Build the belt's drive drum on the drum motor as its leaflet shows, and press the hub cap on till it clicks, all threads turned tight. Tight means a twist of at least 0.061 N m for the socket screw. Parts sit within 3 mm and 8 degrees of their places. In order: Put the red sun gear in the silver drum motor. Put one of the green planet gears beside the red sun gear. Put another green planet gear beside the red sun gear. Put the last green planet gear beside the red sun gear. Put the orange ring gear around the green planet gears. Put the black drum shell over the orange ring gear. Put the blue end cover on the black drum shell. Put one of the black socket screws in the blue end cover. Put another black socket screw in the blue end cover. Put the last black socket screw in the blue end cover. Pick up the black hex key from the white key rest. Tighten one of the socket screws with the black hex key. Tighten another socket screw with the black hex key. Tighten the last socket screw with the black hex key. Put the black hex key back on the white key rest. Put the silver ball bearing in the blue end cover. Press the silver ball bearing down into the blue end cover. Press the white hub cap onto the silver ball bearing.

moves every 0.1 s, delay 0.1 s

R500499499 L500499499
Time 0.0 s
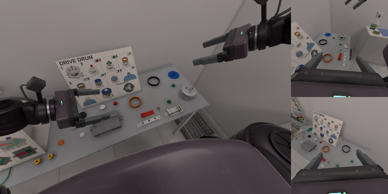C554 R548551339436559548554490584110e623542242 L458576299576546546552501414110e385599225

R500497499 L500498499
R499492498e500493501 L499493499e500493500
R499485498e500484500 L499485498e501485499
R500479498e500479501 L499478498e500479500
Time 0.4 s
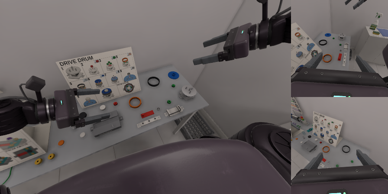C554 R547551339436559548554490584110e623542242 L458576299576546546552500414110e384599225

R500474498e500478503 L500474498e498476503
R499473499e500478504 L500474499e497476504
R499478499e500479502 L500478499e499479501
R500479499e500480501 L500479499e500480500
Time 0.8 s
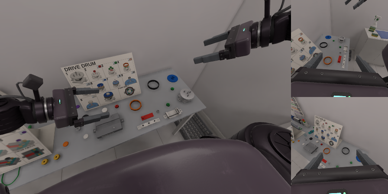C554 R547549339436559548554490584110e623542243 L458575299576546546552500414110e384598226

R500479499e500480501 L500479499e500480500
R500480499e500480501 L500480499e500480500
R500480498e500480501 L499480499e500480500
R500479498e500479501 L499480498e500480499
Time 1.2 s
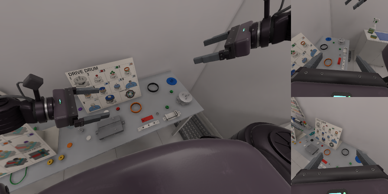C554 R548549339436559548554490584110e623542243 L458575299576546546552500414110e384598226

R499480499e500479501 L500480498e501481499
R499481499e500479500 L500481499e501481499
R500484498e500480498 L500484499e502483497
R500490498e500486498 L499490499e503488496
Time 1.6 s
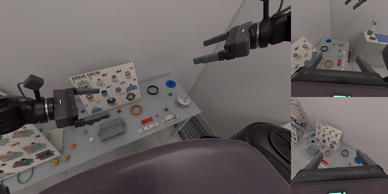C554 R548550339436560548554490584110e623542242 L458576299576546546551501414110e384599225

Le501496498
hold
hold
hold
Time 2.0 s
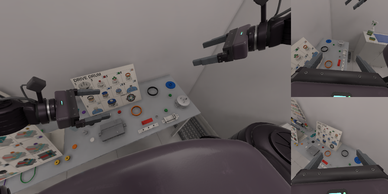C554 R548551339436559548554490584110e623542242 L458576300576546546552500414110e385599225

L500499498
B502497504
B510490516
B518481531
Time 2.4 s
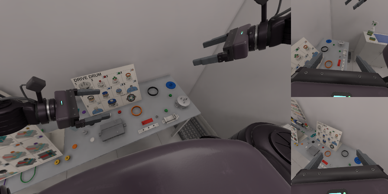C554 R548551339436559549554490584110e623542244 L458576300576546546552501414110e385600227

B521478536
B516483526
hold
hold
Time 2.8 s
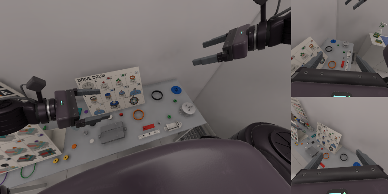C555 R547552339435560548554491584110e621542239 L458577299576547546552500414110e383599222

hold
hold
hold
hold
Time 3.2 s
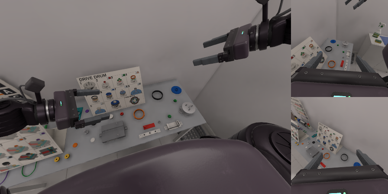C554 R548551339436559549554490584110e623542243 L458576300576546546551501414110e385600226

hold
hold
hold
hold
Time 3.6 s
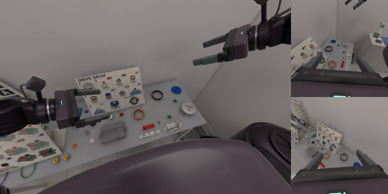C554 R548551339436559548554490584110e623542241 L458576299576546546551501414110e384599225

R493509502499501499460 L504493508499496500460e491488508
R487521508498502499460 L509487519498492500460e482474518
R482529511498503499460 L513482528496490500460e478463528
R480534511497504498500 L515478532496487500500e486463544
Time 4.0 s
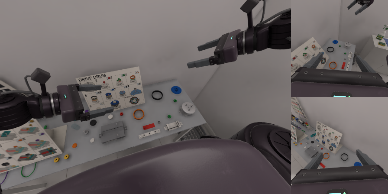C554 R543559342438562548556492582107e623542246 L462572307571548551559498420104e378590232

R478536511497504498460 L517474533496485500460
R476539511497504498460 L518473535495485500460
R475542513497505498465 L515474537495483500468
R472546515497505497500 L504483538494478500500e510452543
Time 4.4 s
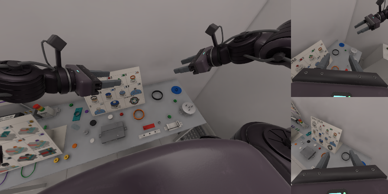C554 R532576348443566549561494579050e623542260 L469561323558553563576492436047e381574259

R470549515496505497500 L487496533492475501500e495448517
R468549513496506497500 L463514520493476501500e481459484
R466548510496506497500 L447528507494478500500e473474460
R461545501496506497500 L442534501494479500500e475477455
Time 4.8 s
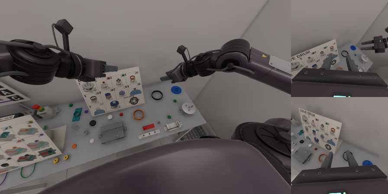C554 R518598354450571549567496574044e617551282 L456566333533561572594488468044e374557254

R458543493496506497500 L443535500494479500500e482483461
R457541488496506497500 L445535501494479500500e490494471
R456539484496505497500 L446535502493480500500
R456538482496505497500 L446535502493480500500
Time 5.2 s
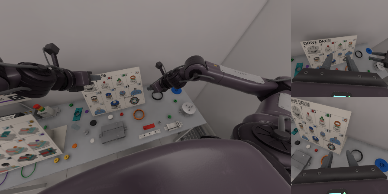C554 R500617350457577547572498569044e604566302 L432582334510568573599486499044e369553240

R456537482496506497500 L445535501493480501500
R455537481496506497500e447528530 L445535500493480501500
R455537481496505497500 L446534499494480501500
R456537482496505498500 L446534499494479501500
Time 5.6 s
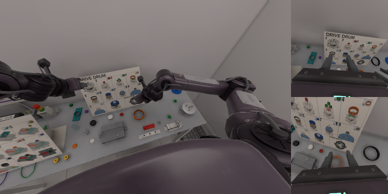C554 R480634342464581546578499563044e581578315 L408598335488575565595488531044e368556235

R456537481496505498500 L447534499493479501500
R456537481496505497500 L448534500493480501500
R457536483496505497500 L448534500494480501500
R459533487496505498500 L448534499494480501500
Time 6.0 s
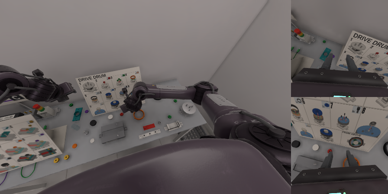C554 R461651335472586543583499556044e557589317 L384613335469581550580494559044e369559236

R465529490497504499500 L450533500494481500500e504507513
R477524494498503499500 L454536505495484500500e505507516
R489518498 L457537512497488501500
R497509500 L463539519498494501500
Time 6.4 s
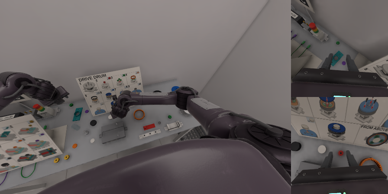C554 R450662332476588541585499552044e544593314 L363630338459584535564499577044e372563242

L468541523500498501500
R501499500 L469542526
L469541526
L472538525
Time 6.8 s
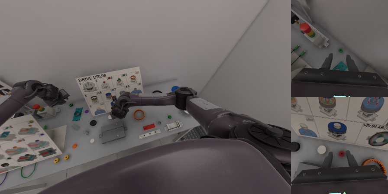C554 R449663332475588541585499552044e544593314 L348649348458585533562501579044e377569252

L476533522
L486526515
L494518508
L500508503
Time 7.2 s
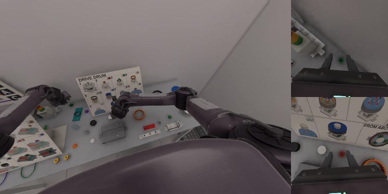C554 R449663332475588541585499553044e544593314 L340662354458584533562500579044e385575262

hold
L502498499
hold
hold
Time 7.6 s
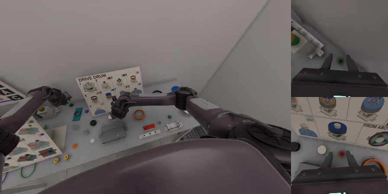C554 R449663332475588541585499553044e544593314 L340663355458584534562500578044e385575262

hold
R502499499 L503498499
L504497499
R502499499
hold
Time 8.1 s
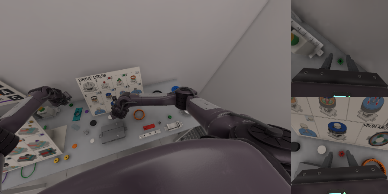C554 R449663332475588541585499553044e544593314 L340663355458584534562500578044e385575262

hold
R504505500499496500500
R506512500499492500500
R506517500500493501500
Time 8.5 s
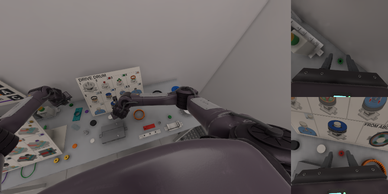C554 R451665332473588539582500557044e547592315 L340663355458584534562500578044e385575262

R503518500500496501500
R502515500500498500500
R501511499
hold
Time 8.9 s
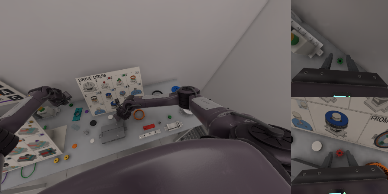C554 R451672332471588538579500561044e547592315 L340662355458584534562500578044e385575262

R501501499
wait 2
R501499499500500500460
R501499500500500500460
R501499500500500500460
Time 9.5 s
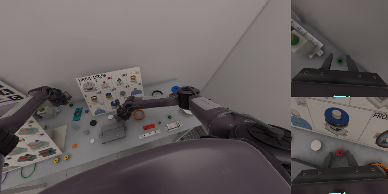C554 R451673332471588538580500561044e547592315 L340662355458584534562500578044e385575262

hold
R501499499500500501469 L502498499
hold
hold
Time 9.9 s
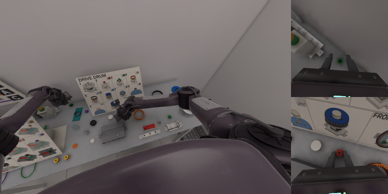C554 R451673332471588538580500561026e548592315 L340662355458584534562500578044e385575262

hold
R501499500
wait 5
R501491499
R502484499
R504480500
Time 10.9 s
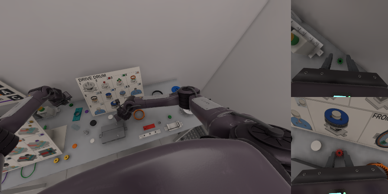C554 R451670332471588538580501561026e548591315 L340662355458584534562500578044e385575262

R507480500500502499500
R513475501501504499500
R523472501500507500500
R538473502500509500500
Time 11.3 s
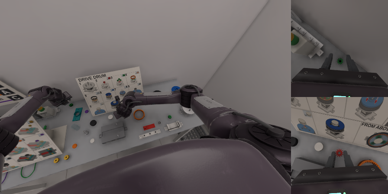C554 R455660333473588539582500557026e553590316 L340663355458584534562500578044e385575262

R551479502500511500500
R559486503500512500500
R563492504500512499500
R564494504500512499500
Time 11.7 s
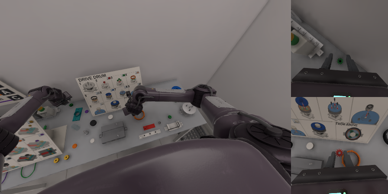C554 R477652334479588543590501543026e570589314 L340662355458584534562500578044e385575262

R564494503500512499500
R563495503500512500500
R563495503500512500500
R563495503500512500500
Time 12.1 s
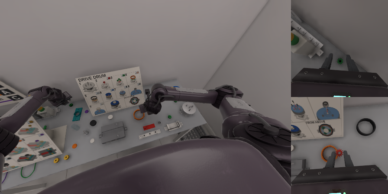C554 R504650336487588546596500526026e592582306 L340662355458584534562500578044e385575262

R563494503500512500500
R563494503500512500500
R563494503500511499500
R562494502500511499500
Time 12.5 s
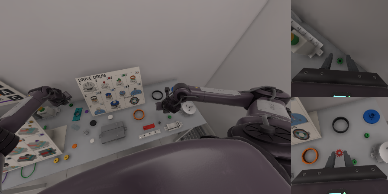C554 R531648338496588548600500508026e611568292 L340662355458584534562500578044e385575262

R562494502500512500500
R562494503500512500500
R561494503500511500500
R557498502500510500500
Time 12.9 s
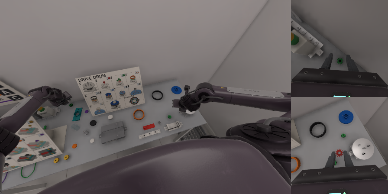C554 R558645339505588548600500491026e621550276 L340662355458584534562500578044e385575262

R551503501500509500500
R537508501501507500500
R523512500501505500500
R511508500
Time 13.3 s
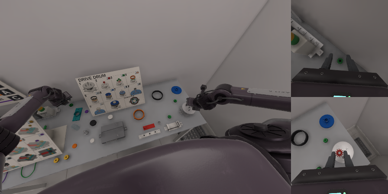C554 R578647340510588547598500479026e622542270 L340662355458584534562500578044e385575263

R503502499500501500500
hold
hold
R500499499
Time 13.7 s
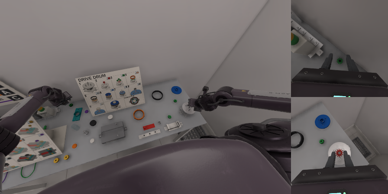C554 R579649340511588547597500477026e622542270 L340662355458584534562500578044e385575262

hold
R500500499
R499500499
hold
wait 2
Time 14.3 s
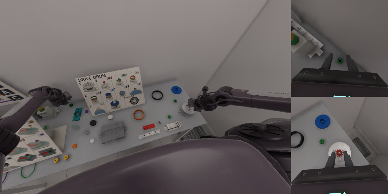C554 R579649340511588547597500477026e622542270 L340662355458584534562500578044e385575262

R499502500
R498504500
R499504500
R500503499
R500502499
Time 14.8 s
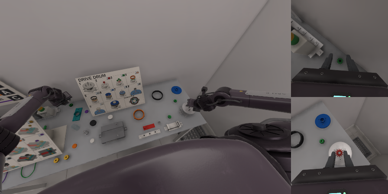C554 R579651341511588547597500477026e622543271 L340662355458584534562500578044e385575262

R500501499
R500501499
hold
hold
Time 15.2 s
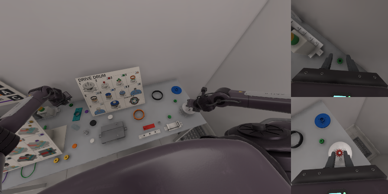C554 R579651341511588547597500477026e622544271 L340662355458584534562500578044e385575262

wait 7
R501500499
R501501499
R501502499
R500503498
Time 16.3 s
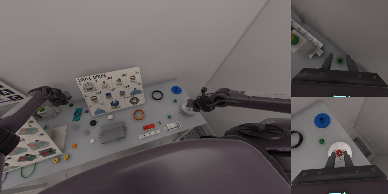C554 R579652341511588547597500477026e622544271 L340662355458584534562500578044e385575262

R500503498
R500502499
R500502499
R500503499
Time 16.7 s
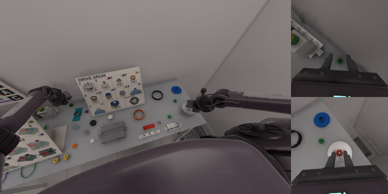C554 R579654341511588547597500477026e622545272 L340662355458584534562500578044e385575262

R500503499
R500503499
R500504499
R500504499
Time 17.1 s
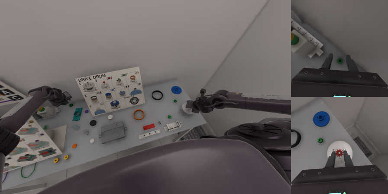C554 R579655341511588547597500477026e621546273 L340662355458584534562500578044e385575262

R500504499
R500504499
R500504499
R500504499
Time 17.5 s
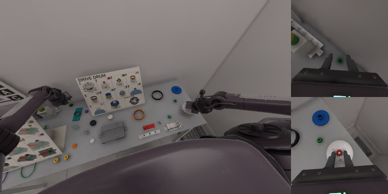C554 R579658341511588547597500477026e621547273 L340662355458584534562500578044e385575262

R500504499
R500504499
R500504499
R500503499
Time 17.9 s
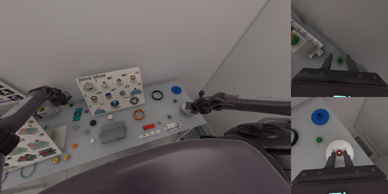C554 R579660341511588547597500477026e621548274 L340662355458584534562500578044e385575262

hold
hold
R500500499500500500510
hold
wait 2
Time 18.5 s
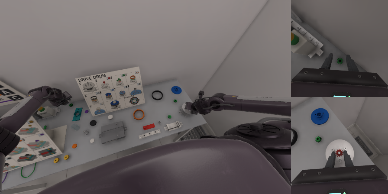C554 R579660341511588547597500477036e621548274 L340662355458584534562500578044e385575262

hold
hold
L504505497500495500500
L507511497500491499500
L507517498500492499500
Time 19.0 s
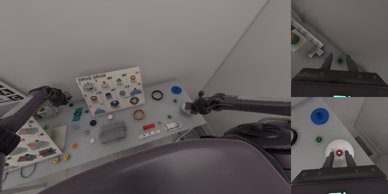C554 R579660341511588547597500477036e621548275 L341664355456584532558500581044e387577264

L505519498500495500500
R500499499 L503517498
L501511497500499500500
L500505498
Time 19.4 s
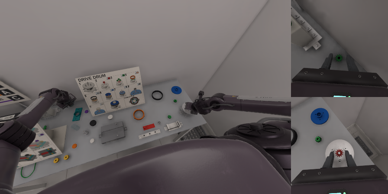C554 R579660341511588547597500477036e621548274 L342672354455585528553500585044e392580268

hold
L500499498
hold
hold
hold
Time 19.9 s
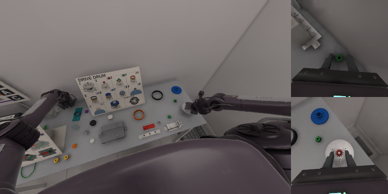C554 R579660341511588547597500477036e621548274 L342673355455584528553500585044e392581268

L499499498
L499499497
hold
hold
L500499498
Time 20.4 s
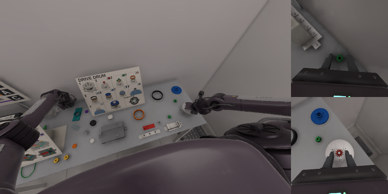C554 R579660341511588547597500477036e621548274 L342673354455584528553500585044e392581268

hold
L501499498500500500460
L502499498500500500460
L502499497500500500460
hold
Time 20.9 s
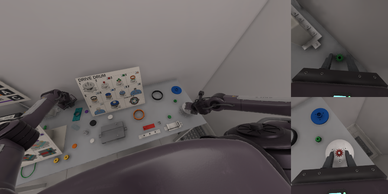C554 R579660341511588547597500477036e621548274 L342673354455585528553500585031e392581268

L500499497500500500469
L501499498
hold
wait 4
R500492499 L500491499
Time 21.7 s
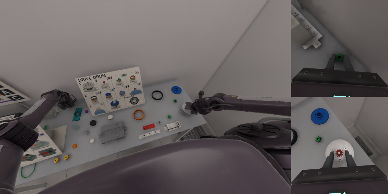C554 R579660341511588547597500477036e621548274 L342673354454585528553500585026e392581267

R500486499 L500482499
R500483498 L501478498500501500500
R500482498 L502477496500502500500
R500478499 L505470496500505500500
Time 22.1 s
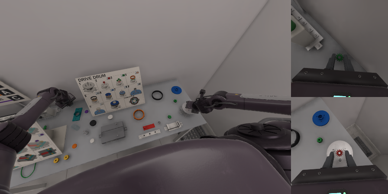C554 R579654341511588547597500477036e621544272 L343666354455584528554500584026e386577263

R500475499 L508461496500508500500
R500476499e502496490 L510451494500511499500
R500480499e501497492 L514444492499513499500
R500487499e500497498 L522445488499514499500
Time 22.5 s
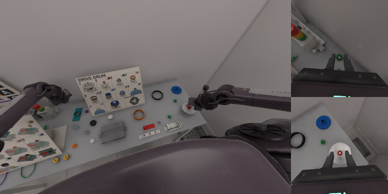C554 R579644341511588547597500477036e622541267 L347648352459584534564500576026e376568253

Re500501501 L532453483499515499500
L543471477499516499500
L552490471499515499500
L554499465499515499500
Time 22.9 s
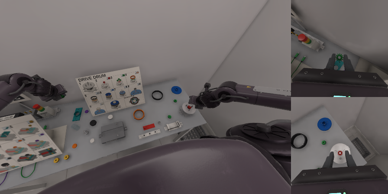C554 R579643341511588547597500477036e622540267 L362631344468585542580500560026e370563240

L551501461499515499500
L545501456499515499500
L542501454499515499500
L550501468499515499500
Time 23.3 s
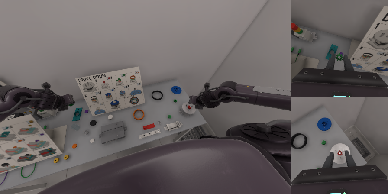C554 R579643341511588547597500477036e622540267 L383631327478585547591501541026e367560224

L558503485499515499500
L556514492498514499500
R501500501 L546523491499513500500
L532525489500510500500
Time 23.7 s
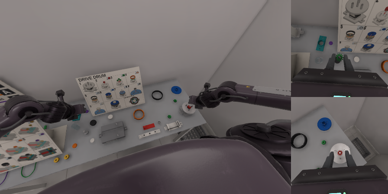C554 R579643341511588547597500477036e622541268 L406635320489586549598500520026e367564227

L519521490500507499500
L508512493500504499500
hold
hold
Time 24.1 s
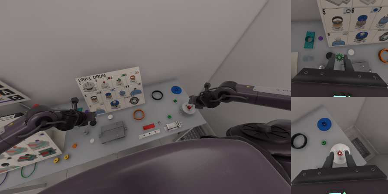C554 R579642341511588547597500477036e622540268 L413642317494587550599500511026e368565226

L500500500
B500499500
B499493500
B496483500
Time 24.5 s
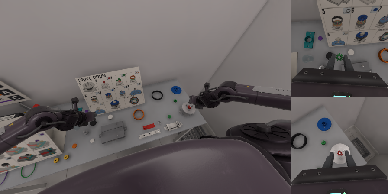C554 R579642341511588547597500477036e623540268 L413642317494587550599500511026e369565226

B493471499
B490459499
B488450499
B487446499
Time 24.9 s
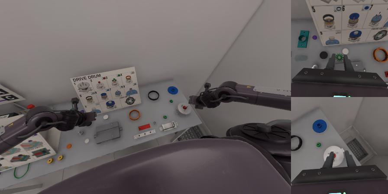C554 R580642341512588547597500477036e627540268 L414643317495587550599500511026e373566227

B487444499
B487444499
B487447499
B489454499
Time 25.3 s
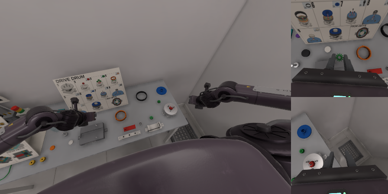C554 R579643341511588547597500477036e624540268 L413642317494587550599500512026e370565226

B491462499
B494473499
B496485500
hold
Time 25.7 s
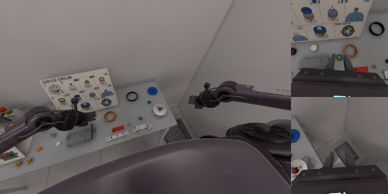C554 R578643341511588547597500477036e620541268 L412642317494587550599501512026e366565226

hold
hold
hold
hold
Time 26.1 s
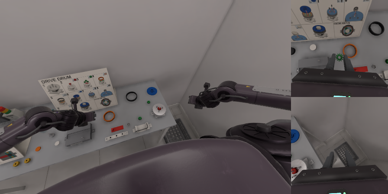C554 R579642341511588547597500477036e623541268 L413643317494587550599500512026e369565226

hold
hold
hold
hold
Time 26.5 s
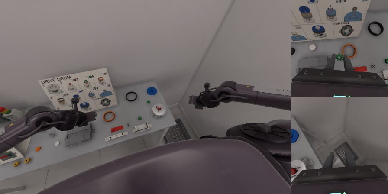C554 R579643341511588547597500477036e622540268 L413642317494587550599500511026e368565226

L511500501500502500500
L524500503500504500500
L536501505501505500500
L545502506501507500500
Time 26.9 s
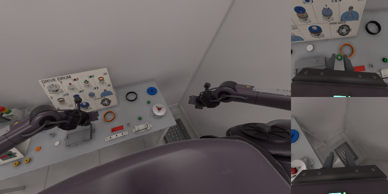C554 R579642341511588547597500477036e622540268 L420643318496586550600500508026e370569232

L553503507501508500500
L557503508500509500500
L558502508500509500500
L559502509501509500500e526515544
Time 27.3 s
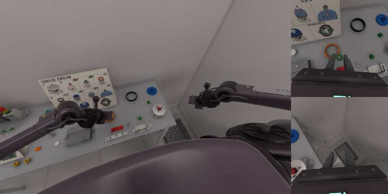C554 R579643341511588547597500477036e622540268 L444644322503586551600500495026e378578250

L558502508501509499500e531513541
L558501508501509499500
L558502508501509500500
L558502508501509500500
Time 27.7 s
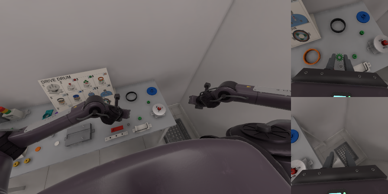C554 R579642341511588547597500477036e622540267 L469645326510585551598500481026e393584267

L558502508501509500500
L558501508501510499500
L558501507501510499500
L556502507501509499500
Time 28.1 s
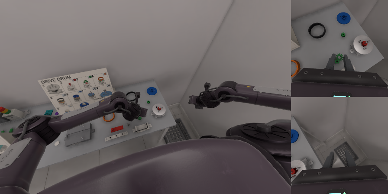C554 R579642341511588547597500477036e621540267 L495646330517585550595500467026e411587278

L552505507501508499500
L545508506501507500500
L532510504501506500500
L519510502501504499500
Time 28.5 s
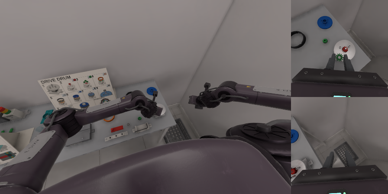C554 R578643341511588547597500477036e621540267 L517649333523585548590500457026e426587284

L508506501
L501502499
L498500499500500500500
hold
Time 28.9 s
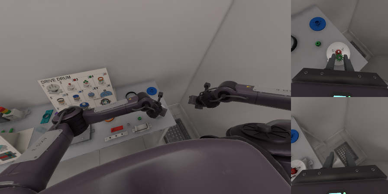C554 R578642341511588547597500477036e621540267 L520652334525584548589500455026e427587284

L500499499
L501501498
L502503497500501500500
L501504497
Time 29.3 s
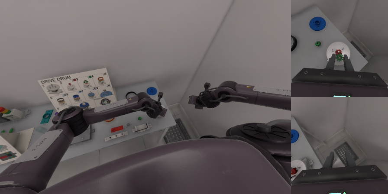C554 R578642341511588547597500477036e621540267 L521653333524584548589500454026e428587284

L500503498
L499502498
L499501498
hold
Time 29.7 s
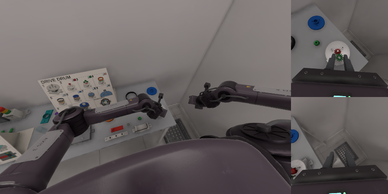C554 R578642341511588547597500477036e621540267 L521654333525584548589500454026e428587284

L500500499
hold
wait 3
L499499499
L498499499
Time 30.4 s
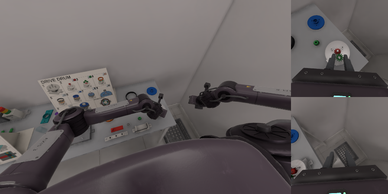C554 R578642341511588547597500477036e621540267 L521655333525584548589500454026e428587284

hold
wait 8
L499500498
L499501498
L500502499
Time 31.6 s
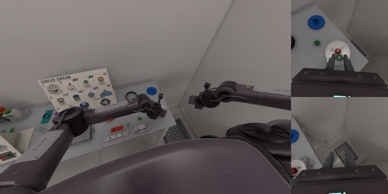C554 R578642341511588547597500477036e621540267 L521655333525584548589500454026e428588284

L500503499
L499503499
L499504498
L499499499500500500500
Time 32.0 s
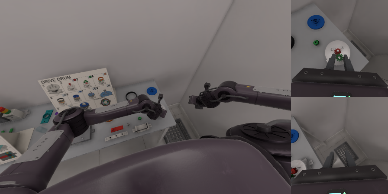C554 R578642341511588547597500477036e621540268 L521655333525584548589500454026e428588284

hold
hold
hold
hold
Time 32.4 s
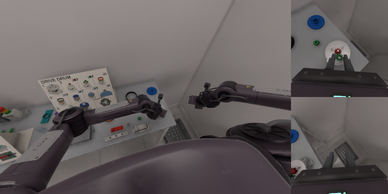C554 R578642341511588547597500477036e621540267 L521655333525584548589500454026e428588284

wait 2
L499500498
L498501497
L499501497500499500500
L499501498500496500500
hold
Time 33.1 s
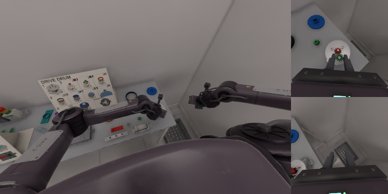C554 R578642341511588547597500477036e621540267 L521655333524584549589500455026e428588284

L500501499499502500500
L499501499499506500500
L499501499500507500500
L498501499
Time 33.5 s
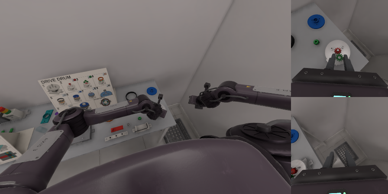C554 R578642341511588547597500477036e621540268 L521655333526584547588499452026e426587284

L498501498500498501500
L499501498500496501500
L500502499
L500503499
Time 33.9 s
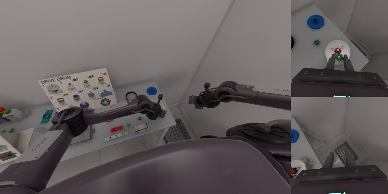C554 R578642341511588547597500477036e621540268 L521655333525584548588500453026e427587284

L499499499500500500500
hold
hold
hold
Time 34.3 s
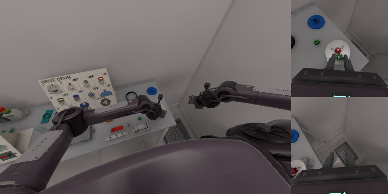C554 R578643341511588547597500477036e621540267 L521655333525584548589500453026e427587284

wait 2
L500499499
hold
L500500499499499500500
L500500500
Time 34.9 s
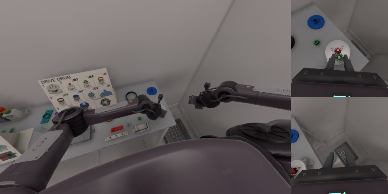C554 R578642341511588547597500477036e621540267 L521655333525584548589500454026e428588284

hold
L500499500500498500500
L499499500501495500500
L499499499501498500500
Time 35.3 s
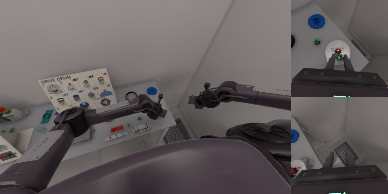C554 R578642341511588547597500477036e621540267 L521655333523584549590500457026e429588284

L499499497500503499500
L500499498500506499500
L501499498500507500500
L500500499500503500500
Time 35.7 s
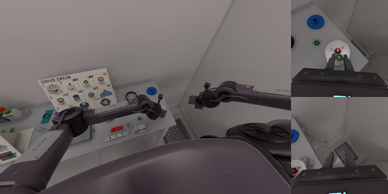C554 R578642341511588547597500477036e621540267 L521655333526584547587500451026e427587284

L500500500500497500500
L499500500500496500500
L499501499
L498502499
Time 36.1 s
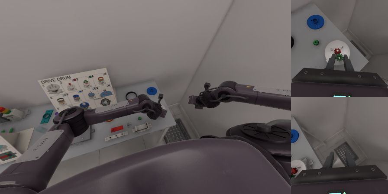C554 R578642341511588547597500477036e621540267 L521655333525584548589500454026e428587284

L498503499
L498505499
L498507499
L499499499
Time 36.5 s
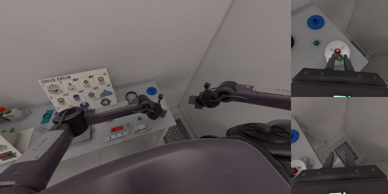C554 R578642341511588547597500477036e622541268 L522655333526584548589500454026e428587285

hold
hold
hold
hold
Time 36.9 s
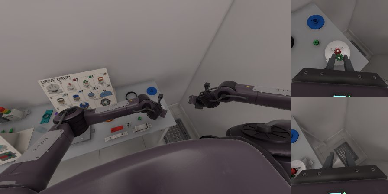C554 R578643341511588547597500477036e621540267 L521655333525584548589500454026e428587284

hold
L499495499
L499492499501499501500
hold
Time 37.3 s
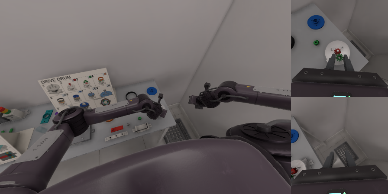C554 R578642341511588547597500477036e621540267 L521654333524584548589500454026e428587284

L499499499
L499501499
L499501499
hold
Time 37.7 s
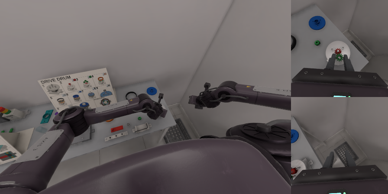C554 R578642341511588547597500477036e621540267 L521654333524584548589501455026e428587284

L500500498
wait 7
L499499499
hold
L499500499500501500500
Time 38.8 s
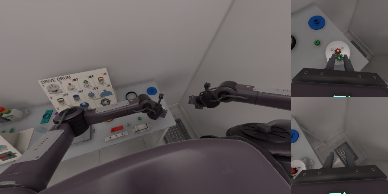C554 R578642341511588547597500477036e621540267 L521654333524584548589501455026e428587284

L499502499
L498503499
L499503499
L499502499
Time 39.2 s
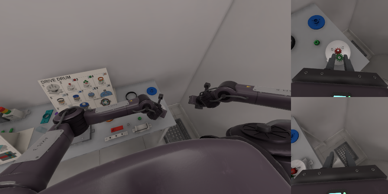C554 R578642341511588547597500477036e621540267 L521655333524584548589501454026e428587284

L499503499
L499504499
L500499499500500500500
L499499499
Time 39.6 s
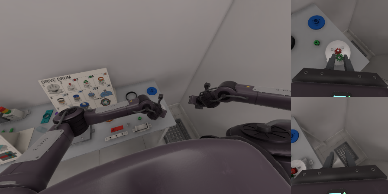C554 R578642341511588547597500477036e621540268 L521655333524584548589501454026e428587284

hold
hold
hold
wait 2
L500500498
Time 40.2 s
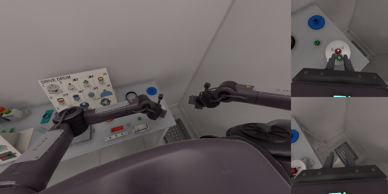C554 R578642341511588547597500477036e621540267 L521655333524584548589501454026e428587284

L499501497
L500501497500498500500
L500501499500496500500
L500499499500499500500
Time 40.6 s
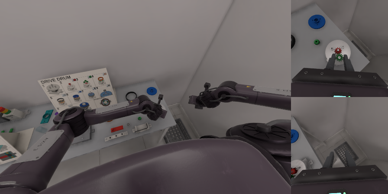C554 R578642341511588547597500477036e621540267 L521656333523584549590501457026e429588284

L500498500500503500500
L499499500500506499500
L498499499500507499500
L498499498500502500500
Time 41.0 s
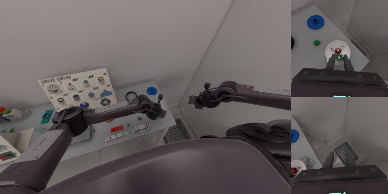C554 R578642341511588547597500477036e621540267 L521656333527584547587500450026e426586284

L499499498500497500500
L500500498500496500500
L500500499
L500501499
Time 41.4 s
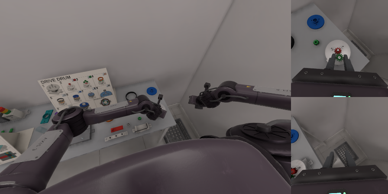C554 R578642341511588547597500477036e621540267 L521656333525584548588500453026e427587284

L499502499
L499503499
L499503499
L499503499
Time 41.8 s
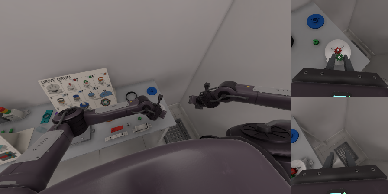C554 R578642341511588547597500477036e621540267 L521657333525584548588500453026e427587284

L499503499
L500504499
L500504499
L499503499
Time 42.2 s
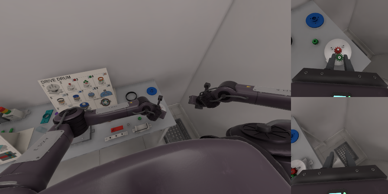C554 R578642341511588547597500477036e621540267 L521659333525584548588500453026e428588284

L499503498
hold
L499499499
hold
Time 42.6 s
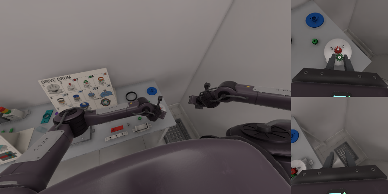C554 R578642341511588547597500477036e621540268 L521659333525584548588500453026e428588284

hold
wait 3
L500499499500500500510
L500499498500500500509
hold
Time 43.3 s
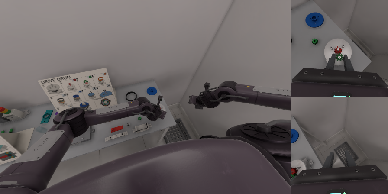C554 R578642341511588547597500477036e621540267 L521659333525584548588500453026e428588284

hold
hold
hold
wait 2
L499492499500500500509
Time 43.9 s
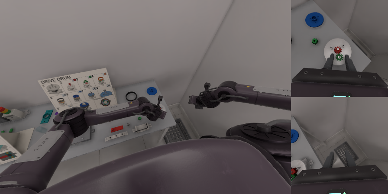C554 R578642341511588547597500477036e621540267 L521659333525584548588500453035e428588284

L499485500
L498483501501501500500
L496483503500502500500
L493481510500505500500
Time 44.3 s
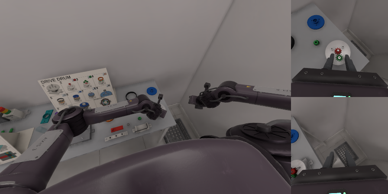C554 R578642341511588547597500477036e621540267 L520654333526584548588501452044e426586285

L489481519500509500500
L482486529500514501500
L477492537499517500500
L475501541499519500500
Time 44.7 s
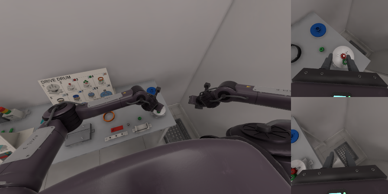C554 R578642341511588547597500477036e621540267 L515647344532584543579501439044e421578287

L475512540500519500500
L480523531500518500500
L486529521500516500500
L492528511500510500500
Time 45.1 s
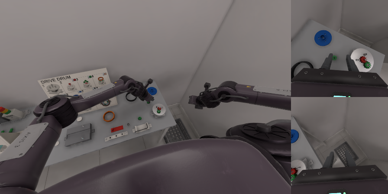C554 R579642341511588547597500477036e622540267 L506655359542585531559500419044e424576288

L496522504500505500500
L498512500
L498503499
hold
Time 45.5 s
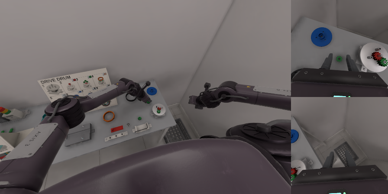C554 R578642341511588547597500477036e621540267 L504663362545585528553500415044e427578288

L499499499
L499500499501501500500
L499504498501505500500
L499509497500509500500
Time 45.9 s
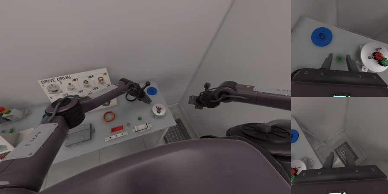C554 R578642341511588547597500477036e621540267 L504663362545585528552501414044e427578288

L499514497500509500500
L498518497500507500500
L498517498500504500500
L499511499
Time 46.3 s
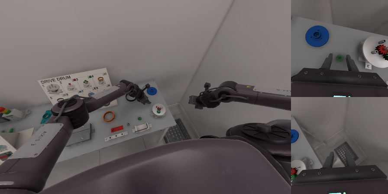C554 R578642341511588547597500477036e621540267 L503670361548585522541500409044e433580288

L500505498
hold
hold
L499499498500500500460
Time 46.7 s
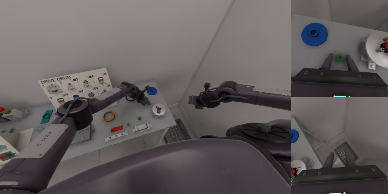C554 R578642341511588547597500477036e621540267 L504673361548585522541500409044e434580288

L500499497500500500460
L500499497500500500460
hold
hold
L500499498500500500463
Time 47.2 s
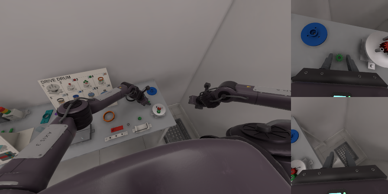C554 R578642341511588547597500477036e621540267 L504673361548585522541500409030e433580288

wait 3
L499499499
hold
hold
L499491498
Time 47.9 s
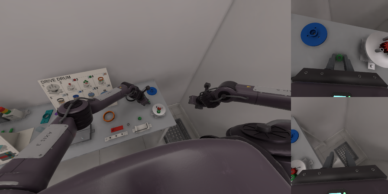C554 R578642341511588547597500477036e621540267 L504673361548585521541500409025e434580288

L499483498
L500480497
L504479495500501499500
L510474490500502499500
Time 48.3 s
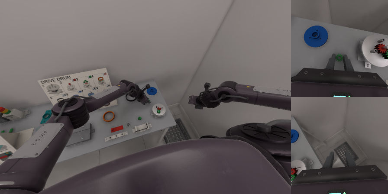C554 R578642341511588547597500477036e622540267 L504666361548585522541500409025e429577289

L516469484500503500500
L525466477500504500500
L535468469500505500500
L538478466500505500500
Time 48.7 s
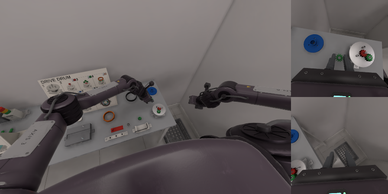C554 R579642341511588547597500477036e622540267 L513653353550585519536500407025e426572290

L536490468500505500500
L527502476
L517510484500502500500
L508510492
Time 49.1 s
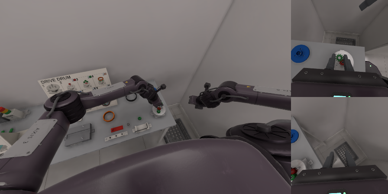C554 R578643341511588547597500477036e621540267 L527650341550585516531500405025e431574291

L501507497
L499504498
L499503498
hold
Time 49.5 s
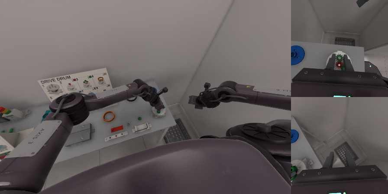C554 R578642341511588547597500477036e621540267 L528654340550585516530500405025e432575290

L500501499
hold
hold
hold
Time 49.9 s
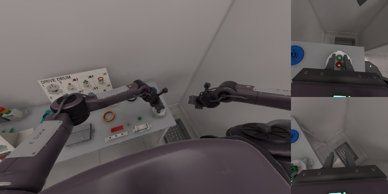C554 R578642341511588547597500477036e621540267 L528654340550585516530500405025e432575290

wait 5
L499499498
L499500498500501500500
L499501498
L500502498
L500503498
L499502499
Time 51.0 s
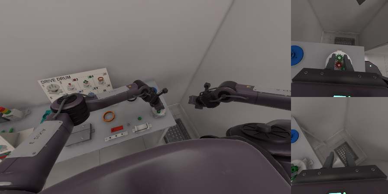C554 R578642341511588547597500477036e621540267 L528655340551585515529500404025e432575290

L499502499e503505498
L499502499
L499502499
L499503499
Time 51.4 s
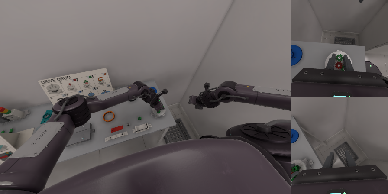C554 R578643341511588547597500477036e621540267 L528657340551585515529500404025e433577290

L499505498
L499505498
L499504499
L499504499
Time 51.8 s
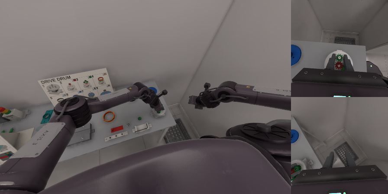C554 R578643341511588547597500477036e621540267 L528659340551585515529500404025e433578289

L499503499
hold
hold
L499499499
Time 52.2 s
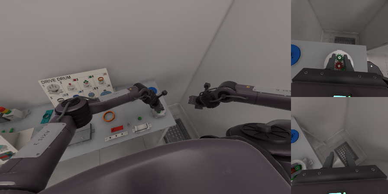C554 R578643341511588547597500477036e621540268 L528660340551585515529500404025e433578289

hold
hold
hold
L499499499500500500510
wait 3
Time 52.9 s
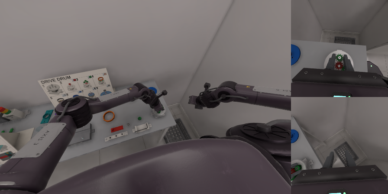C554 R578643341511588547597500477036e621540267 L528660340550585515529500404026e433578289

hold
L500499499
hold
hold
R499499499500500500508 L499492498
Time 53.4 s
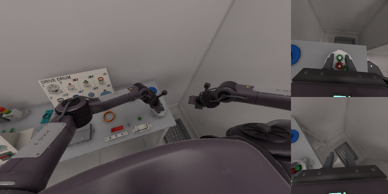C554 R578643341511588547597500477036e621540267 L528660340550585515529500404035e434578289

R498499498 L498485498
R488500497500498500500 L494482497500498500500
R476502495500496500500 L488483494500496500500
R463504494500493500500 L475485490500492500500
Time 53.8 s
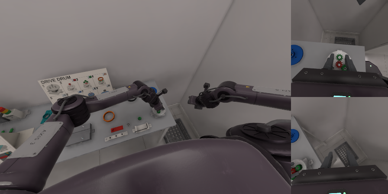C554 R575643340510588547598500479044e621543270 L527654339550585516531500405035e428576290

R453506492500491500500 L462488486500488500500
R446506491500490500500 L450492483500484500500
R442507490499490500500 L443495480500482499500
R441507490499489499500 L440497478499481499500
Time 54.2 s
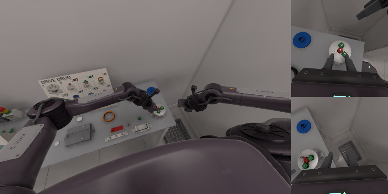C554 R554646337503588547600500493044e617556281 L509649334546585526550500413035e407577282

R441507490500489499500 L439497478499480500500
R441508489500489500500e467541536 L439497478499480501500
R440508489499489500500e461539537 L439496478499481501500
R441507490499489500500 L439497478500481500500
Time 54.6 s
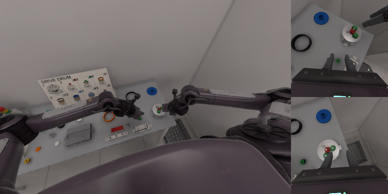C554 R529650333496588547600500510044e604575297 L483648324536585538573499432035e387575265

R441507489500489500500 L438497478500480500500
R441507489500490500500 L438497478499480500500
R442508489499490500500 L439496478499481500500
R448513490499490500500 L439497477500481501500
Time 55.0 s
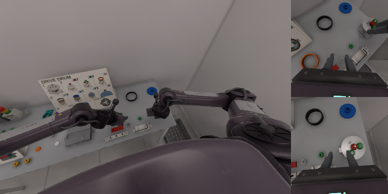C554 R503653329489589545597500525044e583588308 L456646315524585546590499456035e373570243

R456518491500491500500 L439497477500480501500
R472520494500493501500 L440497477499480500500
R486518497500496501500 L440496478499481500500
R496511499 L440496477500481501500
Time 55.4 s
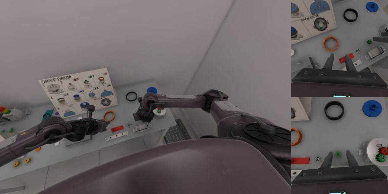C554 R487661327484589542593499537044e574593310 L429645306509586550599499485035e368561219

L439496477500480501500
L439496477500480500500
L439496477500481500500
L439496477499481500500
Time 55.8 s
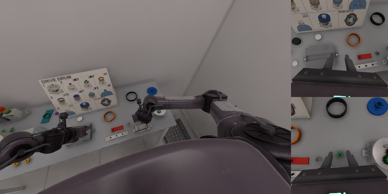C554 R486663327483589542593500537044e574593310 L402644296493586551599499515035e370550199

L440496476499480501500e510487471
L444496477500481501500e509490477
L449496480500483500500
L460497483499487500500
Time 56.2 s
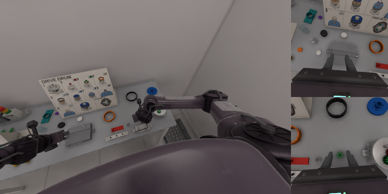C554 R486663327483589542593500537044e575593310 L376642286479586546590499543035e374545188

L472498488500491501500
L486498493500495501500
hold
hold
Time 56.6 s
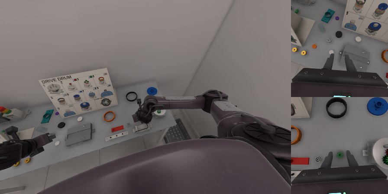C554 R486663327483589542593500537044e575593310 L365642282474586543585500553035e375543186

hold
hold
hold
R502500498 L503499500
L503499501
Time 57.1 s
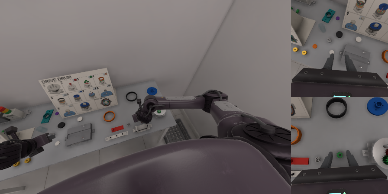C554 R486663327483589542593500537044e575593310 L365642282473586543585500553035e375543187

hold
hold
hold
R500501500500496500500
R500504499500491500500
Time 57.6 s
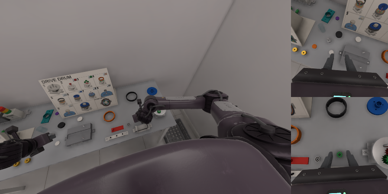C554 R486664326483589542592500538044e575592310 L366642282473586543585500553035e375543187

R500507499500487500500
R500509499500485501500
R500512499500488501500
R500515499500492501500
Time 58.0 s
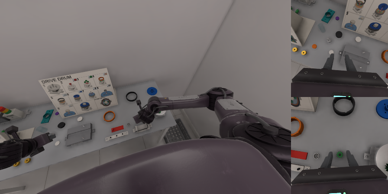C554 R486667326475589538584500555044e580587311 L366642282473586543585500553035e375543187

R501514499
R501511500500499500500
R501506499
hold
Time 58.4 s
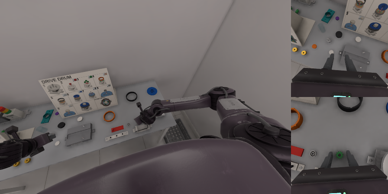C554 R485673326473589536581500559044e580588311 L365642282473586543585500553035e375543187

hold
hold
R501499500500500500460
R501499500500500500460
R500500499500500500460
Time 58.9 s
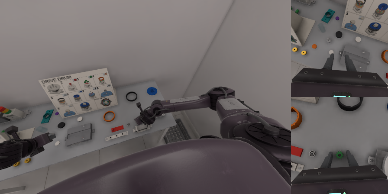C554 R486673326473589536581500559039e580588311 L365642282473586543585500553035e375543187

R500500499500500500461
hold
hold
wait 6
R502492500
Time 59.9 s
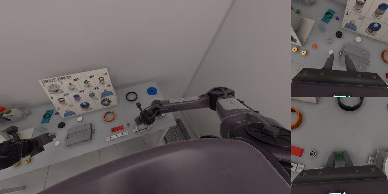C554 R485673326473589536581500559025e580588311 L365642282473586543585500553035e375543187

R502485500
R502482500 L501499499
R504482501
R508478504500498500500
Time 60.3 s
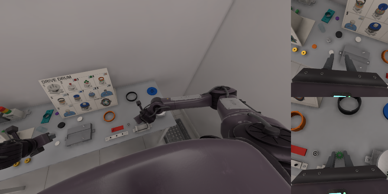C554 R486666327473589536580500559025e581586311 L365642282473586543585500553035e375543187

R514475507500497500500
R524471511500495501500
R533470516500494501500
R540474520500493500500
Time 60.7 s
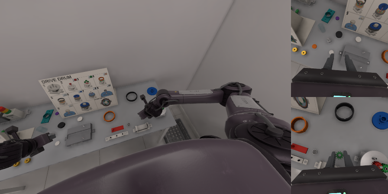C554 R496654331470589535576500565025e593577308 L365642282473586543585500553035e375543187

R544480523500493500500
R543489522500494500500
R537498519500495500500
R527506514500496500500
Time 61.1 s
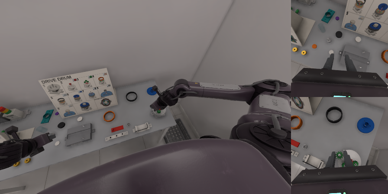C554 R513649341467589532570500572025e606567299 L365642282473586543585500553035e375543187

R518510509
R509508504501499500500
hold
hold
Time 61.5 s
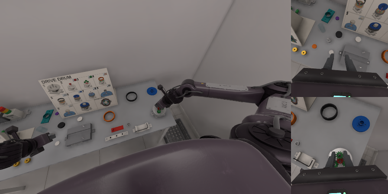C554 R518652344467589531568500573025e609566296 L365642282473586543585500553035e375544187

hold
R501502500500499500500
R501504502
R501505502
R501504500
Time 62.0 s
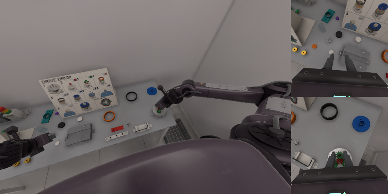C554 R518653344466589531567500574025e608566297 L365642282473586543585500553035e375543187

R500502499
R500501499
hold
hold
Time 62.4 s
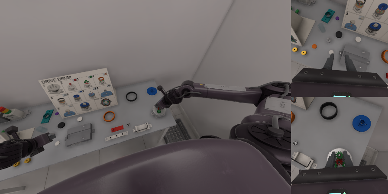C554 R518655344466589531567500574025e608567297 L365642282473586543585500553035e375543187

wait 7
R499501498
R499502498
R500502498
R500502499
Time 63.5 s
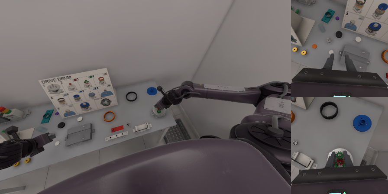C554 R517655344466589531567500574025e608567297 L365642282473586543585500553035e375543187

R500503499
R501503499
R501502499
R502504499
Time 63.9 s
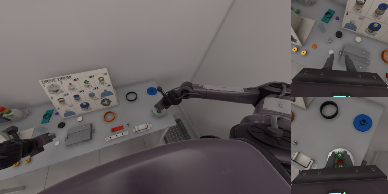C554 R517656344466589531567500574025e608568297 L365642282473586543585500553035e375544187

R502506499499500500500
R501500500500500500500
hold
hold
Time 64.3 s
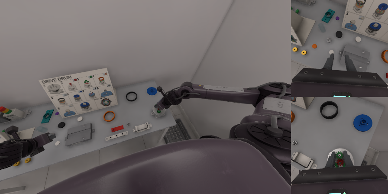C554 R517656344466589531567500574025e608568297 L365642283473586543585500553035e375544187

R501500499
R501500499500500500500
hold
R501500499499500500500
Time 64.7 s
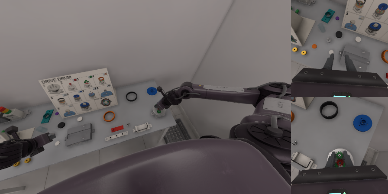C554 R517656344466589531567500574025e608568297 L365642282473586543585500553035e375544187

R502501498499499500500
hold
R502502498
R502502498
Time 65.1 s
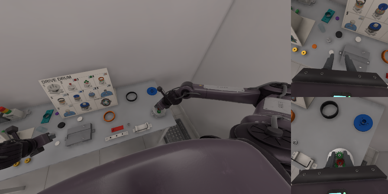C554 R517656344466589530567500575025e608567297 L365642282473586543585500553035e375544187

hold
R502502499
hold
R501500499
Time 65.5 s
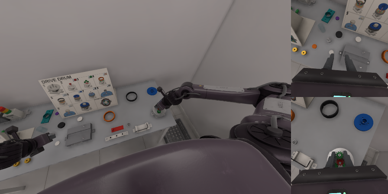C554 R517657344466589530567500575025e608568297 L365642282473586543585500553035e375543187

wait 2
R501500498
R502500498
R502500499
R501500499
R501501499
R501502499
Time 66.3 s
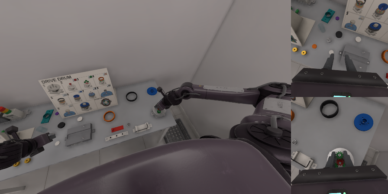C554 R517657344466589530567500575025e608568297 L365642282473586543585500553035e375543187

R502503499
R502504499
R501505499
R501505499
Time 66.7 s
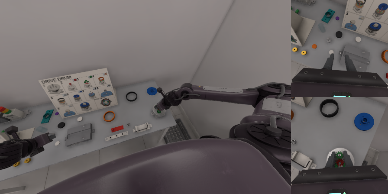C554 R517659344466589530567500575025e607569297 L365642282473586543585500553035e375543187

R502504499
R502503499
R502502499
hold
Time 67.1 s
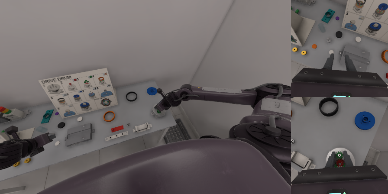C554 R517660344466589530567500575025e607569297 L365642282473586543585500553035e375543187

hold
R501501499500500500510
hold
hold
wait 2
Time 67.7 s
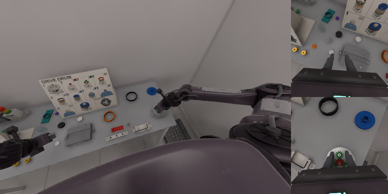C554 R517661344466589530567500575035e607569297 L365642282473586543585500553035e375544187

R501499499
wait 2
R500492499500500500540
R500484499500500500540
R496481499500500500540
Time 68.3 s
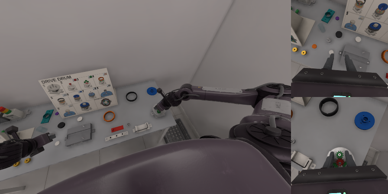C554 R517657343466589530567500575041e608568297 L365642282473586543585500553035e375543187

R490482498500500500540
R477486496500501500540
R464490495501502500532
R451495493501503500500
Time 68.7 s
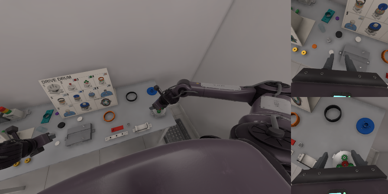C554 R507651342466589531568500574091e602570302 L365642282473586543585500553035e375544187

R444500491500504501500
R440503490501504501500e447521530
R440503490501504500500e442521526
R440502490501504500500e439520520
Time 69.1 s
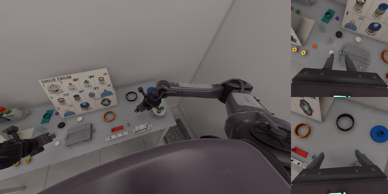C554 R482652339468588534572500570101e580580314 L365642282473586543585500553035e375543187

R441502490501504501500e438517514
R441502490501503501500
R441502490500503501500
R441502490501504501500
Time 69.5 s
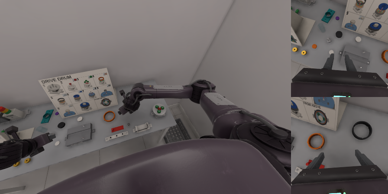C554 R455654335469588536576500565101e553587319 L366642282473586543585500553035e375543187

R442503490501504501500
R446508491501503501500
R454514493501503501500
R470518495
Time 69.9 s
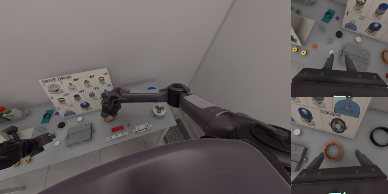C554 R432658331470587539579500561101e529588314 L366642282473586543585500553035e376543187

R486518497
R496511499
R501504500
hold
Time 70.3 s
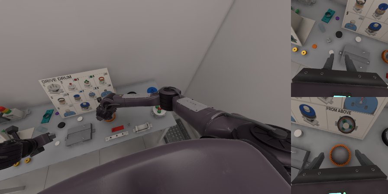C554 R427663330470587539579500561101e525589312 L366642282473586543585500553035e376543187

hold
R501502499500505500500
R501505500500509500500
R501507500500512500500
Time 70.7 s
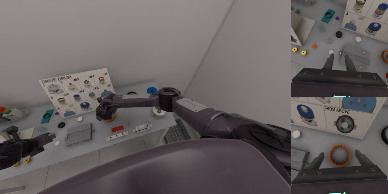C554 R427664331473587541583500555101e523590311 L366642282473586543585500553035e376543187

R501509500500513500500
R501513499500510500500
R501517500500506500500
R501515500
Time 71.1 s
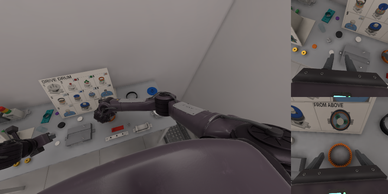C554 R427670331479587544591500542101e519593307 L366642282473586543585500553035e376543187

R502510500
R502504499
hold
R501499499
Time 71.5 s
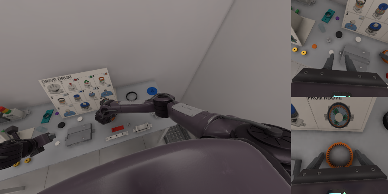C554 R427673331480587544591500542101e519593306 L366642282473586543585500553035e376543187

hold
R501499499500500500460
R501499498500500500460
R502499497500500500460
hold
R501499499500500500460
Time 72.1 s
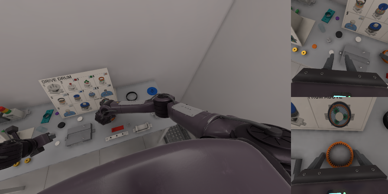C554 R427673330480587544591500542085e519593306 L366642282473586543585500553035e376543187

R501499499500500500460
R501500499500500500490
R502500500501500500490
R501500500501500500490
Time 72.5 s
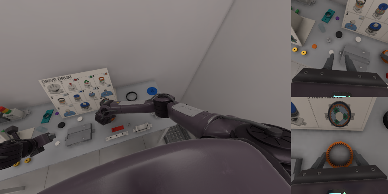C554 R427673330479587544591500542083e519593306 L366642282473586543585500553035e376543187

R502500500500500500500
hold
hold
hold
R501492500
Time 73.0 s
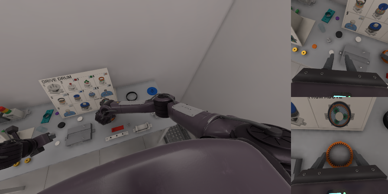C554 R427673330479587544591500542083e519593306 L366642282473586543585500553035e376543187

R501484500
R502480500
R506479500500499500500
R513475500500497500500
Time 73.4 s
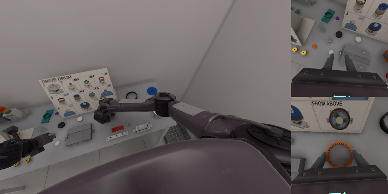C554 R428667330479587544591500542083e521593308 L366642282473586543585500553035e376543187

R520471501500495500500
R534473503500493500500
R547477505500492500500
R555485506500491500500
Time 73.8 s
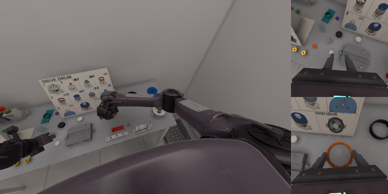C554 R439656331475587542586500550083e537592314 L366642282474586543585500553035e376543187

R559492506500491500500
R560494505500491500500
R559495505500490500500
R559495505500490500500
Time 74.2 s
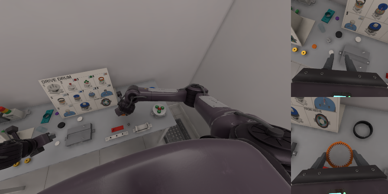C554 R464652334469587539579500562083e566587316 L366642282473586543585500553035e375543187

R560495505500491500500
R560495505500491500500
R560495505500491500500
R559494505500491500500
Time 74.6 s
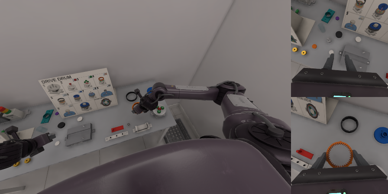C554 R490650336464587534569500572083e594577308 L365642282473586543585500553035e375543187

R558495505500491500500
R554499505500491500500
R548504504500492500500
R535509503500495500500
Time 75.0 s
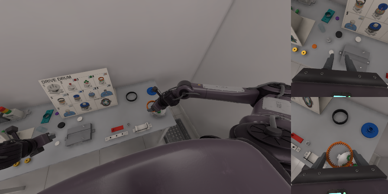C554 R513649339460587529559500581083e611565293 L365642282473586543585500553035e375543187

R523513501500497500500
R511511501
R504507500
R500504499
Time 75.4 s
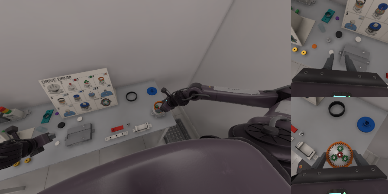C554 R522653340459587527555500583083e613563290 L365642282473586543585500553035e375544187

R500503499
R500502499
R501502499
hold
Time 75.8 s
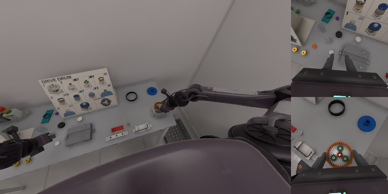C554 R522655340459587528555500583083e613564290 L365642282473586543585500553035e375544187

hold
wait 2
R501500499500499500500
R501501499
R500503499
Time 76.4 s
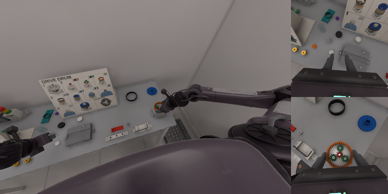C554 R522655340459587527555500584083e613564290 L365642282473586543585500553035e375544187

R500503499
R501502499
R501502499
R500503499
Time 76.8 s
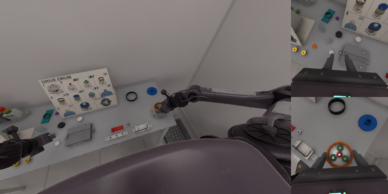C554 R522657339459587527555500584083e613565291 L365642282473586543585500553035e375544187

R500503499
R501503499
R501503499
R500504499
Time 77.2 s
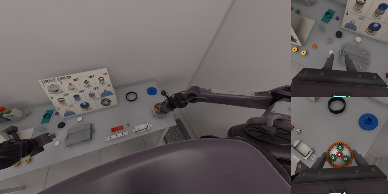C554 R522659339459587527555500584083e612565291 L365642282473586543585500553035e375544187

R500504500
R501503500
R501502499
hold
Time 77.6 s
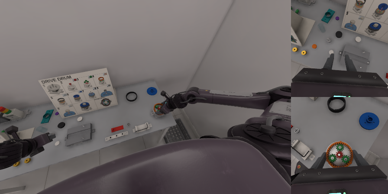C554 R522660340459587527555500584083e612566291 L365642282473586543585500553035e375543187

hold
R500501499500500500513
hold
hold
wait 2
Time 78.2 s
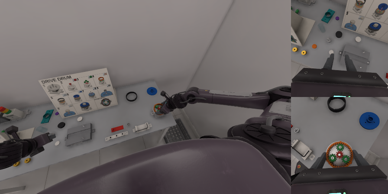C554 R522661339459587527555500584096e612566291 L365642282473586543585500553035e375544187

R501499500
hold
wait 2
R501492499500500500514
R500485499
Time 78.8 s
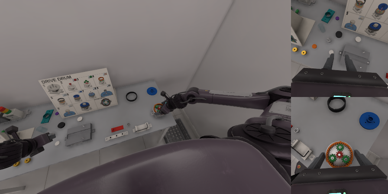C554 R522660339459587527555500584096e612566291 L365642282473586543585500553035e375544187

R498482501500501501500
R494484504500503500500
R485486509500506500500
R476489516500509500500
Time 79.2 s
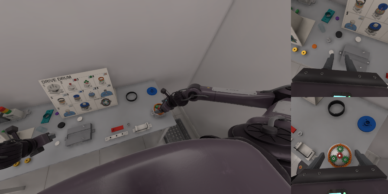C554 R520653341460587528557500582110e611565293 L365642282473586543585500553035e375544187

R467495523500513500500
R459499527500516500500
R455502529500518500500
R454503530501518500500e447522534
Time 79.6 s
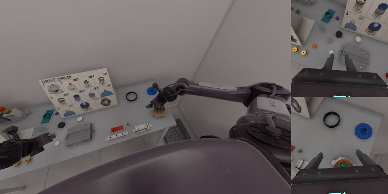C554 R504652351466587536573501568110e596576306 L365642282473586543585500553035e375544187

R454503530501518500500
R455503530501518500500
R455504529500518500500
R456504529500518500500
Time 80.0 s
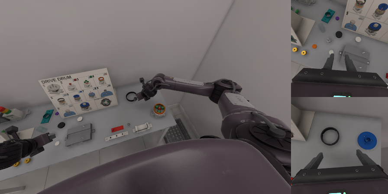C554 R484654365477587544589500546110e570583317 L365642282473586543585500553035e375543187

R461509526501517500500
R468514521501514500500
R480517514501510500500
R491517507501505500500
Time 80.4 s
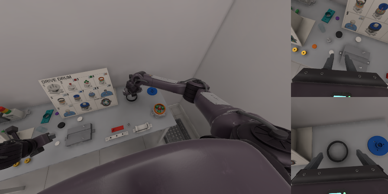C554 R467659375488587548597500524110e548586319 L366642282474587543585500553035e376543186

R499511502500502500500
hold
hold
R502500500
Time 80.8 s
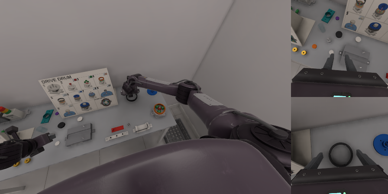C554 R466662377490587548598500521110e546587318 L366642282473586543585500553035e375543186

R502501500
R502506501501504500500
R503512502501508501500
R502517501500507501500
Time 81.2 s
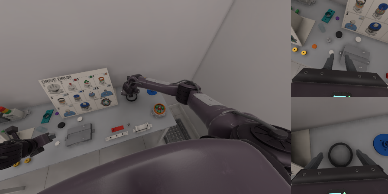C554 R466665377492587549599500516110e544588318 L366642282473586543585500553035e375543186

R502519500500504500500
R502516499
R501510499
R501504500
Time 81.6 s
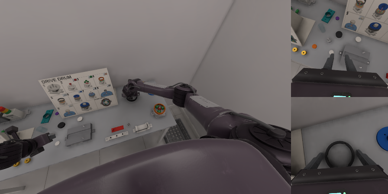C554 R466672378495587550599500511110e541590316 L366642282473586543585500553035e375543186

R502501499
hold
hold
hold
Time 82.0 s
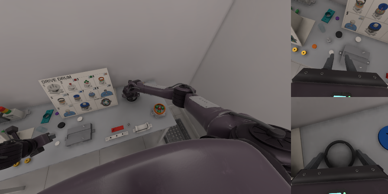C554 R466673378494587550599500511110e541590316 L366642282473586543585500553035e375543186

hold
hold
R502499500
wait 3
R501499499500500500460
R500499499500500500460
R500499499500500500460
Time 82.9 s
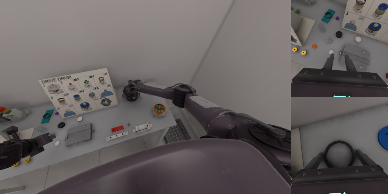C554 R466673378495587550599500511110e541590316 L366642282473586543585500553035e375543186

hold
hold
R501499499500500501460
R501499499500500501490
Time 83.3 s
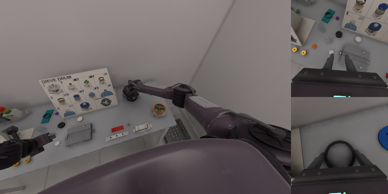C554 R466673378494587550599500511097e541590316 L366642282473586543585500553035e375543186

R502499499500500500490
R502499499500500500490
R501499499
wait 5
R501491499
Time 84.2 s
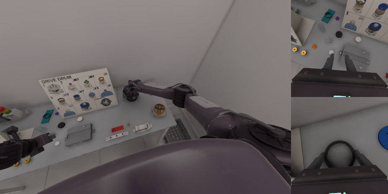C554 R466673378494587550599500511097e541590316 L366642282473586543585500553035e375543186

R502484499
R503481499500499500500
R504480497500496500500
R509476493500491500500
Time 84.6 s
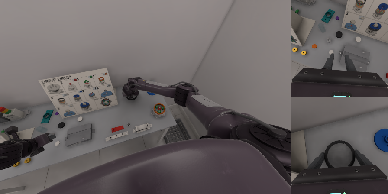C554 R467665377493587550599500514097e545588317 L366642282473586543585500553035e375543186

R516473489500486500500
R526472483500480500500
R536475476500475500500
R544483470499472500500
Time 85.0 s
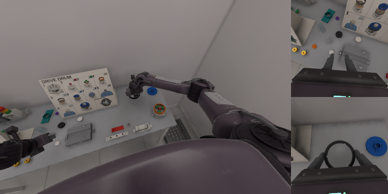C554 R478654370479586546591500541097e566583318 L366642282473586543585500553035e376543186

R547489467499472500500
R548492466499472500500
R548492466500471500500
R548492466500471500500
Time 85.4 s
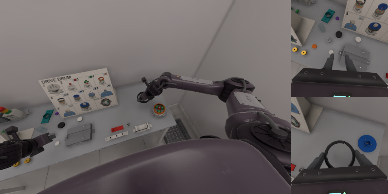C554 R497650356463587533566500575097e594574309 L365642282473586543585500553035e375543186

R548493466499472500500
R545498468499474500500
R540503471500477500500
R530508479500483500500
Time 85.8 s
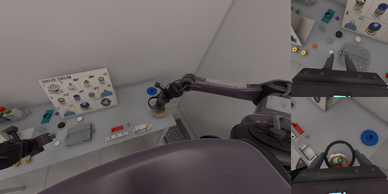C554 R516649343453587517533499594097e610564295 L365642282473586543585500553035e375543187

R519512487499489500500
R509511494499494500500
R503507498
R501505499
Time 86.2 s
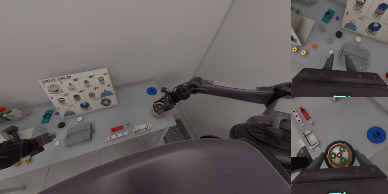C554 R521653340452587511522500598097e612563292 L365642282473586543585500553035e375544187

R500504499
hold
R501501499
hold
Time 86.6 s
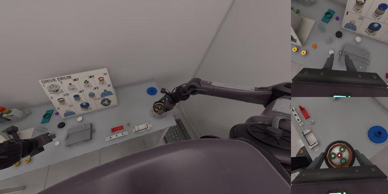C554 R521654339452587511522500597097e612564293 L365642282473586543585500553035e375543187

hold
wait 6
R501500498501500501500
R501500497503500503500
R501501497503500504500
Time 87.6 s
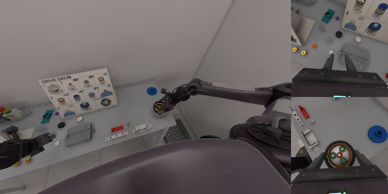C554 R522655339450586512522499597097e613563291 L365642282473586543585500553035e375543187

R501501498503500503500
R501502499
R500501500
R499501500
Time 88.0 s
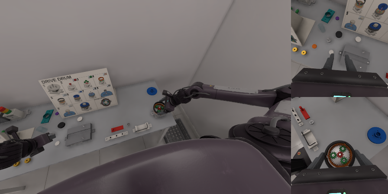C554 R522656339448584515522497597097e613563290 L365642282473586543585500553035e375544187

R499500500
R499500500499500499500
R500501500497500497500
R500501500497500497500
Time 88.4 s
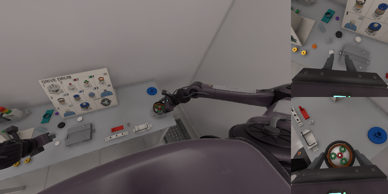C554 R521656339450586513522499597097e612564292 L365642282473586543585500553035e375544187

R500502500498500498500
R501504499
R501504499
R501504498
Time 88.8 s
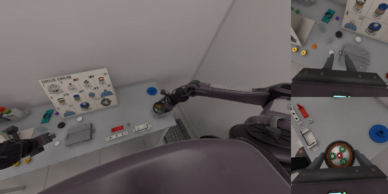C554 R521658339451587511522500597097e611565293 L365642282473586543585500553035e375543187

R501504499
R500504499
R500504499
R501503499
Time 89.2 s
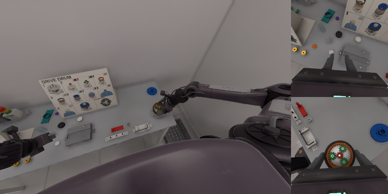C554 R521660339451587511522500597097e611566293 L365642282473586543585500553035e375543187

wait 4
R500501499
hold
hold
hold
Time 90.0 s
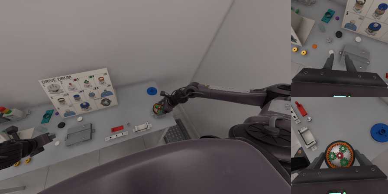C554 R521660339451587511522500597097e611566293 L365642282473586543585500553035e375544187

R501500499
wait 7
R501499499500500500511
hold
hold
hold
hold
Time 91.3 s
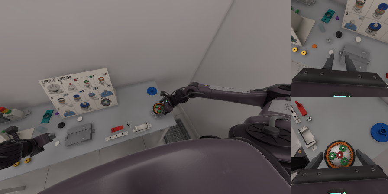C554 R521660339451587511522500597108e611566293 L365642282473586543585500553035e375544187

hold
R500493500
R500486500500501500500
R500483503500502500500
R498483508500505500500
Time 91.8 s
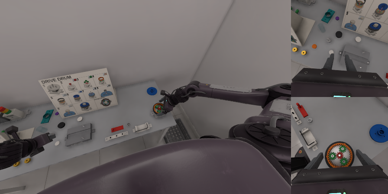C554 R521656339451587512523500597108e611564293 L365642282473586543585500553035e375543187

R496486518500511500500
R494490529500516500500
R492496540499522500500
R490502548500526500500
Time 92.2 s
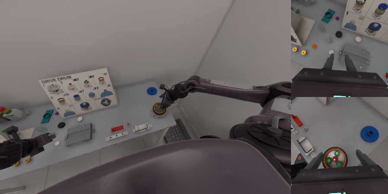C554 R519651350455587520541500591108e608566297 L365642282473586543585500553035e375544187

R489504552500528500500
R490505553500529500500
R490505553501530499500
R490507551501530499500
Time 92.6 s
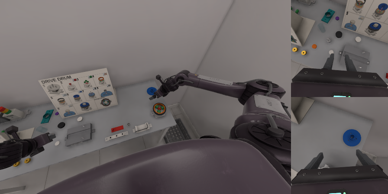C554 R514653373467587537576501565108e595574307 L365642282473586543585500553035e375543187

R492511546500527500500
R494516538500523500500
R497519524501516499500
R499517512501509499500
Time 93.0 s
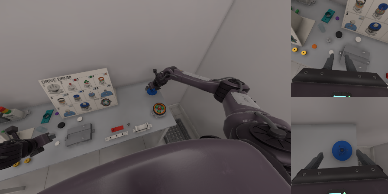C554 R510659391483587546594501533108e580580314 L365642282473586543585500553035e375543186

R501511504501504500500
hold
hold
R502499499500500500500
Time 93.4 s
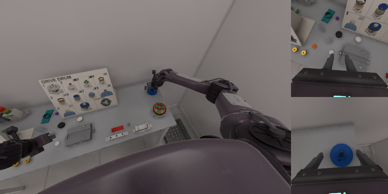C554 R510663393486587547596500527108e578582315 L365642282473586543585500553035e375543186

hold
R501501500500500500460
R502506502500499500460
R503512502500498500460
R503515501
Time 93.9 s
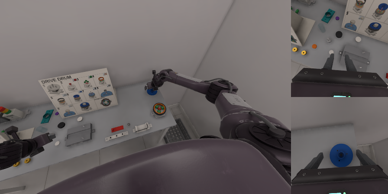C554 R511665394486587547596500528108e577583315 L365642282473586543585500553035e375543186

R502516501
R501513500500500500460
R501509499500499500463
hold
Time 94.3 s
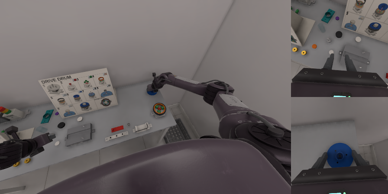C554 R511672395486587547596500529068e575584314 L365642282473586543585500553035e375543186

hold
R501499499
hold
hold
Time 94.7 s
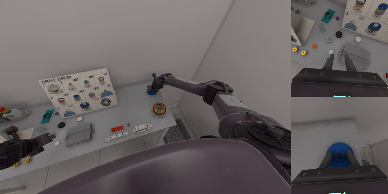C554 R511672395486587547595500530050e575585314 L365642282473586543585500553035e375543186

hold
R501499499500501500460
R502499499500501500460
R501499499500500500464
hold
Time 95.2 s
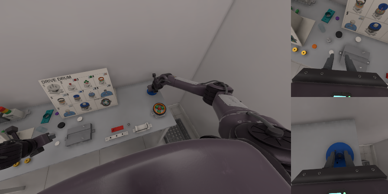C554 R511672394486587547596500529028e575585314 L365642282473586543585500553035e375543186

hold
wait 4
R501492499
R501484498
R502480498
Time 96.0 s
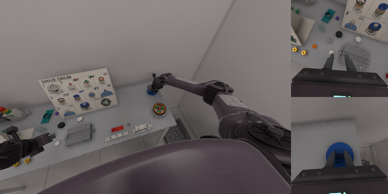C554 R511670394486587547596500529028e577583314 L365642282473586543585500553035e375543186

R502481495
R503477488e511490500
R505473480500501501500
R508471468500502500500
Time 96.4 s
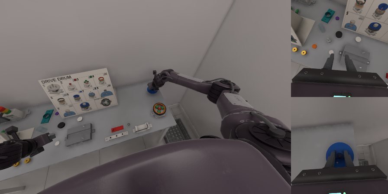C554 R512661391486587547596500529028e583579313 L365642282473586543585500553035e375543186

R510473456500503500500
R511478448500503500500
R512482445500503500500
R512485444
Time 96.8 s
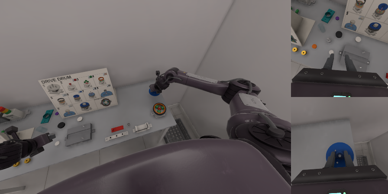C554 R516650372488587548597500525028e595575307 L365642282473586543585500553035e375543186

R511486444499502500500
R511492447499503500500
R510499453
R507507466500502500500
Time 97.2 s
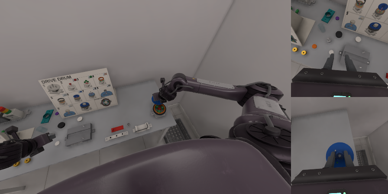C554 R521645349489587548598500522028e603573300 L365642282473586543585500553035e375543187

R505512478
R503511489
R501508496
R501504499
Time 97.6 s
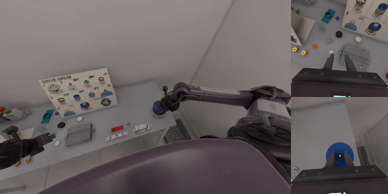C554 R522649341490587549598500520028e605573298 L365642282473586543585500553035e375544187

R501503499
R501502499
R501501500
hold
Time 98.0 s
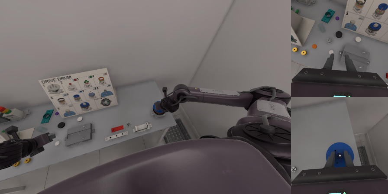C554 R522651341490587548598500520028e605574298 L365642282473586543585500553035e375543187

R501500499
hold
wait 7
R501500500
R501501500
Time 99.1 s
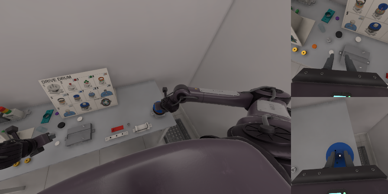C554 R522651341490587548598500520028e605574298 L365642282473586543585500553035e375543187

R501502499
R501503499
R501503499
R500502499
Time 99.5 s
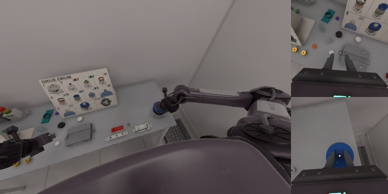C554 R522652341490587548598500520028e605574298 L365642282473586543585500553035e375543187

R501502499
R501502499
R501503500
R501504500
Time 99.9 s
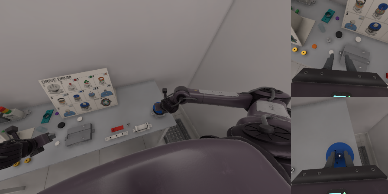C554 R522653341490587548598500520028e605574297 L365642282473586543585500553035e375543187

R501504499
R500504499
hold
hold
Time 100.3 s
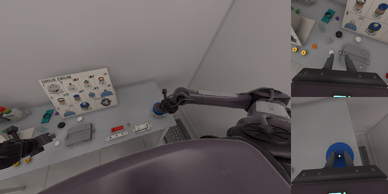C554 R522655341490587549598500520028e605575297 L365642282473586543585500553035e375543187

R501501499500500500512
hold
hold
hold
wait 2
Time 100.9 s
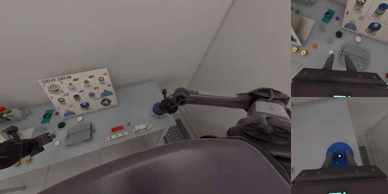C554 R522655341490587549598500520040e605575297 L365642282473586543585500553035e375544187

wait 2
R501492499
R500485499
R497482498500498500500
R492483494500496500500e495496508
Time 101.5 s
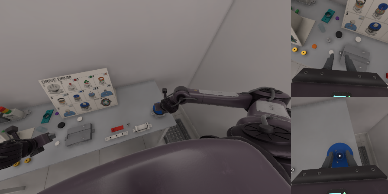C554 R522651341490587548598500521040e605574298 L365642282473586543585500553035e375543187

R481486487500492500500
R470491480499487499500
R460498473499483499500
R452505468499480500500
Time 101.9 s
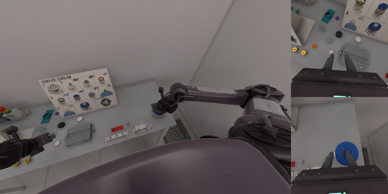C554 R512646334483587546594500535040e598577304 L365642282473586543585500553035e375543187

R449509466499479500500
R449509465499479499500
R449508465500479499500
R449508465499478500500
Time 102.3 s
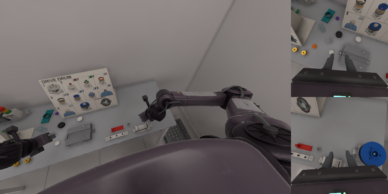C554 R489650319471588537578499563040e582587310 L365642282473586543585500553035e375543187

R449509464499479500500
R451509465499479500500
R455512468499480500500
R462516472499482500500
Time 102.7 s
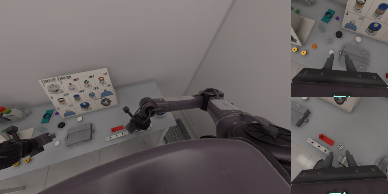C554 R467655304462589525554500584040e565593313 L365642282473586543585500553035e375543187

R475518481500488500500
R488518490500493501500
R497511496
hold
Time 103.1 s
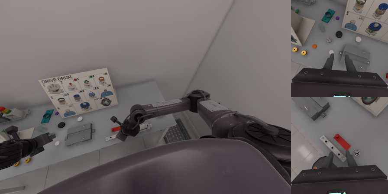C554 R457662297458589518539500592040e559595312 L366642282473586543585500553035e376543187

hold
hold
R499510499500500500477
R498520499
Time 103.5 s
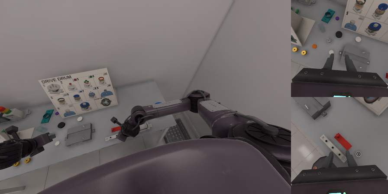C554 R456663297458589518539500592040e559596312 L366642282473586543585500553035e375543187

R499520499
R500515500500500500500
R501508500
hold
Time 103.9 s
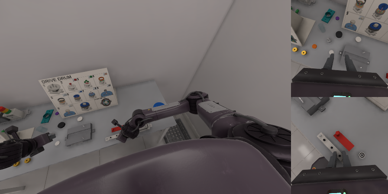C554 R456671297458589518539500592017e558597312 L366642282473586543585500553035e375543187

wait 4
R502500499500500500483
hold
hold
hold
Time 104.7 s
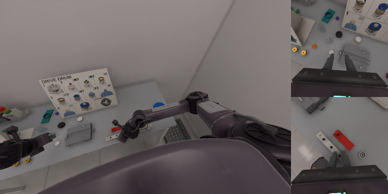C554 R456671297458589518539500592009e559597312 L366642282473586543585500553035e375543187

hold
hold
hold
R501494499 L513501501500503500481
R501489499 L526503503500507500500
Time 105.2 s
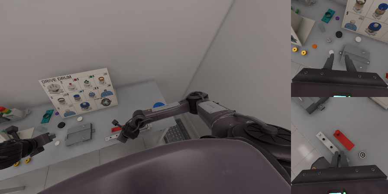C554 R456671297458589518539500592007e559597312 L366642283474586543585500552035e375544187

R502487500 L539505505499510500500
R503487501 L548507507499512500500
R505485503500501500500 L556509509499514500500
R509482505500502500500 L560510509499516500500
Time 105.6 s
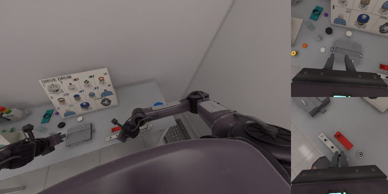C554 R457666298458589518539500592007e559596312 L384645285481587545592500538018e372546193

R517476511500504500500 L562509509500517500500
R526471516500505500500 L562509508499516500500
R538475524500506500500 L562510508499516500500
R547482530500507500500 L562510509499516500500
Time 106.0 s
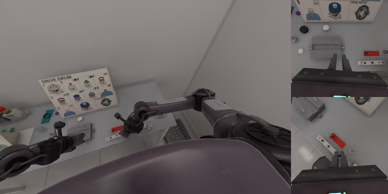C554 R465655303459589520545500589007e570591313 L411649289493588547599501514016e369556206

R551485533500507500500 L562510508499516500500e497528545
R551486534500507500500 L561510508499516499500
R551488533500507500500 L554513507499515500500
R551488533500507500500 L547517505499514500500
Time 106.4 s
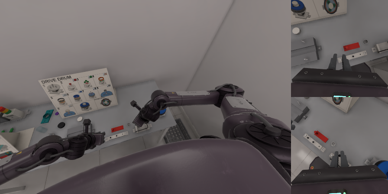C554 R487649318462589525554500584007e592579308 L436654293504588547599500490016e369569225

R551487533500507500500 L532519503500509500500
R550488533500507500500 L517518501500505499500
R547493530500507500500 L506511499
R542499527501506500500 L501503499
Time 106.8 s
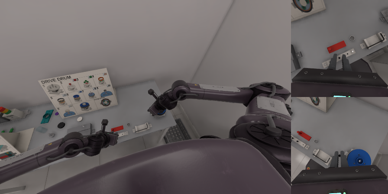C554 R509644333464589528563501578007e608567296 L448662295510589545597500478016e372575232

R531506520501505500500
R519511512
R509508505500502500500
hold
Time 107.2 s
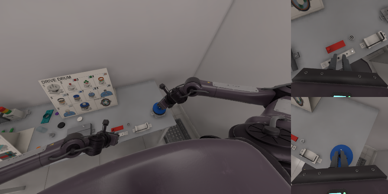C554 R520647340466589531568500574007e612564292 L448663295511589545597500478016e371575233

R500500499
hold
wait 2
R499499499 L499500499
hold
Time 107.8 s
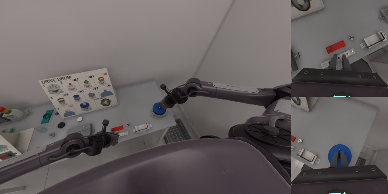C554 R521647341466589531568500573007e612564292 L448663295511589545597500478016e372575232

hold
hold
R494501504
R490502508
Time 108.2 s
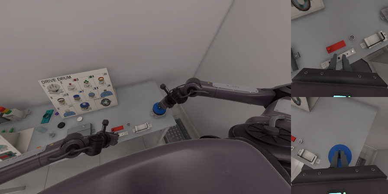C554 R519647341466589531568500573007e611565293 L448663295511589545597500478016e371575232

R490502508
R493501505
R496501502
R499501500
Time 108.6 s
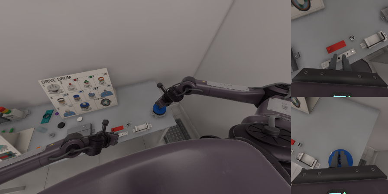C554 R516648344466589531568500573007e608567296 L448663294511589545597500478016e372575232

R500502499
hold
R500501499
R500501499
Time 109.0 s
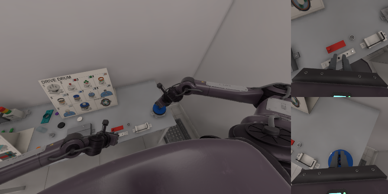C554 R516649344466589531568500573007e608568296 L448663294511589545597500478016e372575232

hold
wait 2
R500500498
hold
R500501498
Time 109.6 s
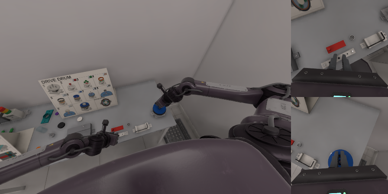C554 R516650344466589531568500573007e608568296 L448663295511589545597500478016e372575232

R500502499
R500503499
R500503499
R500502499
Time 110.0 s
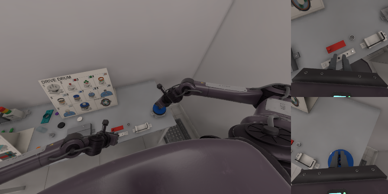C554 R516651344466589531568500573007e608568296 L448663295511589545597500478016e372575232

R500502499
R500503499
R500503499
R501503499e498498503
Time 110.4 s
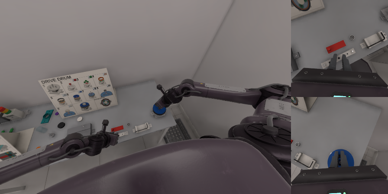C554 R516652344466589531568500573007e608569296 L448663295511589545597500478016e372575232

R501504499
R500504500
R500504499
R500503499
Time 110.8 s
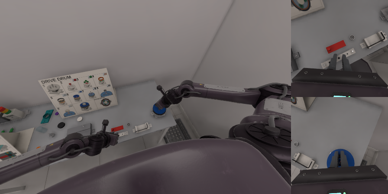C554 R516654344466589531568500573007e607569297 L448663294511589545597500478016e372575232

hold
R500499499
hold
hold
hold
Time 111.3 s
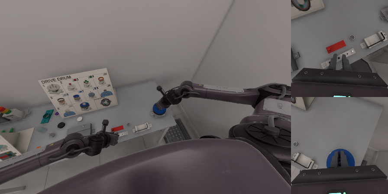C554 R516655344466589531568500573007e607569296 L448663295511589545597500478016e372575232

hold
hold
R500499499500500500510
R500499499500500500508
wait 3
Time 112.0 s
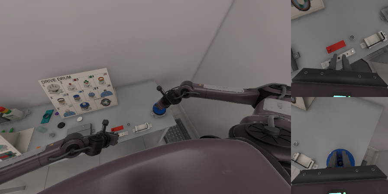C554 R516655344466589531568500573014e607569296 L448663295511589545597500478016e372575232

hold
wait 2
L499510499
L499520500
L500521500
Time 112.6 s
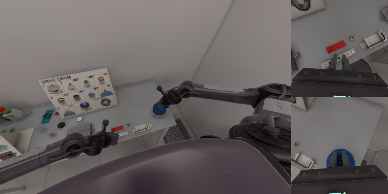C554 R516655344466589531568500573015e607569296 L448666294510589545597500478016e372577233

L500516500
L500508499
hold
L499500499
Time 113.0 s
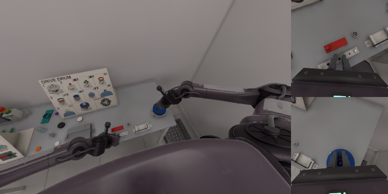C554 R516655344466589531568500573015e607569296 L448671295511589545597500478016e373579233

hold
L500500499500500500484
L500499498
hold
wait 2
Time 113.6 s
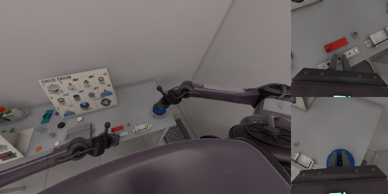C554 R516655344466589531568500573015e607569296 L448671295511589545597500478014e373579233

hold
hold
hold
R500492499 L500495499
R500485499 L500489499
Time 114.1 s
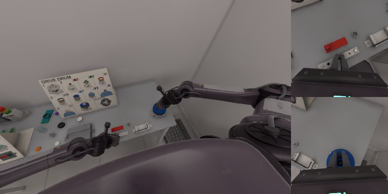C554 R516655344466589531568500573015e607568296 L448671294511589545597500478007e373578233

R503482499500501500500 L500487499
R508484499500503500500 L502487499500501501500
R518486500501507500500 L505485501
R529487501501511500500 L510481504500501500500
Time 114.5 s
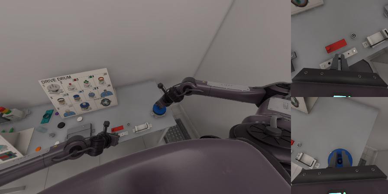C554 R519648344467589532571500571015e611564294 L449666295510589545597500477007e372577233

R542490502501515500500 L519475508500503500500
R551494502501518500500 L529471513500504500500
R556496502501520501500 L541476519500505500500e524514552
R558496503501521501500 L550482524500505500500
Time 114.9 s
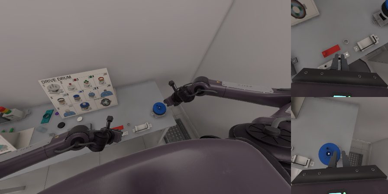C554 R538644345476588541586499552015e619554281 L458655300513589545596500472007e378580247

R559496502501521500500 L554486527500505500500
R558496502502521500500 L555487526500505501500
R553496501502519500500 L555487525500505501500
R547496500501517500500 L555487525500506500500
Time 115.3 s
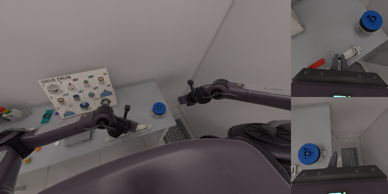C554 R564642346489587548598500522015e622543268 L482649311516589543594500465007e399586271

R536496500501513500500 L554486525500506499500
R525497500501510500500 L553488525500505500500
R513498499 L551492524500505500500
L546498521501505499500
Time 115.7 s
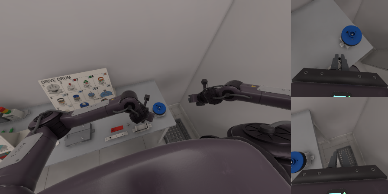C554 R578641347498587550600500504015e622539264 L506644323519589541590501457007e421584284

L533506515501504499500
L519510509
L508507503
R499499499 L501503500
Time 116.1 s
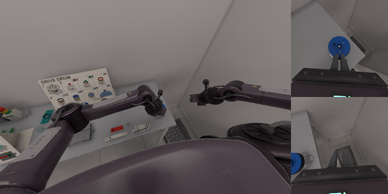C554 R578641347498587550600500504015e621539264 L519647329521589541589500454007e429584286

hold
hold
hold
hold
L499499498
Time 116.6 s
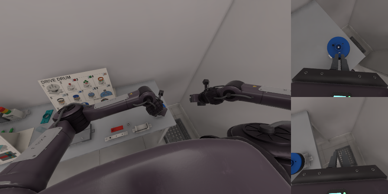C554 R578641347498587550600500504015e622539264 L519647329521589541588500453007e429584286

L498498498
hold
L499499499
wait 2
L503501505
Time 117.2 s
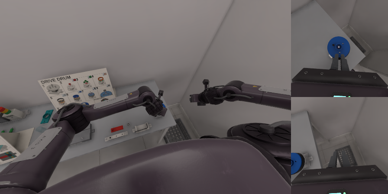C554 R578641347498587550600500504015e622539264 L518647329521589541589500453007e429584286

L505502511
L505502511
L504501507
L501501503
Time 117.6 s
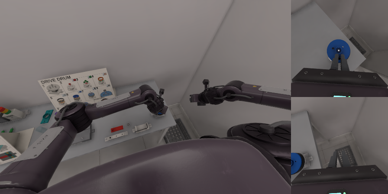C554 R578641347498587550600500504015e622539264 L521648333521589541589500453007e432583287

L500501500
L499501498
L499501498
L499501499
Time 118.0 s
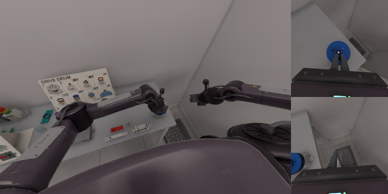C554 R578641347498587550600500504015e622539264 L521649334521589541588500453007e432584287

L500501499
hold
hold
hold
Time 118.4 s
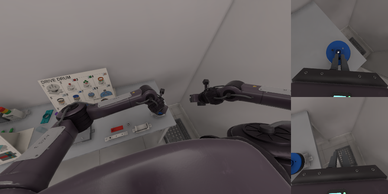C554 R578641347498587550600500504015e622539264 L521649334521589541589500453007e432584287

hold
L499500498
L499502498
L499503499
L499502499
L499502499
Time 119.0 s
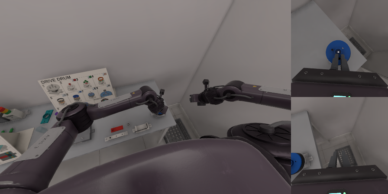C554 R578641347498587550600500504015e622539264 L521651334521589541589500453007e432584287

L499502499
L499502499
L499502499
L499503498
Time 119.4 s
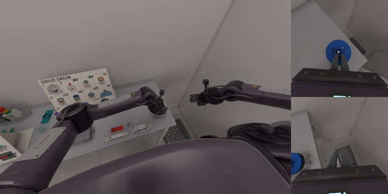C554 R578641347498587550600500504015e622539264 L521652334521589541588500453007e432584286

L499504498
L500504499
L499504499
L499499499
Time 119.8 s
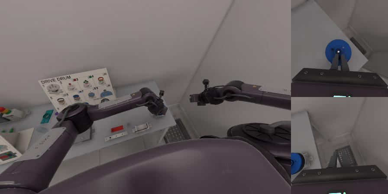C554 R578641347498587550600500504015e622539265 L521653334522588541589500454007e432585287

hold
hold
hold
hold
hold
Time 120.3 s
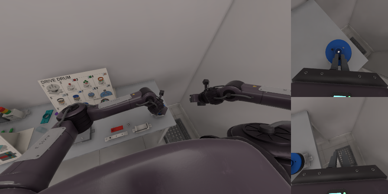C554 R578641347498587550600500504015e622539264 L521653334521589541589500453007e432585286

hold
L500500498
L501501498
hold
L500500500
L499499500
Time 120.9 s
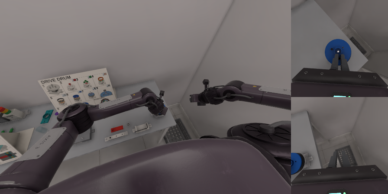C554 R578641347498587550600500504015e622539264 L521653334521589541589500453007e432585286

L498498499
L498498498
L499499497
hold
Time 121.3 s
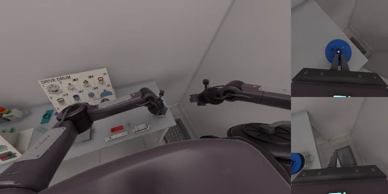C554 R578641347498587550600500504015e622539264 L521653334521589541588500453007e432585286

L501500498
L500500499
L499501500
L499501500
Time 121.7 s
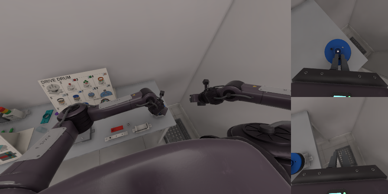C554 R578641347498587550600500504015e622539264 L521654334521589541589500453007e432585286

L499502499
L499502498
L498502499
hold
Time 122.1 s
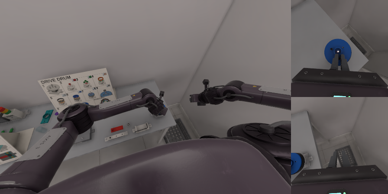C554 R578641347498587550600500504015e622539264 L521655334522589541589500453007e432585286

hold
L499501499500500500510
L499501499500500500508
hold
hold
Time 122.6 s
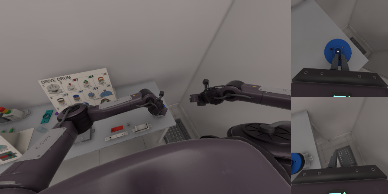C554 R578641347498587550600500504015e622539264 L521655334522589541588500453013e432585286

hold
hold
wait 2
L499492499
L498484498
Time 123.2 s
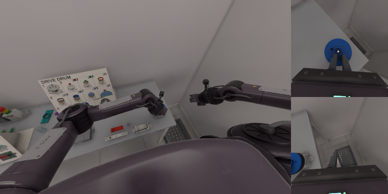C554 R578641347498587550600500504015e622539264 L521654334522589541589500453015e432585286

L495481497
L489483494500499500500
L478486488500497500500
L466490481500496500500
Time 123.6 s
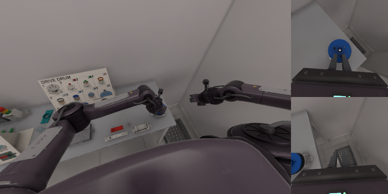C554 R578641347498587550600500504015e621539264 L516647331521589541589500455015e427584286

L455498476500495500500
L447505473500494501500
L444508471500494501500
L444508470500494500500
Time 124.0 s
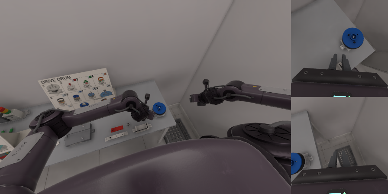C554 R578641347498587550600500504015e622539264 L494647320517589543593500463015e408585278

L444508470499493500500
L444507471499493500500
L445508471500493500500
L444508471500494500500
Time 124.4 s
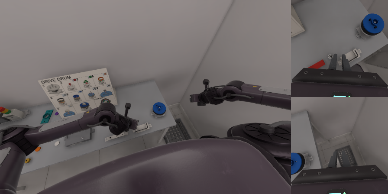C554 R578641347498587550600500504015e622539264 L470651308513589544596500473015e387583260

L444508471500494500500
L445508471500494500500
L449512473500494500500
L456516477500494500500
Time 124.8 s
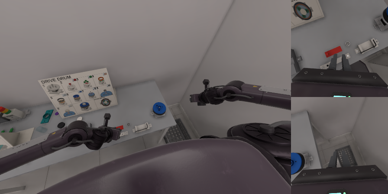C554 R579641347498587550600500504015e622539265 L447655296509589545598500482015e371574233

L470519485
L484519492500498500500
L493512496
L498504499
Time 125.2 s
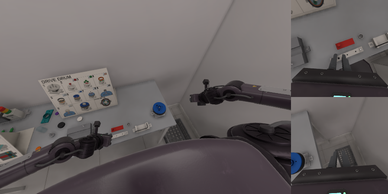C554 R579641347498587550600500504015e622539265 L438662292507589545599500486015e369571224

hold
hold
L499510498
L498520499
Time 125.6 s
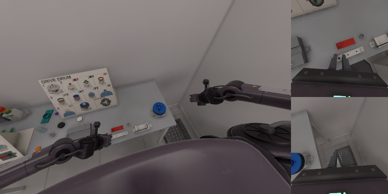C554 R579641347498587550600500504015e622539265 L438664292507589545599500486015e369572224

L498520500501500500500
L499515500
L500508498
L499503498
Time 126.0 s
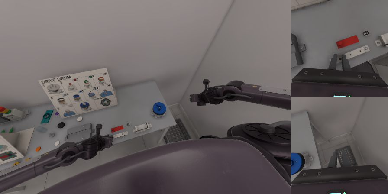C554 R579641347498587550600500504015e622539265 L438671292506589546599500486015e370575225

hold
hold
hold
L501499499500500500485
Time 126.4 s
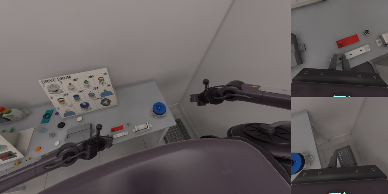C554 R579641347498587550600500504015e622539265 L437671292507589546599500486015e370574225

L503499498
hold
hold
hold
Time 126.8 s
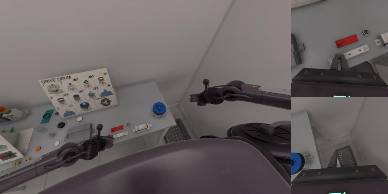C554 R579641347498587550600500504015e622539265 L438671292507589546599500486007e370575225

L499500499
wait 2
L499495499
L499490499
L500488499
L502488499
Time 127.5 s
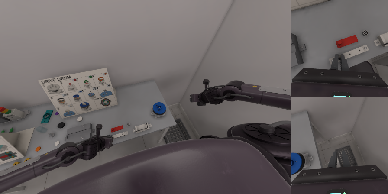C554 R579641347498587550600500504015e622539265 L438668292506589546599500486007e370573224

L503487501500502500500
L507484503500503500500
L514478507500506500500
L523474511500509500500
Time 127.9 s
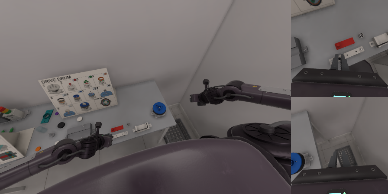C554 R579641347498587550600500504015e622539265 L441662293508589545598500482007e370572226

L534476517499511500500e507507541
L544481523499513500500
L549486527500514500500
L551490527500514500500
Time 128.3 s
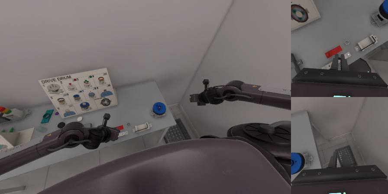C554 R579641347498587550600500504015e622539265 L457653302516589543594500465007e376577246

L551491527500514500500
L551490527500514500500
L551490526500514500500
L551489527501514500500
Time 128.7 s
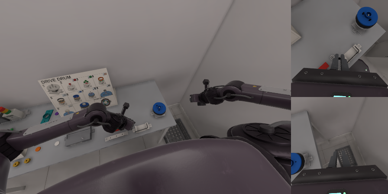C554 R578641347498587550600500504015e622539264 L479649314525589538584500446007e392581268

L551490526500514500500
L551490526500514500500
L551490526501514499500
L549491526501514499500
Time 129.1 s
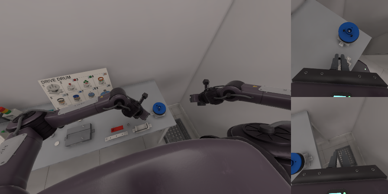C554 R578641347498587550600500504015e622539264 L502645326532589532570500429007e411579282

L545495524500513500500
L540501521500511500500
L529507515501508499500
L517510509501505499500
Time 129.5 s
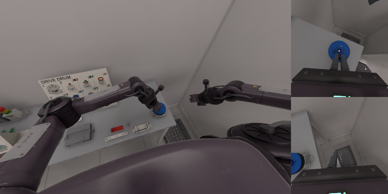C554 R578641347498587550600500504015e622539264 L521644336537589525556500417007e428577289

L506507503
hold
hold
L499500499
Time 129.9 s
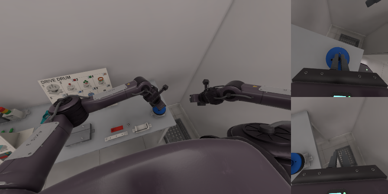C554 R578641347498587550600500504015e622539264 L524647338539589525554500416007e430577289

L500500500
L505501502500501500500
L510502505
L510502505
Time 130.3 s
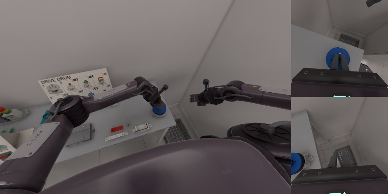C554 R578641347498587550600500504015e622539264 L526648339539589524553500415007e433577290

L508501504
L503501501
L500501499
L499501499
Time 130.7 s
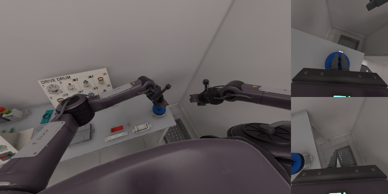C554 R578641347498587550600500504015e621539264 L529649341539589524553500415007e435577290

L499501499
L499501498
L499501499
L499500499
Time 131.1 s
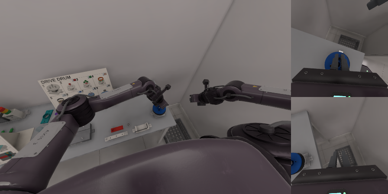C554 R578641347498587550600500504015e622539264 L529649341539589524553500415007e436577290

hold
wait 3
L499500499
L499501499
L499503498
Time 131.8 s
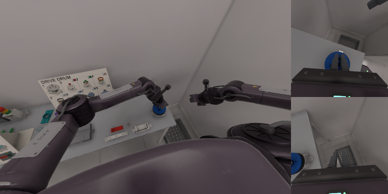C554 R578641347498587550600500504015e622539264 L529650341539589524553500415007e436577290

L500503498
L499502499
L499501499
L499502498
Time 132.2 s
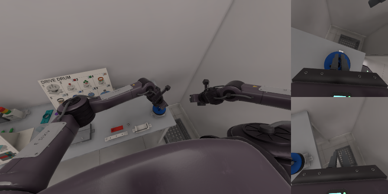C554 R578641347498587550600500504015e622539264 L529651341539589524553500415007e436578290

L500502498
L499503499
L499504499
L500504499
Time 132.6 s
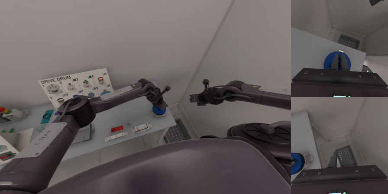C554 R578641347498587550600500504015e622539264 L529653341539589524553500415007e436578289

L499505498
L499499499
hold
hold
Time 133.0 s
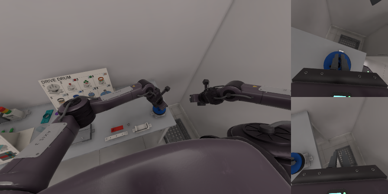C554 R578641347498587550600500504015e622539264 L529653341539589524553500415007e436578290

L500499498
hold
hold
hold
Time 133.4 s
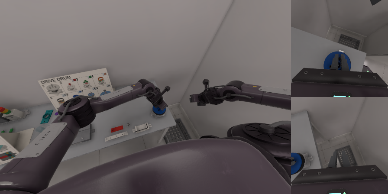C554 R578641347498587550600500504015e622539264 L529653341539589524553500415007e436578290

L500500498
L500500497
L500500498
hold
L499499500
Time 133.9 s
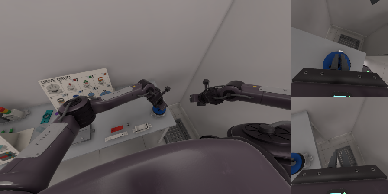C554 R578641347498587550600500504015e622539264 L529653341539589524553500415007e436579289

L498499500
L498499498
L498499497
L500499497
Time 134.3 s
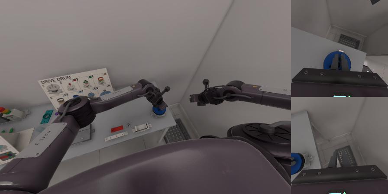C554 R578641347498587550600500504015e622539264 L529653341539589524553500415007e436579289

hold
L500500499
L499501500
L499502499
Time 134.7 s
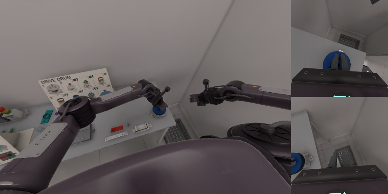C554 R578641347498587550600500504015e622539264 L529654341539589524553500415007e436579289

L499502499
L499502499
L499502499
L499501499
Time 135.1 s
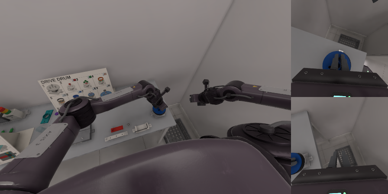C554 R578641347498587550600500504015e622539264 L529655341539589524553500415007e436579289

hold
hold
L499499499
hold
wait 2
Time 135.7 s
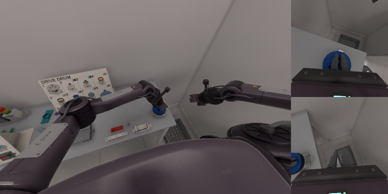C554 R578641347498587550600500504015e622539264 L529655341539589524553500415007e436579289

L499499499500500500510
L499499499500500500508
hold
hold
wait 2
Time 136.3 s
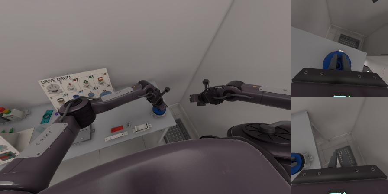C554 R578641347498587550600500504015e622539264 L529655341539589524553500415015e436579289

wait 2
L500493499500500500503
L499486498
L497483496
L493483493501501500500
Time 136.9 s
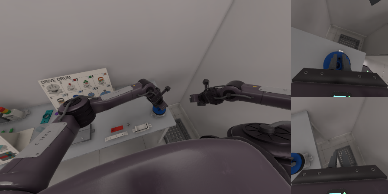C554 R578641347498587550600500504015e622539264 L529651340539589524553500415015e435577290

L484485486501502499500
L475490477500504499500
L466500470500506499500
L461508464500507499500
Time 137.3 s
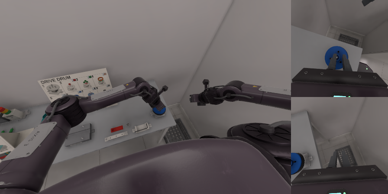C554 R578641347498587550600500504015e622539264 L520646333541588523549500413018e421577287

L458512461500507499500
L457512461501507499500
L457513461501508499500
L458514460500508499500
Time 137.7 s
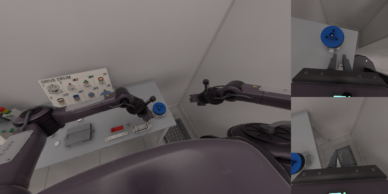C554 R578641347498587550600500504015e622539264 L502651317544587520540501408018e399580275

L462516464500507498500
L468519470500506499500
L478520480500504499500
L489518489
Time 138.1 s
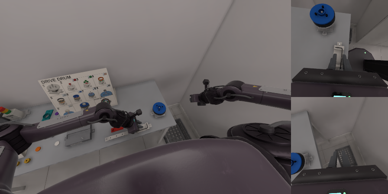C554 R578641347498587550600500504015e622539264 L487658303547587516530500405018e387581263

L495511496500501500500
L498504498
hold
hold
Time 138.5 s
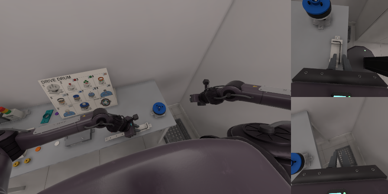C554 R578642347498587550600500504015e622539264 L485663302548586515529500404018e386581261

L500506499
L501513499
L502516499
L501516499
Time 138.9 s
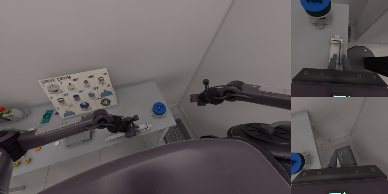C554 R578641347498587550600500504015e622539264 L486666302548586515529500404018e387584261

L499513499
L499509499
L499504499500500500500
L500501498
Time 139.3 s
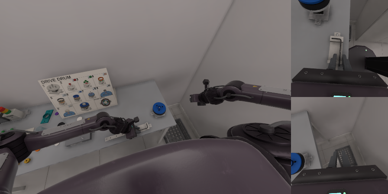C554 R578641347498587550600500504015e622539264 L486672302548586515529500404018e388585261

hold
hold
L500499499500500500482
L501499499
hold
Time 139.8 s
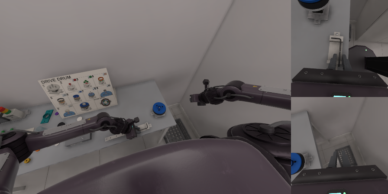C554 R578641347498587550600500504015e622539264 L486672302548587514529500404018e389586261

hold
hold
hold
hold
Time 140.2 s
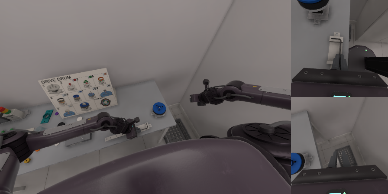C554 R578641347498587550600500504015e622539264 L486672302548587514529500404003e389586261

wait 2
R499499499500500500509 L500492499
R498498498 L500484499
R489493497498497504500 L501480501501500499500
R478487495495493508500 L503478504502500497500
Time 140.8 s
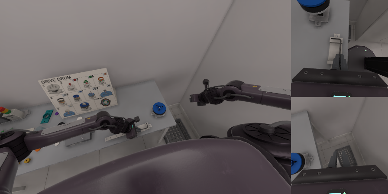C554 R577641347497587549600501505015e622539264 L487667302548586515529500404003e388584261

R466481493492490513500 L508473511505501493500
R456475492490488517500 L514467519508501488500
R449471491489485519500 L521460527510501484500
R445468490488484521500 L525455534512502481500
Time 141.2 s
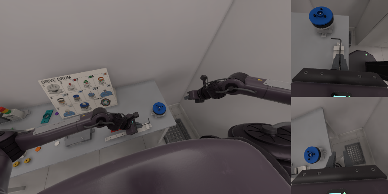C554 R562632344471589536595523519024e622540265 L492655309559578521528505404003e385582260

R444467489487484521500 L528453537514502479500
R445466489487483521500 L528454538514502479500
R449467489488484520500 L525456536513501480500
R455470490489486518500 L522459532512501482500
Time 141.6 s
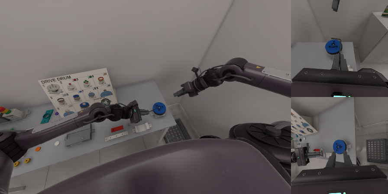C554 R538618340439579509576555533024e621546273 L504635325580551532529515405003e388584261

R465476491492489515500 L518468524509501486500
R474484493494492511500 L513477516506501490500
R480496495 L506487508504500494500
R483507496
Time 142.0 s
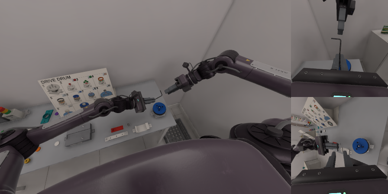C554 R524609337425566490559573536024e618552280 L511622335588531536530521407003e391587263

R484512496500500500500
R483513496
R484512497
R486511497
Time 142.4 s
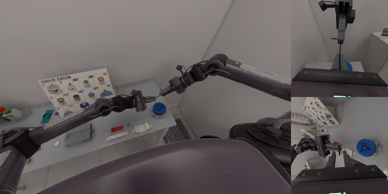C554 R517615336425565490559573536024e617555284 L511622335588530536531521407003e391587263

R489509497
R492506497
R495503498
R497501498
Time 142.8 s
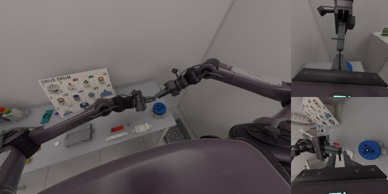C554 R513618335425565490559573536024e615557286 L511622335588530536531521407003e391587263

hold
hold
hold
R500500499500500500476
R500500500
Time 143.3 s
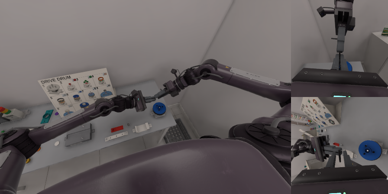C554 R513619336425565490559573536024e615558286 L511622335588530536531521407003e391587263

hold
hold
hold
hold
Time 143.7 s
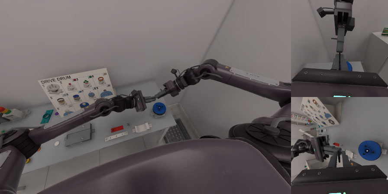C554 R513619336425565490559573536004e615558287 L511622335588530536531521407003e391587263

hold
hold
hold
L499499499500500500513
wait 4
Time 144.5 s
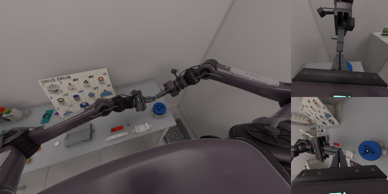C554 R513619336425565490558573536003e615558287 L511622335588530536531521407013e391587263

hold
hold
hold
L492496495
L483493491
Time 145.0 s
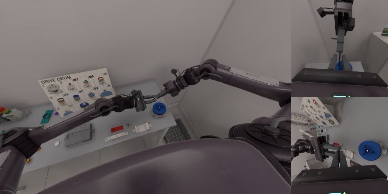C554 R513619336425565490558573536003e615558286 L510622335588531536531521407016e390586262

L473490487
R499499498502499500500 L466488485
R500497498510492499500 L460485483
R501496498519483497500 L458484481
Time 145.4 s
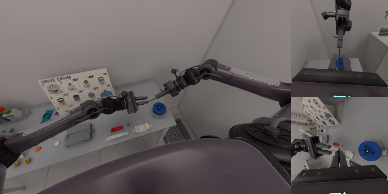C554 R513619336426566490557570543003e615558287 L496617329588530537531521407016e380581252

R503498497526474493500 L460486482
R504501496531468489500e492500514 L465488485
R505505496532463486500 L473490488
R506508497531460483500 L481493491
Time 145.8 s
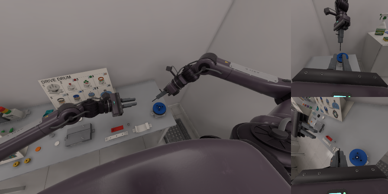C554 R515619335441580491533533588003e613558292 L481612323588530536531521407016e372573239

R506513496527458481500 L490496495
R506515495524457480500e475500532
R506517495520455480500e473487533
R506518496516454480500e470478533
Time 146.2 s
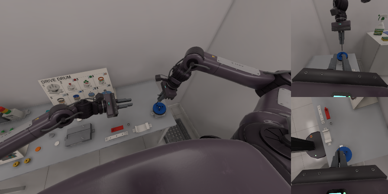C554 R518626333472596495472497596003e603556304 L478611322588530536531521407016e371572237

R505519496512453482500e468472531
R504518496509454485500e466468526
R504515497506460489500e470471519
R504512498503470493500e478476512
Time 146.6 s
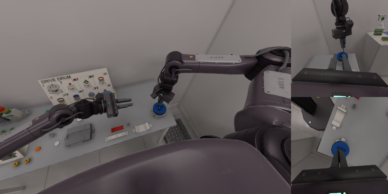C554 R520634332497600499418497557003e591544315 L478611322588530536531521407016e372572237

R503509498501483496500e487488507
R501506499e493498504
R501505498
R500504498
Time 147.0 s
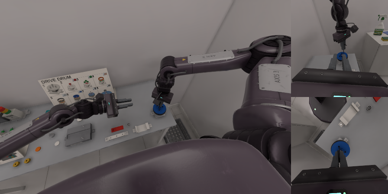C554 R520637332500600500410500543003e587541317 L478611321588530536531521407016e372572237

R500503499
R500501499
hold
hold
hold
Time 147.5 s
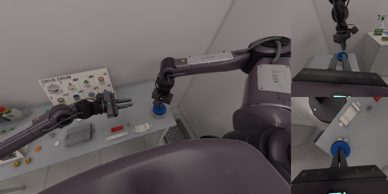C554 R520638332500600500410500544003e587542317 L479611322588530536531521407016e372572237

hold
R500500499 L501499499
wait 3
R501499499500499500500
R502500499500496500500
R502501498500495500500
R501503498
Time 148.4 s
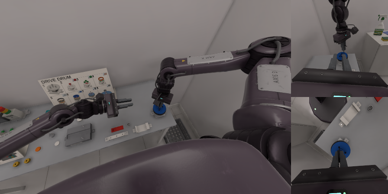C554 R521639332500600500409500540003e587542317 L479611322588530536531521407016e372572237

R500504499
R500503500
R500503499
R500503499
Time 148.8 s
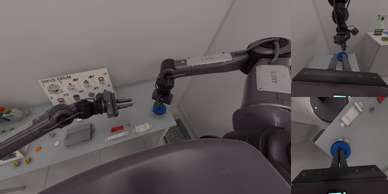C554 R521640332500600500408500539003e587543317 L479611322588530536531521407016e372572237

R500503499
R500503499
R500504499
R500504499
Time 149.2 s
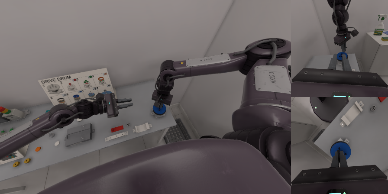C554 R521642332500600500408500539003e586543318 L479611322588530536531521407016e372572237

R501503499
R500499499
hold
hold
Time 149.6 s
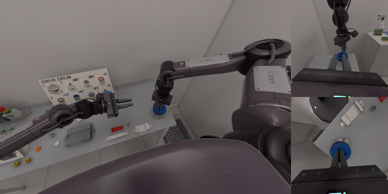C554 R521642332500600500408500539003e586544318 L479611322588530536531521407016e372572237

hold
hold
hold
R501501499
R501502499500504500500
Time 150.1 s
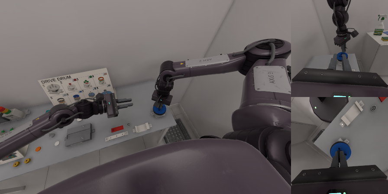C554 R521642332500600500408500539003e586544318 L479611322588530536531521407016e372572237

R501502499500523500500
R500502499500544500500
R500502499500554500500
R501502499500555500500
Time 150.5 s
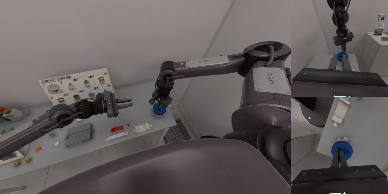C554 R520643333500600500442500581003e587546318 L479611322588530536531521407016e372572237

R501502499500556500500e501507500
R501502499499556500500
R501502499499555500500
R501502499500555500500e500506501
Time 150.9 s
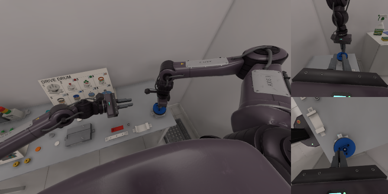C554 R521642333500600500521500598003e588549317 L479611322588530536531521407016e372572237

R501502498500556500500e500502501
R501502498500556501500e498497501 Le500500502
R501502499499556500500
R501502498499556500500
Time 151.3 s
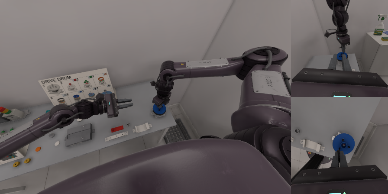C554 R521642333500600500587500550003e588549317 L479611322588530536531521407016e371572237

R501502498500556500500e500505501
R501502498500556500500e498496501 Le501501502
R501502498499555501500
R501502498499555500500e500503501
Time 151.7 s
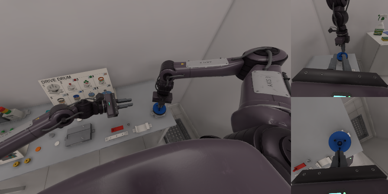C554 R521642333500600500595500469003e588549317 L479611322588530536531521407016e372572237

R501502498500556500500
R501502497500556500500e498498501 Le501500503
R500502497500556500500
R500502497499555500500e499502502
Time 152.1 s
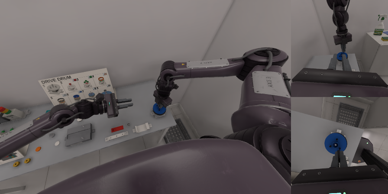C554 R521643333501600501541501409003e588549317 L479611322588530536531521407016e371572237

R500502497499555501500
R500502497499556501500e499498501 Le500500502
R500502498500556500500
R499501498500555500500e499502502
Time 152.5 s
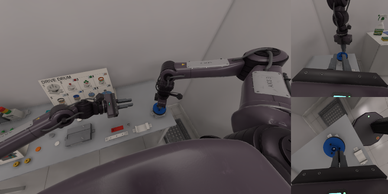C554 R521643333500600500460500408003e588549317 L479611322588530536531521407016e371571237

R499501498500556500500 Le501503500
R499501498500556501500
R499501498500555501500e500506500
R499501498500551501500
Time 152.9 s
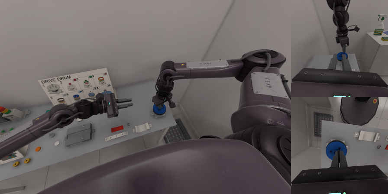C554 R521643332501600501405501469003e589551317 L479611322588530536531521407016e372572237

R499501498499532501500
R499501498499512501500
hold
hold
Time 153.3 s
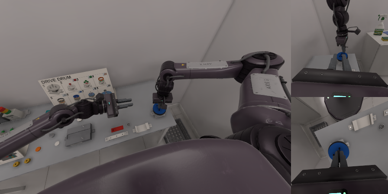C554 R521643332500600500400500498003e589552316 L479611322588530536531521407016e371572237

R500497498
R500494498500495500500
R500495499500476500500e496486502 Le501500503
R500497499500456500500e496482503
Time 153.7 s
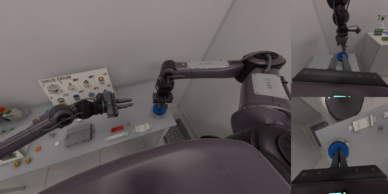C554 R521642332500600500402500482003e589549316 L479611322588530536531521407016e371572237

R501498500500447500500
R501499500500445500500
R501500500500445500500e496493502
R501500499500445500500
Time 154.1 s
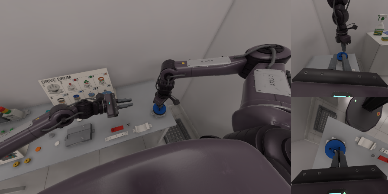C554 R521641332500600500446500416003e588546317 L479611322588530536531521407016e371572237

R500499499500445500500
R500499500500445500500
R500499501501445500500e495493502
R500500500501445500500
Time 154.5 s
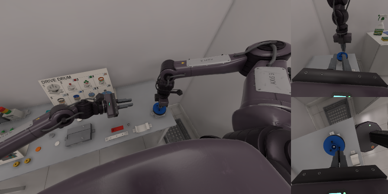C554 R521642333500600500526500403003e587543317 L479611322588530536531521407016e372572237

R500500499500445500500
R500499499500445500500
R500499499500445500500
R500499499500445500500
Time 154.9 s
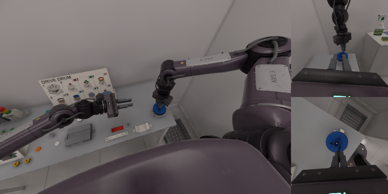C554 R521642333500600500589500455003e586541317 L479611322588530536531521407016e372572237

R499499500500446500500
R499499500500445501500e495492501
R499500499500445501500
R499499498500445500500
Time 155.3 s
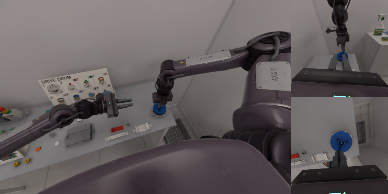C554 R521641333500600500594500535003e585538318 L479611322588530536531521407016e372572237

R500499498500445500500e493491502
R500500498500445500500
R500499499501445501500e499499500
R500499498500445500500e501507501
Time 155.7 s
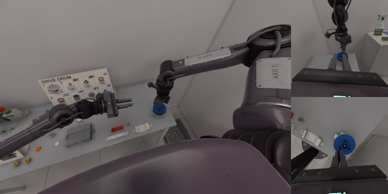C554 R521641333500600500537500593003e584536318 L479611322588530536531521407016e372572237

R501499498500445500500
R501500498500445500500
R500499499500445500500e498501501
R500499498500445500500
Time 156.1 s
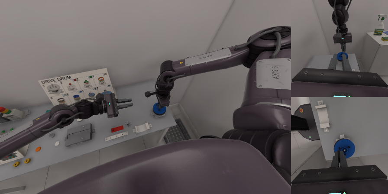C554 R520641332500600500455500590003e584536318 L479611322588530536531521407016e372572237

R501500498500445500500
R501500499500449500500
R501503499500468500500
R500506499500493500500
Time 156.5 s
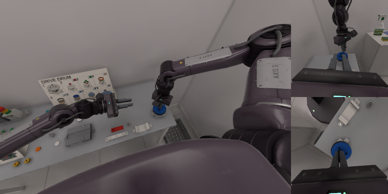C554 R521642332500600500409500541003e583535318 L479611322588530536531521407016e372572237

R500505499500522500500
R500502499500544500500
R500502499500553500500
R500502499500555500500e501508501
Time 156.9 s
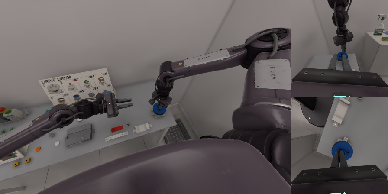C554 R520643333501600500442500581003e584538318 L479611322588530536531521407016e372572237

R501502499500556501500
R501502499500557501500
R501502499500557500500
R501502499499556500500e500506501
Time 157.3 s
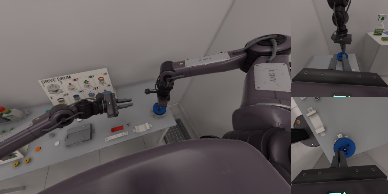C554 R520643333500600501522499598003e585542318 L479611322588530536531521407016e371572237

R501502499499556500500
R501502498500556500500
R501502498500556500500e501504500
R501502498500556501500
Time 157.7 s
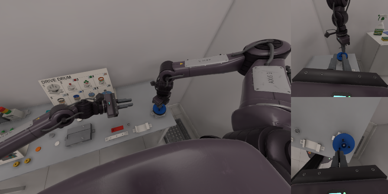C554 R521643333500600500587499550003e586543318 L479611322588530536531521407016e371572237

R501502498500556500500
R501502498499556500500e502508500
R501502498499556501500
R501502498500556500500e502506500
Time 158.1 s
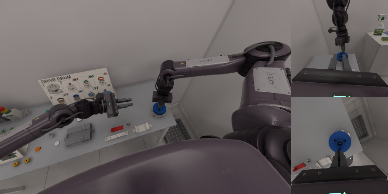C554 R521642333500600500595500469003e588546317 L479610322588530536531521407016e371571237

R501502497500556500500
R501502497499556500500
R501502497499556501500e501506500 Le501501502
R501502498499556500500
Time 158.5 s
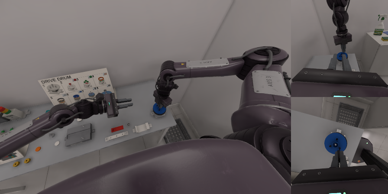C554 R521643333500600500541500409003e589549317 L479611322588530536531521407016e372572237

R500502497499556500500e499505501
R500502497500556500500e498498501 Le500499502
R500502497500556500500
R500502497499556500500
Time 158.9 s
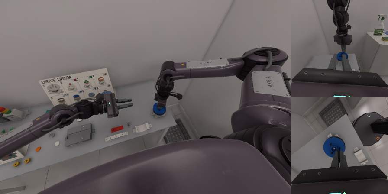C554 R521643333500600501460501408003e588549317 L479611322588530536531521407016e371571237

R500502497499557501500e500506501
R499502498500556501500
R499502498500556500500
R499501498500552500500e499504501
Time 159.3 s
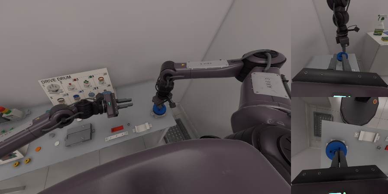C554 R521643332501600500405501469003e588552317 L479611322588530536531521407016e371571237

R499501498500533501500
hold
hold
hold
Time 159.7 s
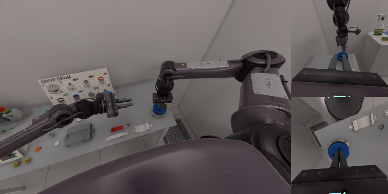C554 R521643332500600501400500497003e589551317 L479610322588530536531521407016e371571237

R500498499
R500494499499497500500e499491501
R500494499500478500500e497487502
R500497499500456500500e497490502 Le501503500
R501499499500446500500
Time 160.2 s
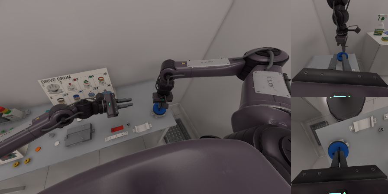C554 R521641332500600500404500473003e588548317 L479611322588530536531521407016e372572237

R501499499500445500500
R501499499500445500500e496493502
R501500500500445500500
R501500500500445500500
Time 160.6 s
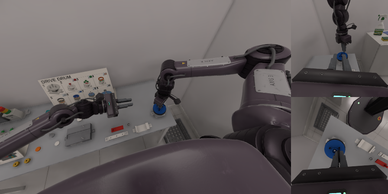C554 R521642332500600500455500411003e588546317 L479611322588530536531521407016e372572237

R500500500500446500500e496494502
R500499500501445500500
R500499500501445500500
R500499499500445500500
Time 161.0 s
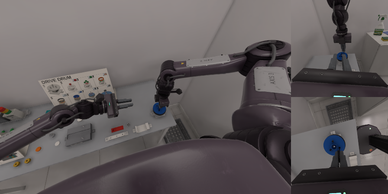C554 R522642333500600500536500407003e587544317 L479611322588530536531521407016e372572237

R499499500500445500500
R499499500500445500500
R500499499500445500500
R500499499500445500500e496492501
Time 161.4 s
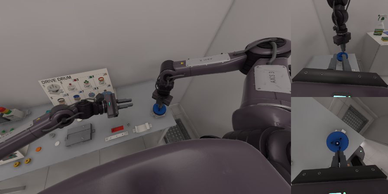C554 R521642333500600500593500464003e586542318 L479611322588530536531521407016e372572237

R500500499500445500500
R499499499500445500500
R499499498500445501500e495491501
R499500498500445501500
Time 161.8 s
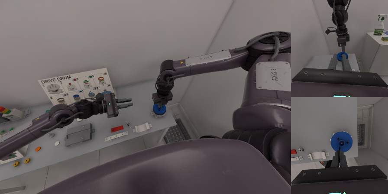C554 R521641333500600500589500545003e585538318 L479611322588530536531521407016e372572237

R500499499500445500500
R500499499500445500500
R500499498500445500500e499502501
R500499498500445500500
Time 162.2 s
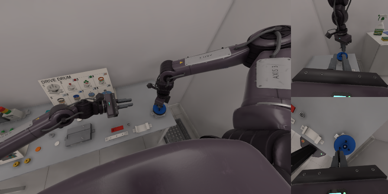C554 R521642333500600500527500596003e584536318 L479611322588530536531521407016e372572237

R501500498500445500500
R501500498500445500500e499502501
R500499498500445500500
R501499499500445500500
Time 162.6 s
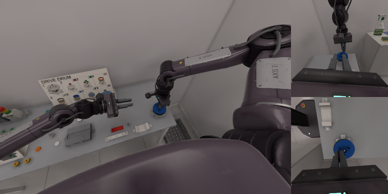C554 R521642332500600500447500585003e584536318 L479611322588530536531521407016e372572237

R501500499500449500500
R500503498500468500500
R500506499500492500500
R501505500500521500500
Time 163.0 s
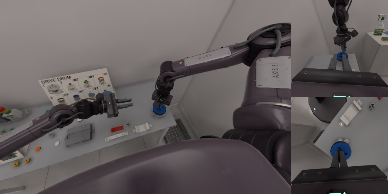C554 R521643332500600500409500540003e582535318 L479611322588530536531521407016e372572237

R500502500500544500500
R500502500500554500500
R501502500500556500500
R501502499501556500500
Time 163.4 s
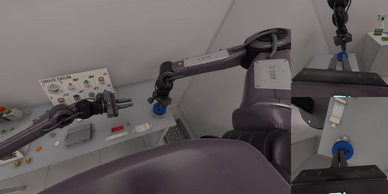C554 R520643333500600499450501587003e584539318 L479611322588530536531521407016e372572237

R501502499501556500500
R501502499500557500500e503508500
R501502499499557501500
R501502499500556500500
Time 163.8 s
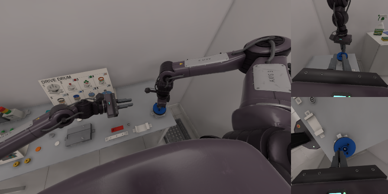C554 R520643333500600500532500595003e586543318 L479611322588530536531521407016e372572237

R501502498500556500500e498503501
R501502498499556500500
R501502498499556500500
R502502499500556500500e501507500
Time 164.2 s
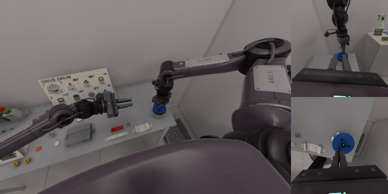C554 R521643333500600500591500541003e586545318 L479611322588530536531521407016e372572237

R502502498500556500500
R501502498500556500500
R501502498500556500500e501507500
R501502498499557501500
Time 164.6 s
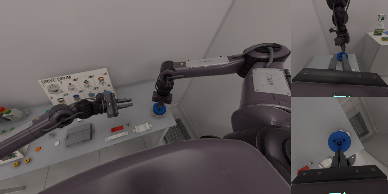C554 R521643333500600501592500460003e587547317 L479611322588530536531521407016e372572237

R501502498499556501500
R501502497500556500500e501507500
R501502497500556500500
R501502497499556500500e499503501
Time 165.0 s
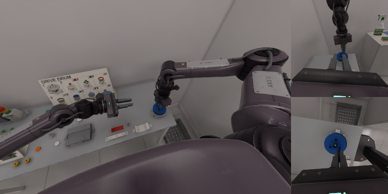C554 R521643333500600501531501405003e589550317 L479611322588530536531521407016e372572237

R501502497499556500500e497497502 Le500500502
R500502497499557500500
R500502497499556500500e499504501
R500502498499556500500
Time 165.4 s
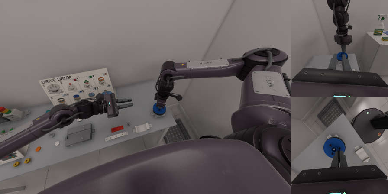C554 R521643333500600500450500413003e589550317 L479611322588530536531521407016e372572237

R500502498500556500500
R500502497500556500500e501505500
R500502498500552501500
R500502498499533501500
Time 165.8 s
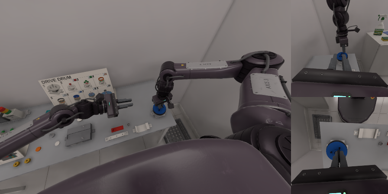C554 R521643333500600501403501477003e589552316 L479611322588530536531521407016e371572237

R500502498499513500500
hold
hold
R500498498e499495501
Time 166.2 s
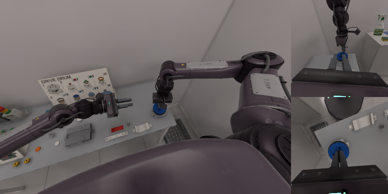C554 R521643333501600500400501497003e589552317 L479611322588530536531521407016e371571237

R500495498499496501500e500489501
R500495499500477501500e498488501
R501497499500457500500e496491502
R501498499500447500500
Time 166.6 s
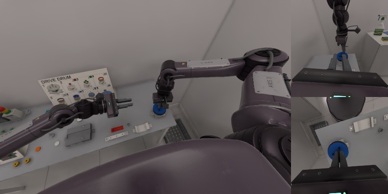C554 R521642332500600500404500473003e589548317 L479611322588530536531521407016e371572237

R500499499500445500500
R501500500501445500500
R501500500501445500500e498494501
R501499499500445500500
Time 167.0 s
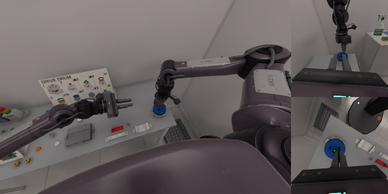C554 R521642332500600500455500411003e588546317 L479611322588530536531521407016e371572237

R500499499500445500500e496492502
R500499500500445500500
R500499501500445500500
R500500500500445500500
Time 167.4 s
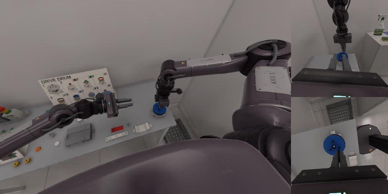C554 R521642333500600500536500407003e587543317 L479611322588530536531521407016e372572237

R499499500501445500500
R499499499501445500500
R500499499500445500500
R500500499500445500500e497493501
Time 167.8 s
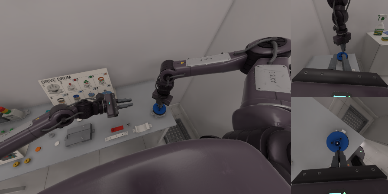C554 R521642333500600500593500464003e586542318 L479611322588530536531521407016e372572237

R500500499500445501500
R499499499500445500500
R499499499500446500500e494490502
R499499498500446500500
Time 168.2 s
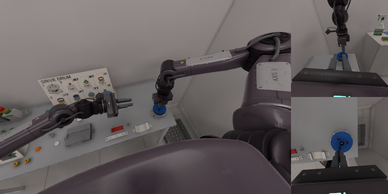C554 R521641333500600500589500545003e584538318 L479610322588530536531521407016e371571237

R500499498500445500500
R500499499500445500500
R500499499500445500500e500502501
R500500498500445501500
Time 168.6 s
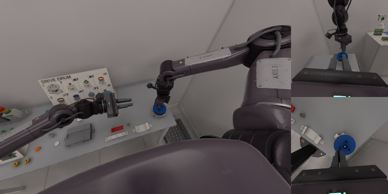C554 R521641333500600500527500596003e584536318 L479611322588530536531521407016e372571237

R501500498500445500500
R501499498500445500500e497498501
R500499498500445500500e500504501
R501500498500445500500
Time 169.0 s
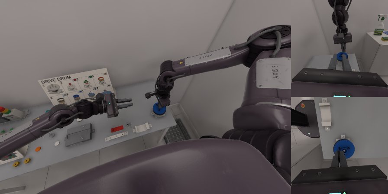C554 R521642332500600500447500585003e584536318 L479611322588530536531521407016e372571237

R502500499500449500500
R501503499500468500500
R500506499500492500500
R500505499500521500500
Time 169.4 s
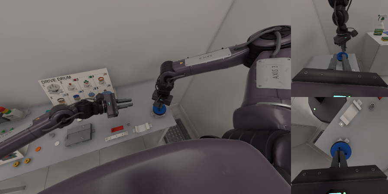C554 R521643332500600500409500541003e583536318 L479611322588530536531521407016e371572237

R500502500500544500500
R500502500500554500500
R500502500500556500500e503508500
R500502499501556500500
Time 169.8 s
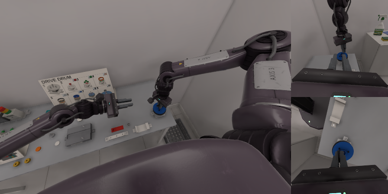C554 R521643333500600499450501587003e584540318 L479611322588530536531521407016e372572237

R500502499501556500500
R501502499500556500500
R501502499500556501500e501507500
R501502499500557501500
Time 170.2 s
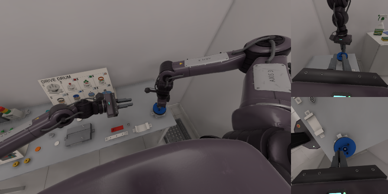C554 R521643333500600500531500595003e586542318 L479610322588530536531521407016e372571237

R501502499500556500500e499504501
R501502499499556500500
R501502499499556500500
R501502498500556500500e501507500
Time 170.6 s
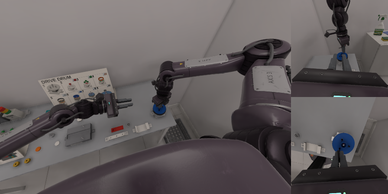C554 R521643333500600500591500541003e586545318 L479611322588530536531521407016e372572237

R501502498500556500500
R501502498500556501500
R501502498500557501500e502507499 Le501502502
R501502498500557500500
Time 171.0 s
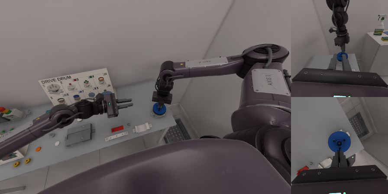C554 R521643333500600500592500460003e588548317 L479611322588530536531521407016e372572237

R501502497499556500500
R501502497499556501500
R501502497500556501500e501505500
R500502497499556500500e498499502
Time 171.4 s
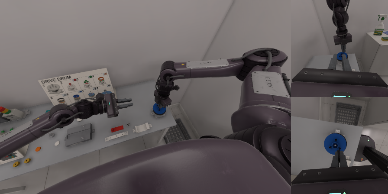C554 R521643333500600501531500405003e589550316 L479611322588530536531521407016e372572237

R500502497499556500500e497498503
R500502497499556500500
R500502497500556500500e499505501
R500501498500556500500e499502501
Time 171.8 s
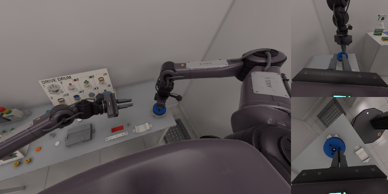C554 R521644333500600500450500413003e589551317 L479611322588530536531521407016e372572237

R499500498500556501500e499501501
R499500498500556501500
R499500498500551500500
R499499499499531500500
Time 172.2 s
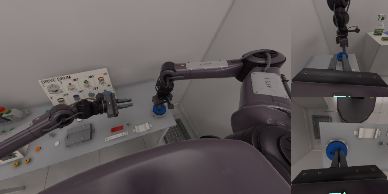C554 R521644332500600501402501479003e589552317 L479611322588530536531521407016e371572237

R500499499499511501500
hold
hold
R499496498
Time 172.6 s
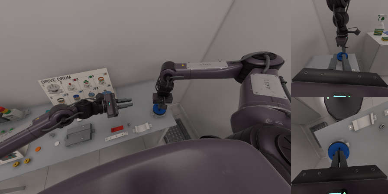C554 R521644332500600500400500497003e589552316 L479611321588530536531521407016e371572237

R499492498500496500500e499494501
R500493499500477500500e498491502
R501497499500457500500e497488502
R501499499500448500500e494485503
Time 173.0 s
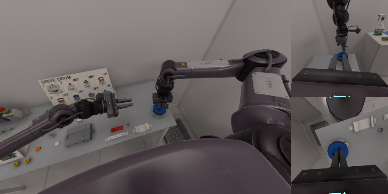C554 R521642332500600500404500474003e589549317 L479611322588530536531521407016e372572237

R501499500500446500500
R501499500500445500500
R501500500500445500500e496494502
R500499500501446500500
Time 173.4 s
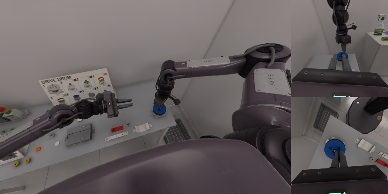C554 R521642332500600499454500411003e588545317 L479611322588530536531521407016e372572237

R500499500501446500500
R500499499500446500500e495493502
R501500500500446500500
R500499500500446500500
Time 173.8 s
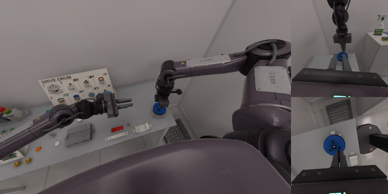C554 R521642333500600500533500406003e587542317 L479611322588530536531521407016e372572237

R500499499500446500500
R500499499500446500500
R499500499500445501500
R499500500500445501500
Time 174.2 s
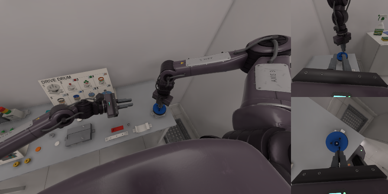C554 R521642333500600500592500460003e586540318 L479611322588530536531521407016e372572237

R500499499501446500500e496492501
R499499499501446500500
R499499499500446500500
R500499499500446500500
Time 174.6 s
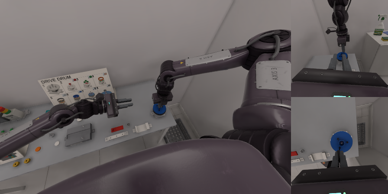C554 R521642333500600500591500540003e584537318 L479611322588530536531521407016e372572237

R500499498500445500500
R500499498500445500500e499502501
R500500498500446500500
R501500498500446500500
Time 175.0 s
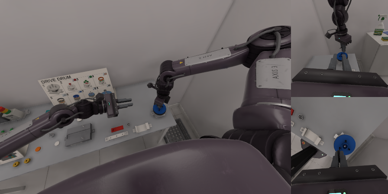C554 R521642333500600500532500595003e584537318 L479611322588530536531521407016e372572237

R500499499500446500500e499500501
R500499498500446500500
R501500498500450500500
R501503499500468500500e500503501
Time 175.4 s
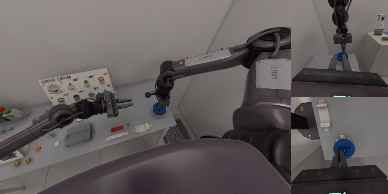C554 R521642332500600500453500588003e584536318 L479611322588530536531521407016e372572237

R500506499500492500500e501512502
R500505499500519500500e504515501
R500502500500539500500e502512501
R500502500500548500500
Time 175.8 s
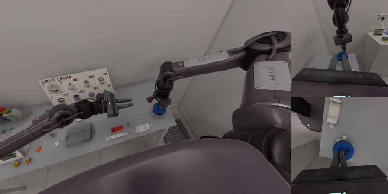C554 R521643333500600500455500589003e585541318 L479611322588530536531521407016e372572237

R501502500500550500500
R501502499500551500500
R501502499500551500500e501506500
R501502499500550500500e498501501
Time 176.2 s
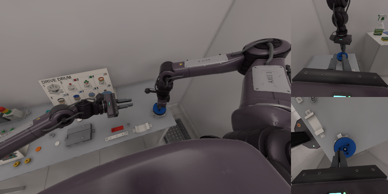C554 R521644333500600500528500596003e586544318 L479611322588530536531521407016e372572237

R501502499500550500500
R501502499500550500500
R501502499500551501500e502507499
R501502498500551501500
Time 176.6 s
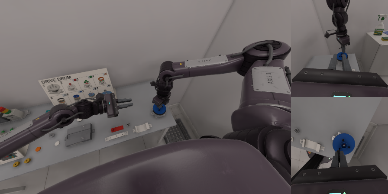C554 R521643333500600500585500552003e587545318 L479611322588530536531521407016e372572237

R501502498500550500500
R501502498499550500500
R501502498499547500500e501505500
R501502498500530500500
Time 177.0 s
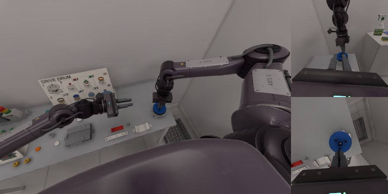C554 R521643333500600500598500480003e588548317 L479611322588530536531521407016e371572237

R500502498
hold
hold
R500502498499524501500
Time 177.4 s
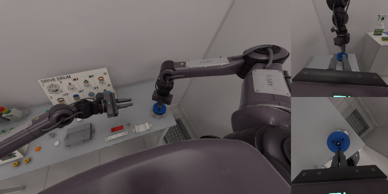C554 R521643333501600501593500464003e588547317 L479610322588530536531521407016e371571237

R501502498499543501500
R501502498500532500500
R500502498500512500500
hold
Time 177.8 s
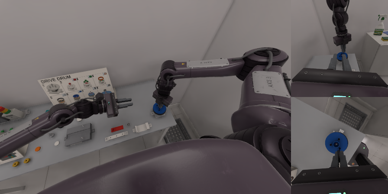C554 R521643333500600500571500430003e588549317 L479610322588530536531521407016e371571237

hold
R500502498500524500500e499500501
R501502498500543500500
R501502498499532501500
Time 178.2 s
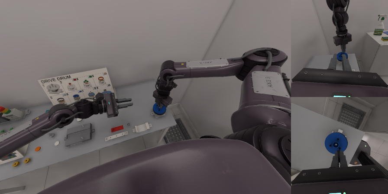C554 R521643333500600501553500415003e588550317 L479611322588530536531521407016e372572237

hold
R500502498500503500500
hold
hold
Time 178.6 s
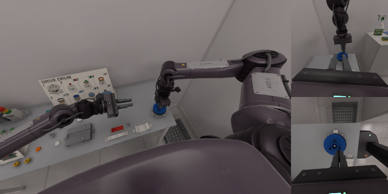C554 R521644333500600500536500407003e589551317 L479611322588530536531521407016e371572237

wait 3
R501502497
R501502498
R502502499
R501502499
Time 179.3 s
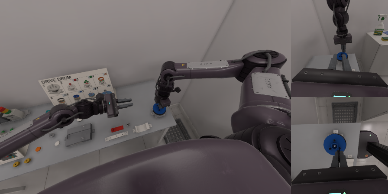C554 R521644333500600500536500407003e589551316 L479611322588530536531521407016e372572237

R500502499
hold
R500502498
R500502498500500500500
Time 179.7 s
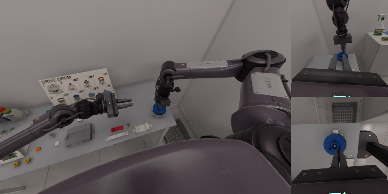C554 R521644333500600500535500407003e589551317 L479611322588530536531521407016e372572237

R501502498500504500500
R501502498500523500500e497494502 Le500501501
R501502498500540500500
R501502498499531500500
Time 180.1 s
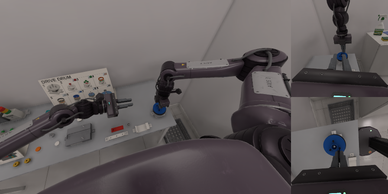C554 R521643333500600501505501400003e589549317 L479611322588530536531521407016e372572237

hold
hold
hold
R500502498500524500500e498501502
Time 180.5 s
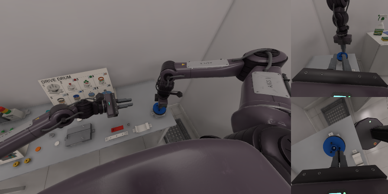C554 R521643333500600500495500400003e589550317 L479611322588530536531521407016e372572237

R500502498500543500500
R501502498500532500500
R501502498
hold
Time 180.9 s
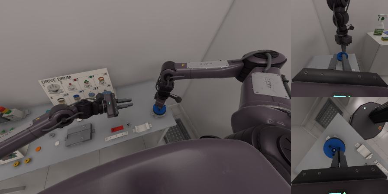C554 R521643333500600500455500411003e589551316 L479611322588530536531521407016e372572237

hold
R501502498
R501502497
R502502498
hold
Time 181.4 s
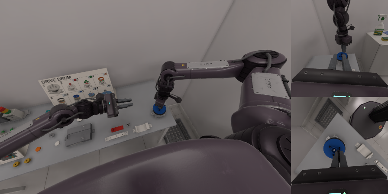C554 R521643333500600501455500411003e589551316 L479611322588530536531521407016e372572237

R502502499
R501502500
R500502499
R500502498
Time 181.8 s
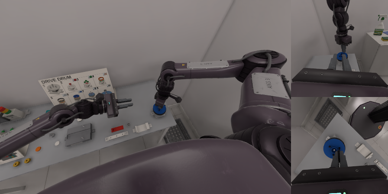C554 R521643333500600500455500411003e589551317 L479611322588530536531521407016e372572237

hold
R501502498
hold
R501502498500504500500
R501502498499524500500e497496503
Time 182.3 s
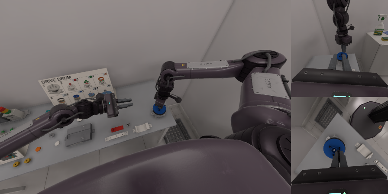C554 R521643333500600500454500411003e589551316 L479611322588530536531521407016e372572237

R501502498499540500500e496494503
R501502499500530500500 Le501503501
R501502499500512500500
hold
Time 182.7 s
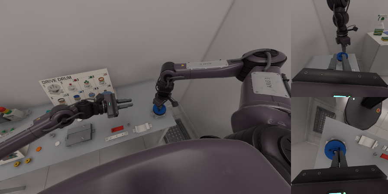C554 R521643333500600500423500436003e589550317 L479611322588530536531521407016e372572237

hold
R500502498500523499500e497500502 Le500500501
R500502498500542499500
R500502499500531500500
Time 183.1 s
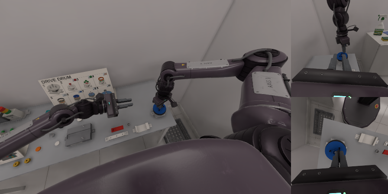C554 R521643333500600500410500456003e588550317 L479611322588530536531521407016e372572237

hold
R501502499500502500500
R501502499500501500500
hold
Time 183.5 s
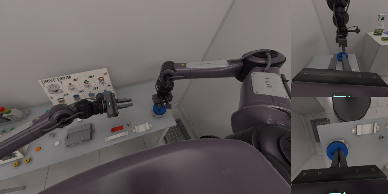C554 R521643333500600500404500474003e589551317 L479611322588530536531521407016e372572237

R501501499
R501498499
R501495499500496500500
R500494499500477500500
R500497499500456500500e497493502
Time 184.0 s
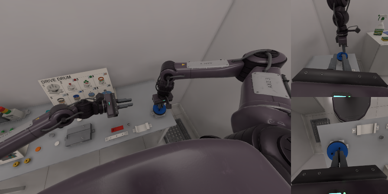C554 R521642332500600500405500467003e589550316 L479611322588530536531521407016e372572237

R501499499500446500500
R501499500501445500500
R500499500500445500500e497495502
R500499500500445500500
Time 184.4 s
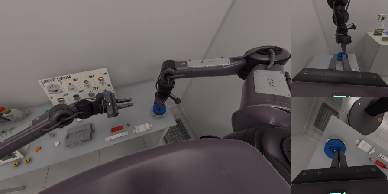C554 R522642332500600500457500410003e588547317 L479611322588530536531521407016e372572237

R500499500500445500500e497493502
R501500499500445500500
R500499500501446500500e495493502
R500500500500445500500
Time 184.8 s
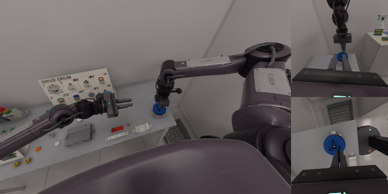C554 R522642333500600500538500408003e587545317 L479611322588530536531521407016e372572237

R500499500500445500500
R499500499500449501500e497493501
R499503499500468501500
R501506499500489500500
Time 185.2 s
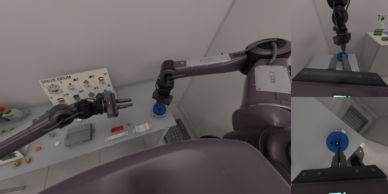C554 R521642333500600500592500460003e586542317 L479611322588530536531521407016e372572237

R502505499
hold
hold
R500502501
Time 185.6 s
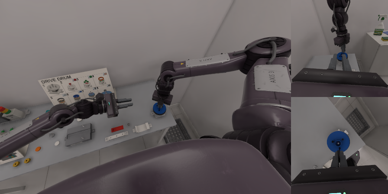C554 R521643333500600500593500464003e586542318 L479611322588530536531521407016e372572237

R499502500
R499502499
R500502497
R501502497
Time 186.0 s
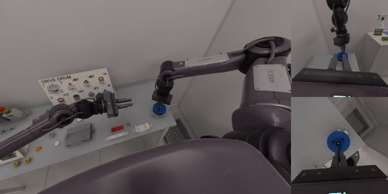C554 R521643333500600500593500464003e586542318 L479611322588530536531521407016e372572237

R502502498
hold
R501502499500500500500
R501502499500504500500
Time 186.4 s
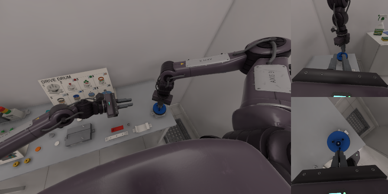C554 R521643333500600500593500464003e586542318 L479611322588530536531521407016e372572237

R501502498500523500500
R501502498500541500500
R501502499500531500500
R501502499500512500500
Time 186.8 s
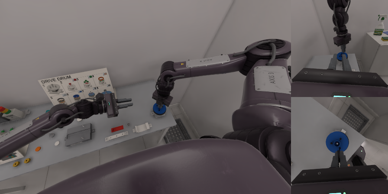C554 R521643333500600500574501433003e587544317 L479611322588530536531521407016e372572237

hold
hold
R501502499499524500500e498501501
R502502498499543500500
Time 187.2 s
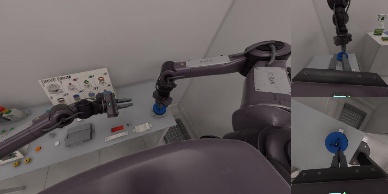C554 R521643333500600500568501426003e587544317 L479611322588530536531521407016e372572237

R502502498500532499500
R501502498500512499500
R501502499
hold
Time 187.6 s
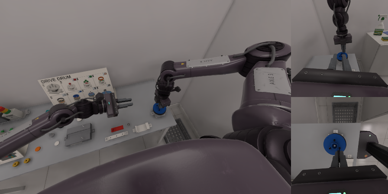C554 R521643333500600500536500407003e587545317 L479610322588530536531521407016e372572237

hold
R502502500
hold
R501502500
R499502499
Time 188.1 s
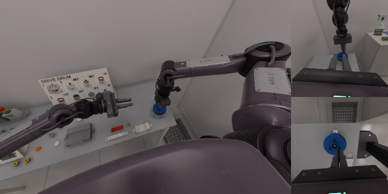C554 R521643333500600500536500407003e588545317 L479610322588530536531521407016e372572237

R500502498
R501502497
R502502498
R503502499
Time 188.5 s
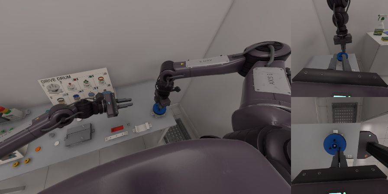C554 R521643333500600500536500407003e588545317 L479610322588530536531521407016e372572237

R502502499
R501502499
hold
R501502499500505500500
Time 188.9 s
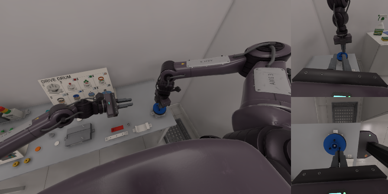C554 R521643333500600500536500407003e587545317 L479610322588530536531521407016e372572237

R501502498500524500500
R501502498500540500500
R501502498500531500500e498503501
hold
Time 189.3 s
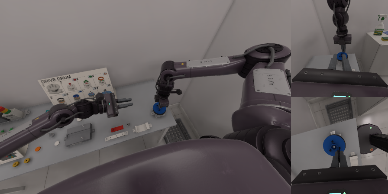C554 R521643333500600500500500400003e588547317 L479610322588530536531521407016e372572237

hold
hold
R501502499500524500500
R501502498500543500500
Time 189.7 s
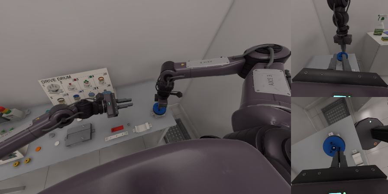C554 R521643333500600500491500400003e588547317 L479611322588530536531521407016e372572237

R501502498500532500500
R501502499499512500500
hold
hold
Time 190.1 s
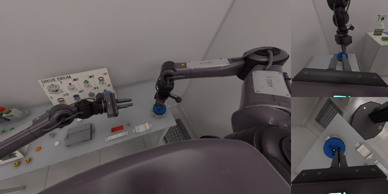C554 R521643333500600500455500411003e589549317 L479611322588530536531521407016e372572237

R500502499
hold
R500502498
R501502497
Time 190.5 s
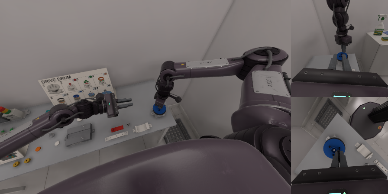C554 R521643333500600500455500411003e588549317 L479611322588530536531521407016e372572237

R502502497
R503502498
R502502499
R501502500
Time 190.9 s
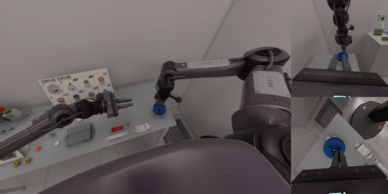C554 R521643333499600500455500411003e589549316 L479611322588530536531521407016e372572237

hold
R500502499
hold
R501502498501504500500
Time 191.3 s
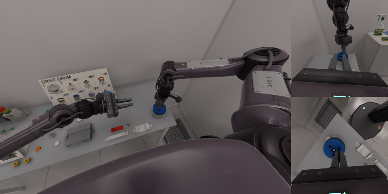C554 R521643333500600500455500411003e588549317 L479611322588530536531521407016e372572237

R501502498500524500500e499501501 Le501502501
R501502498500541500500
R501502498500530500500
R501502499500512500500
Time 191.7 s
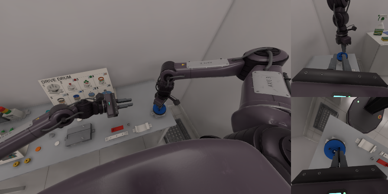C554 R521643333500600500426500433003e589550317 L479611322588530536531521407016e372572237

hold
hold
R500502499500523500500
R500502499500543500500
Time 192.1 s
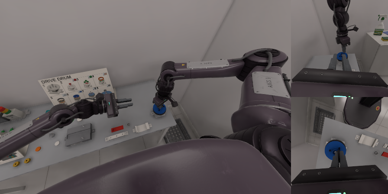C554 R521643333500600500420500440003e589550317 L479611322588530536531521407016e372572237

R500502499500532500500e499502501
R501502499
R501502499500502500500
hold
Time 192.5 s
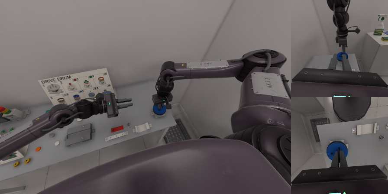C554 R521643333500600500404500473003e589551317 L479611322588530536531521407016e372572237

R501501499
R501498499
R501495499500497500500
R500494499500477500500e496489502
R501497499500456500500e493485503
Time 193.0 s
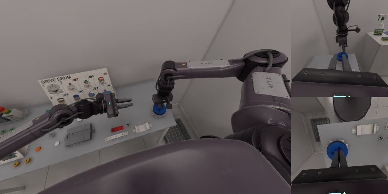C554 R521642332500600500409500460003e589549316 L479611322588530536531521407016e372572237

R501499499500447500500
R501499499500445500500
R500499500500445500500e497492502
R500499500501445500500
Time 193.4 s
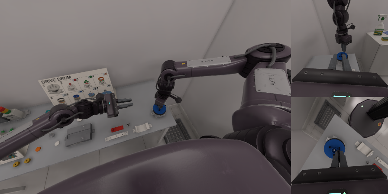C554 R521642332500600499467499405003e588545317 L479611322588530536531521407016e372572237

R501499500501445500500
R501500500500445500500
R500500500500445500500
R499499500500445500500
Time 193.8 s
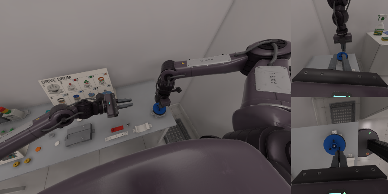C554 R521642333500600500548500412003e587543317 L479611322588530536531521407016e372572237

R499499499500445500500
R500500499501449500500e494493502
R500503499501469500500
R500506499500489500500
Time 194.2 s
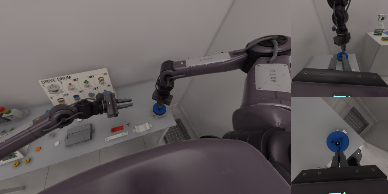C554 R521643333500600500593500462003e586541318 L479611322588530536531521407016e372572237

R500505498
hold
R500501498
R501501498
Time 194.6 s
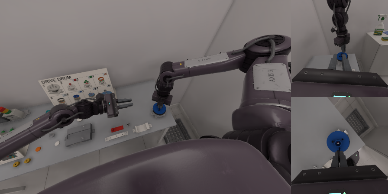C554 R521644333501600500593499464003e585541318 L479611322588530536531521407016e372572237

R501501500
R501501501
R500501500
R499501500
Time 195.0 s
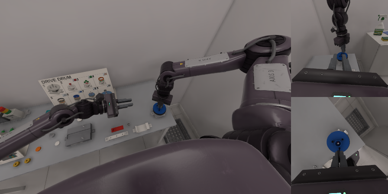C554 R521644333500600499593499464003e585541318 L479611322588530536531521407016e372572237

R499501499
R500501499
hold
R500501499500504501500
R500501499500524501500
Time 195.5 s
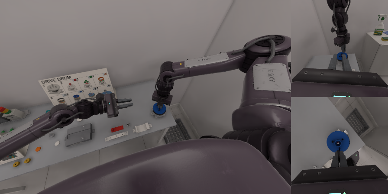C554 R521644333501600500593499464003e585541318 L479611322588530536531521407016e372572237

R501501499500541501500
R501501499500531500500
R500501499
hold
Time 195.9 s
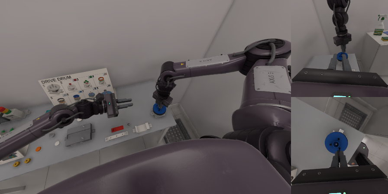C554 R521644333500600500571500430003e586544318 L479611322588530536531521407016e372572237

hold
R500501499501524501500e499502500
R501501499501543501500
R501501499500532501500
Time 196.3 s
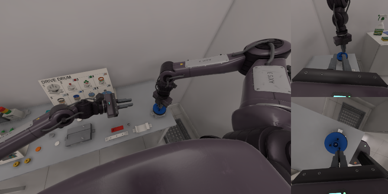C554 R521643333500600500553500415003e587544317 L479611322588530536531521407016e372572237

R500500499500512500500
hold
hold
R500500499500523500500
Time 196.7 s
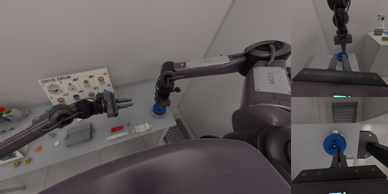C554 R521644333500600500536500407003e587544317 L479611322588530536531521407016e372572237

R500500499500543500500
R500500499500532501500
Re500498500
R500500499500502500500
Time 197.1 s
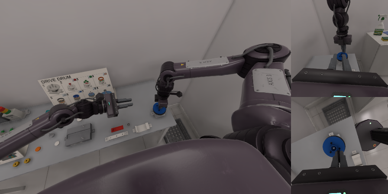C554 R521644333500600500496500400003e588546317 L479611322588530536531521407016e372572237

hold
hold
R500500499500514500500
R500500499500525500500
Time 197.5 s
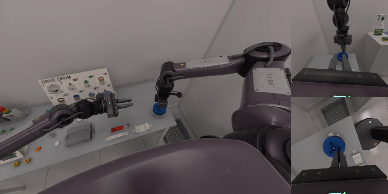C554 R522644333500600500493500400003e587546317 L479611322588530536531521407016e372572237

R500500499500519501500
hold
hold
R500500499500515500500
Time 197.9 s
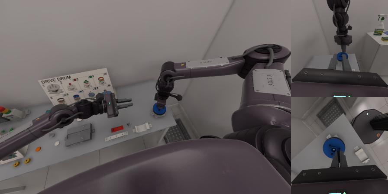C554 R521644333500600500472500404003e588547317 L479611322588530536531521407016e372572237

R500500499500526500500
R500500499501519500500
R500500499501508500500
hold
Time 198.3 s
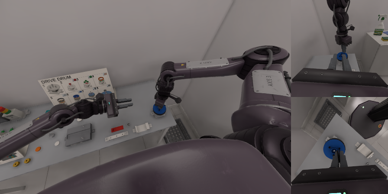C554 R521644332500600500450500413003e588548317 L479611322588530536531521407016e372572237

hold
R500500499500495500500
R500499499500491500500
R500496499500493500500
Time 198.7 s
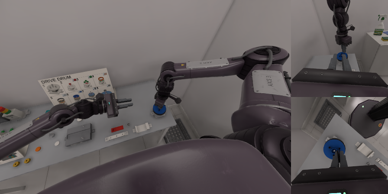C554 R521644333500600500454500411003e588548317 L479611322588530536531521407016e372572237

R500492499500495500500
R500490499500485500500e498492501
R500492499500472500500e498492501
R500496500500458500500e495492502
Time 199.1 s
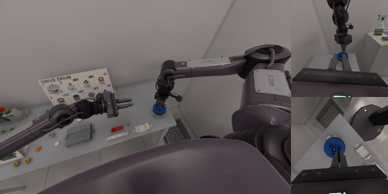C554 R521642333500600500472500404003e588546317 L479611321588530536531521407016e372573237

R500498503500449500500
R499498504500445500500
R499499503500444500500
R499498504501444500500e495491502
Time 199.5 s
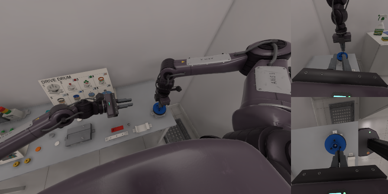C554 R521641334500600499546499411003e587543317 L479611322588530536531521407016e372572237

R498498504501445501500e494491502
R497498504500445501500e492493503
R498499504500444500500e493492503
R498500505501444500500e491492503
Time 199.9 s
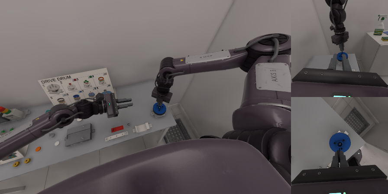C554 R520640336500600500597500475003e584539318 L479611322588530536531521407016e372572237

R498499505501444500500e490492503
R497499504500444500500e491492503
R498499504500444500500e490493503
R498500504500444500500e492496503
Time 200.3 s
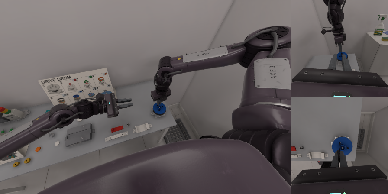C554 R519640339500600500582500557003e581535319 L479611322588530536531521407016e372572237

R498500503500444500500e497500502
R499501503500444500500
R499500503500444500500e496500502
R499500502500444500500
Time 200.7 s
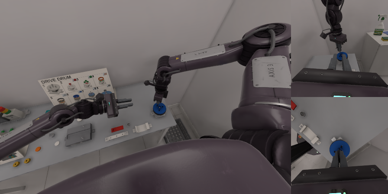C554 R518640341500600500512500599003e579535320 L479611321588530536531521407016e372572237

R500501501500444500500
R500501502500444501500
R500500501500446500500
R500500500500454500500
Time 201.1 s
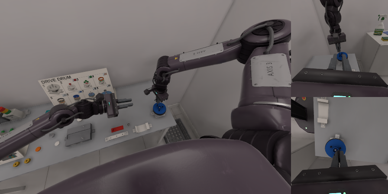C554 R518641342500600500433500575003e577532320 L479611321588530536531521407016e372572237

R500500500500464500500
R501500500500480500500
R501500499500493500500
hold
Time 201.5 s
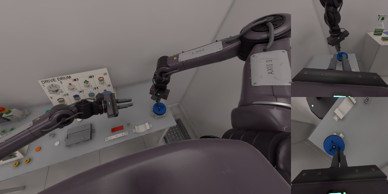C554 R518642342500600500408500539003e576531320 L479611321588530536531521407016e372572237

hold
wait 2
R500503499
R501505499500504500500
R501504499500523500500
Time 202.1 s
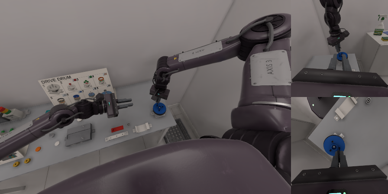C554 R518643342500600500408500540003e576531320 L479611322588530536531521407016e372572237

R500502500500544500500
R500502500500553500500
R501502500500555500500
R501502500500556500500
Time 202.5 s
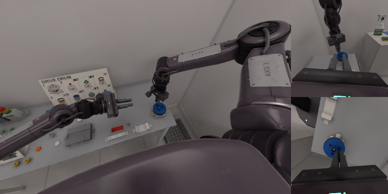C554 R518643343500600500450500586003e578536321 L479611322588530536531521407016e372572237

R501502500500556500500e502511501
R501502499500556500500
R501502499501556500500
R501502499500556500500e503508500
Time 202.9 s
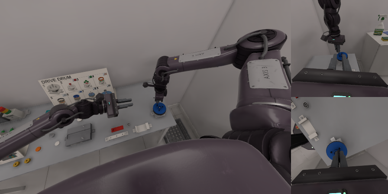C554 R518643343500600500531500595003e580541321 L479611322588530536531521407016e372572237

R501502499500556500500
R501502499500556500500
R501502499500556500500
R501502499500555501500
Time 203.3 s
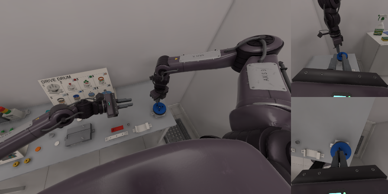C554 R518642343501600500591499541003e582544320 L479611322588530536531521407016e372572237

R502502499500555501500e503508499
R502502499500556501500
R501502498500556500500
R501502498499556500500
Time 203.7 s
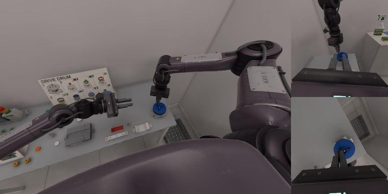C554 R518642343500600501592500460003e583547320 L479610322588530536531521407016e372572237

R501502498499556500500e501507501
R501502498500556500500e499503501
R501502498500556500500e498498501 Le500498502
R501502498500556500500
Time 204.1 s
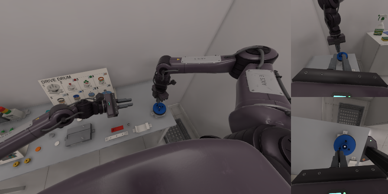C554 R519643343500600501532500405003e584549319 L479611322588530536531521407016e372572237

R500502498499556500500e499506501
R500502498499555500500e498499501
R500502498500555501500e498498501 Le500500501
R500502498500556500500
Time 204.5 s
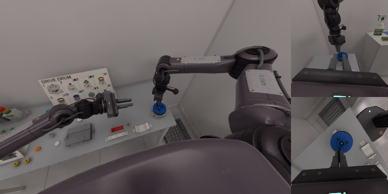C554 R518643343500600500451500413003e584549320 L479611322588530536531521407016e372572237

R500502498500556500500
R500502499500556500500e500507500
R500502499500552501500
R500502499500533501500
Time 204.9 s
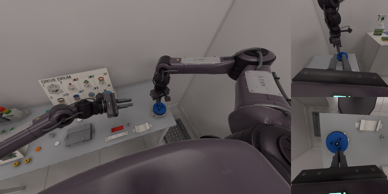C554 R518643342500600500403500477003e584552319 L479611322588530536531521407016e372572237

hold
R500501498500502500500
hold
hold
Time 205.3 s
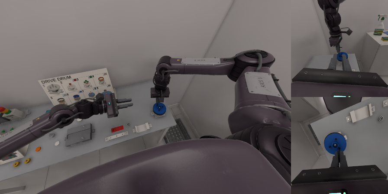C554 R518643342500600500400500497003e584552319 L479611322588530536531521407016e372572237

R501497499e498495502
R501494499500496500500e498490501
R500494499500477500500e497486502
R500497499500457500500e497488502
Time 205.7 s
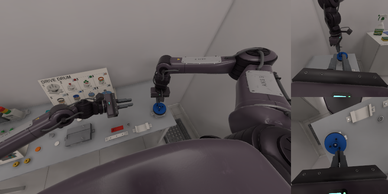C554 R518641342500600500401500490003e584548319 L479611321588530536531521407016e372572237

R501499499500449500500
R501499499500447500500
R501499500500446500500
R501499500500447500500e495492502
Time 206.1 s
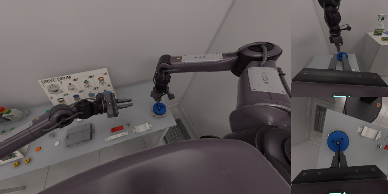C554 R518641342500600500436500423003e583546319 L479611321588530536531521407016e372572237

R501499500501447500500
R500500499501446500500
R500500499500446500500e493491502
R500499500500447500500
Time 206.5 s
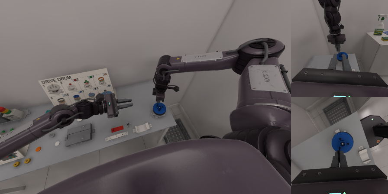C554 R519642342500600500512500401003e582542320 L479611321588530536531521407016e372572237

R500499500500447500500
R500499500500446500500
R500499500500446500500
R500499499500447501500
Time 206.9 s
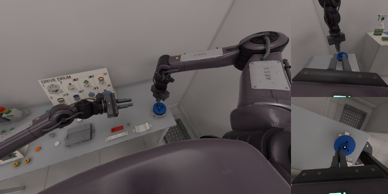C554 R519641343500600500580500441003e581539320 L479611321588530536531521407016e372572237

R499499499500447501500
R499500499500446500500
R499500499501446500500e491491502
R500499499501447500500
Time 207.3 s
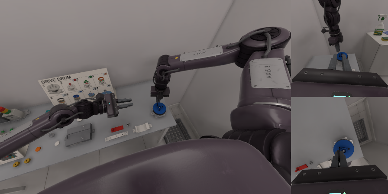C554 R518641343500600500598500517003e579536320 L479611321588530536531521407016e372572237

R500499498500447500500e498501501
R500499498500446500500
R500499499500446500500
R500499499500446500500e499503501
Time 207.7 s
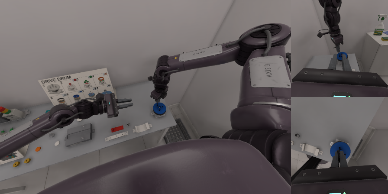C554 R518641343500600500555500584003e578534320 L479611321588530536531521407016e372572237

R500500498500447500500
R501500498500447500500
R500499498500446500500e499501501
R501499498499446500500
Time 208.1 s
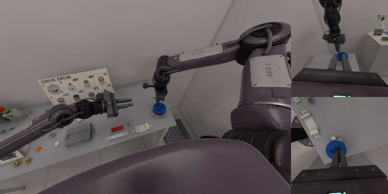C554 R518641343500600500477500597003e579535320 L479611321588530536531521407016e372572237

R501499498500447500500
R500500499500451500500
R501504498500469500500
R500505499500492500500
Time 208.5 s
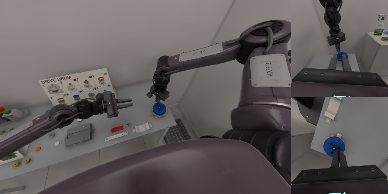C554 R518642342500600500417500556003e577533320 L479611322588530536531521407016e372572237

R501504499500521500500
R500502500500543500500
R500502500500552500500
R501502500500554500500e502510501
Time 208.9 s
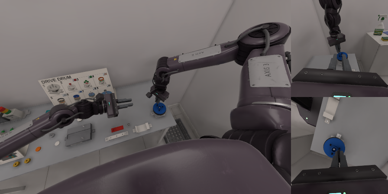C554 R518643343500600500444500583003e578537321 L479611322588530536531521407016e372572237

R501502500500555500500
R501502500500555500500
R501502500501555500500
R501502500501555500500
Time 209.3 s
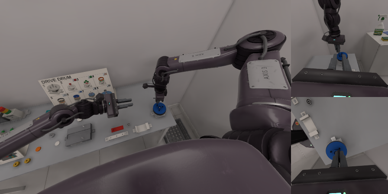C554 R518643343500600500522500598003e580541321 L479611322588530536531521407016e372572237

R501502500500555500500e502505500
R502502499500555500500
R501502499500554500500e499505501
R502502499500554500500
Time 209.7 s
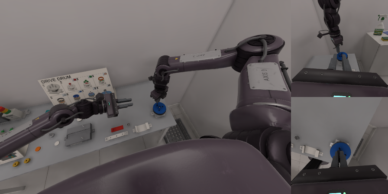C554 R518642343500600500586500551003e581543320 L479611322588530536531521407016e372571237

R502502499500555500500
R502502499500555500500
R502502498499555500500
R501502498499555500500e501507500
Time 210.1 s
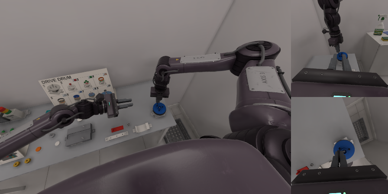C554 R518643343500600500596500473003e583548320 L479611322588530536531521407016e372572237

R501502498500555500500
R501502498500554500500
R501502498500554500500e501507501
R501502498500555500500e498499501 Le501499502
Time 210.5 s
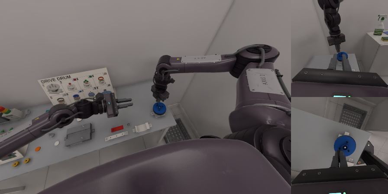C554 R519642343500600500546500411003e584549320 L479610322588530536531521407016e372571237

R500502498500555500500
R500502498500555500500e499504501
R500502498500555501500e499499501 Le500500501
R500502498500554501500e499497501 Le500500501
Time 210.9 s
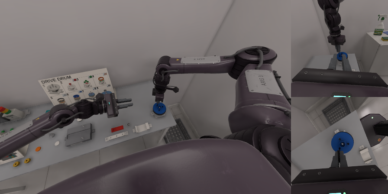C554 R519643343501600500467501406003e584549320 L479611322588530536531521407016e372572237

R500502498500554501500
R499502499500555500500
R499502499500555500500e499507500 Le500500501
R500502499500551501500
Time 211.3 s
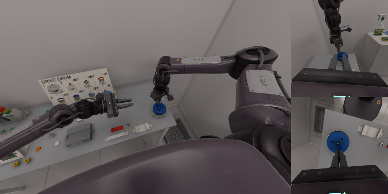C554 R518643342501600500409501459003e583551320 L479611322588530536531521407016e371572237

R500502499500532501500
R500502499500512501500
hold
R500502499500501500500
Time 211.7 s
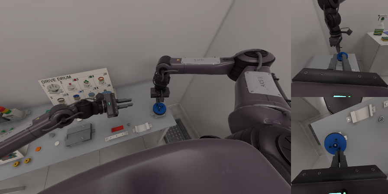C554 R518643342500600500400500496003e584552319 L479611322588530536531521407016e371572237

hold
R500501499
R500498499
R501495499500497501500
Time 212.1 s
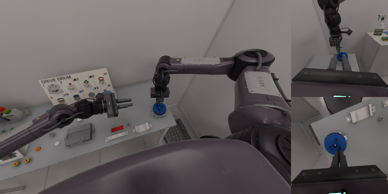C554 R518643342500600500400500496003e584552319 L479611322588530536531521407016e372572237

R501494499500478500500e498487502
R501497499501457500500e495482502
R500499500501448500500
R501499499500447500500
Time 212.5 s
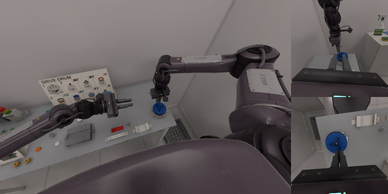C554 R518641342500600500411500455003e584545319 L479610321588530536531521407016e371571237

R501498500500447500500e495491502
R502500499500447500500
R500499500500446500500
R500500500500446500500e495493502
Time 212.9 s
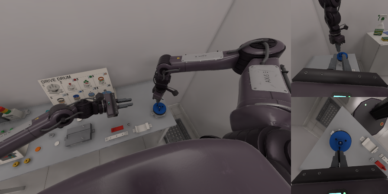C554 R519641342500600500471500404003e583543320 L479611322588530536531521407016e371572237

R500499500501447500500
R500499500501447500500
R500500499500446500500
R500499500500446500500
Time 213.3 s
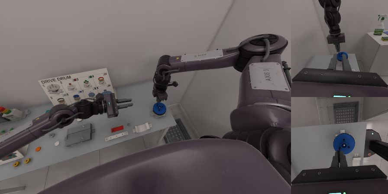C554 R519642343500600500550500413003e581541320 L479611322588530536531521407016e372572237

R500499500500447500500
R499499499500447500500
R499499499500447500500e494489501
R499499499500446500500
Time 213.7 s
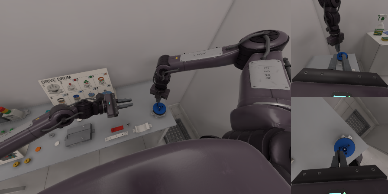C554 R518641343500600500597500476003e579537320 L479611321588530536531521407016e372572237

R500499499500446501500
R500500499500447501500
R500500499500447500500e500502501
R500499498501446500500
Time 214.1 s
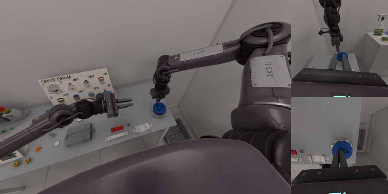C554 R518641343500600500584500554003e579535320 L479611321588530536531521407016e372571237

R500499498500446500500e500503501
R500499498500446500500
R500500498500447500500
R500499499500447500500e499503501
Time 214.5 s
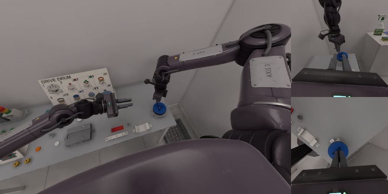C554 R518641343500600500518500598003e578535320 L479611321588530536531521407016e372572237

R500499498500447500500
R501500498500447500500
R501499498500446500500
R501500498500450500500
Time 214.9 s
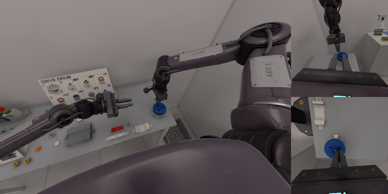C554 R518641342500600500441500581003e578534320 L479611321588530536531521407016e371571237

R500503499500469500500
R501506499500493500500
R500505499500521500500
R500502500500542500500
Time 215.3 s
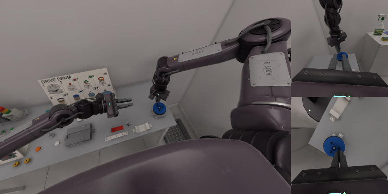C554 R518643342500600500419500559003e577534321 L479611322588530536531521407016e372571237

R500502500500552500500
R500502500500555501500e502511501
R501502500501555501500
R501502500501555500500
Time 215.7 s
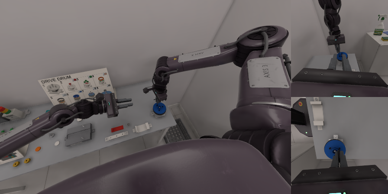C554 R518643343500600500482500598003e579538321 L479611322588530536531521407016e372572237

R501502500500554500500
R501502500500554500500
R501502500500555500500e500508501
R501502500500555500500e499503501
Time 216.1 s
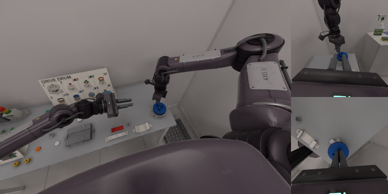C554 R518643343500600500559500581003e581542321 L479611322588530536531521407016e372571237

R501502499500555500500
R501502499500555500500
R502502499500554500500e501507500
R502502499500554500500
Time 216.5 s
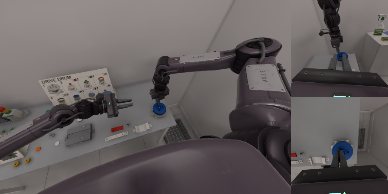C554 R518643343500600500599500513003e582545320 L479611322588530536531521407016e372572237

R502502499500555500500
R502502498500555500500
R501502498500555500500
R501502498500555500500e500507500 Le501502502
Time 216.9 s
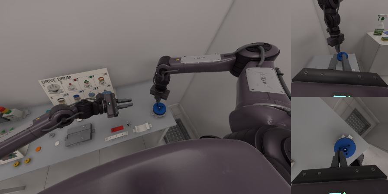C554 R518643343500600500577500437003e583549320 L479611322588530536531521407016e372572237

R501502498500555500500
R501502498500555500500e499501501
R501502498499555500500e498498501 Le501502501
R501502498499554500500
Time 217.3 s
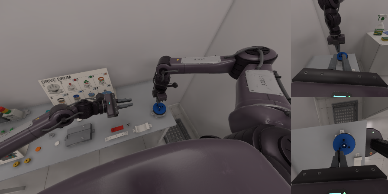C554 R519644343500600500507500400003e584549320 L479611322588530536531521407016e372572237

R500502498500554500500
R500502498500555500500e499499501
R500502498500555501500
R500502498500554500500e499502501
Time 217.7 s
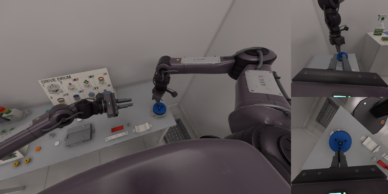C554 R518643342500600500432500426003e584550320 L479611322588530536531521407016e372572237

R500502499500554500500
R500502499500551500500
R500502499500533501500
hold
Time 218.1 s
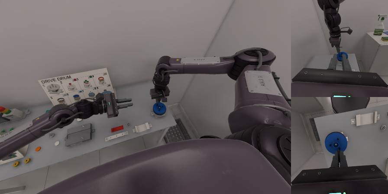C554 R518643342501600500400501492003e584552319 L479611322588530536531521407016e372572237

hold
hold
R500498499
R500495499500497500500
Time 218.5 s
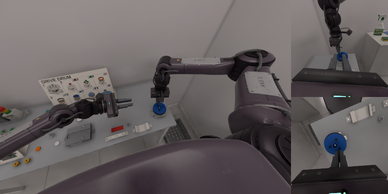C554 R518643342500600500400500496003e584552319 L479611322588530536531521407016e372572237

R501494499500478500500e498490501
R501496499500457500500e494481503
R501498499501448500500e495484502
R501499499501447500500
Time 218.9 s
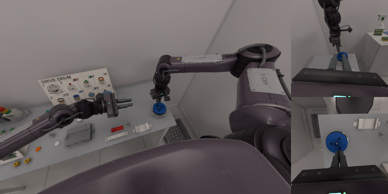C554 R518642342500600500416500446003e583546319 L479611322588530536531521407016e372572237

R501500499500447500500
R500499501500447500500e495492502
R501500500500447500500
R501499500500447500500
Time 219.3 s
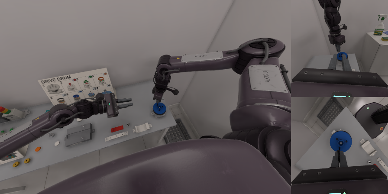C554 R519641343500600500481500402003e583543319 L479611322588530536531521407016e372572237

R500500499500446500500
R500499500501446500500
R500499500501447500500
R500499499500447500500e493492502
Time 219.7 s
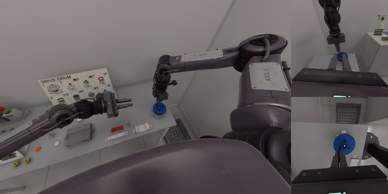C554 R519641343500600500558500419003e582541320 L479611321588530536531521407016e372572237

R500499499500446500500
R499499500500446500500
R499500499500447500500e492491502
R500500499500447500500
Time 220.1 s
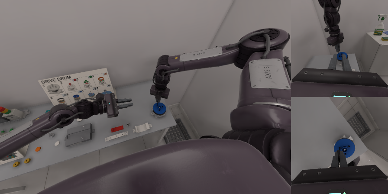C554 R518642343501600500599499486003e579537320 L479611321588530536531521407016e372572237

R499499499500446501500
R500499499500447501500e500501500
R500499499500447501500e499505501
R500499498500446500500
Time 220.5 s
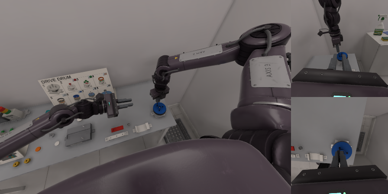C554 R518642343500600500578500563003e579536320 L479611321588530536531521407016e372572237

R500499498501446500500e498501501
R500500498501447500500
R500500498500447500500
R500499499500446500500e498502501
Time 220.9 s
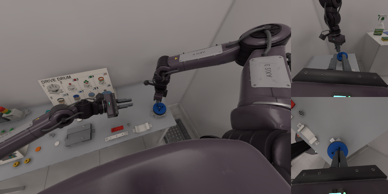C554 R518642343500600500508500600003e578535320 L479611321588530536531521407016e372572237

R501499498500446500500
R501499498500447500500
R500499499500447500500
R501500498500450500500
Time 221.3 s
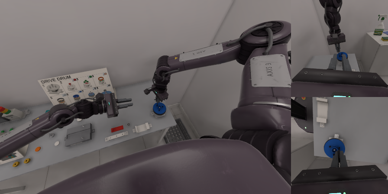C554 R518641342500600500433500575003e578533320 L479611321588530536531521407016e372572237

R500503498500469500500
R501506498500493500500
R500505500500521500500
R500502500500542500500
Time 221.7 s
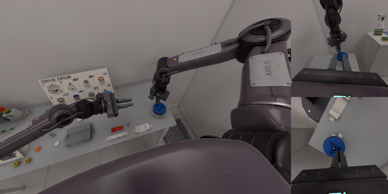C554 R518643342500600500424500565003e577534321 L479611322588530536531521407016e372572237

R500502500500552500500e501510502
R501502500500555500500
R501502500500555500500
R501502500500554500500
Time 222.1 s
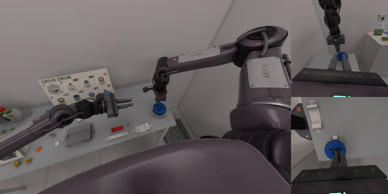C554 R518643343500600500492500600003e579538321 L479611322588530536531521407016e372572237

R501502500500554500500
R501502500500555500500e503507500
R502502499500555500500
R502502499500555500500
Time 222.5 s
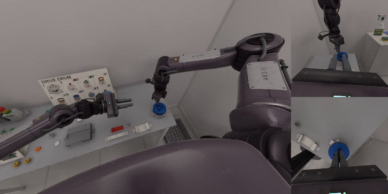C554 R518643343500600500567500574003e581542320 L479611322588530536531521407016e372572237

R502502499500555500500e501506500
R502502499500554500500
R501502499500554499500
R501502499500555500500
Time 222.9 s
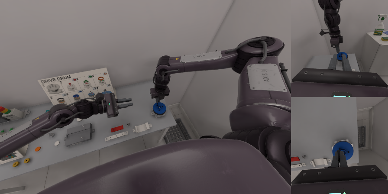C554 R518643343500600500600500503003e582544320 L479610322588530536531521407016e372572237

R501502498500555500500e502508500
R502502498500555500500
R502502498499555500500
R501502498499555500500e502507501
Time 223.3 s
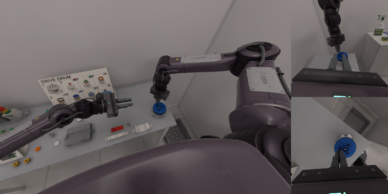C554 R518643343500600500570500429003e583548320 L479610322588530536531521407016e372572237

R501502498500554500500
R501502497500554500500
R501502498500555501500e499500500 Le501502502
R500502498499555501500
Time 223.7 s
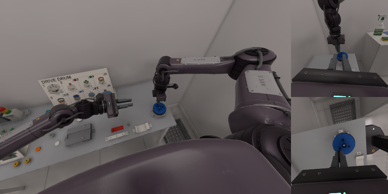C554 R519643343500600501497501400003e584549319 L479611322588530536531521407016e372572237

R500502498499554500500e498503501
R500502498500555500500e498501502
R500502498500555500500e498498502
R499502498500555500500
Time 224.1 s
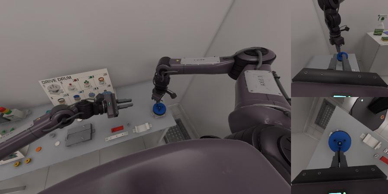C554 R519644343500600500425500434003e583550320 L479612322588530536531521407016e372573237

R499502498500554500500
R499502499500551501500e501506500
R500502499500532501500
R500502499500512501500
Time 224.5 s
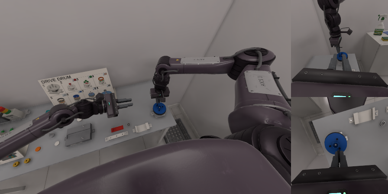C554 R518642342500600500400500494003e584550320 L479610322588530536531521407016e371572237

hold
hold
R500498499
R500495499500497500500
R501494499501478500500
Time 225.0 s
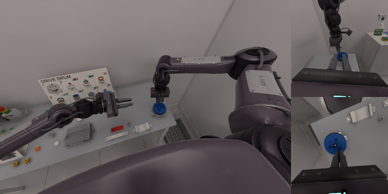C554 R518642342500600499400500496003e584550319 L479610322588530536531521407016e372572237

R501497499501457500500e496487502
R501499499500448500500e493482503
R501499500500447500500
R501500499500447500500
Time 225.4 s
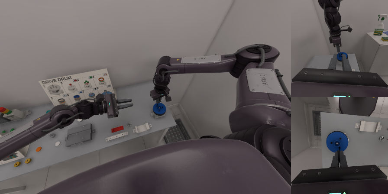C554 R518643342500600500422500438003e583546320 L479612321588530536531521407016e372573237

R500498500500446500500e497491501
R501499499500446500500
R500499500500447500500
R500499500500447500500
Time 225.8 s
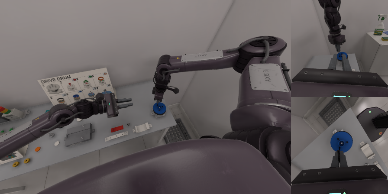C554 R519641342500600500491500400003e582542320 L479610321588530536531521407016e372572237

R501500500501446500500
R500500500501446500500
R500499499500446500500
R500499499500447500500e493492502
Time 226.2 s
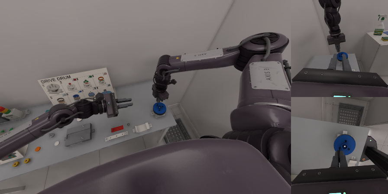C554 R518641343500600500567500426003e581539320 L479610322588530536531521407016e372572237

R499499499500447500500
R499499500500446501500
R500500499500446501500
R500499499501446500500
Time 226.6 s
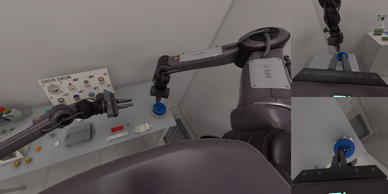C554 R518642343500600500600500497003e580537320 L479611321588530536531521407016e372572237

R499499499501447500500e495501502
R499499499500447500500
R500500498500446500500
R500499498500446500500e498502501
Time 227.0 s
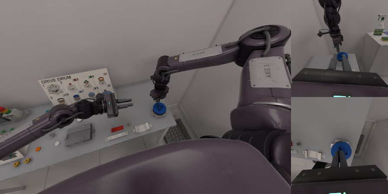C554 R518642343500600500571500571003e578535320 L479611321588530536531521407016e372572237

R500499498500446500500
R501500499500447500500e498502501
R500499499500447500500
R501499498500447500500e497500501
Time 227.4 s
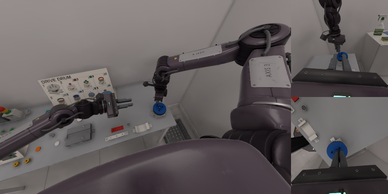C554 R518642343500600500497500600003e578535320 L479611321588530536531521407016e372572237

R501499498500446500500e502503500
R501500498500446500500
R501500498500450500500
R500503499500469500500
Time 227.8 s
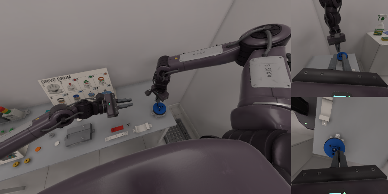C554 R518642342500600500426500567003e578535320 L479611321588530536531521407016e372572237

R500506499500492500500
R500505499500519500500
R500501499500541500500
R500500499500550501500
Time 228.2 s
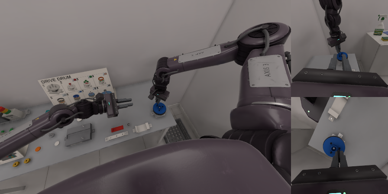C554 R518643342501600500428500569003e578537321 L479611322588530536531521407016e372572237

R500500499500551501500
R500500500500550500500
R500500500500551500500e500507501
R500500500500551500500
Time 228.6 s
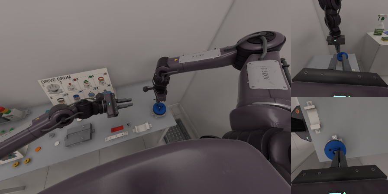C554 R518643343501600500496500600003e580541321 L479611321588530536531521407016e372572237

R500500500500551500500
R500500500501550501500e501504500
R501500500501550501500
R501500500500551500500
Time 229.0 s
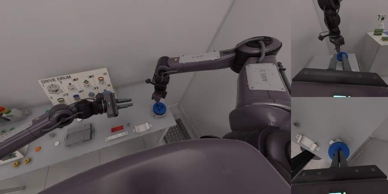C554 R518644343500600500567500574003e581544320 L479611322588530536531521407016e372572237

R501500500500551500500
R501500500500551500500e500507500
R501500500501551500500
R501500499501550499500
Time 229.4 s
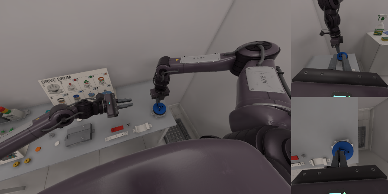C554 R518644343500600499600500506003e583547320 L479611322588530536531521407016e372572237

R501500499500547499500
R501500500500530500500
hold
hold
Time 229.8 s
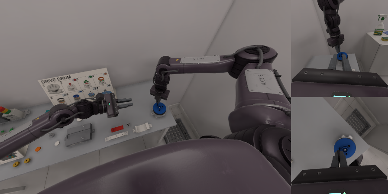C554 R518644343500600499588500453003e583549320 L479611322588530536531521407016e372572237

hold
R501500499501523500500e499500501 Le501501502
R501500499501543500500
R501500499500532500500
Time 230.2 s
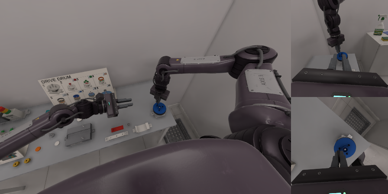C554 R518644343500600500576500435003e584550319 L479611322588530536531521407016e372572237

hold
hold
hold
R501500499500514500500
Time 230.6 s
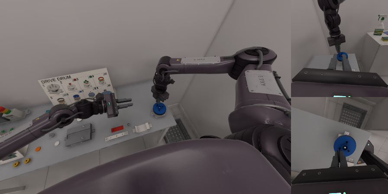C554 R519644343500600500563500422003e584550319 L479611322588530536531521407016e372572237

R501500499500526500500e498499502
R501500499500520500500
hold
hold
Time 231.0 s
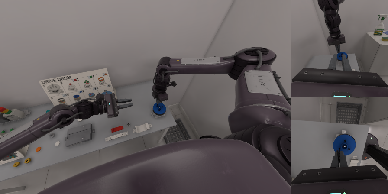C554 R519644343500600499542499409003e584550319 L479612322588530536531521407016e372573237

hold
R501500499501496500500
R501499500501491500500
R501496500500493500500
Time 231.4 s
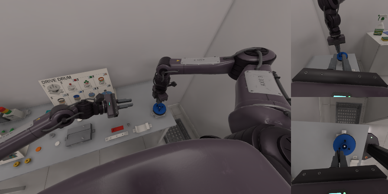C554 R519644343500600500546500411003e584550319 L479611322588530536531521407016e372573237

R501492499500495500500
R501490499501486500500
R501490499501474500500
R502495498500461499500e495491502
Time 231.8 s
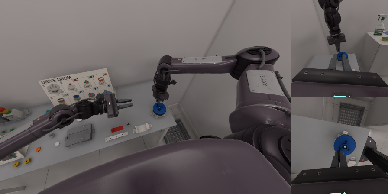C554 R519642343500600500561500421003e585549319 L479611321588530536531521407016e372572236

R502497499500452499500e495490502
R503498499500448500500
R504499498500448501500
R506499497500448500500
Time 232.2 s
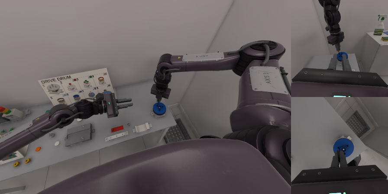C554 R520640343500600500598500481003e585545318 L479611322588530536531521407016e372572237

R506498497500448500500e500490499
R506498497500448500500
R506499497500448500500
R506500497500447500500
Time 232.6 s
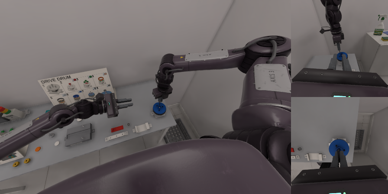C554 R522640342500600500583500556003e586541318 L479611322588530536531521407016e372572237

R506500497500447501500
R507500497500448500500e502491498
R507500497500448500500
R506500497500448500500
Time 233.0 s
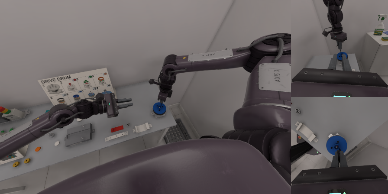C554 R525640341500600500518500598003e587538316 L479611322588530536531521407016e372572237

R505501497500448500500
R505501497500447500500
R504501497500449500500e503502499
R503501498500456500500e501502500
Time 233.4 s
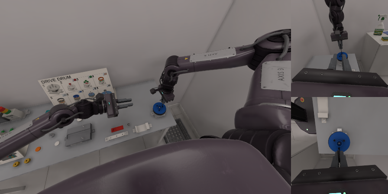C554 R527641340500600500442500582003e589537315 L479611322588530536531521407016e372572237

R502501498500466500500
R501500499500481500500
hold
hold
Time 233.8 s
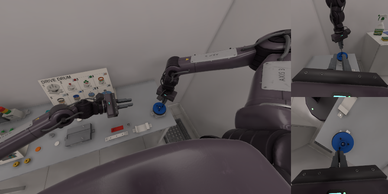C554 R528641340500600500414500551003e589537315 L479611322588530536531521407016e372572237

hold
R500503499
R500505499500504500500
R500504499500523500500
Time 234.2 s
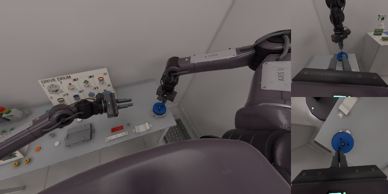C554 R528643340500600500416500554003e588538316 L479611322588530536531521407016e372572237

R500501499500543500500
R500500499500553500500
R500499499500555500500e502505500
R500499499500555500500
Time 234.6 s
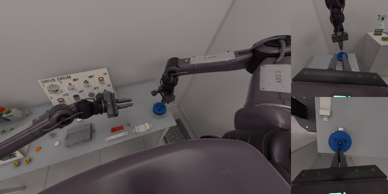C554 R528643340500600500473500596003e589541315 L479611321588530536531521407016e372572237

R500499499500555500500
R500499500500555500500
R500499500500555500500
R500499500500555500500e499504501
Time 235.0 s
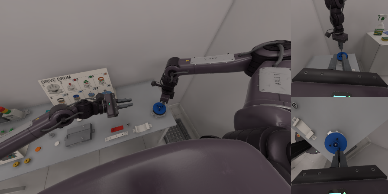C554 R528643340500600499553500585003e591544315 L479611321588530536531521407016e372572237

R500499499501555500500
R501499499501555500500
R501499499500555500500
R501500499500555500500
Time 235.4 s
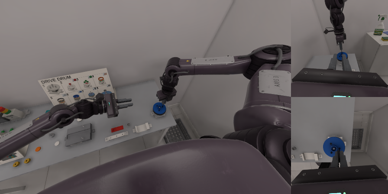C554 R528643341500600500599500517003e592547314 L479611322588530536531521407016e372572237

R501500499500555500500e499503501 Le501501502
R501499499500555500500
R501499499500555500500
R501499499500555500500
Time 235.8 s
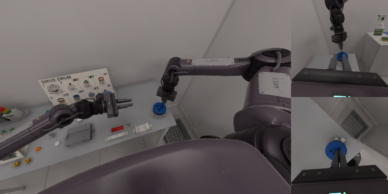C554 R529643341500600500579500438003e593549314 L479611322588530536531521407016e372572237

R501500498500555500500
R501499498500555499500e499504501
R500499498500555499500e497500502 Le501501502
R500499498500555500500e497496503
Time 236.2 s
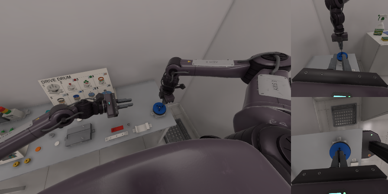C554 R529643340500600500507500400003e593551314 L479611322588530536531521407016e372572237

R500500498500555500500
R500500498500554500500e498502502
R500499498500554500500
R500499498499555500500e498498502
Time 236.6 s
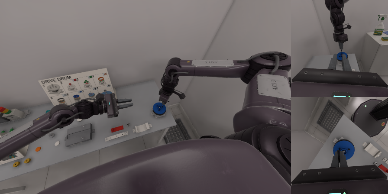C554 R528643340500600500432501427003e593551314 L479611322588530536531521407016e372573237

R500500498499555500500e497496503
R500500498500555500500
R500499498500551500500
R500499499500532500500
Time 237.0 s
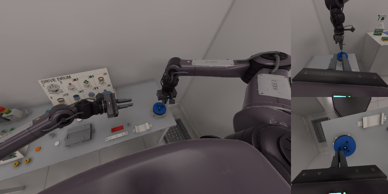C554 R528643340500600500400500500003e593551313 L479611321588530536531521407016e372572237

R500499499500512500500
R500499499500502500500
hold
hold
R500495499
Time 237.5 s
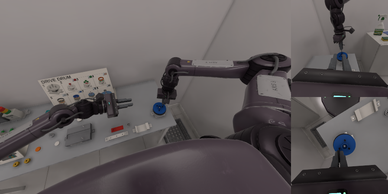C554 R528643340500600500401500510003e593552314 L479611322588530536531521407016e372572237

R500492498500496500500e499495501
R500493498500477500500e498492502
R501498499500457500500e498494502
R501499500500448500500
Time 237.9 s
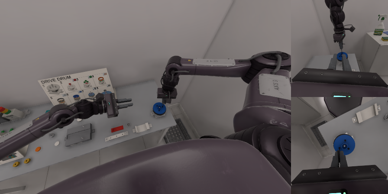C554 R528641340500600500401500486003e593549314 L479611322588530536531521407016e372573237

R501499500500447500500
R501499500500446500500e498493502
R501500499501446500500
R500499499501446500500
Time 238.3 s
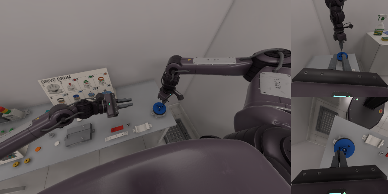C554 R529641340500600500442500418003e593547314 L479611322588530536531521407016e372572237

R500499499500446500500
R500499500500446500500e497494502
R500500500500446500500
R500499500500445500500
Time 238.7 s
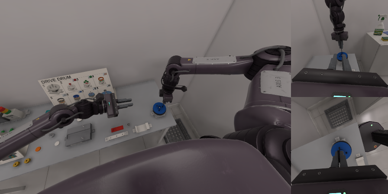C554 R529641340500600500520500402003e592545314 L479611322588530536531521407016e372572237

R500499500501445500500e496492502
R499499500501446500500
R499499499500446500500
R499500499500446500500
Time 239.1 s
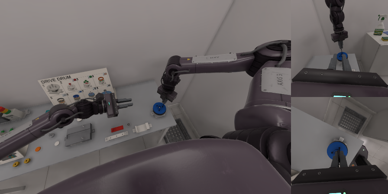C554 R528641341500600500586500448003e591542315 L479611322588530536531521407016e372572237

R499499500500446500500e497494502
R500499499500446500500
R500499498500446500500e495492502
R499499498500445500500
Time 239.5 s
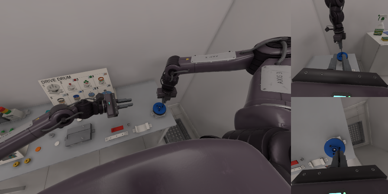C554 R528641341500600500596500528003e590540315 L479611322588530536531521407016e372573237

R499499499500445501500
R499499498500446501500
R500500498500446500500
R500499498500446500500e496499502
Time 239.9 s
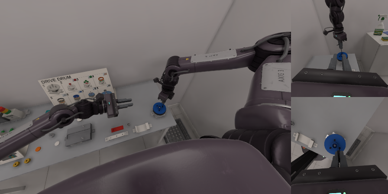C554 R528641340500600500545500590003e589538315 L479611322588530536531521407016e372573237

R500499498500446500500
R501499498500446500500e502504500
R501500498500449500500
R501504498500469500500
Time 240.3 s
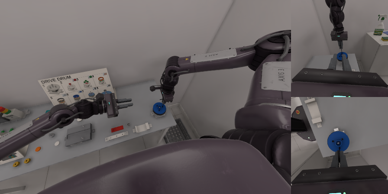C554 R528641340500600500465500594003e589538315 L479611322588530536531521407016e372573237

R500506499500493500500
R500504500500521500500
R500502500500543500500
R500502500501553500500
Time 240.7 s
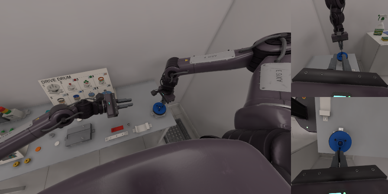C554 R528643340500600500470501595003e589540316 L479611322588530536531521407016e372573237

R500502500501555500500e502507500
R501502500500555500500
R501502500500556500500
R501502500500556500500e502506500
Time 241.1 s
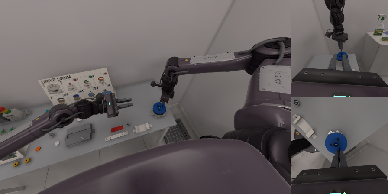C554 R528642341500600500548500587003e590543316 L479611322588530536531521407016e372572237

R501502500500555500500e499502501
R502502499500555500500
R502502499501556500500e500505500
R502502499500556500500
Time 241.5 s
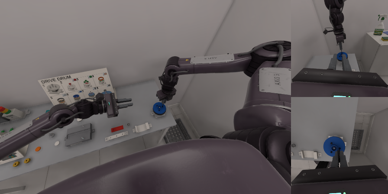C554 R528643341500600500597500524003e591544315 L479611322588530536531521407016e372572237

R501502499500555500500
R501502498500555499500
R501502498500555500500e500506500
R501502498500555500500
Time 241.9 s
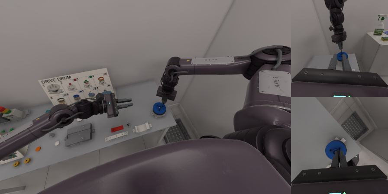C554 R528643341500600500583500445003e592547314 L479611322588530536531521407016e372573237

R501502498499556500500
R501502498499556500500e499505500
R501502497500556500500
R500502497500555500500
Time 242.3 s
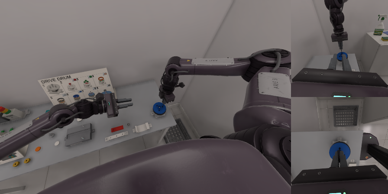C554 R529643341500600500516500401003e593549314 L479611322588530536531521407016e372572237

R500502497500555500500
R500501498500555500500e499502501
R500500498500555500500e498495502
R500500498500555500500
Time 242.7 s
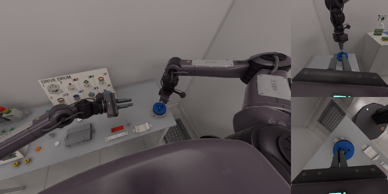C554 R528643340500600500438500422003e593550314 L479611322588530536531521407016e372572237

R500500498500554500500e499503501
R500500498500554500500
R500500499500551500500
R500500499500532500500
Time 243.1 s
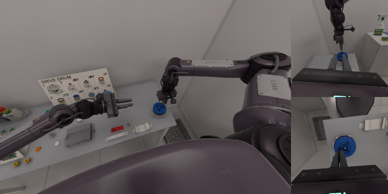C554 R528643340500600500400500492003e593552314 L479611322588530536531521407016e372573237

R500500499500511501500
hold
R500500499500500500500
hold
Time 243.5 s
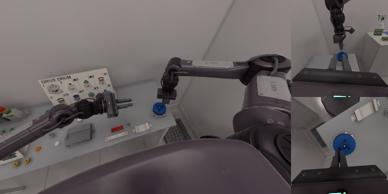C554 R528643340500600500401500511003e593553314 L479611322588530536531521407016e372573237

R500499499
R500496499
R500493499500496500500e499494501
R501493498500477500500e498493502
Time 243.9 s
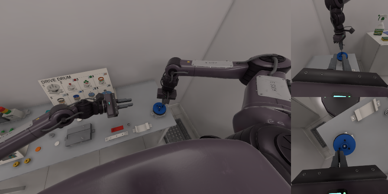C554 R528643340500600500400500510003e593552313 L479611321588530536531521407016e372572236

R501496498500457500500e499492502
R501499499500448500500e495487503
R500499500500446500500
R500499500500445500500
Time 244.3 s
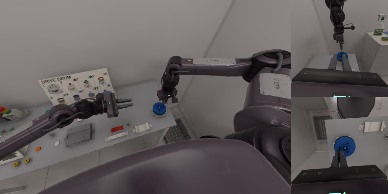C554 R529642340500600500414500449003e592547314 L479611322588530536531521407016e372573237

R501500500500446500500e497494502
R501499500501446500500
R500499500501446500500
R500500499500446500500e497494502
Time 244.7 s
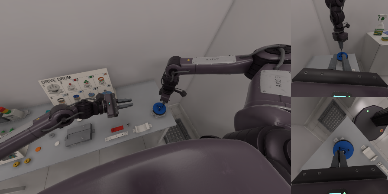C554 R529642340500600500479500402003e592545314 L479611322588530536531521407016e372573237

R500499500500445500500
R500499500500445500500
R500499500500446500500
R500499499500446500500
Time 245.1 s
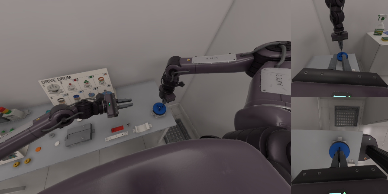C554 R529642340500600500558500419003e591543315 L479611322588530536531521407016e372573237

R499499499500446500500
R499499499500446500500
R499500499500446500500e496492502
R499500499500446501500
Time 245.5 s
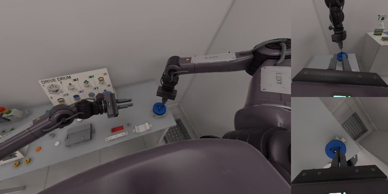C554 R528642341500600500599499487003e590541315 L479611322588530536531521407016e372573237

R499499499500445501500
R500499499500445500500e495492502
R500499499501446500500
R500499498501446500500
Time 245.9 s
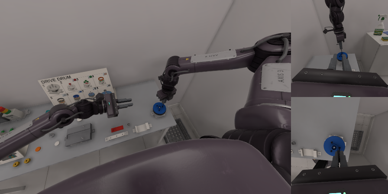C554 R528641341500600500576500564003e588537315 L479611322588530536531521407016e372572237

R499499498500446500500e500504501
R500499498500446500500
R501500498500446500500
R500499498500446500500e499501501
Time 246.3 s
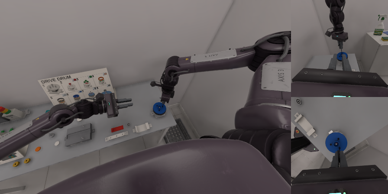C554 R528641340500600500505500600003e589537315 L479611322588530536531521407016e372572237

R500500498500449500500
R501504498500468500500
R500506499500493500500
R500504499500522500500
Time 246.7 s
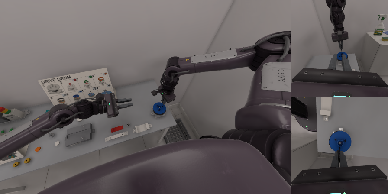C554 R528643340500600500449500586003e589538316 L479611322588530536531521407016e372572237

R500501499500543500500
R500500500500552500500
R500500500500555501500
R500500500500555501500
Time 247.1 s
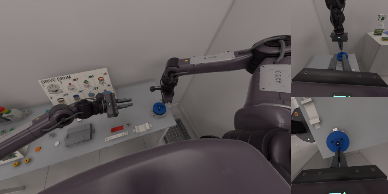C554 R528643340500600500510500599003e590542315 L479611322588530536531521407016e372572237

R500500500500554500500
R500500500500554500500e499505501
R501500499500554500500e498500501
R501500499500554500500
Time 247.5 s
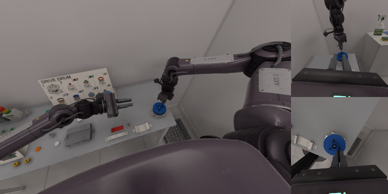C554 R528643341500600500580500560003e591544315 L479611322588530536531521407016e372572237

R501500499500554500500
R501500499500554500500e501504500
R501500499500555500500
R501500499500555499500
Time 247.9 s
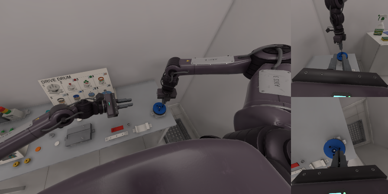C554 R528643341500600500598500482003e592546314 L479611322588530536531521407016e372573237

R501500499500554499500
R501500498500554500500
R501500498500554500500e501504499
R501500498500554500500
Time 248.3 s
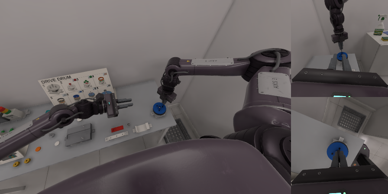C554 R529643340500600500553500415003e593549314 L479611322588530536531521407016e372573237

R500500498500554500500
R500500498500554499500e498503502
R500500498500555500500
R500500498500555500500e499502501
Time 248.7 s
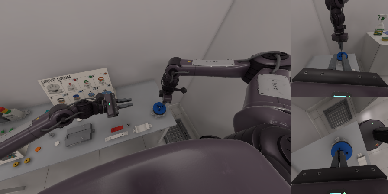C554 R529643340500600500475500403003e593550314 L479610322588530536531521407016e372572237

R500500498499554500500e497498503
R500500498499554500500
R500500498500554500500e499502501
R500500498500554500500
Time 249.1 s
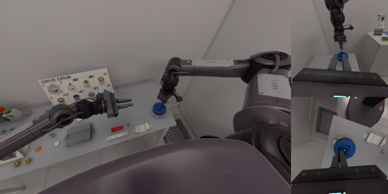C554 R528643340500600500412500453003e593551314 L479611322588530536531521407016e372572237

R500500499500551500500
R500500499500532500500
hold
hold
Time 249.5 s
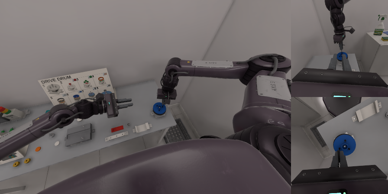C554 R528643340500600500401500510003e593553313 L479611322588530536531521407016e372572237

R500500499500500500500
hold
R500499499
R500496499
R500493499500496500500
R500493499500477500500e498492502
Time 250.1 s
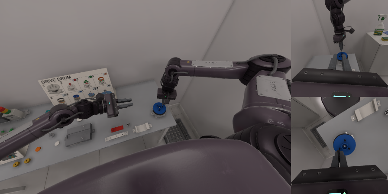C554 R528643340500600500400500510003e593552313 L479611321588530536531521407016e372572236

R501496498500457500500e497489502
R501498499500448500500e495487503
R500499500500446500500
R501500500500446500500
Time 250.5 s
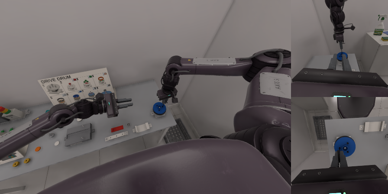C554 R528642340500600500414500449003e593547314 L479611322588530536531521407016e372572237

R501500499500446500500e497493502
R500499500501446500500
R500499500501445500500
R500500499500445500500
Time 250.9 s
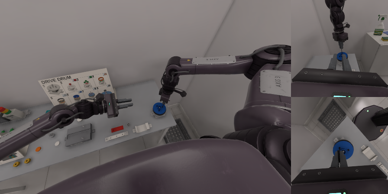C554 R529642340500600500479500402003e592545314 L479611322588530536531521407016e372573237

R500499500500446500500e496493502
R500499500500446500500
R500499500500446500500
R499499499500446500500
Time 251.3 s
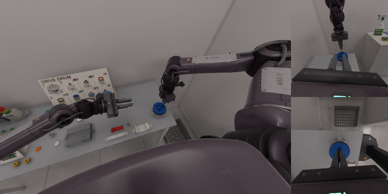C554 R529641340500600500558500419003e591542315 L479611322588530536531521407016e372572237

R500499499500446500500
R500499499500445500500
R499499500501446501500
R499499499501446501500e494493502
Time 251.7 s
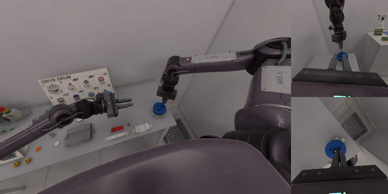C554 R528641341500600500599500487003e590541315 L479611322588530536531521407016e372572237

R500499499500446500500
R500499499500445500500
R499500498500445500500
R499500498500446500500
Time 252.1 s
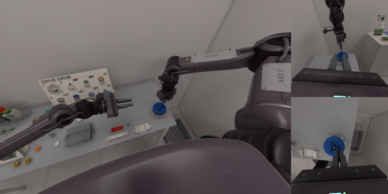C554 R528642341500600500577500564003e589538315 L479611322588530536531521407016e372572237

R500499498500446500500e499500501
R500499498500446500500
R500499498500446500500
R500499498500446500500e499502501
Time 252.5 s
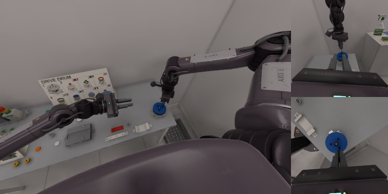C554 R528642340500600500505500600003e588537315 L479611322588530536531521407016e372573237

R500500498500449501500
R501504498500469500500
R501506499500493500500
R500504499500521500500
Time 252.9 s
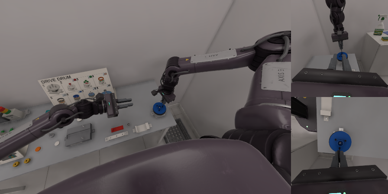C554 R528643340500600500450500586003e588538316 L479611322588530536531521407016e372572237

R500502500500543500500
R500502500500553500500
R500502500500555500500
R501502500501556500500
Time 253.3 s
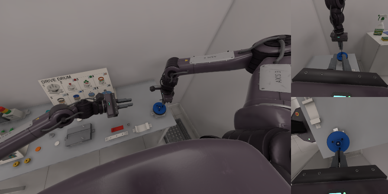C554 R528643340500600500509500600003e589542316 L479611322588530536531521407016e372572237

R501502500501556500500
R501502500500556500500e499505501
R501502500500555500500
R502502499500555500500e500502500
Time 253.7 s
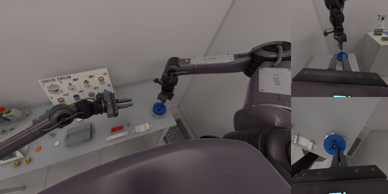C554 R528643341500600500580500560003e590544315 L479611322588530536531521407016e372573237

R502502499500555500500
R502502499500556500500
R502502498500556500500
R501502498500555500500
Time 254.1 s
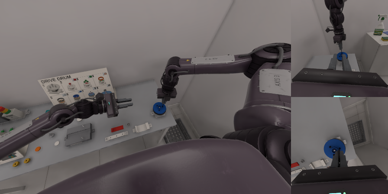C554 R528643341500600500598500482003e592546314 L479610322588530536531521407016e372572237

R501502498499555499500e498504502
R501502498499555500500
R501502498500555500500
R501502497500556500500
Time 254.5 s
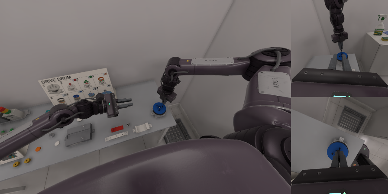C554 R529643341500600500554500416003e593549314 L479611322588530536531521407016e372573237

R501502497499556500500
R500502497499555500500e499504501
R500501498500555500500
R500500498500555500500e498499502
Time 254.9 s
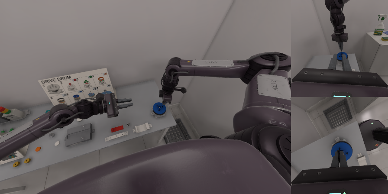C554 R529644340500600500475500403003e593551314 L479611322588530536531521407016e372573237

R500500498500555500500e498496502
R500500498500555500500
R500500498500554500500
R500500498499554500500e499503501
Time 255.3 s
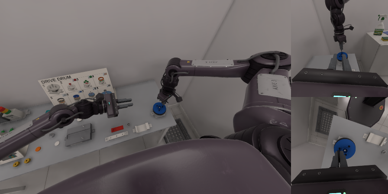C554 R528644340500600500411500454003e593552314 L479611322588530536531521407016e372573237

R500500499499551500500
R500500499500532500500
hold
hold
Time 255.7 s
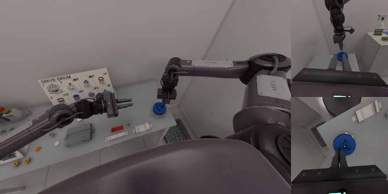C554 R528643340500600500401500511003e593552313 L479611322588530536531521407016e372572237

hold
R500496499
R500493499500496500500
R500493499500477500500
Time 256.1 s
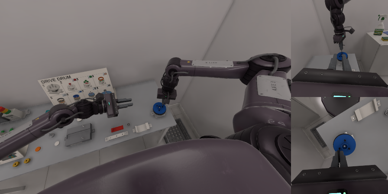C554 R528643340500600500400500510003e593552313 L479611322588530536531521407016e372572236

R501496498500457500500e497491503
R501499499500448500500e495486503
R501500500500446500500
R501499499500446500500
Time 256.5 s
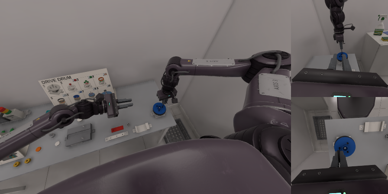C554 R529642340500600500414500448003e593548314 L479611322588530536531521407016e372573237

R500498500501446500500e497494502
R500500500501446500500
R500500500500446500500e495493503
R500499500500446500500
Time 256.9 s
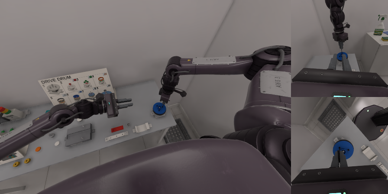C554 R529642340500600500479500402003e592545314 L479611322588530536531521407016e372573237

R500499500500445500500
R500499499500445500500e497493502
R500499499501446500500
R500499499501446500500
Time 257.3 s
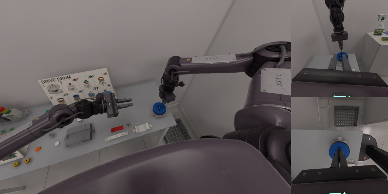C554 R529642341500600500558500419003e591543315 L479611322588530536531521407016e372572237

R500500499500446500500
R499499500500446500500
R499499500500446500500
R499499499500445500500
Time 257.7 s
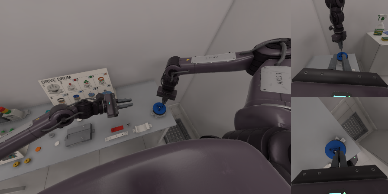C554 R528642341500600500599500487003e590541315 L479611322588530536531521407016e372573237

R499499498500446500500e495492502
R499499498500446501500
R500499499500446500500
R500500498500445500500
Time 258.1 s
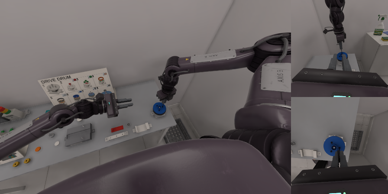C554 R528642341500600500577500564003e589538315 L479611322588530536531521407016e372572237

R500500498500445500500
R500499498500446500500e500503501
R500499498500446501500
R501500498500446500500
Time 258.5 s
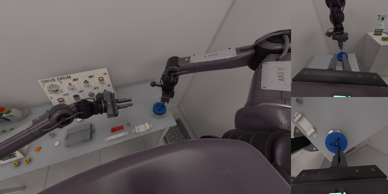C554 R528642340500600500505500600003e589538315 L479611322588530536531521407016e372572237

R500500498500450500500e500504501
R500503499500469500500
R501506499500493500500
R500504499500520500500
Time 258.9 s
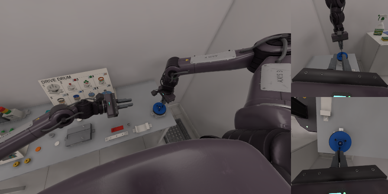C554 R528643340500600500450500586003e589540316 L479611322588530536531521407016e372573237

R500501499500542500500
R500500499500552500500
R500500500500555500500e500506501
R500500500500554500500
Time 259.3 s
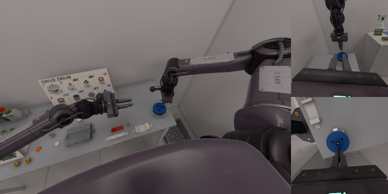C554 R528644340500600500510500600003e590543315 L479611322588530536531521407016e372572237

R500500500500554500500
R500500499500554500500e501504500
R501500499501554500500
R501500499501553500500e500502500
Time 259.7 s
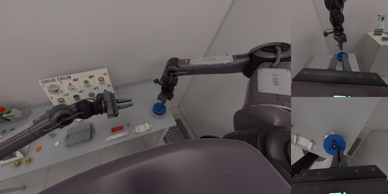C554 R528644341500600500580500561003e591545315 L479611322588530536531521407016e372573237

R501500499500553500500
R501500499500554500500
R501500499500554500500
R501500499500554500500e501505500
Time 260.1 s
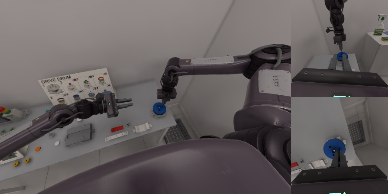C554 R528644341500600500599500484003e592547314 L479611322588530536531521407016e372572237

R501500499500554500500
R501500499500553500500
R501500498500554500500
R501500498500554500500e499503501 Le501501502
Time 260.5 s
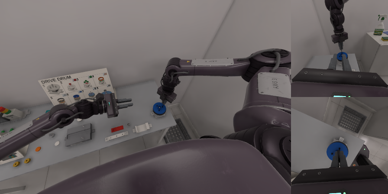C554 R529644341500600500556500417003e593550314 L479611322588530536531521407016e372573237

R501500498500554500500
R500500498500554500500
R500500498499550499500
R500500499499531500500
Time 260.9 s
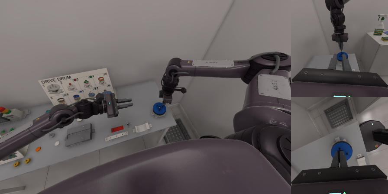C554 R529644340500600500478500402003e593552314 L479611322588530536531521407016e372573237

R500500499500511500500
hold
hold
R500500498500523500500e498495502
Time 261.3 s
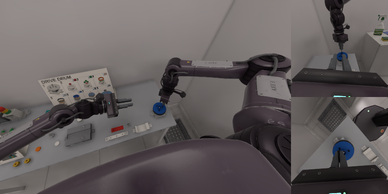C554 R529644340500600500461500408003e593552314 L479611322588530536531521407016e372573237

R500500498500542500500e498493502
R500500498500531500500
R500500499500512500500
hold
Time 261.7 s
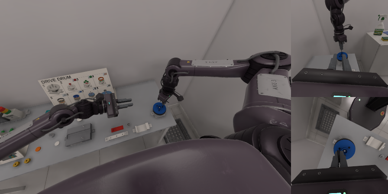C554 R528644340500600500428500431003e593550314 L479611322588530536531521407016e372573237

hold
R500500499500514500500
R500500499500525500500
R500500499500519500500
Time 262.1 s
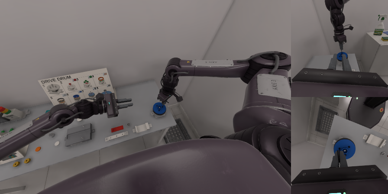C554 R528644340500600500419500442003e593551314 L479611322588530536531521407016e372573237

hold
hold
R500500499500515500500
R500500499500526500500
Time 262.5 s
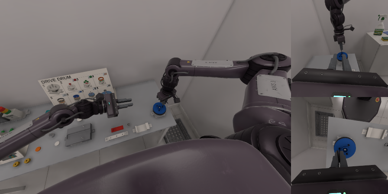C554 R528644340500600500412500453003e593552314 L479611322588530536531521407016e372573237

R500500499500520500500e499499501
hold
hold
hold
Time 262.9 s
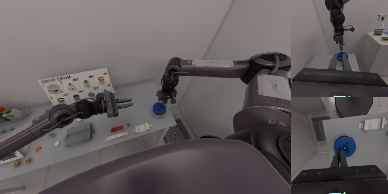C554 R528643340499600499404499473004e593551314 L479611322588530536531521407016e372573237

R501500499501495499500
R501499499501490499500
R501496499500493500500
R500492499e498492502
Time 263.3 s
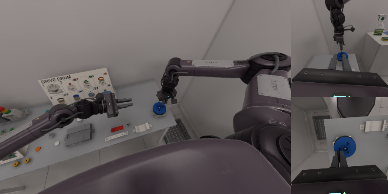C554 R528643340500600500406500465003e593551313 L479611322588530536531521407016e372573237

R500485499e497486502 Le500497502
R500479498501497500500e497480501
R499480497500487501500e498483500
R498488498500474503500e501490498
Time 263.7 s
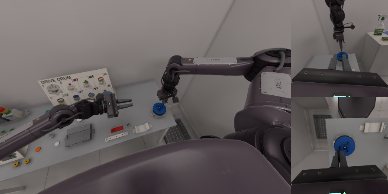C554 R528638339499600500408499460003e594545313 L479611321588530536531521407016e371572236

R497489499501462506500
R496486499502454510500
R494484498504450513500
R492483497507449515500
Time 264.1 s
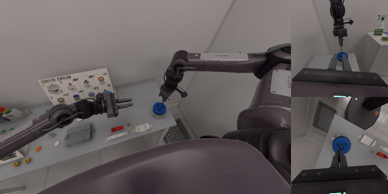C554 R527633339488599498448492415003e600543307 L479611322588530536531521407016e372572237

R491483496509450517500
R490483496512451519500
R489484497515452520500
R489485496518453520500
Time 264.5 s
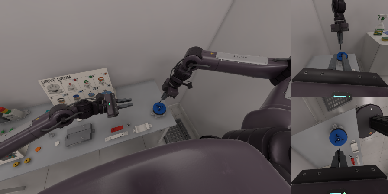C554 R522625338464593496521504402003e608546299 L478611322588530536531521407016e371572237

R489487496522455521500
R488488496525456521500
R489490496528458520500
R490492496530460519500e507501490 L501500499
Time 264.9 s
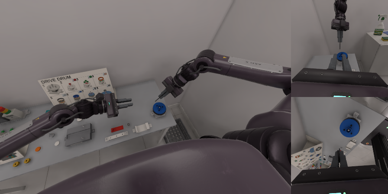C554 R517620337441580493569546444003e614549291 L478611322588530536531521407016e371572237

R491495496532462517500 L510503503
R492496497533465515500 L522507508
R494500497529471512500 L533512514
R497502498523478508500 L541514517
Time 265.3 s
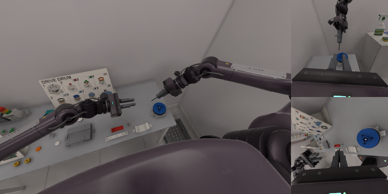C554 R514619336427568491567573513003e615550288 L485614325588530536531521407016e376577245

R499501499513488504500 L540513515
R499500498505496502500 L534511512
R499499498501499500500 L525508509
L519506507
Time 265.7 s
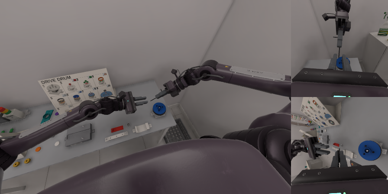C554 R513620336425565490558573535003e615550288 L501619331588530536531521407016e385584256

L517505506
L516505505
L514505505
L512503503
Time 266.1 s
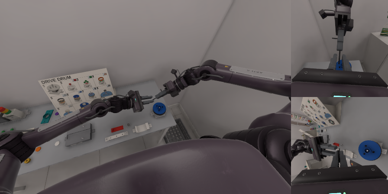C554 R513619336425565490559573535003e615550288 L509622334588530536531521407016e391587262

L506501501
hold
hold
hold
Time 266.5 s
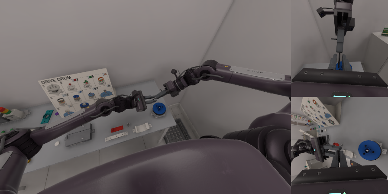C554 R513619336425565490559573535003e615550288 L512623335588530536531521407016e392588263

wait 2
L499499499
hold
L498499499
hold
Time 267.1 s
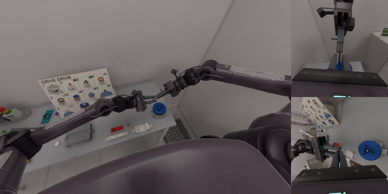C554 R513619336425565490559573535003e615550288 L511623335588530536531521407016e392588263

hold
hold
L500499499500500500484
hold
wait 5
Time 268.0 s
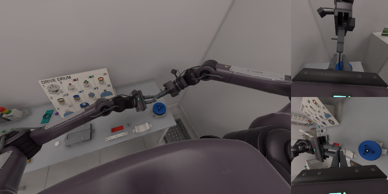C554 R513619336425565490559573535003e615550288 L511623335588531536531521407011e392588263

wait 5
R499499498500500500521
hold
hold
hold
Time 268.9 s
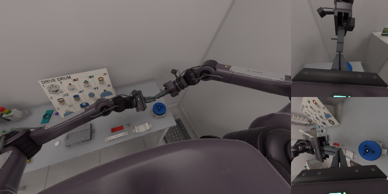C554 R513619336425565490559573535003e615550288 L511623335588531536531521407003e392588263

hold
hold
R500499499
hold
hold
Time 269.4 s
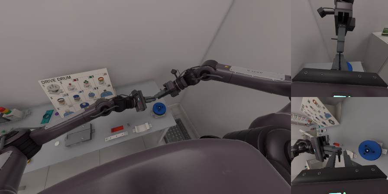C554 R513619336425565490559573535024e615550288 L511623335588531536531521407003e392588263

hold
R507492500
R516485501
R525477501
R530474503501500499500
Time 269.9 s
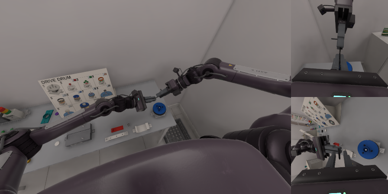C554 R518615336425565490559573535024e618550282 L511623335588530536531521407003e392588263

R528486507506501494500
R520503510512503487500 L498501498
R505523511516504482500 L493508492498500503500
R491539511518505480500 L488517484495499508500
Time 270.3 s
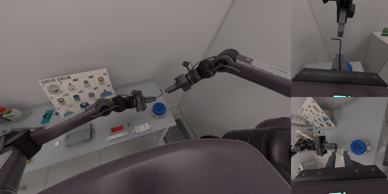C554 R528612340434575501568560542024e619550279 L511623335588531536531520407003e391587262

R485545511519505479500 L483526477493499512500
R485544510519505480500e482495536 L479533471490499515500e495496497
R486540509518505482500 L476539465488499517500e490491496
R489535508517505483500 L473542461488499519500
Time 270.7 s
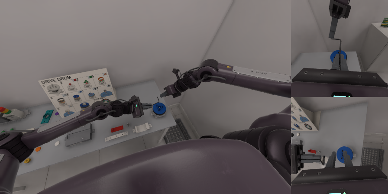C554 R523631346460587527584524548024e612548293 L503636324579552532529514405003e387584259

R491527505513504487500 L472543461488499520500
R493519504509503491500 L473543462487498520500
R497510501505501495500 L476542466488498518500
L480538471490499516500
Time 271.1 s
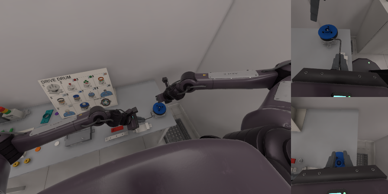C554 R520642348477587544589501546024e604549304 L492655308560577522529505404003e386583259

L487531481493500511500
L493524490496500506500
L497514496
hold
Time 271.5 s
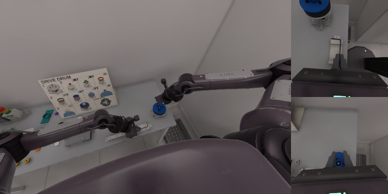C554 R520642348477587544589500546024e604549304 L487668301548587514529500404003e388585260

hold
hold
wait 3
L500500499
L500502499
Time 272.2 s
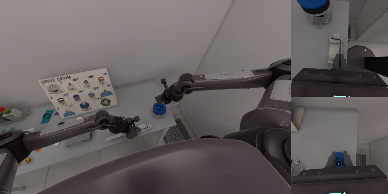C554 R520642348477587544589500546024e604549304 L487668301548587514529500404003e388585260

L500503499
L500503499
L500504499
L499504499
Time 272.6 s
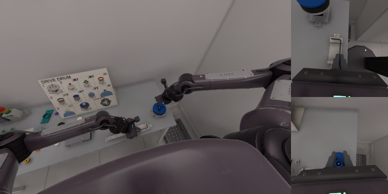C554 R520642348477587544589500546024e604549304 L487669301548587514529500404003e389586260

L499504499
L499504499
L500504499
L500503498
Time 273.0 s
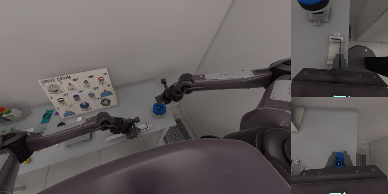C554 R520642348477587544589500546024e604549304 L487671302548587514529500404003e389586260

hold
hold
L500501499500500500513
hold
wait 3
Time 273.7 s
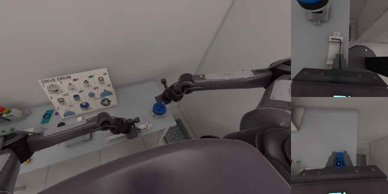C554 R520642348477587544589500546024e604549304 L487672302548587515529500404004e389587260

L500500499
R499499499
hold
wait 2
R500499499500500500516 L499491499500499500536
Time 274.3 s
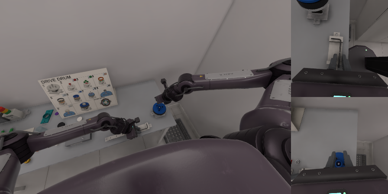C554 R520642348477587544589500546024e604549304 L487672301548587514529500404016e389587260

R498500498 L499483499
R490502493500499499500 L498480499500499500500
R481504487500497499500 L494480500500497500500
R470506481500495500500 L485476503500492500500
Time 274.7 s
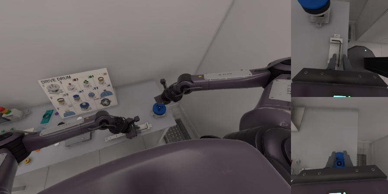C554 R517643347477587544588500547037e600550307 L486665302548587515531500405034e387584260

R461509476500493499500 L476472505500486500500
R454510472499492499500e457505531 L462476508500480500500
R450511470499492499500e449508530 L449484511500477500500
R450511469499492499500e447512525 L441492513500475500500
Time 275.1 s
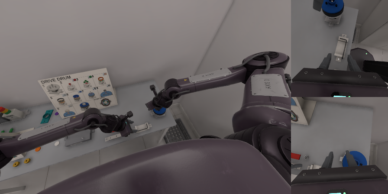C554 R499647336473587540583500556040e583552320 L473655305542587526553500415052e377577249

R450512469499492500500e446514519 L439497513501475500500
R451512469499492500500e445514515 L438500512501476500500
R452513470499491499500 L438500512500476500500
R458517473500492499500 L438499513500476500500
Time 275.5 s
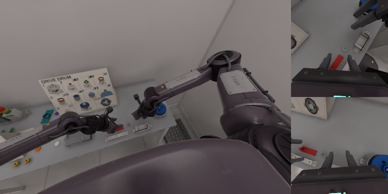C554 R478653323470588535575500566040e559559327 L446654311530587540580500440052e371570233

R466522478500493500500 L438499513500476500500
R479523486499495500500 L438499512500475500500
R491520493 L439499512500475500500
R498511497500499501500 L439499512500476501500
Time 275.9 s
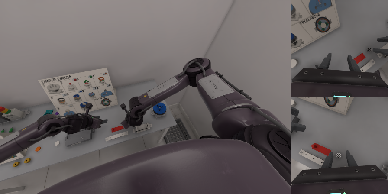C554 R465663316468589532569499573040e548566326 L419654317514587548596499474052e369566224

L439499511500476501500e499493497
L438499511501475501500
L439500511501476501500
L444508508500477500500
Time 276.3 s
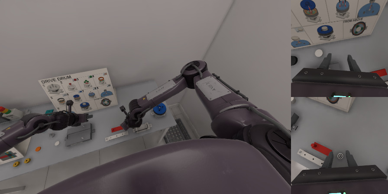C554 R464665315467589532569500573040e548567326 L391654322495586550599500511052e368564223

L453514507500479500500
L470518505500486501500
L485518502500492501500
L495511500
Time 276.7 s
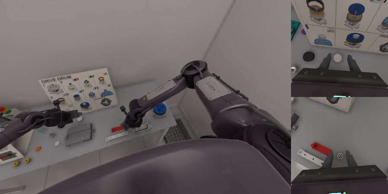C554 R464665315467589532569500573040e548567326 L374661325482587547593500536052e369567226

hold
hold
hold
L501500499
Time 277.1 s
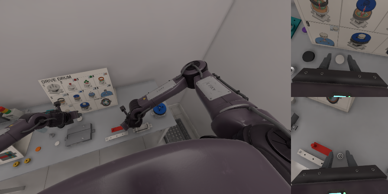C554 R464664315467589532569500573040e548567326 L372663325481586547593500538052e369568227

R502500500
hold
hold
hold
R502509499
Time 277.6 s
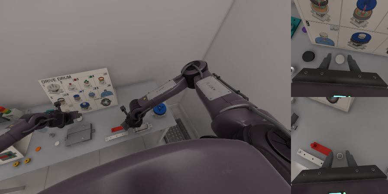C554 R465665315467589532569500573040e548567326 L372663325481586547593500538052e369568226

R502518499
R501519499
R501515499
R501507500
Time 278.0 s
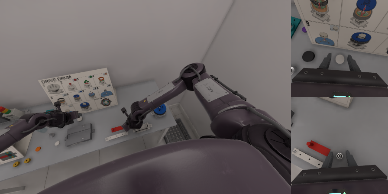C554 R465672315467589532569500573040e547570325 L372663325481586547593500538052e369568226

hold
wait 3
R501500499500500500460
R502500498
hold
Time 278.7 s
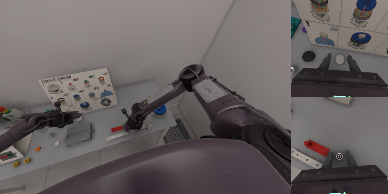C554 R465673315467589532568500573040e547571325 L372663325481586547593500537052e369568226

hold
hold
hold
hold
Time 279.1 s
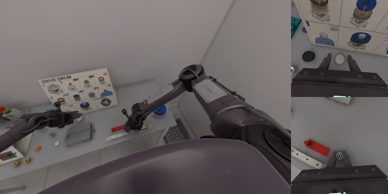C554 R465673315467589532568500573020e547571325 L372663325481586547593500538052e369568226

hold
R501491500
R501483500
R503480500
R506478502500501500500
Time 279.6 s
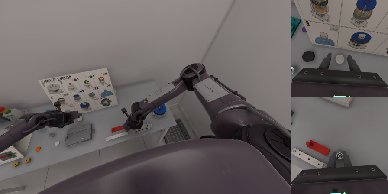C554 R465668315467589532568500573020e549568326 L372663325481586547593500537052e369568226

R514474505500503500500e512484503
R523469509500504500500
R536471516500505500500
R547475521500506500500
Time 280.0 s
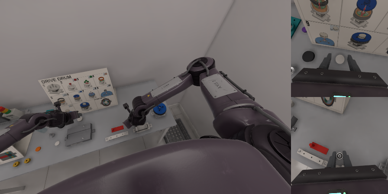C554 R473657318468589533572500570020e560560327 L373663325481586547593500537052e370568226

R555480523500507500500
R557483524500507500500
R557485525500507500500e559482475
R556486525500507500500
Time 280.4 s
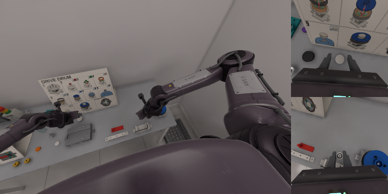C554 R496648329471589536579500562020e586552318 L372663325481586547593500537052e369568226

R553491523500506500500
R548498520500506499500
R535506515500505500500
R523511510500503500500
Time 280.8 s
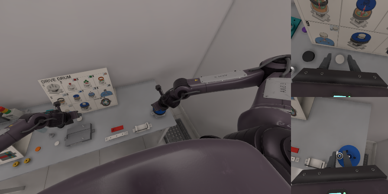C554 R517645339475589539584500554020e604550304 L372663325481586547593500537052e369567227

R511508504
R503502501
hold
hold
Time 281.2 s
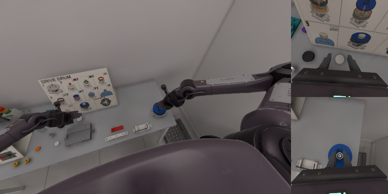C554 R521648341476589539585500553020e606551302 L372663325481586546593500537052e369567226

hold
hold
R501502499
R501505498
R501505498
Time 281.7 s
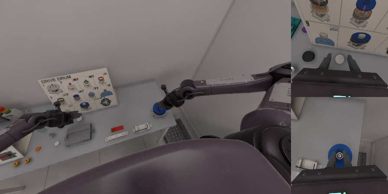C554 R521649340476589539585500553020e606551302 L372663325481586547593500538052e369567226

R500503499
R500502499
R501502499e500504500
Re499504499
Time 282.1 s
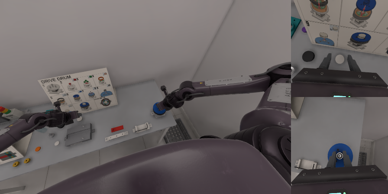C554 R521651340476589539585500553020e606553303 L372663325481586547593500538052e369568226

hold
L501499499
hold
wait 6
R501500499
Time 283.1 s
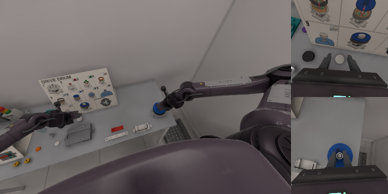C554 R521651340476589539585500553020e606553302 L372663325481586547593500537052e369568226

R501501500
R501502500
R500503499
R500503499
R501502499
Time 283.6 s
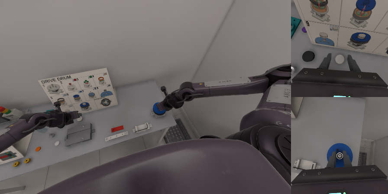C554 R521652341476589539585500553020e605554303 L372663325481586547593500538052e369568226

R501502499
R501503498
R501500499
hold
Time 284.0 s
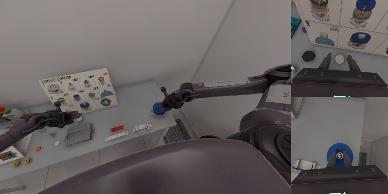C554 R521653341476589539585500553020e605554303 L372663325481586547593500538052e369568227

hold
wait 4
R501500499
R501501498
hold
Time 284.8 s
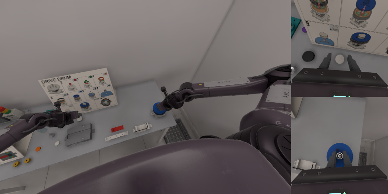C554 R522652341476589539585500553020e606554303 L372663325481586547593500537052e369568227

R502501499
R501501499
hold
R500501499
R500501498
hold
R501501498
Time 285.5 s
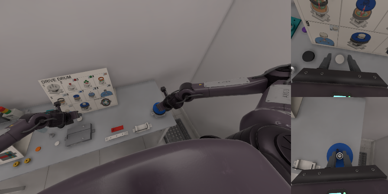C554 R521652341476589539585500553020e605554303 L372663325481586547593500538052e369568227

hold
R501502499
R501503499
hold
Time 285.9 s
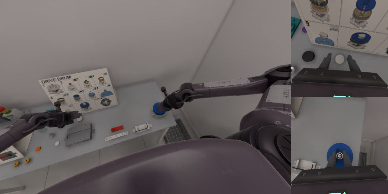C554 R522653341476589539585500553020e606554303 L372663325481586547593500537052e369568227

R501500499500500500500
hold
hold
hold
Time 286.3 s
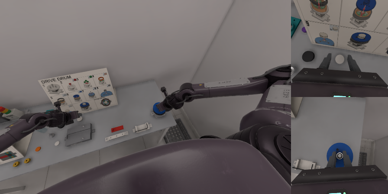C554 R522653340476589539585500553020e606554302 L372663325481586546593500537052e369568227

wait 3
R500500500
hold
R500500500500500500500
R500500499
hold
R501500499
hold
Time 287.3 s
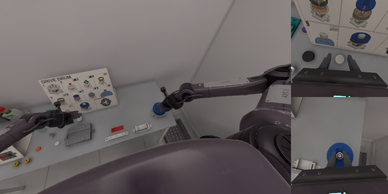C554 R521653340476589539585500553020e605554303 L372663325481586546593500538052e369568227

R502499500
R501499501
R500500501
R500500500
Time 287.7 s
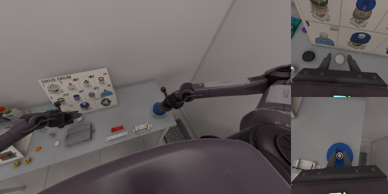C554 R522653341476589539585500553020e605554303 L372663325481586547593500537052e369568227

R500501500
hold
hold
hold
R501500499
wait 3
R500500500500500500510
hold
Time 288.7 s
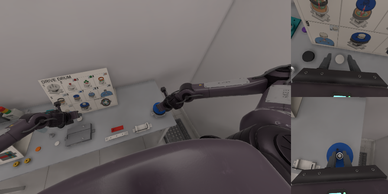C554 R522653340476589539585500553020e605554303 L372663325481586547593500537052e369568227

hold
hold
R501499499
hold
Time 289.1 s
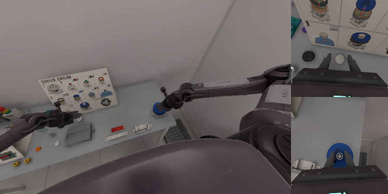C554 R521653341476589539585500553030e605554303 L372663325481586546593500537052e369568226

hold
hold
R500496499498500500500
R499493498495499501500
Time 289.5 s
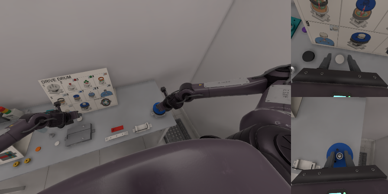C554 R522653340476589539585500553030e605554303 L372663325481586547593500538052e369568227

R497494497489498501500
R497497495483498501500
R495498494477497502500
R495498492474496503500
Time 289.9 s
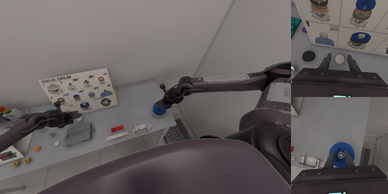C554 R520651339473594520583512554030e602552306 L372663325481586547593500538052e369568227

R495496493475496503500
R496496494479497502500
R497500495486498501500
R499503497493499501500
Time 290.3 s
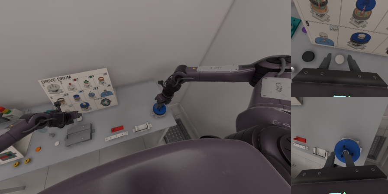C554 R518650337470594485580533550030e596552311 L372663325481586546593500537052e369568226

R500503498497499500500
hold
hold
hold
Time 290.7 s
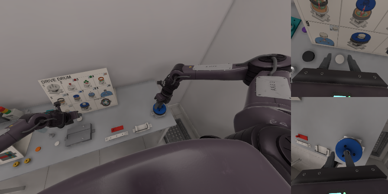C554 R518651336470593481579536550030e595552313 L372663325481586547593500538052e369568226

R501500499
R501502499
R501504499
R500505499
R500506499
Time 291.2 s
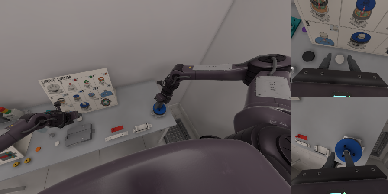C554 R518651337470594481579535550030e594552313 L372663325481586547593500538052e369568227

R500507499500500501500
R501508499
R500500500500500500500
R500499500
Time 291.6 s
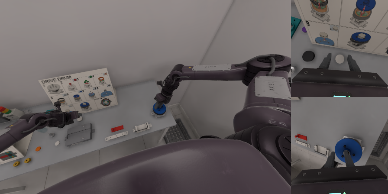C554 R518652337470594481579535550030e594552314 L372663325481586547593500538052e369568227

hold
hold
hold
hold
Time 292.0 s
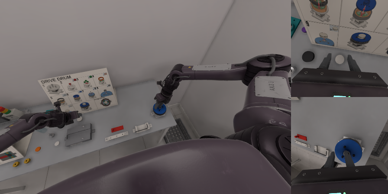C554 R518652336470594481579535550030e594552313 L372663325481586547593500537052e369567226

R501498499500500501500
R501497498
hold
R502499498
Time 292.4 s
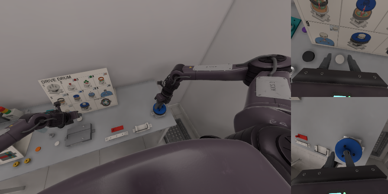C554 R518651336470593481579536550030e595552312 L372663325481586546593500538052e369568226

hold
R501500498
hold
hold
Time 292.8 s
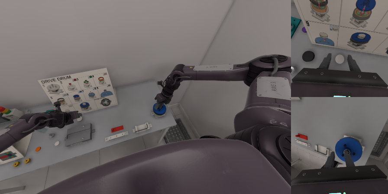C554 R518651336470593481579536550030e595552312 L372663325481586547593500538052e369568226

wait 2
R501500500
hold
R500501500
R500502500
R500503499
R501503499
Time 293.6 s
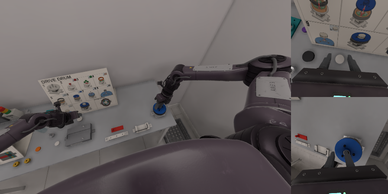C554 R518652336470593481579536550030e595552312 L372663325481586547593500538052e369568226

R501504499
R501505499
R501506499
R501506499
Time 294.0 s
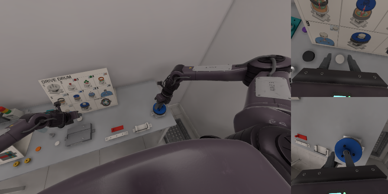C554 R518652336470593481579536550030e595553313 L372663325481586547593500538052e369568227

R501506499
hold
hold
R501501499
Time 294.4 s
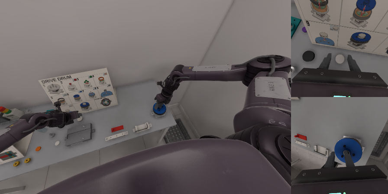C554 R518653337470594481579535550030e595553313 L372663325481586547593500538052e369568227

R501495499
R501490498
R502485497
R503484495
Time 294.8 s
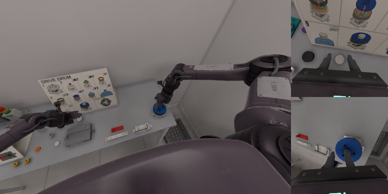C554 R518649335470593481579536550030e596551311 L372663325481586546593500537052e369567226

R503485495
R501490498
R501497499
hold
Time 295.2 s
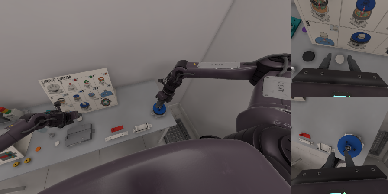C554 R519645335470593481579536550030e598550310 L372663325481586547593500538052e369568226

hold
L502510500
L503520500
L502521500
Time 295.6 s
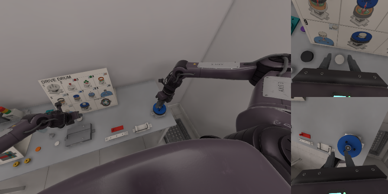C554 R519645335470593481579536550030e598550310 L373668325481587546593500537052e369570228

L500515500
L500508498
hold
hold
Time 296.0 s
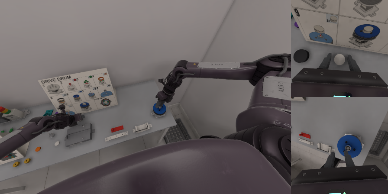C554 R519645335470593481579536550030e598550310 L373672325481586546593500538052e370571229

L501499500
L501499500500500500460
L502499499500500500460
L502499497500500500460
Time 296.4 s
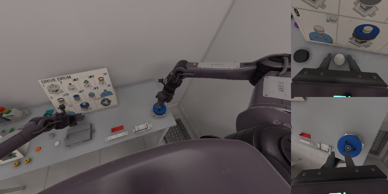C554 R519645335470593481579536550030e598550310 L373672325481586546593500538050e370572229

L501499497500500500460
L501499498501500500465
hold
hold
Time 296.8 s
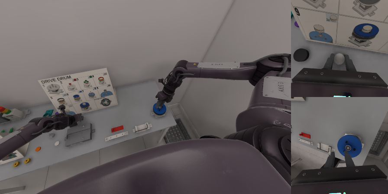C554 R519645335470593481579536550030e598550310 L373672325481586547593500538034e370571228

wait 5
L501499500
hold
hold
L501499499
hold
R502499499501501500500 L501498499
R511499501503504499500 L501491499
R523498504507507498500 L501483499
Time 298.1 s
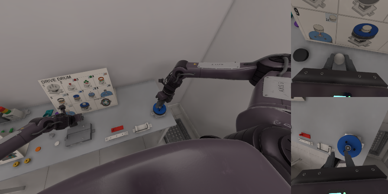C554 R520645335470594482580535549030e600550308 L374672325481586547593500537034e370571228

R537498507511510497500 L503479499500501500500
R547497509514513496500 L508478500500502500500
R555497511516516495500 L517473501500504500500
R559497512517517494500 L527470502499506500500
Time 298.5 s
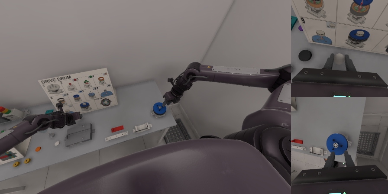C554 R537644339473596504589523540030e614551292 L376663325482586547593500535034e369567226

R561496512517517494500 L542475505499507500500
R560496512518517494500 L555483506500508500500
R556496510517516495500e514504448 L563490507500509500500
R550496508514514495500e509505456 L564493507500510500500e507509528
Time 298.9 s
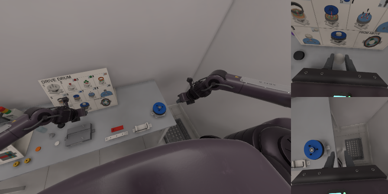C554 R563643344487593535598507519030e623552268 L396653327487586549597500524034e369569231

R539496507511512496500 L564494506500510500500
R528497505509509497500 L564494506500509500500
R515498502 L564495506500509499500
L563494506500509499500
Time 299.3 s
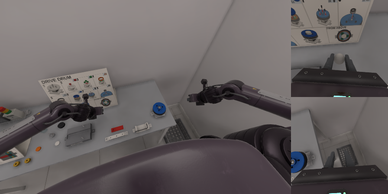C554 R578642347498587550600500503030e624554257 L424651331495586550599500510034e374574245

R500499499 L563494506500509500500
L563494506500509500500e528511542
L564494505500510500500
L564494505500510500500
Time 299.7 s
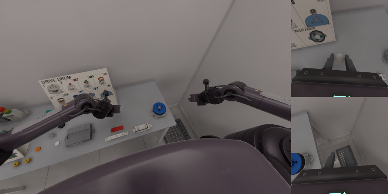C554 R579641347498587550600500504030e624554256 L452648334502586550600500496034e386579263

L563494505500509500500
L563493505500509500500
L564493505500509500500
L564493505500509500500
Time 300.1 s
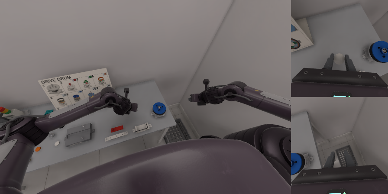C554 R578641347498587550600500504030e624554256 L480646336509587549598500482034e405583278

L563494505500509500500
L562494505501510499500
L559497504501509499500
L552502503500508500500
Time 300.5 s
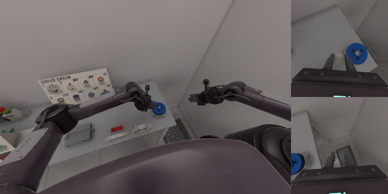C554 R578641347498587550600500504030e623553256 L508644339516587548595500468034e426582286

L538507502500506500500
L523511502501504499500
L510511500
L502507499
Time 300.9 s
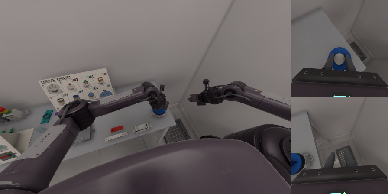C554 R578641347498587550600500504030e623553256 L523648340519586546592500461034e435582288

L499504499
L498503499
L499502499
L499501499
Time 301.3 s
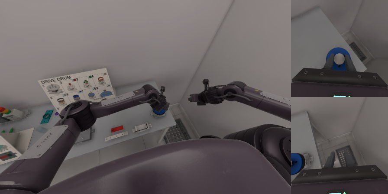C554 R578641347498587550600500504030e623553256 L523650340520586546592500461034e435582288

hold
L499500498
hold
hold
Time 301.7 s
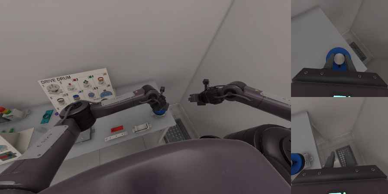C554 R578641347498587550600500504030e623553256 L523650340520586546592500461034e435583288

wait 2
R498499499
R497499498
R498499498
hold
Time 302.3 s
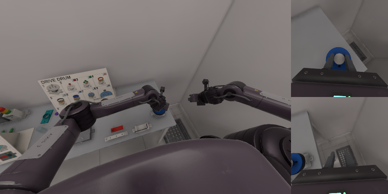C554 R577641347498587550600500504030e623553257 L523650340520586546592500461034e435583288

L499499498
hold
L499499499
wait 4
L499499498
L498500498
L497501498
L498502499
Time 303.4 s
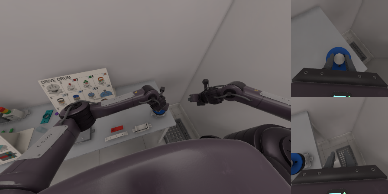C554 R577641347498587550600500504030e623553257 L523650340520586547592500461034e435583288

L499503499
hold
L500502498
L499503499
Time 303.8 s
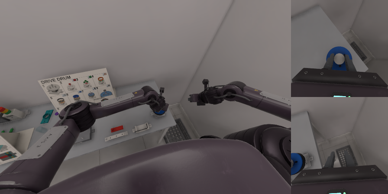C554 R577641347498587550600500504030e623553257 L522652340520586546592500461034e435583287

L499502499
L499502499
L499503499
L499504499
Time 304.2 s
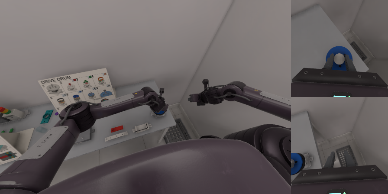C554 R577641347498587550600500504030e623553257 L522653340520586546592500461034e435583287

L499505499
L499507499
L499508499
L499510499
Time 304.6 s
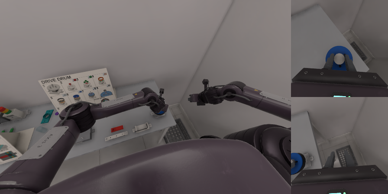C554 R578641347498587550600500504030e623553258 L523654341520586547592500461034e435584288

L499511499
L500500500500500500500
L500500500499500500500
L500500499499500500500
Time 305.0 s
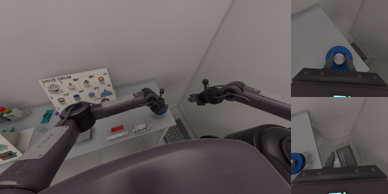C554 R578641347498587550600500504030e623553257 L523653340520586547592500461034e435584288

hold
hold
hold
hold
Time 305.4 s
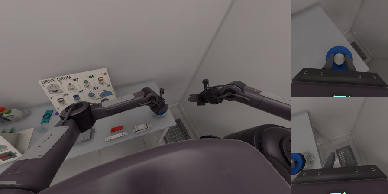C554 R578641347498587550600500504030e623553257 L522653340520586547592500461034e435583287

L500499499
L500498499
L500497499
hold
hold
hold
L499499498
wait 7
L499499499500500500512
hold
hold
hold
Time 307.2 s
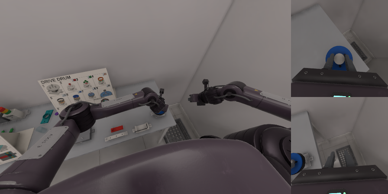C554 R577641347498587550600500504030e623553257 L522653340520586547592500461034e435583287

hold
hold
hold
hold
L500491498
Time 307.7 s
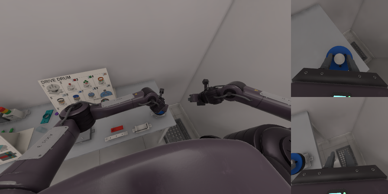C554 R577641347498587550600500504030e623553257 L522653340520586547592500461046e435583287

L499482499
L496480500
L490482500499500500500
L480482501
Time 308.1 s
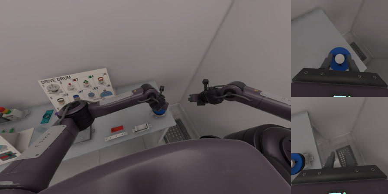C554 R577641347498587550600500504030e623553257 L520646340520586546592500461046e433581288

L468482504
L457481505
L450478505
L451478505
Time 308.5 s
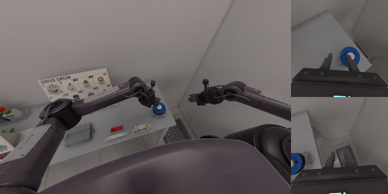C554 R577641347498587550600500504030e623553257 L503638342520587546592500461046e418578286

L456480505
L466485504
L476489502
L487494501
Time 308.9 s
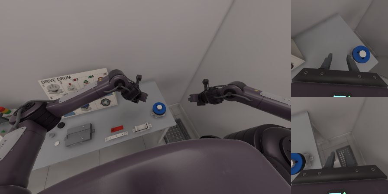C554 R578641347498587550600500504030e624553257 L488631345520587546592500461046e406574282

hold
hold
L500499498
hold
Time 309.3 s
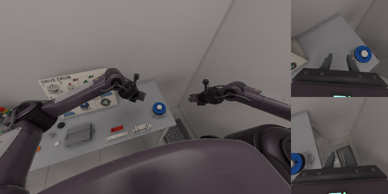C554 R578641347498587550600500504030e623553256 L487630345520587546592500461046e406574282

hold
hold
hold
hold
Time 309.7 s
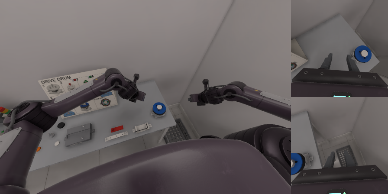C554 R578641347498587550600500504030e623553257 L487630345520587546592500461046e406574282

hold
hold
hold
hold
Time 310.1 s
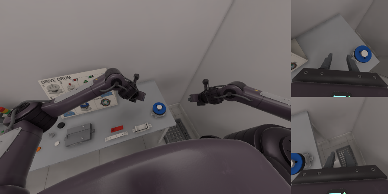C554 R578641347498587550600500504030e623553256 L487630345520587546592500461046e406574282

done
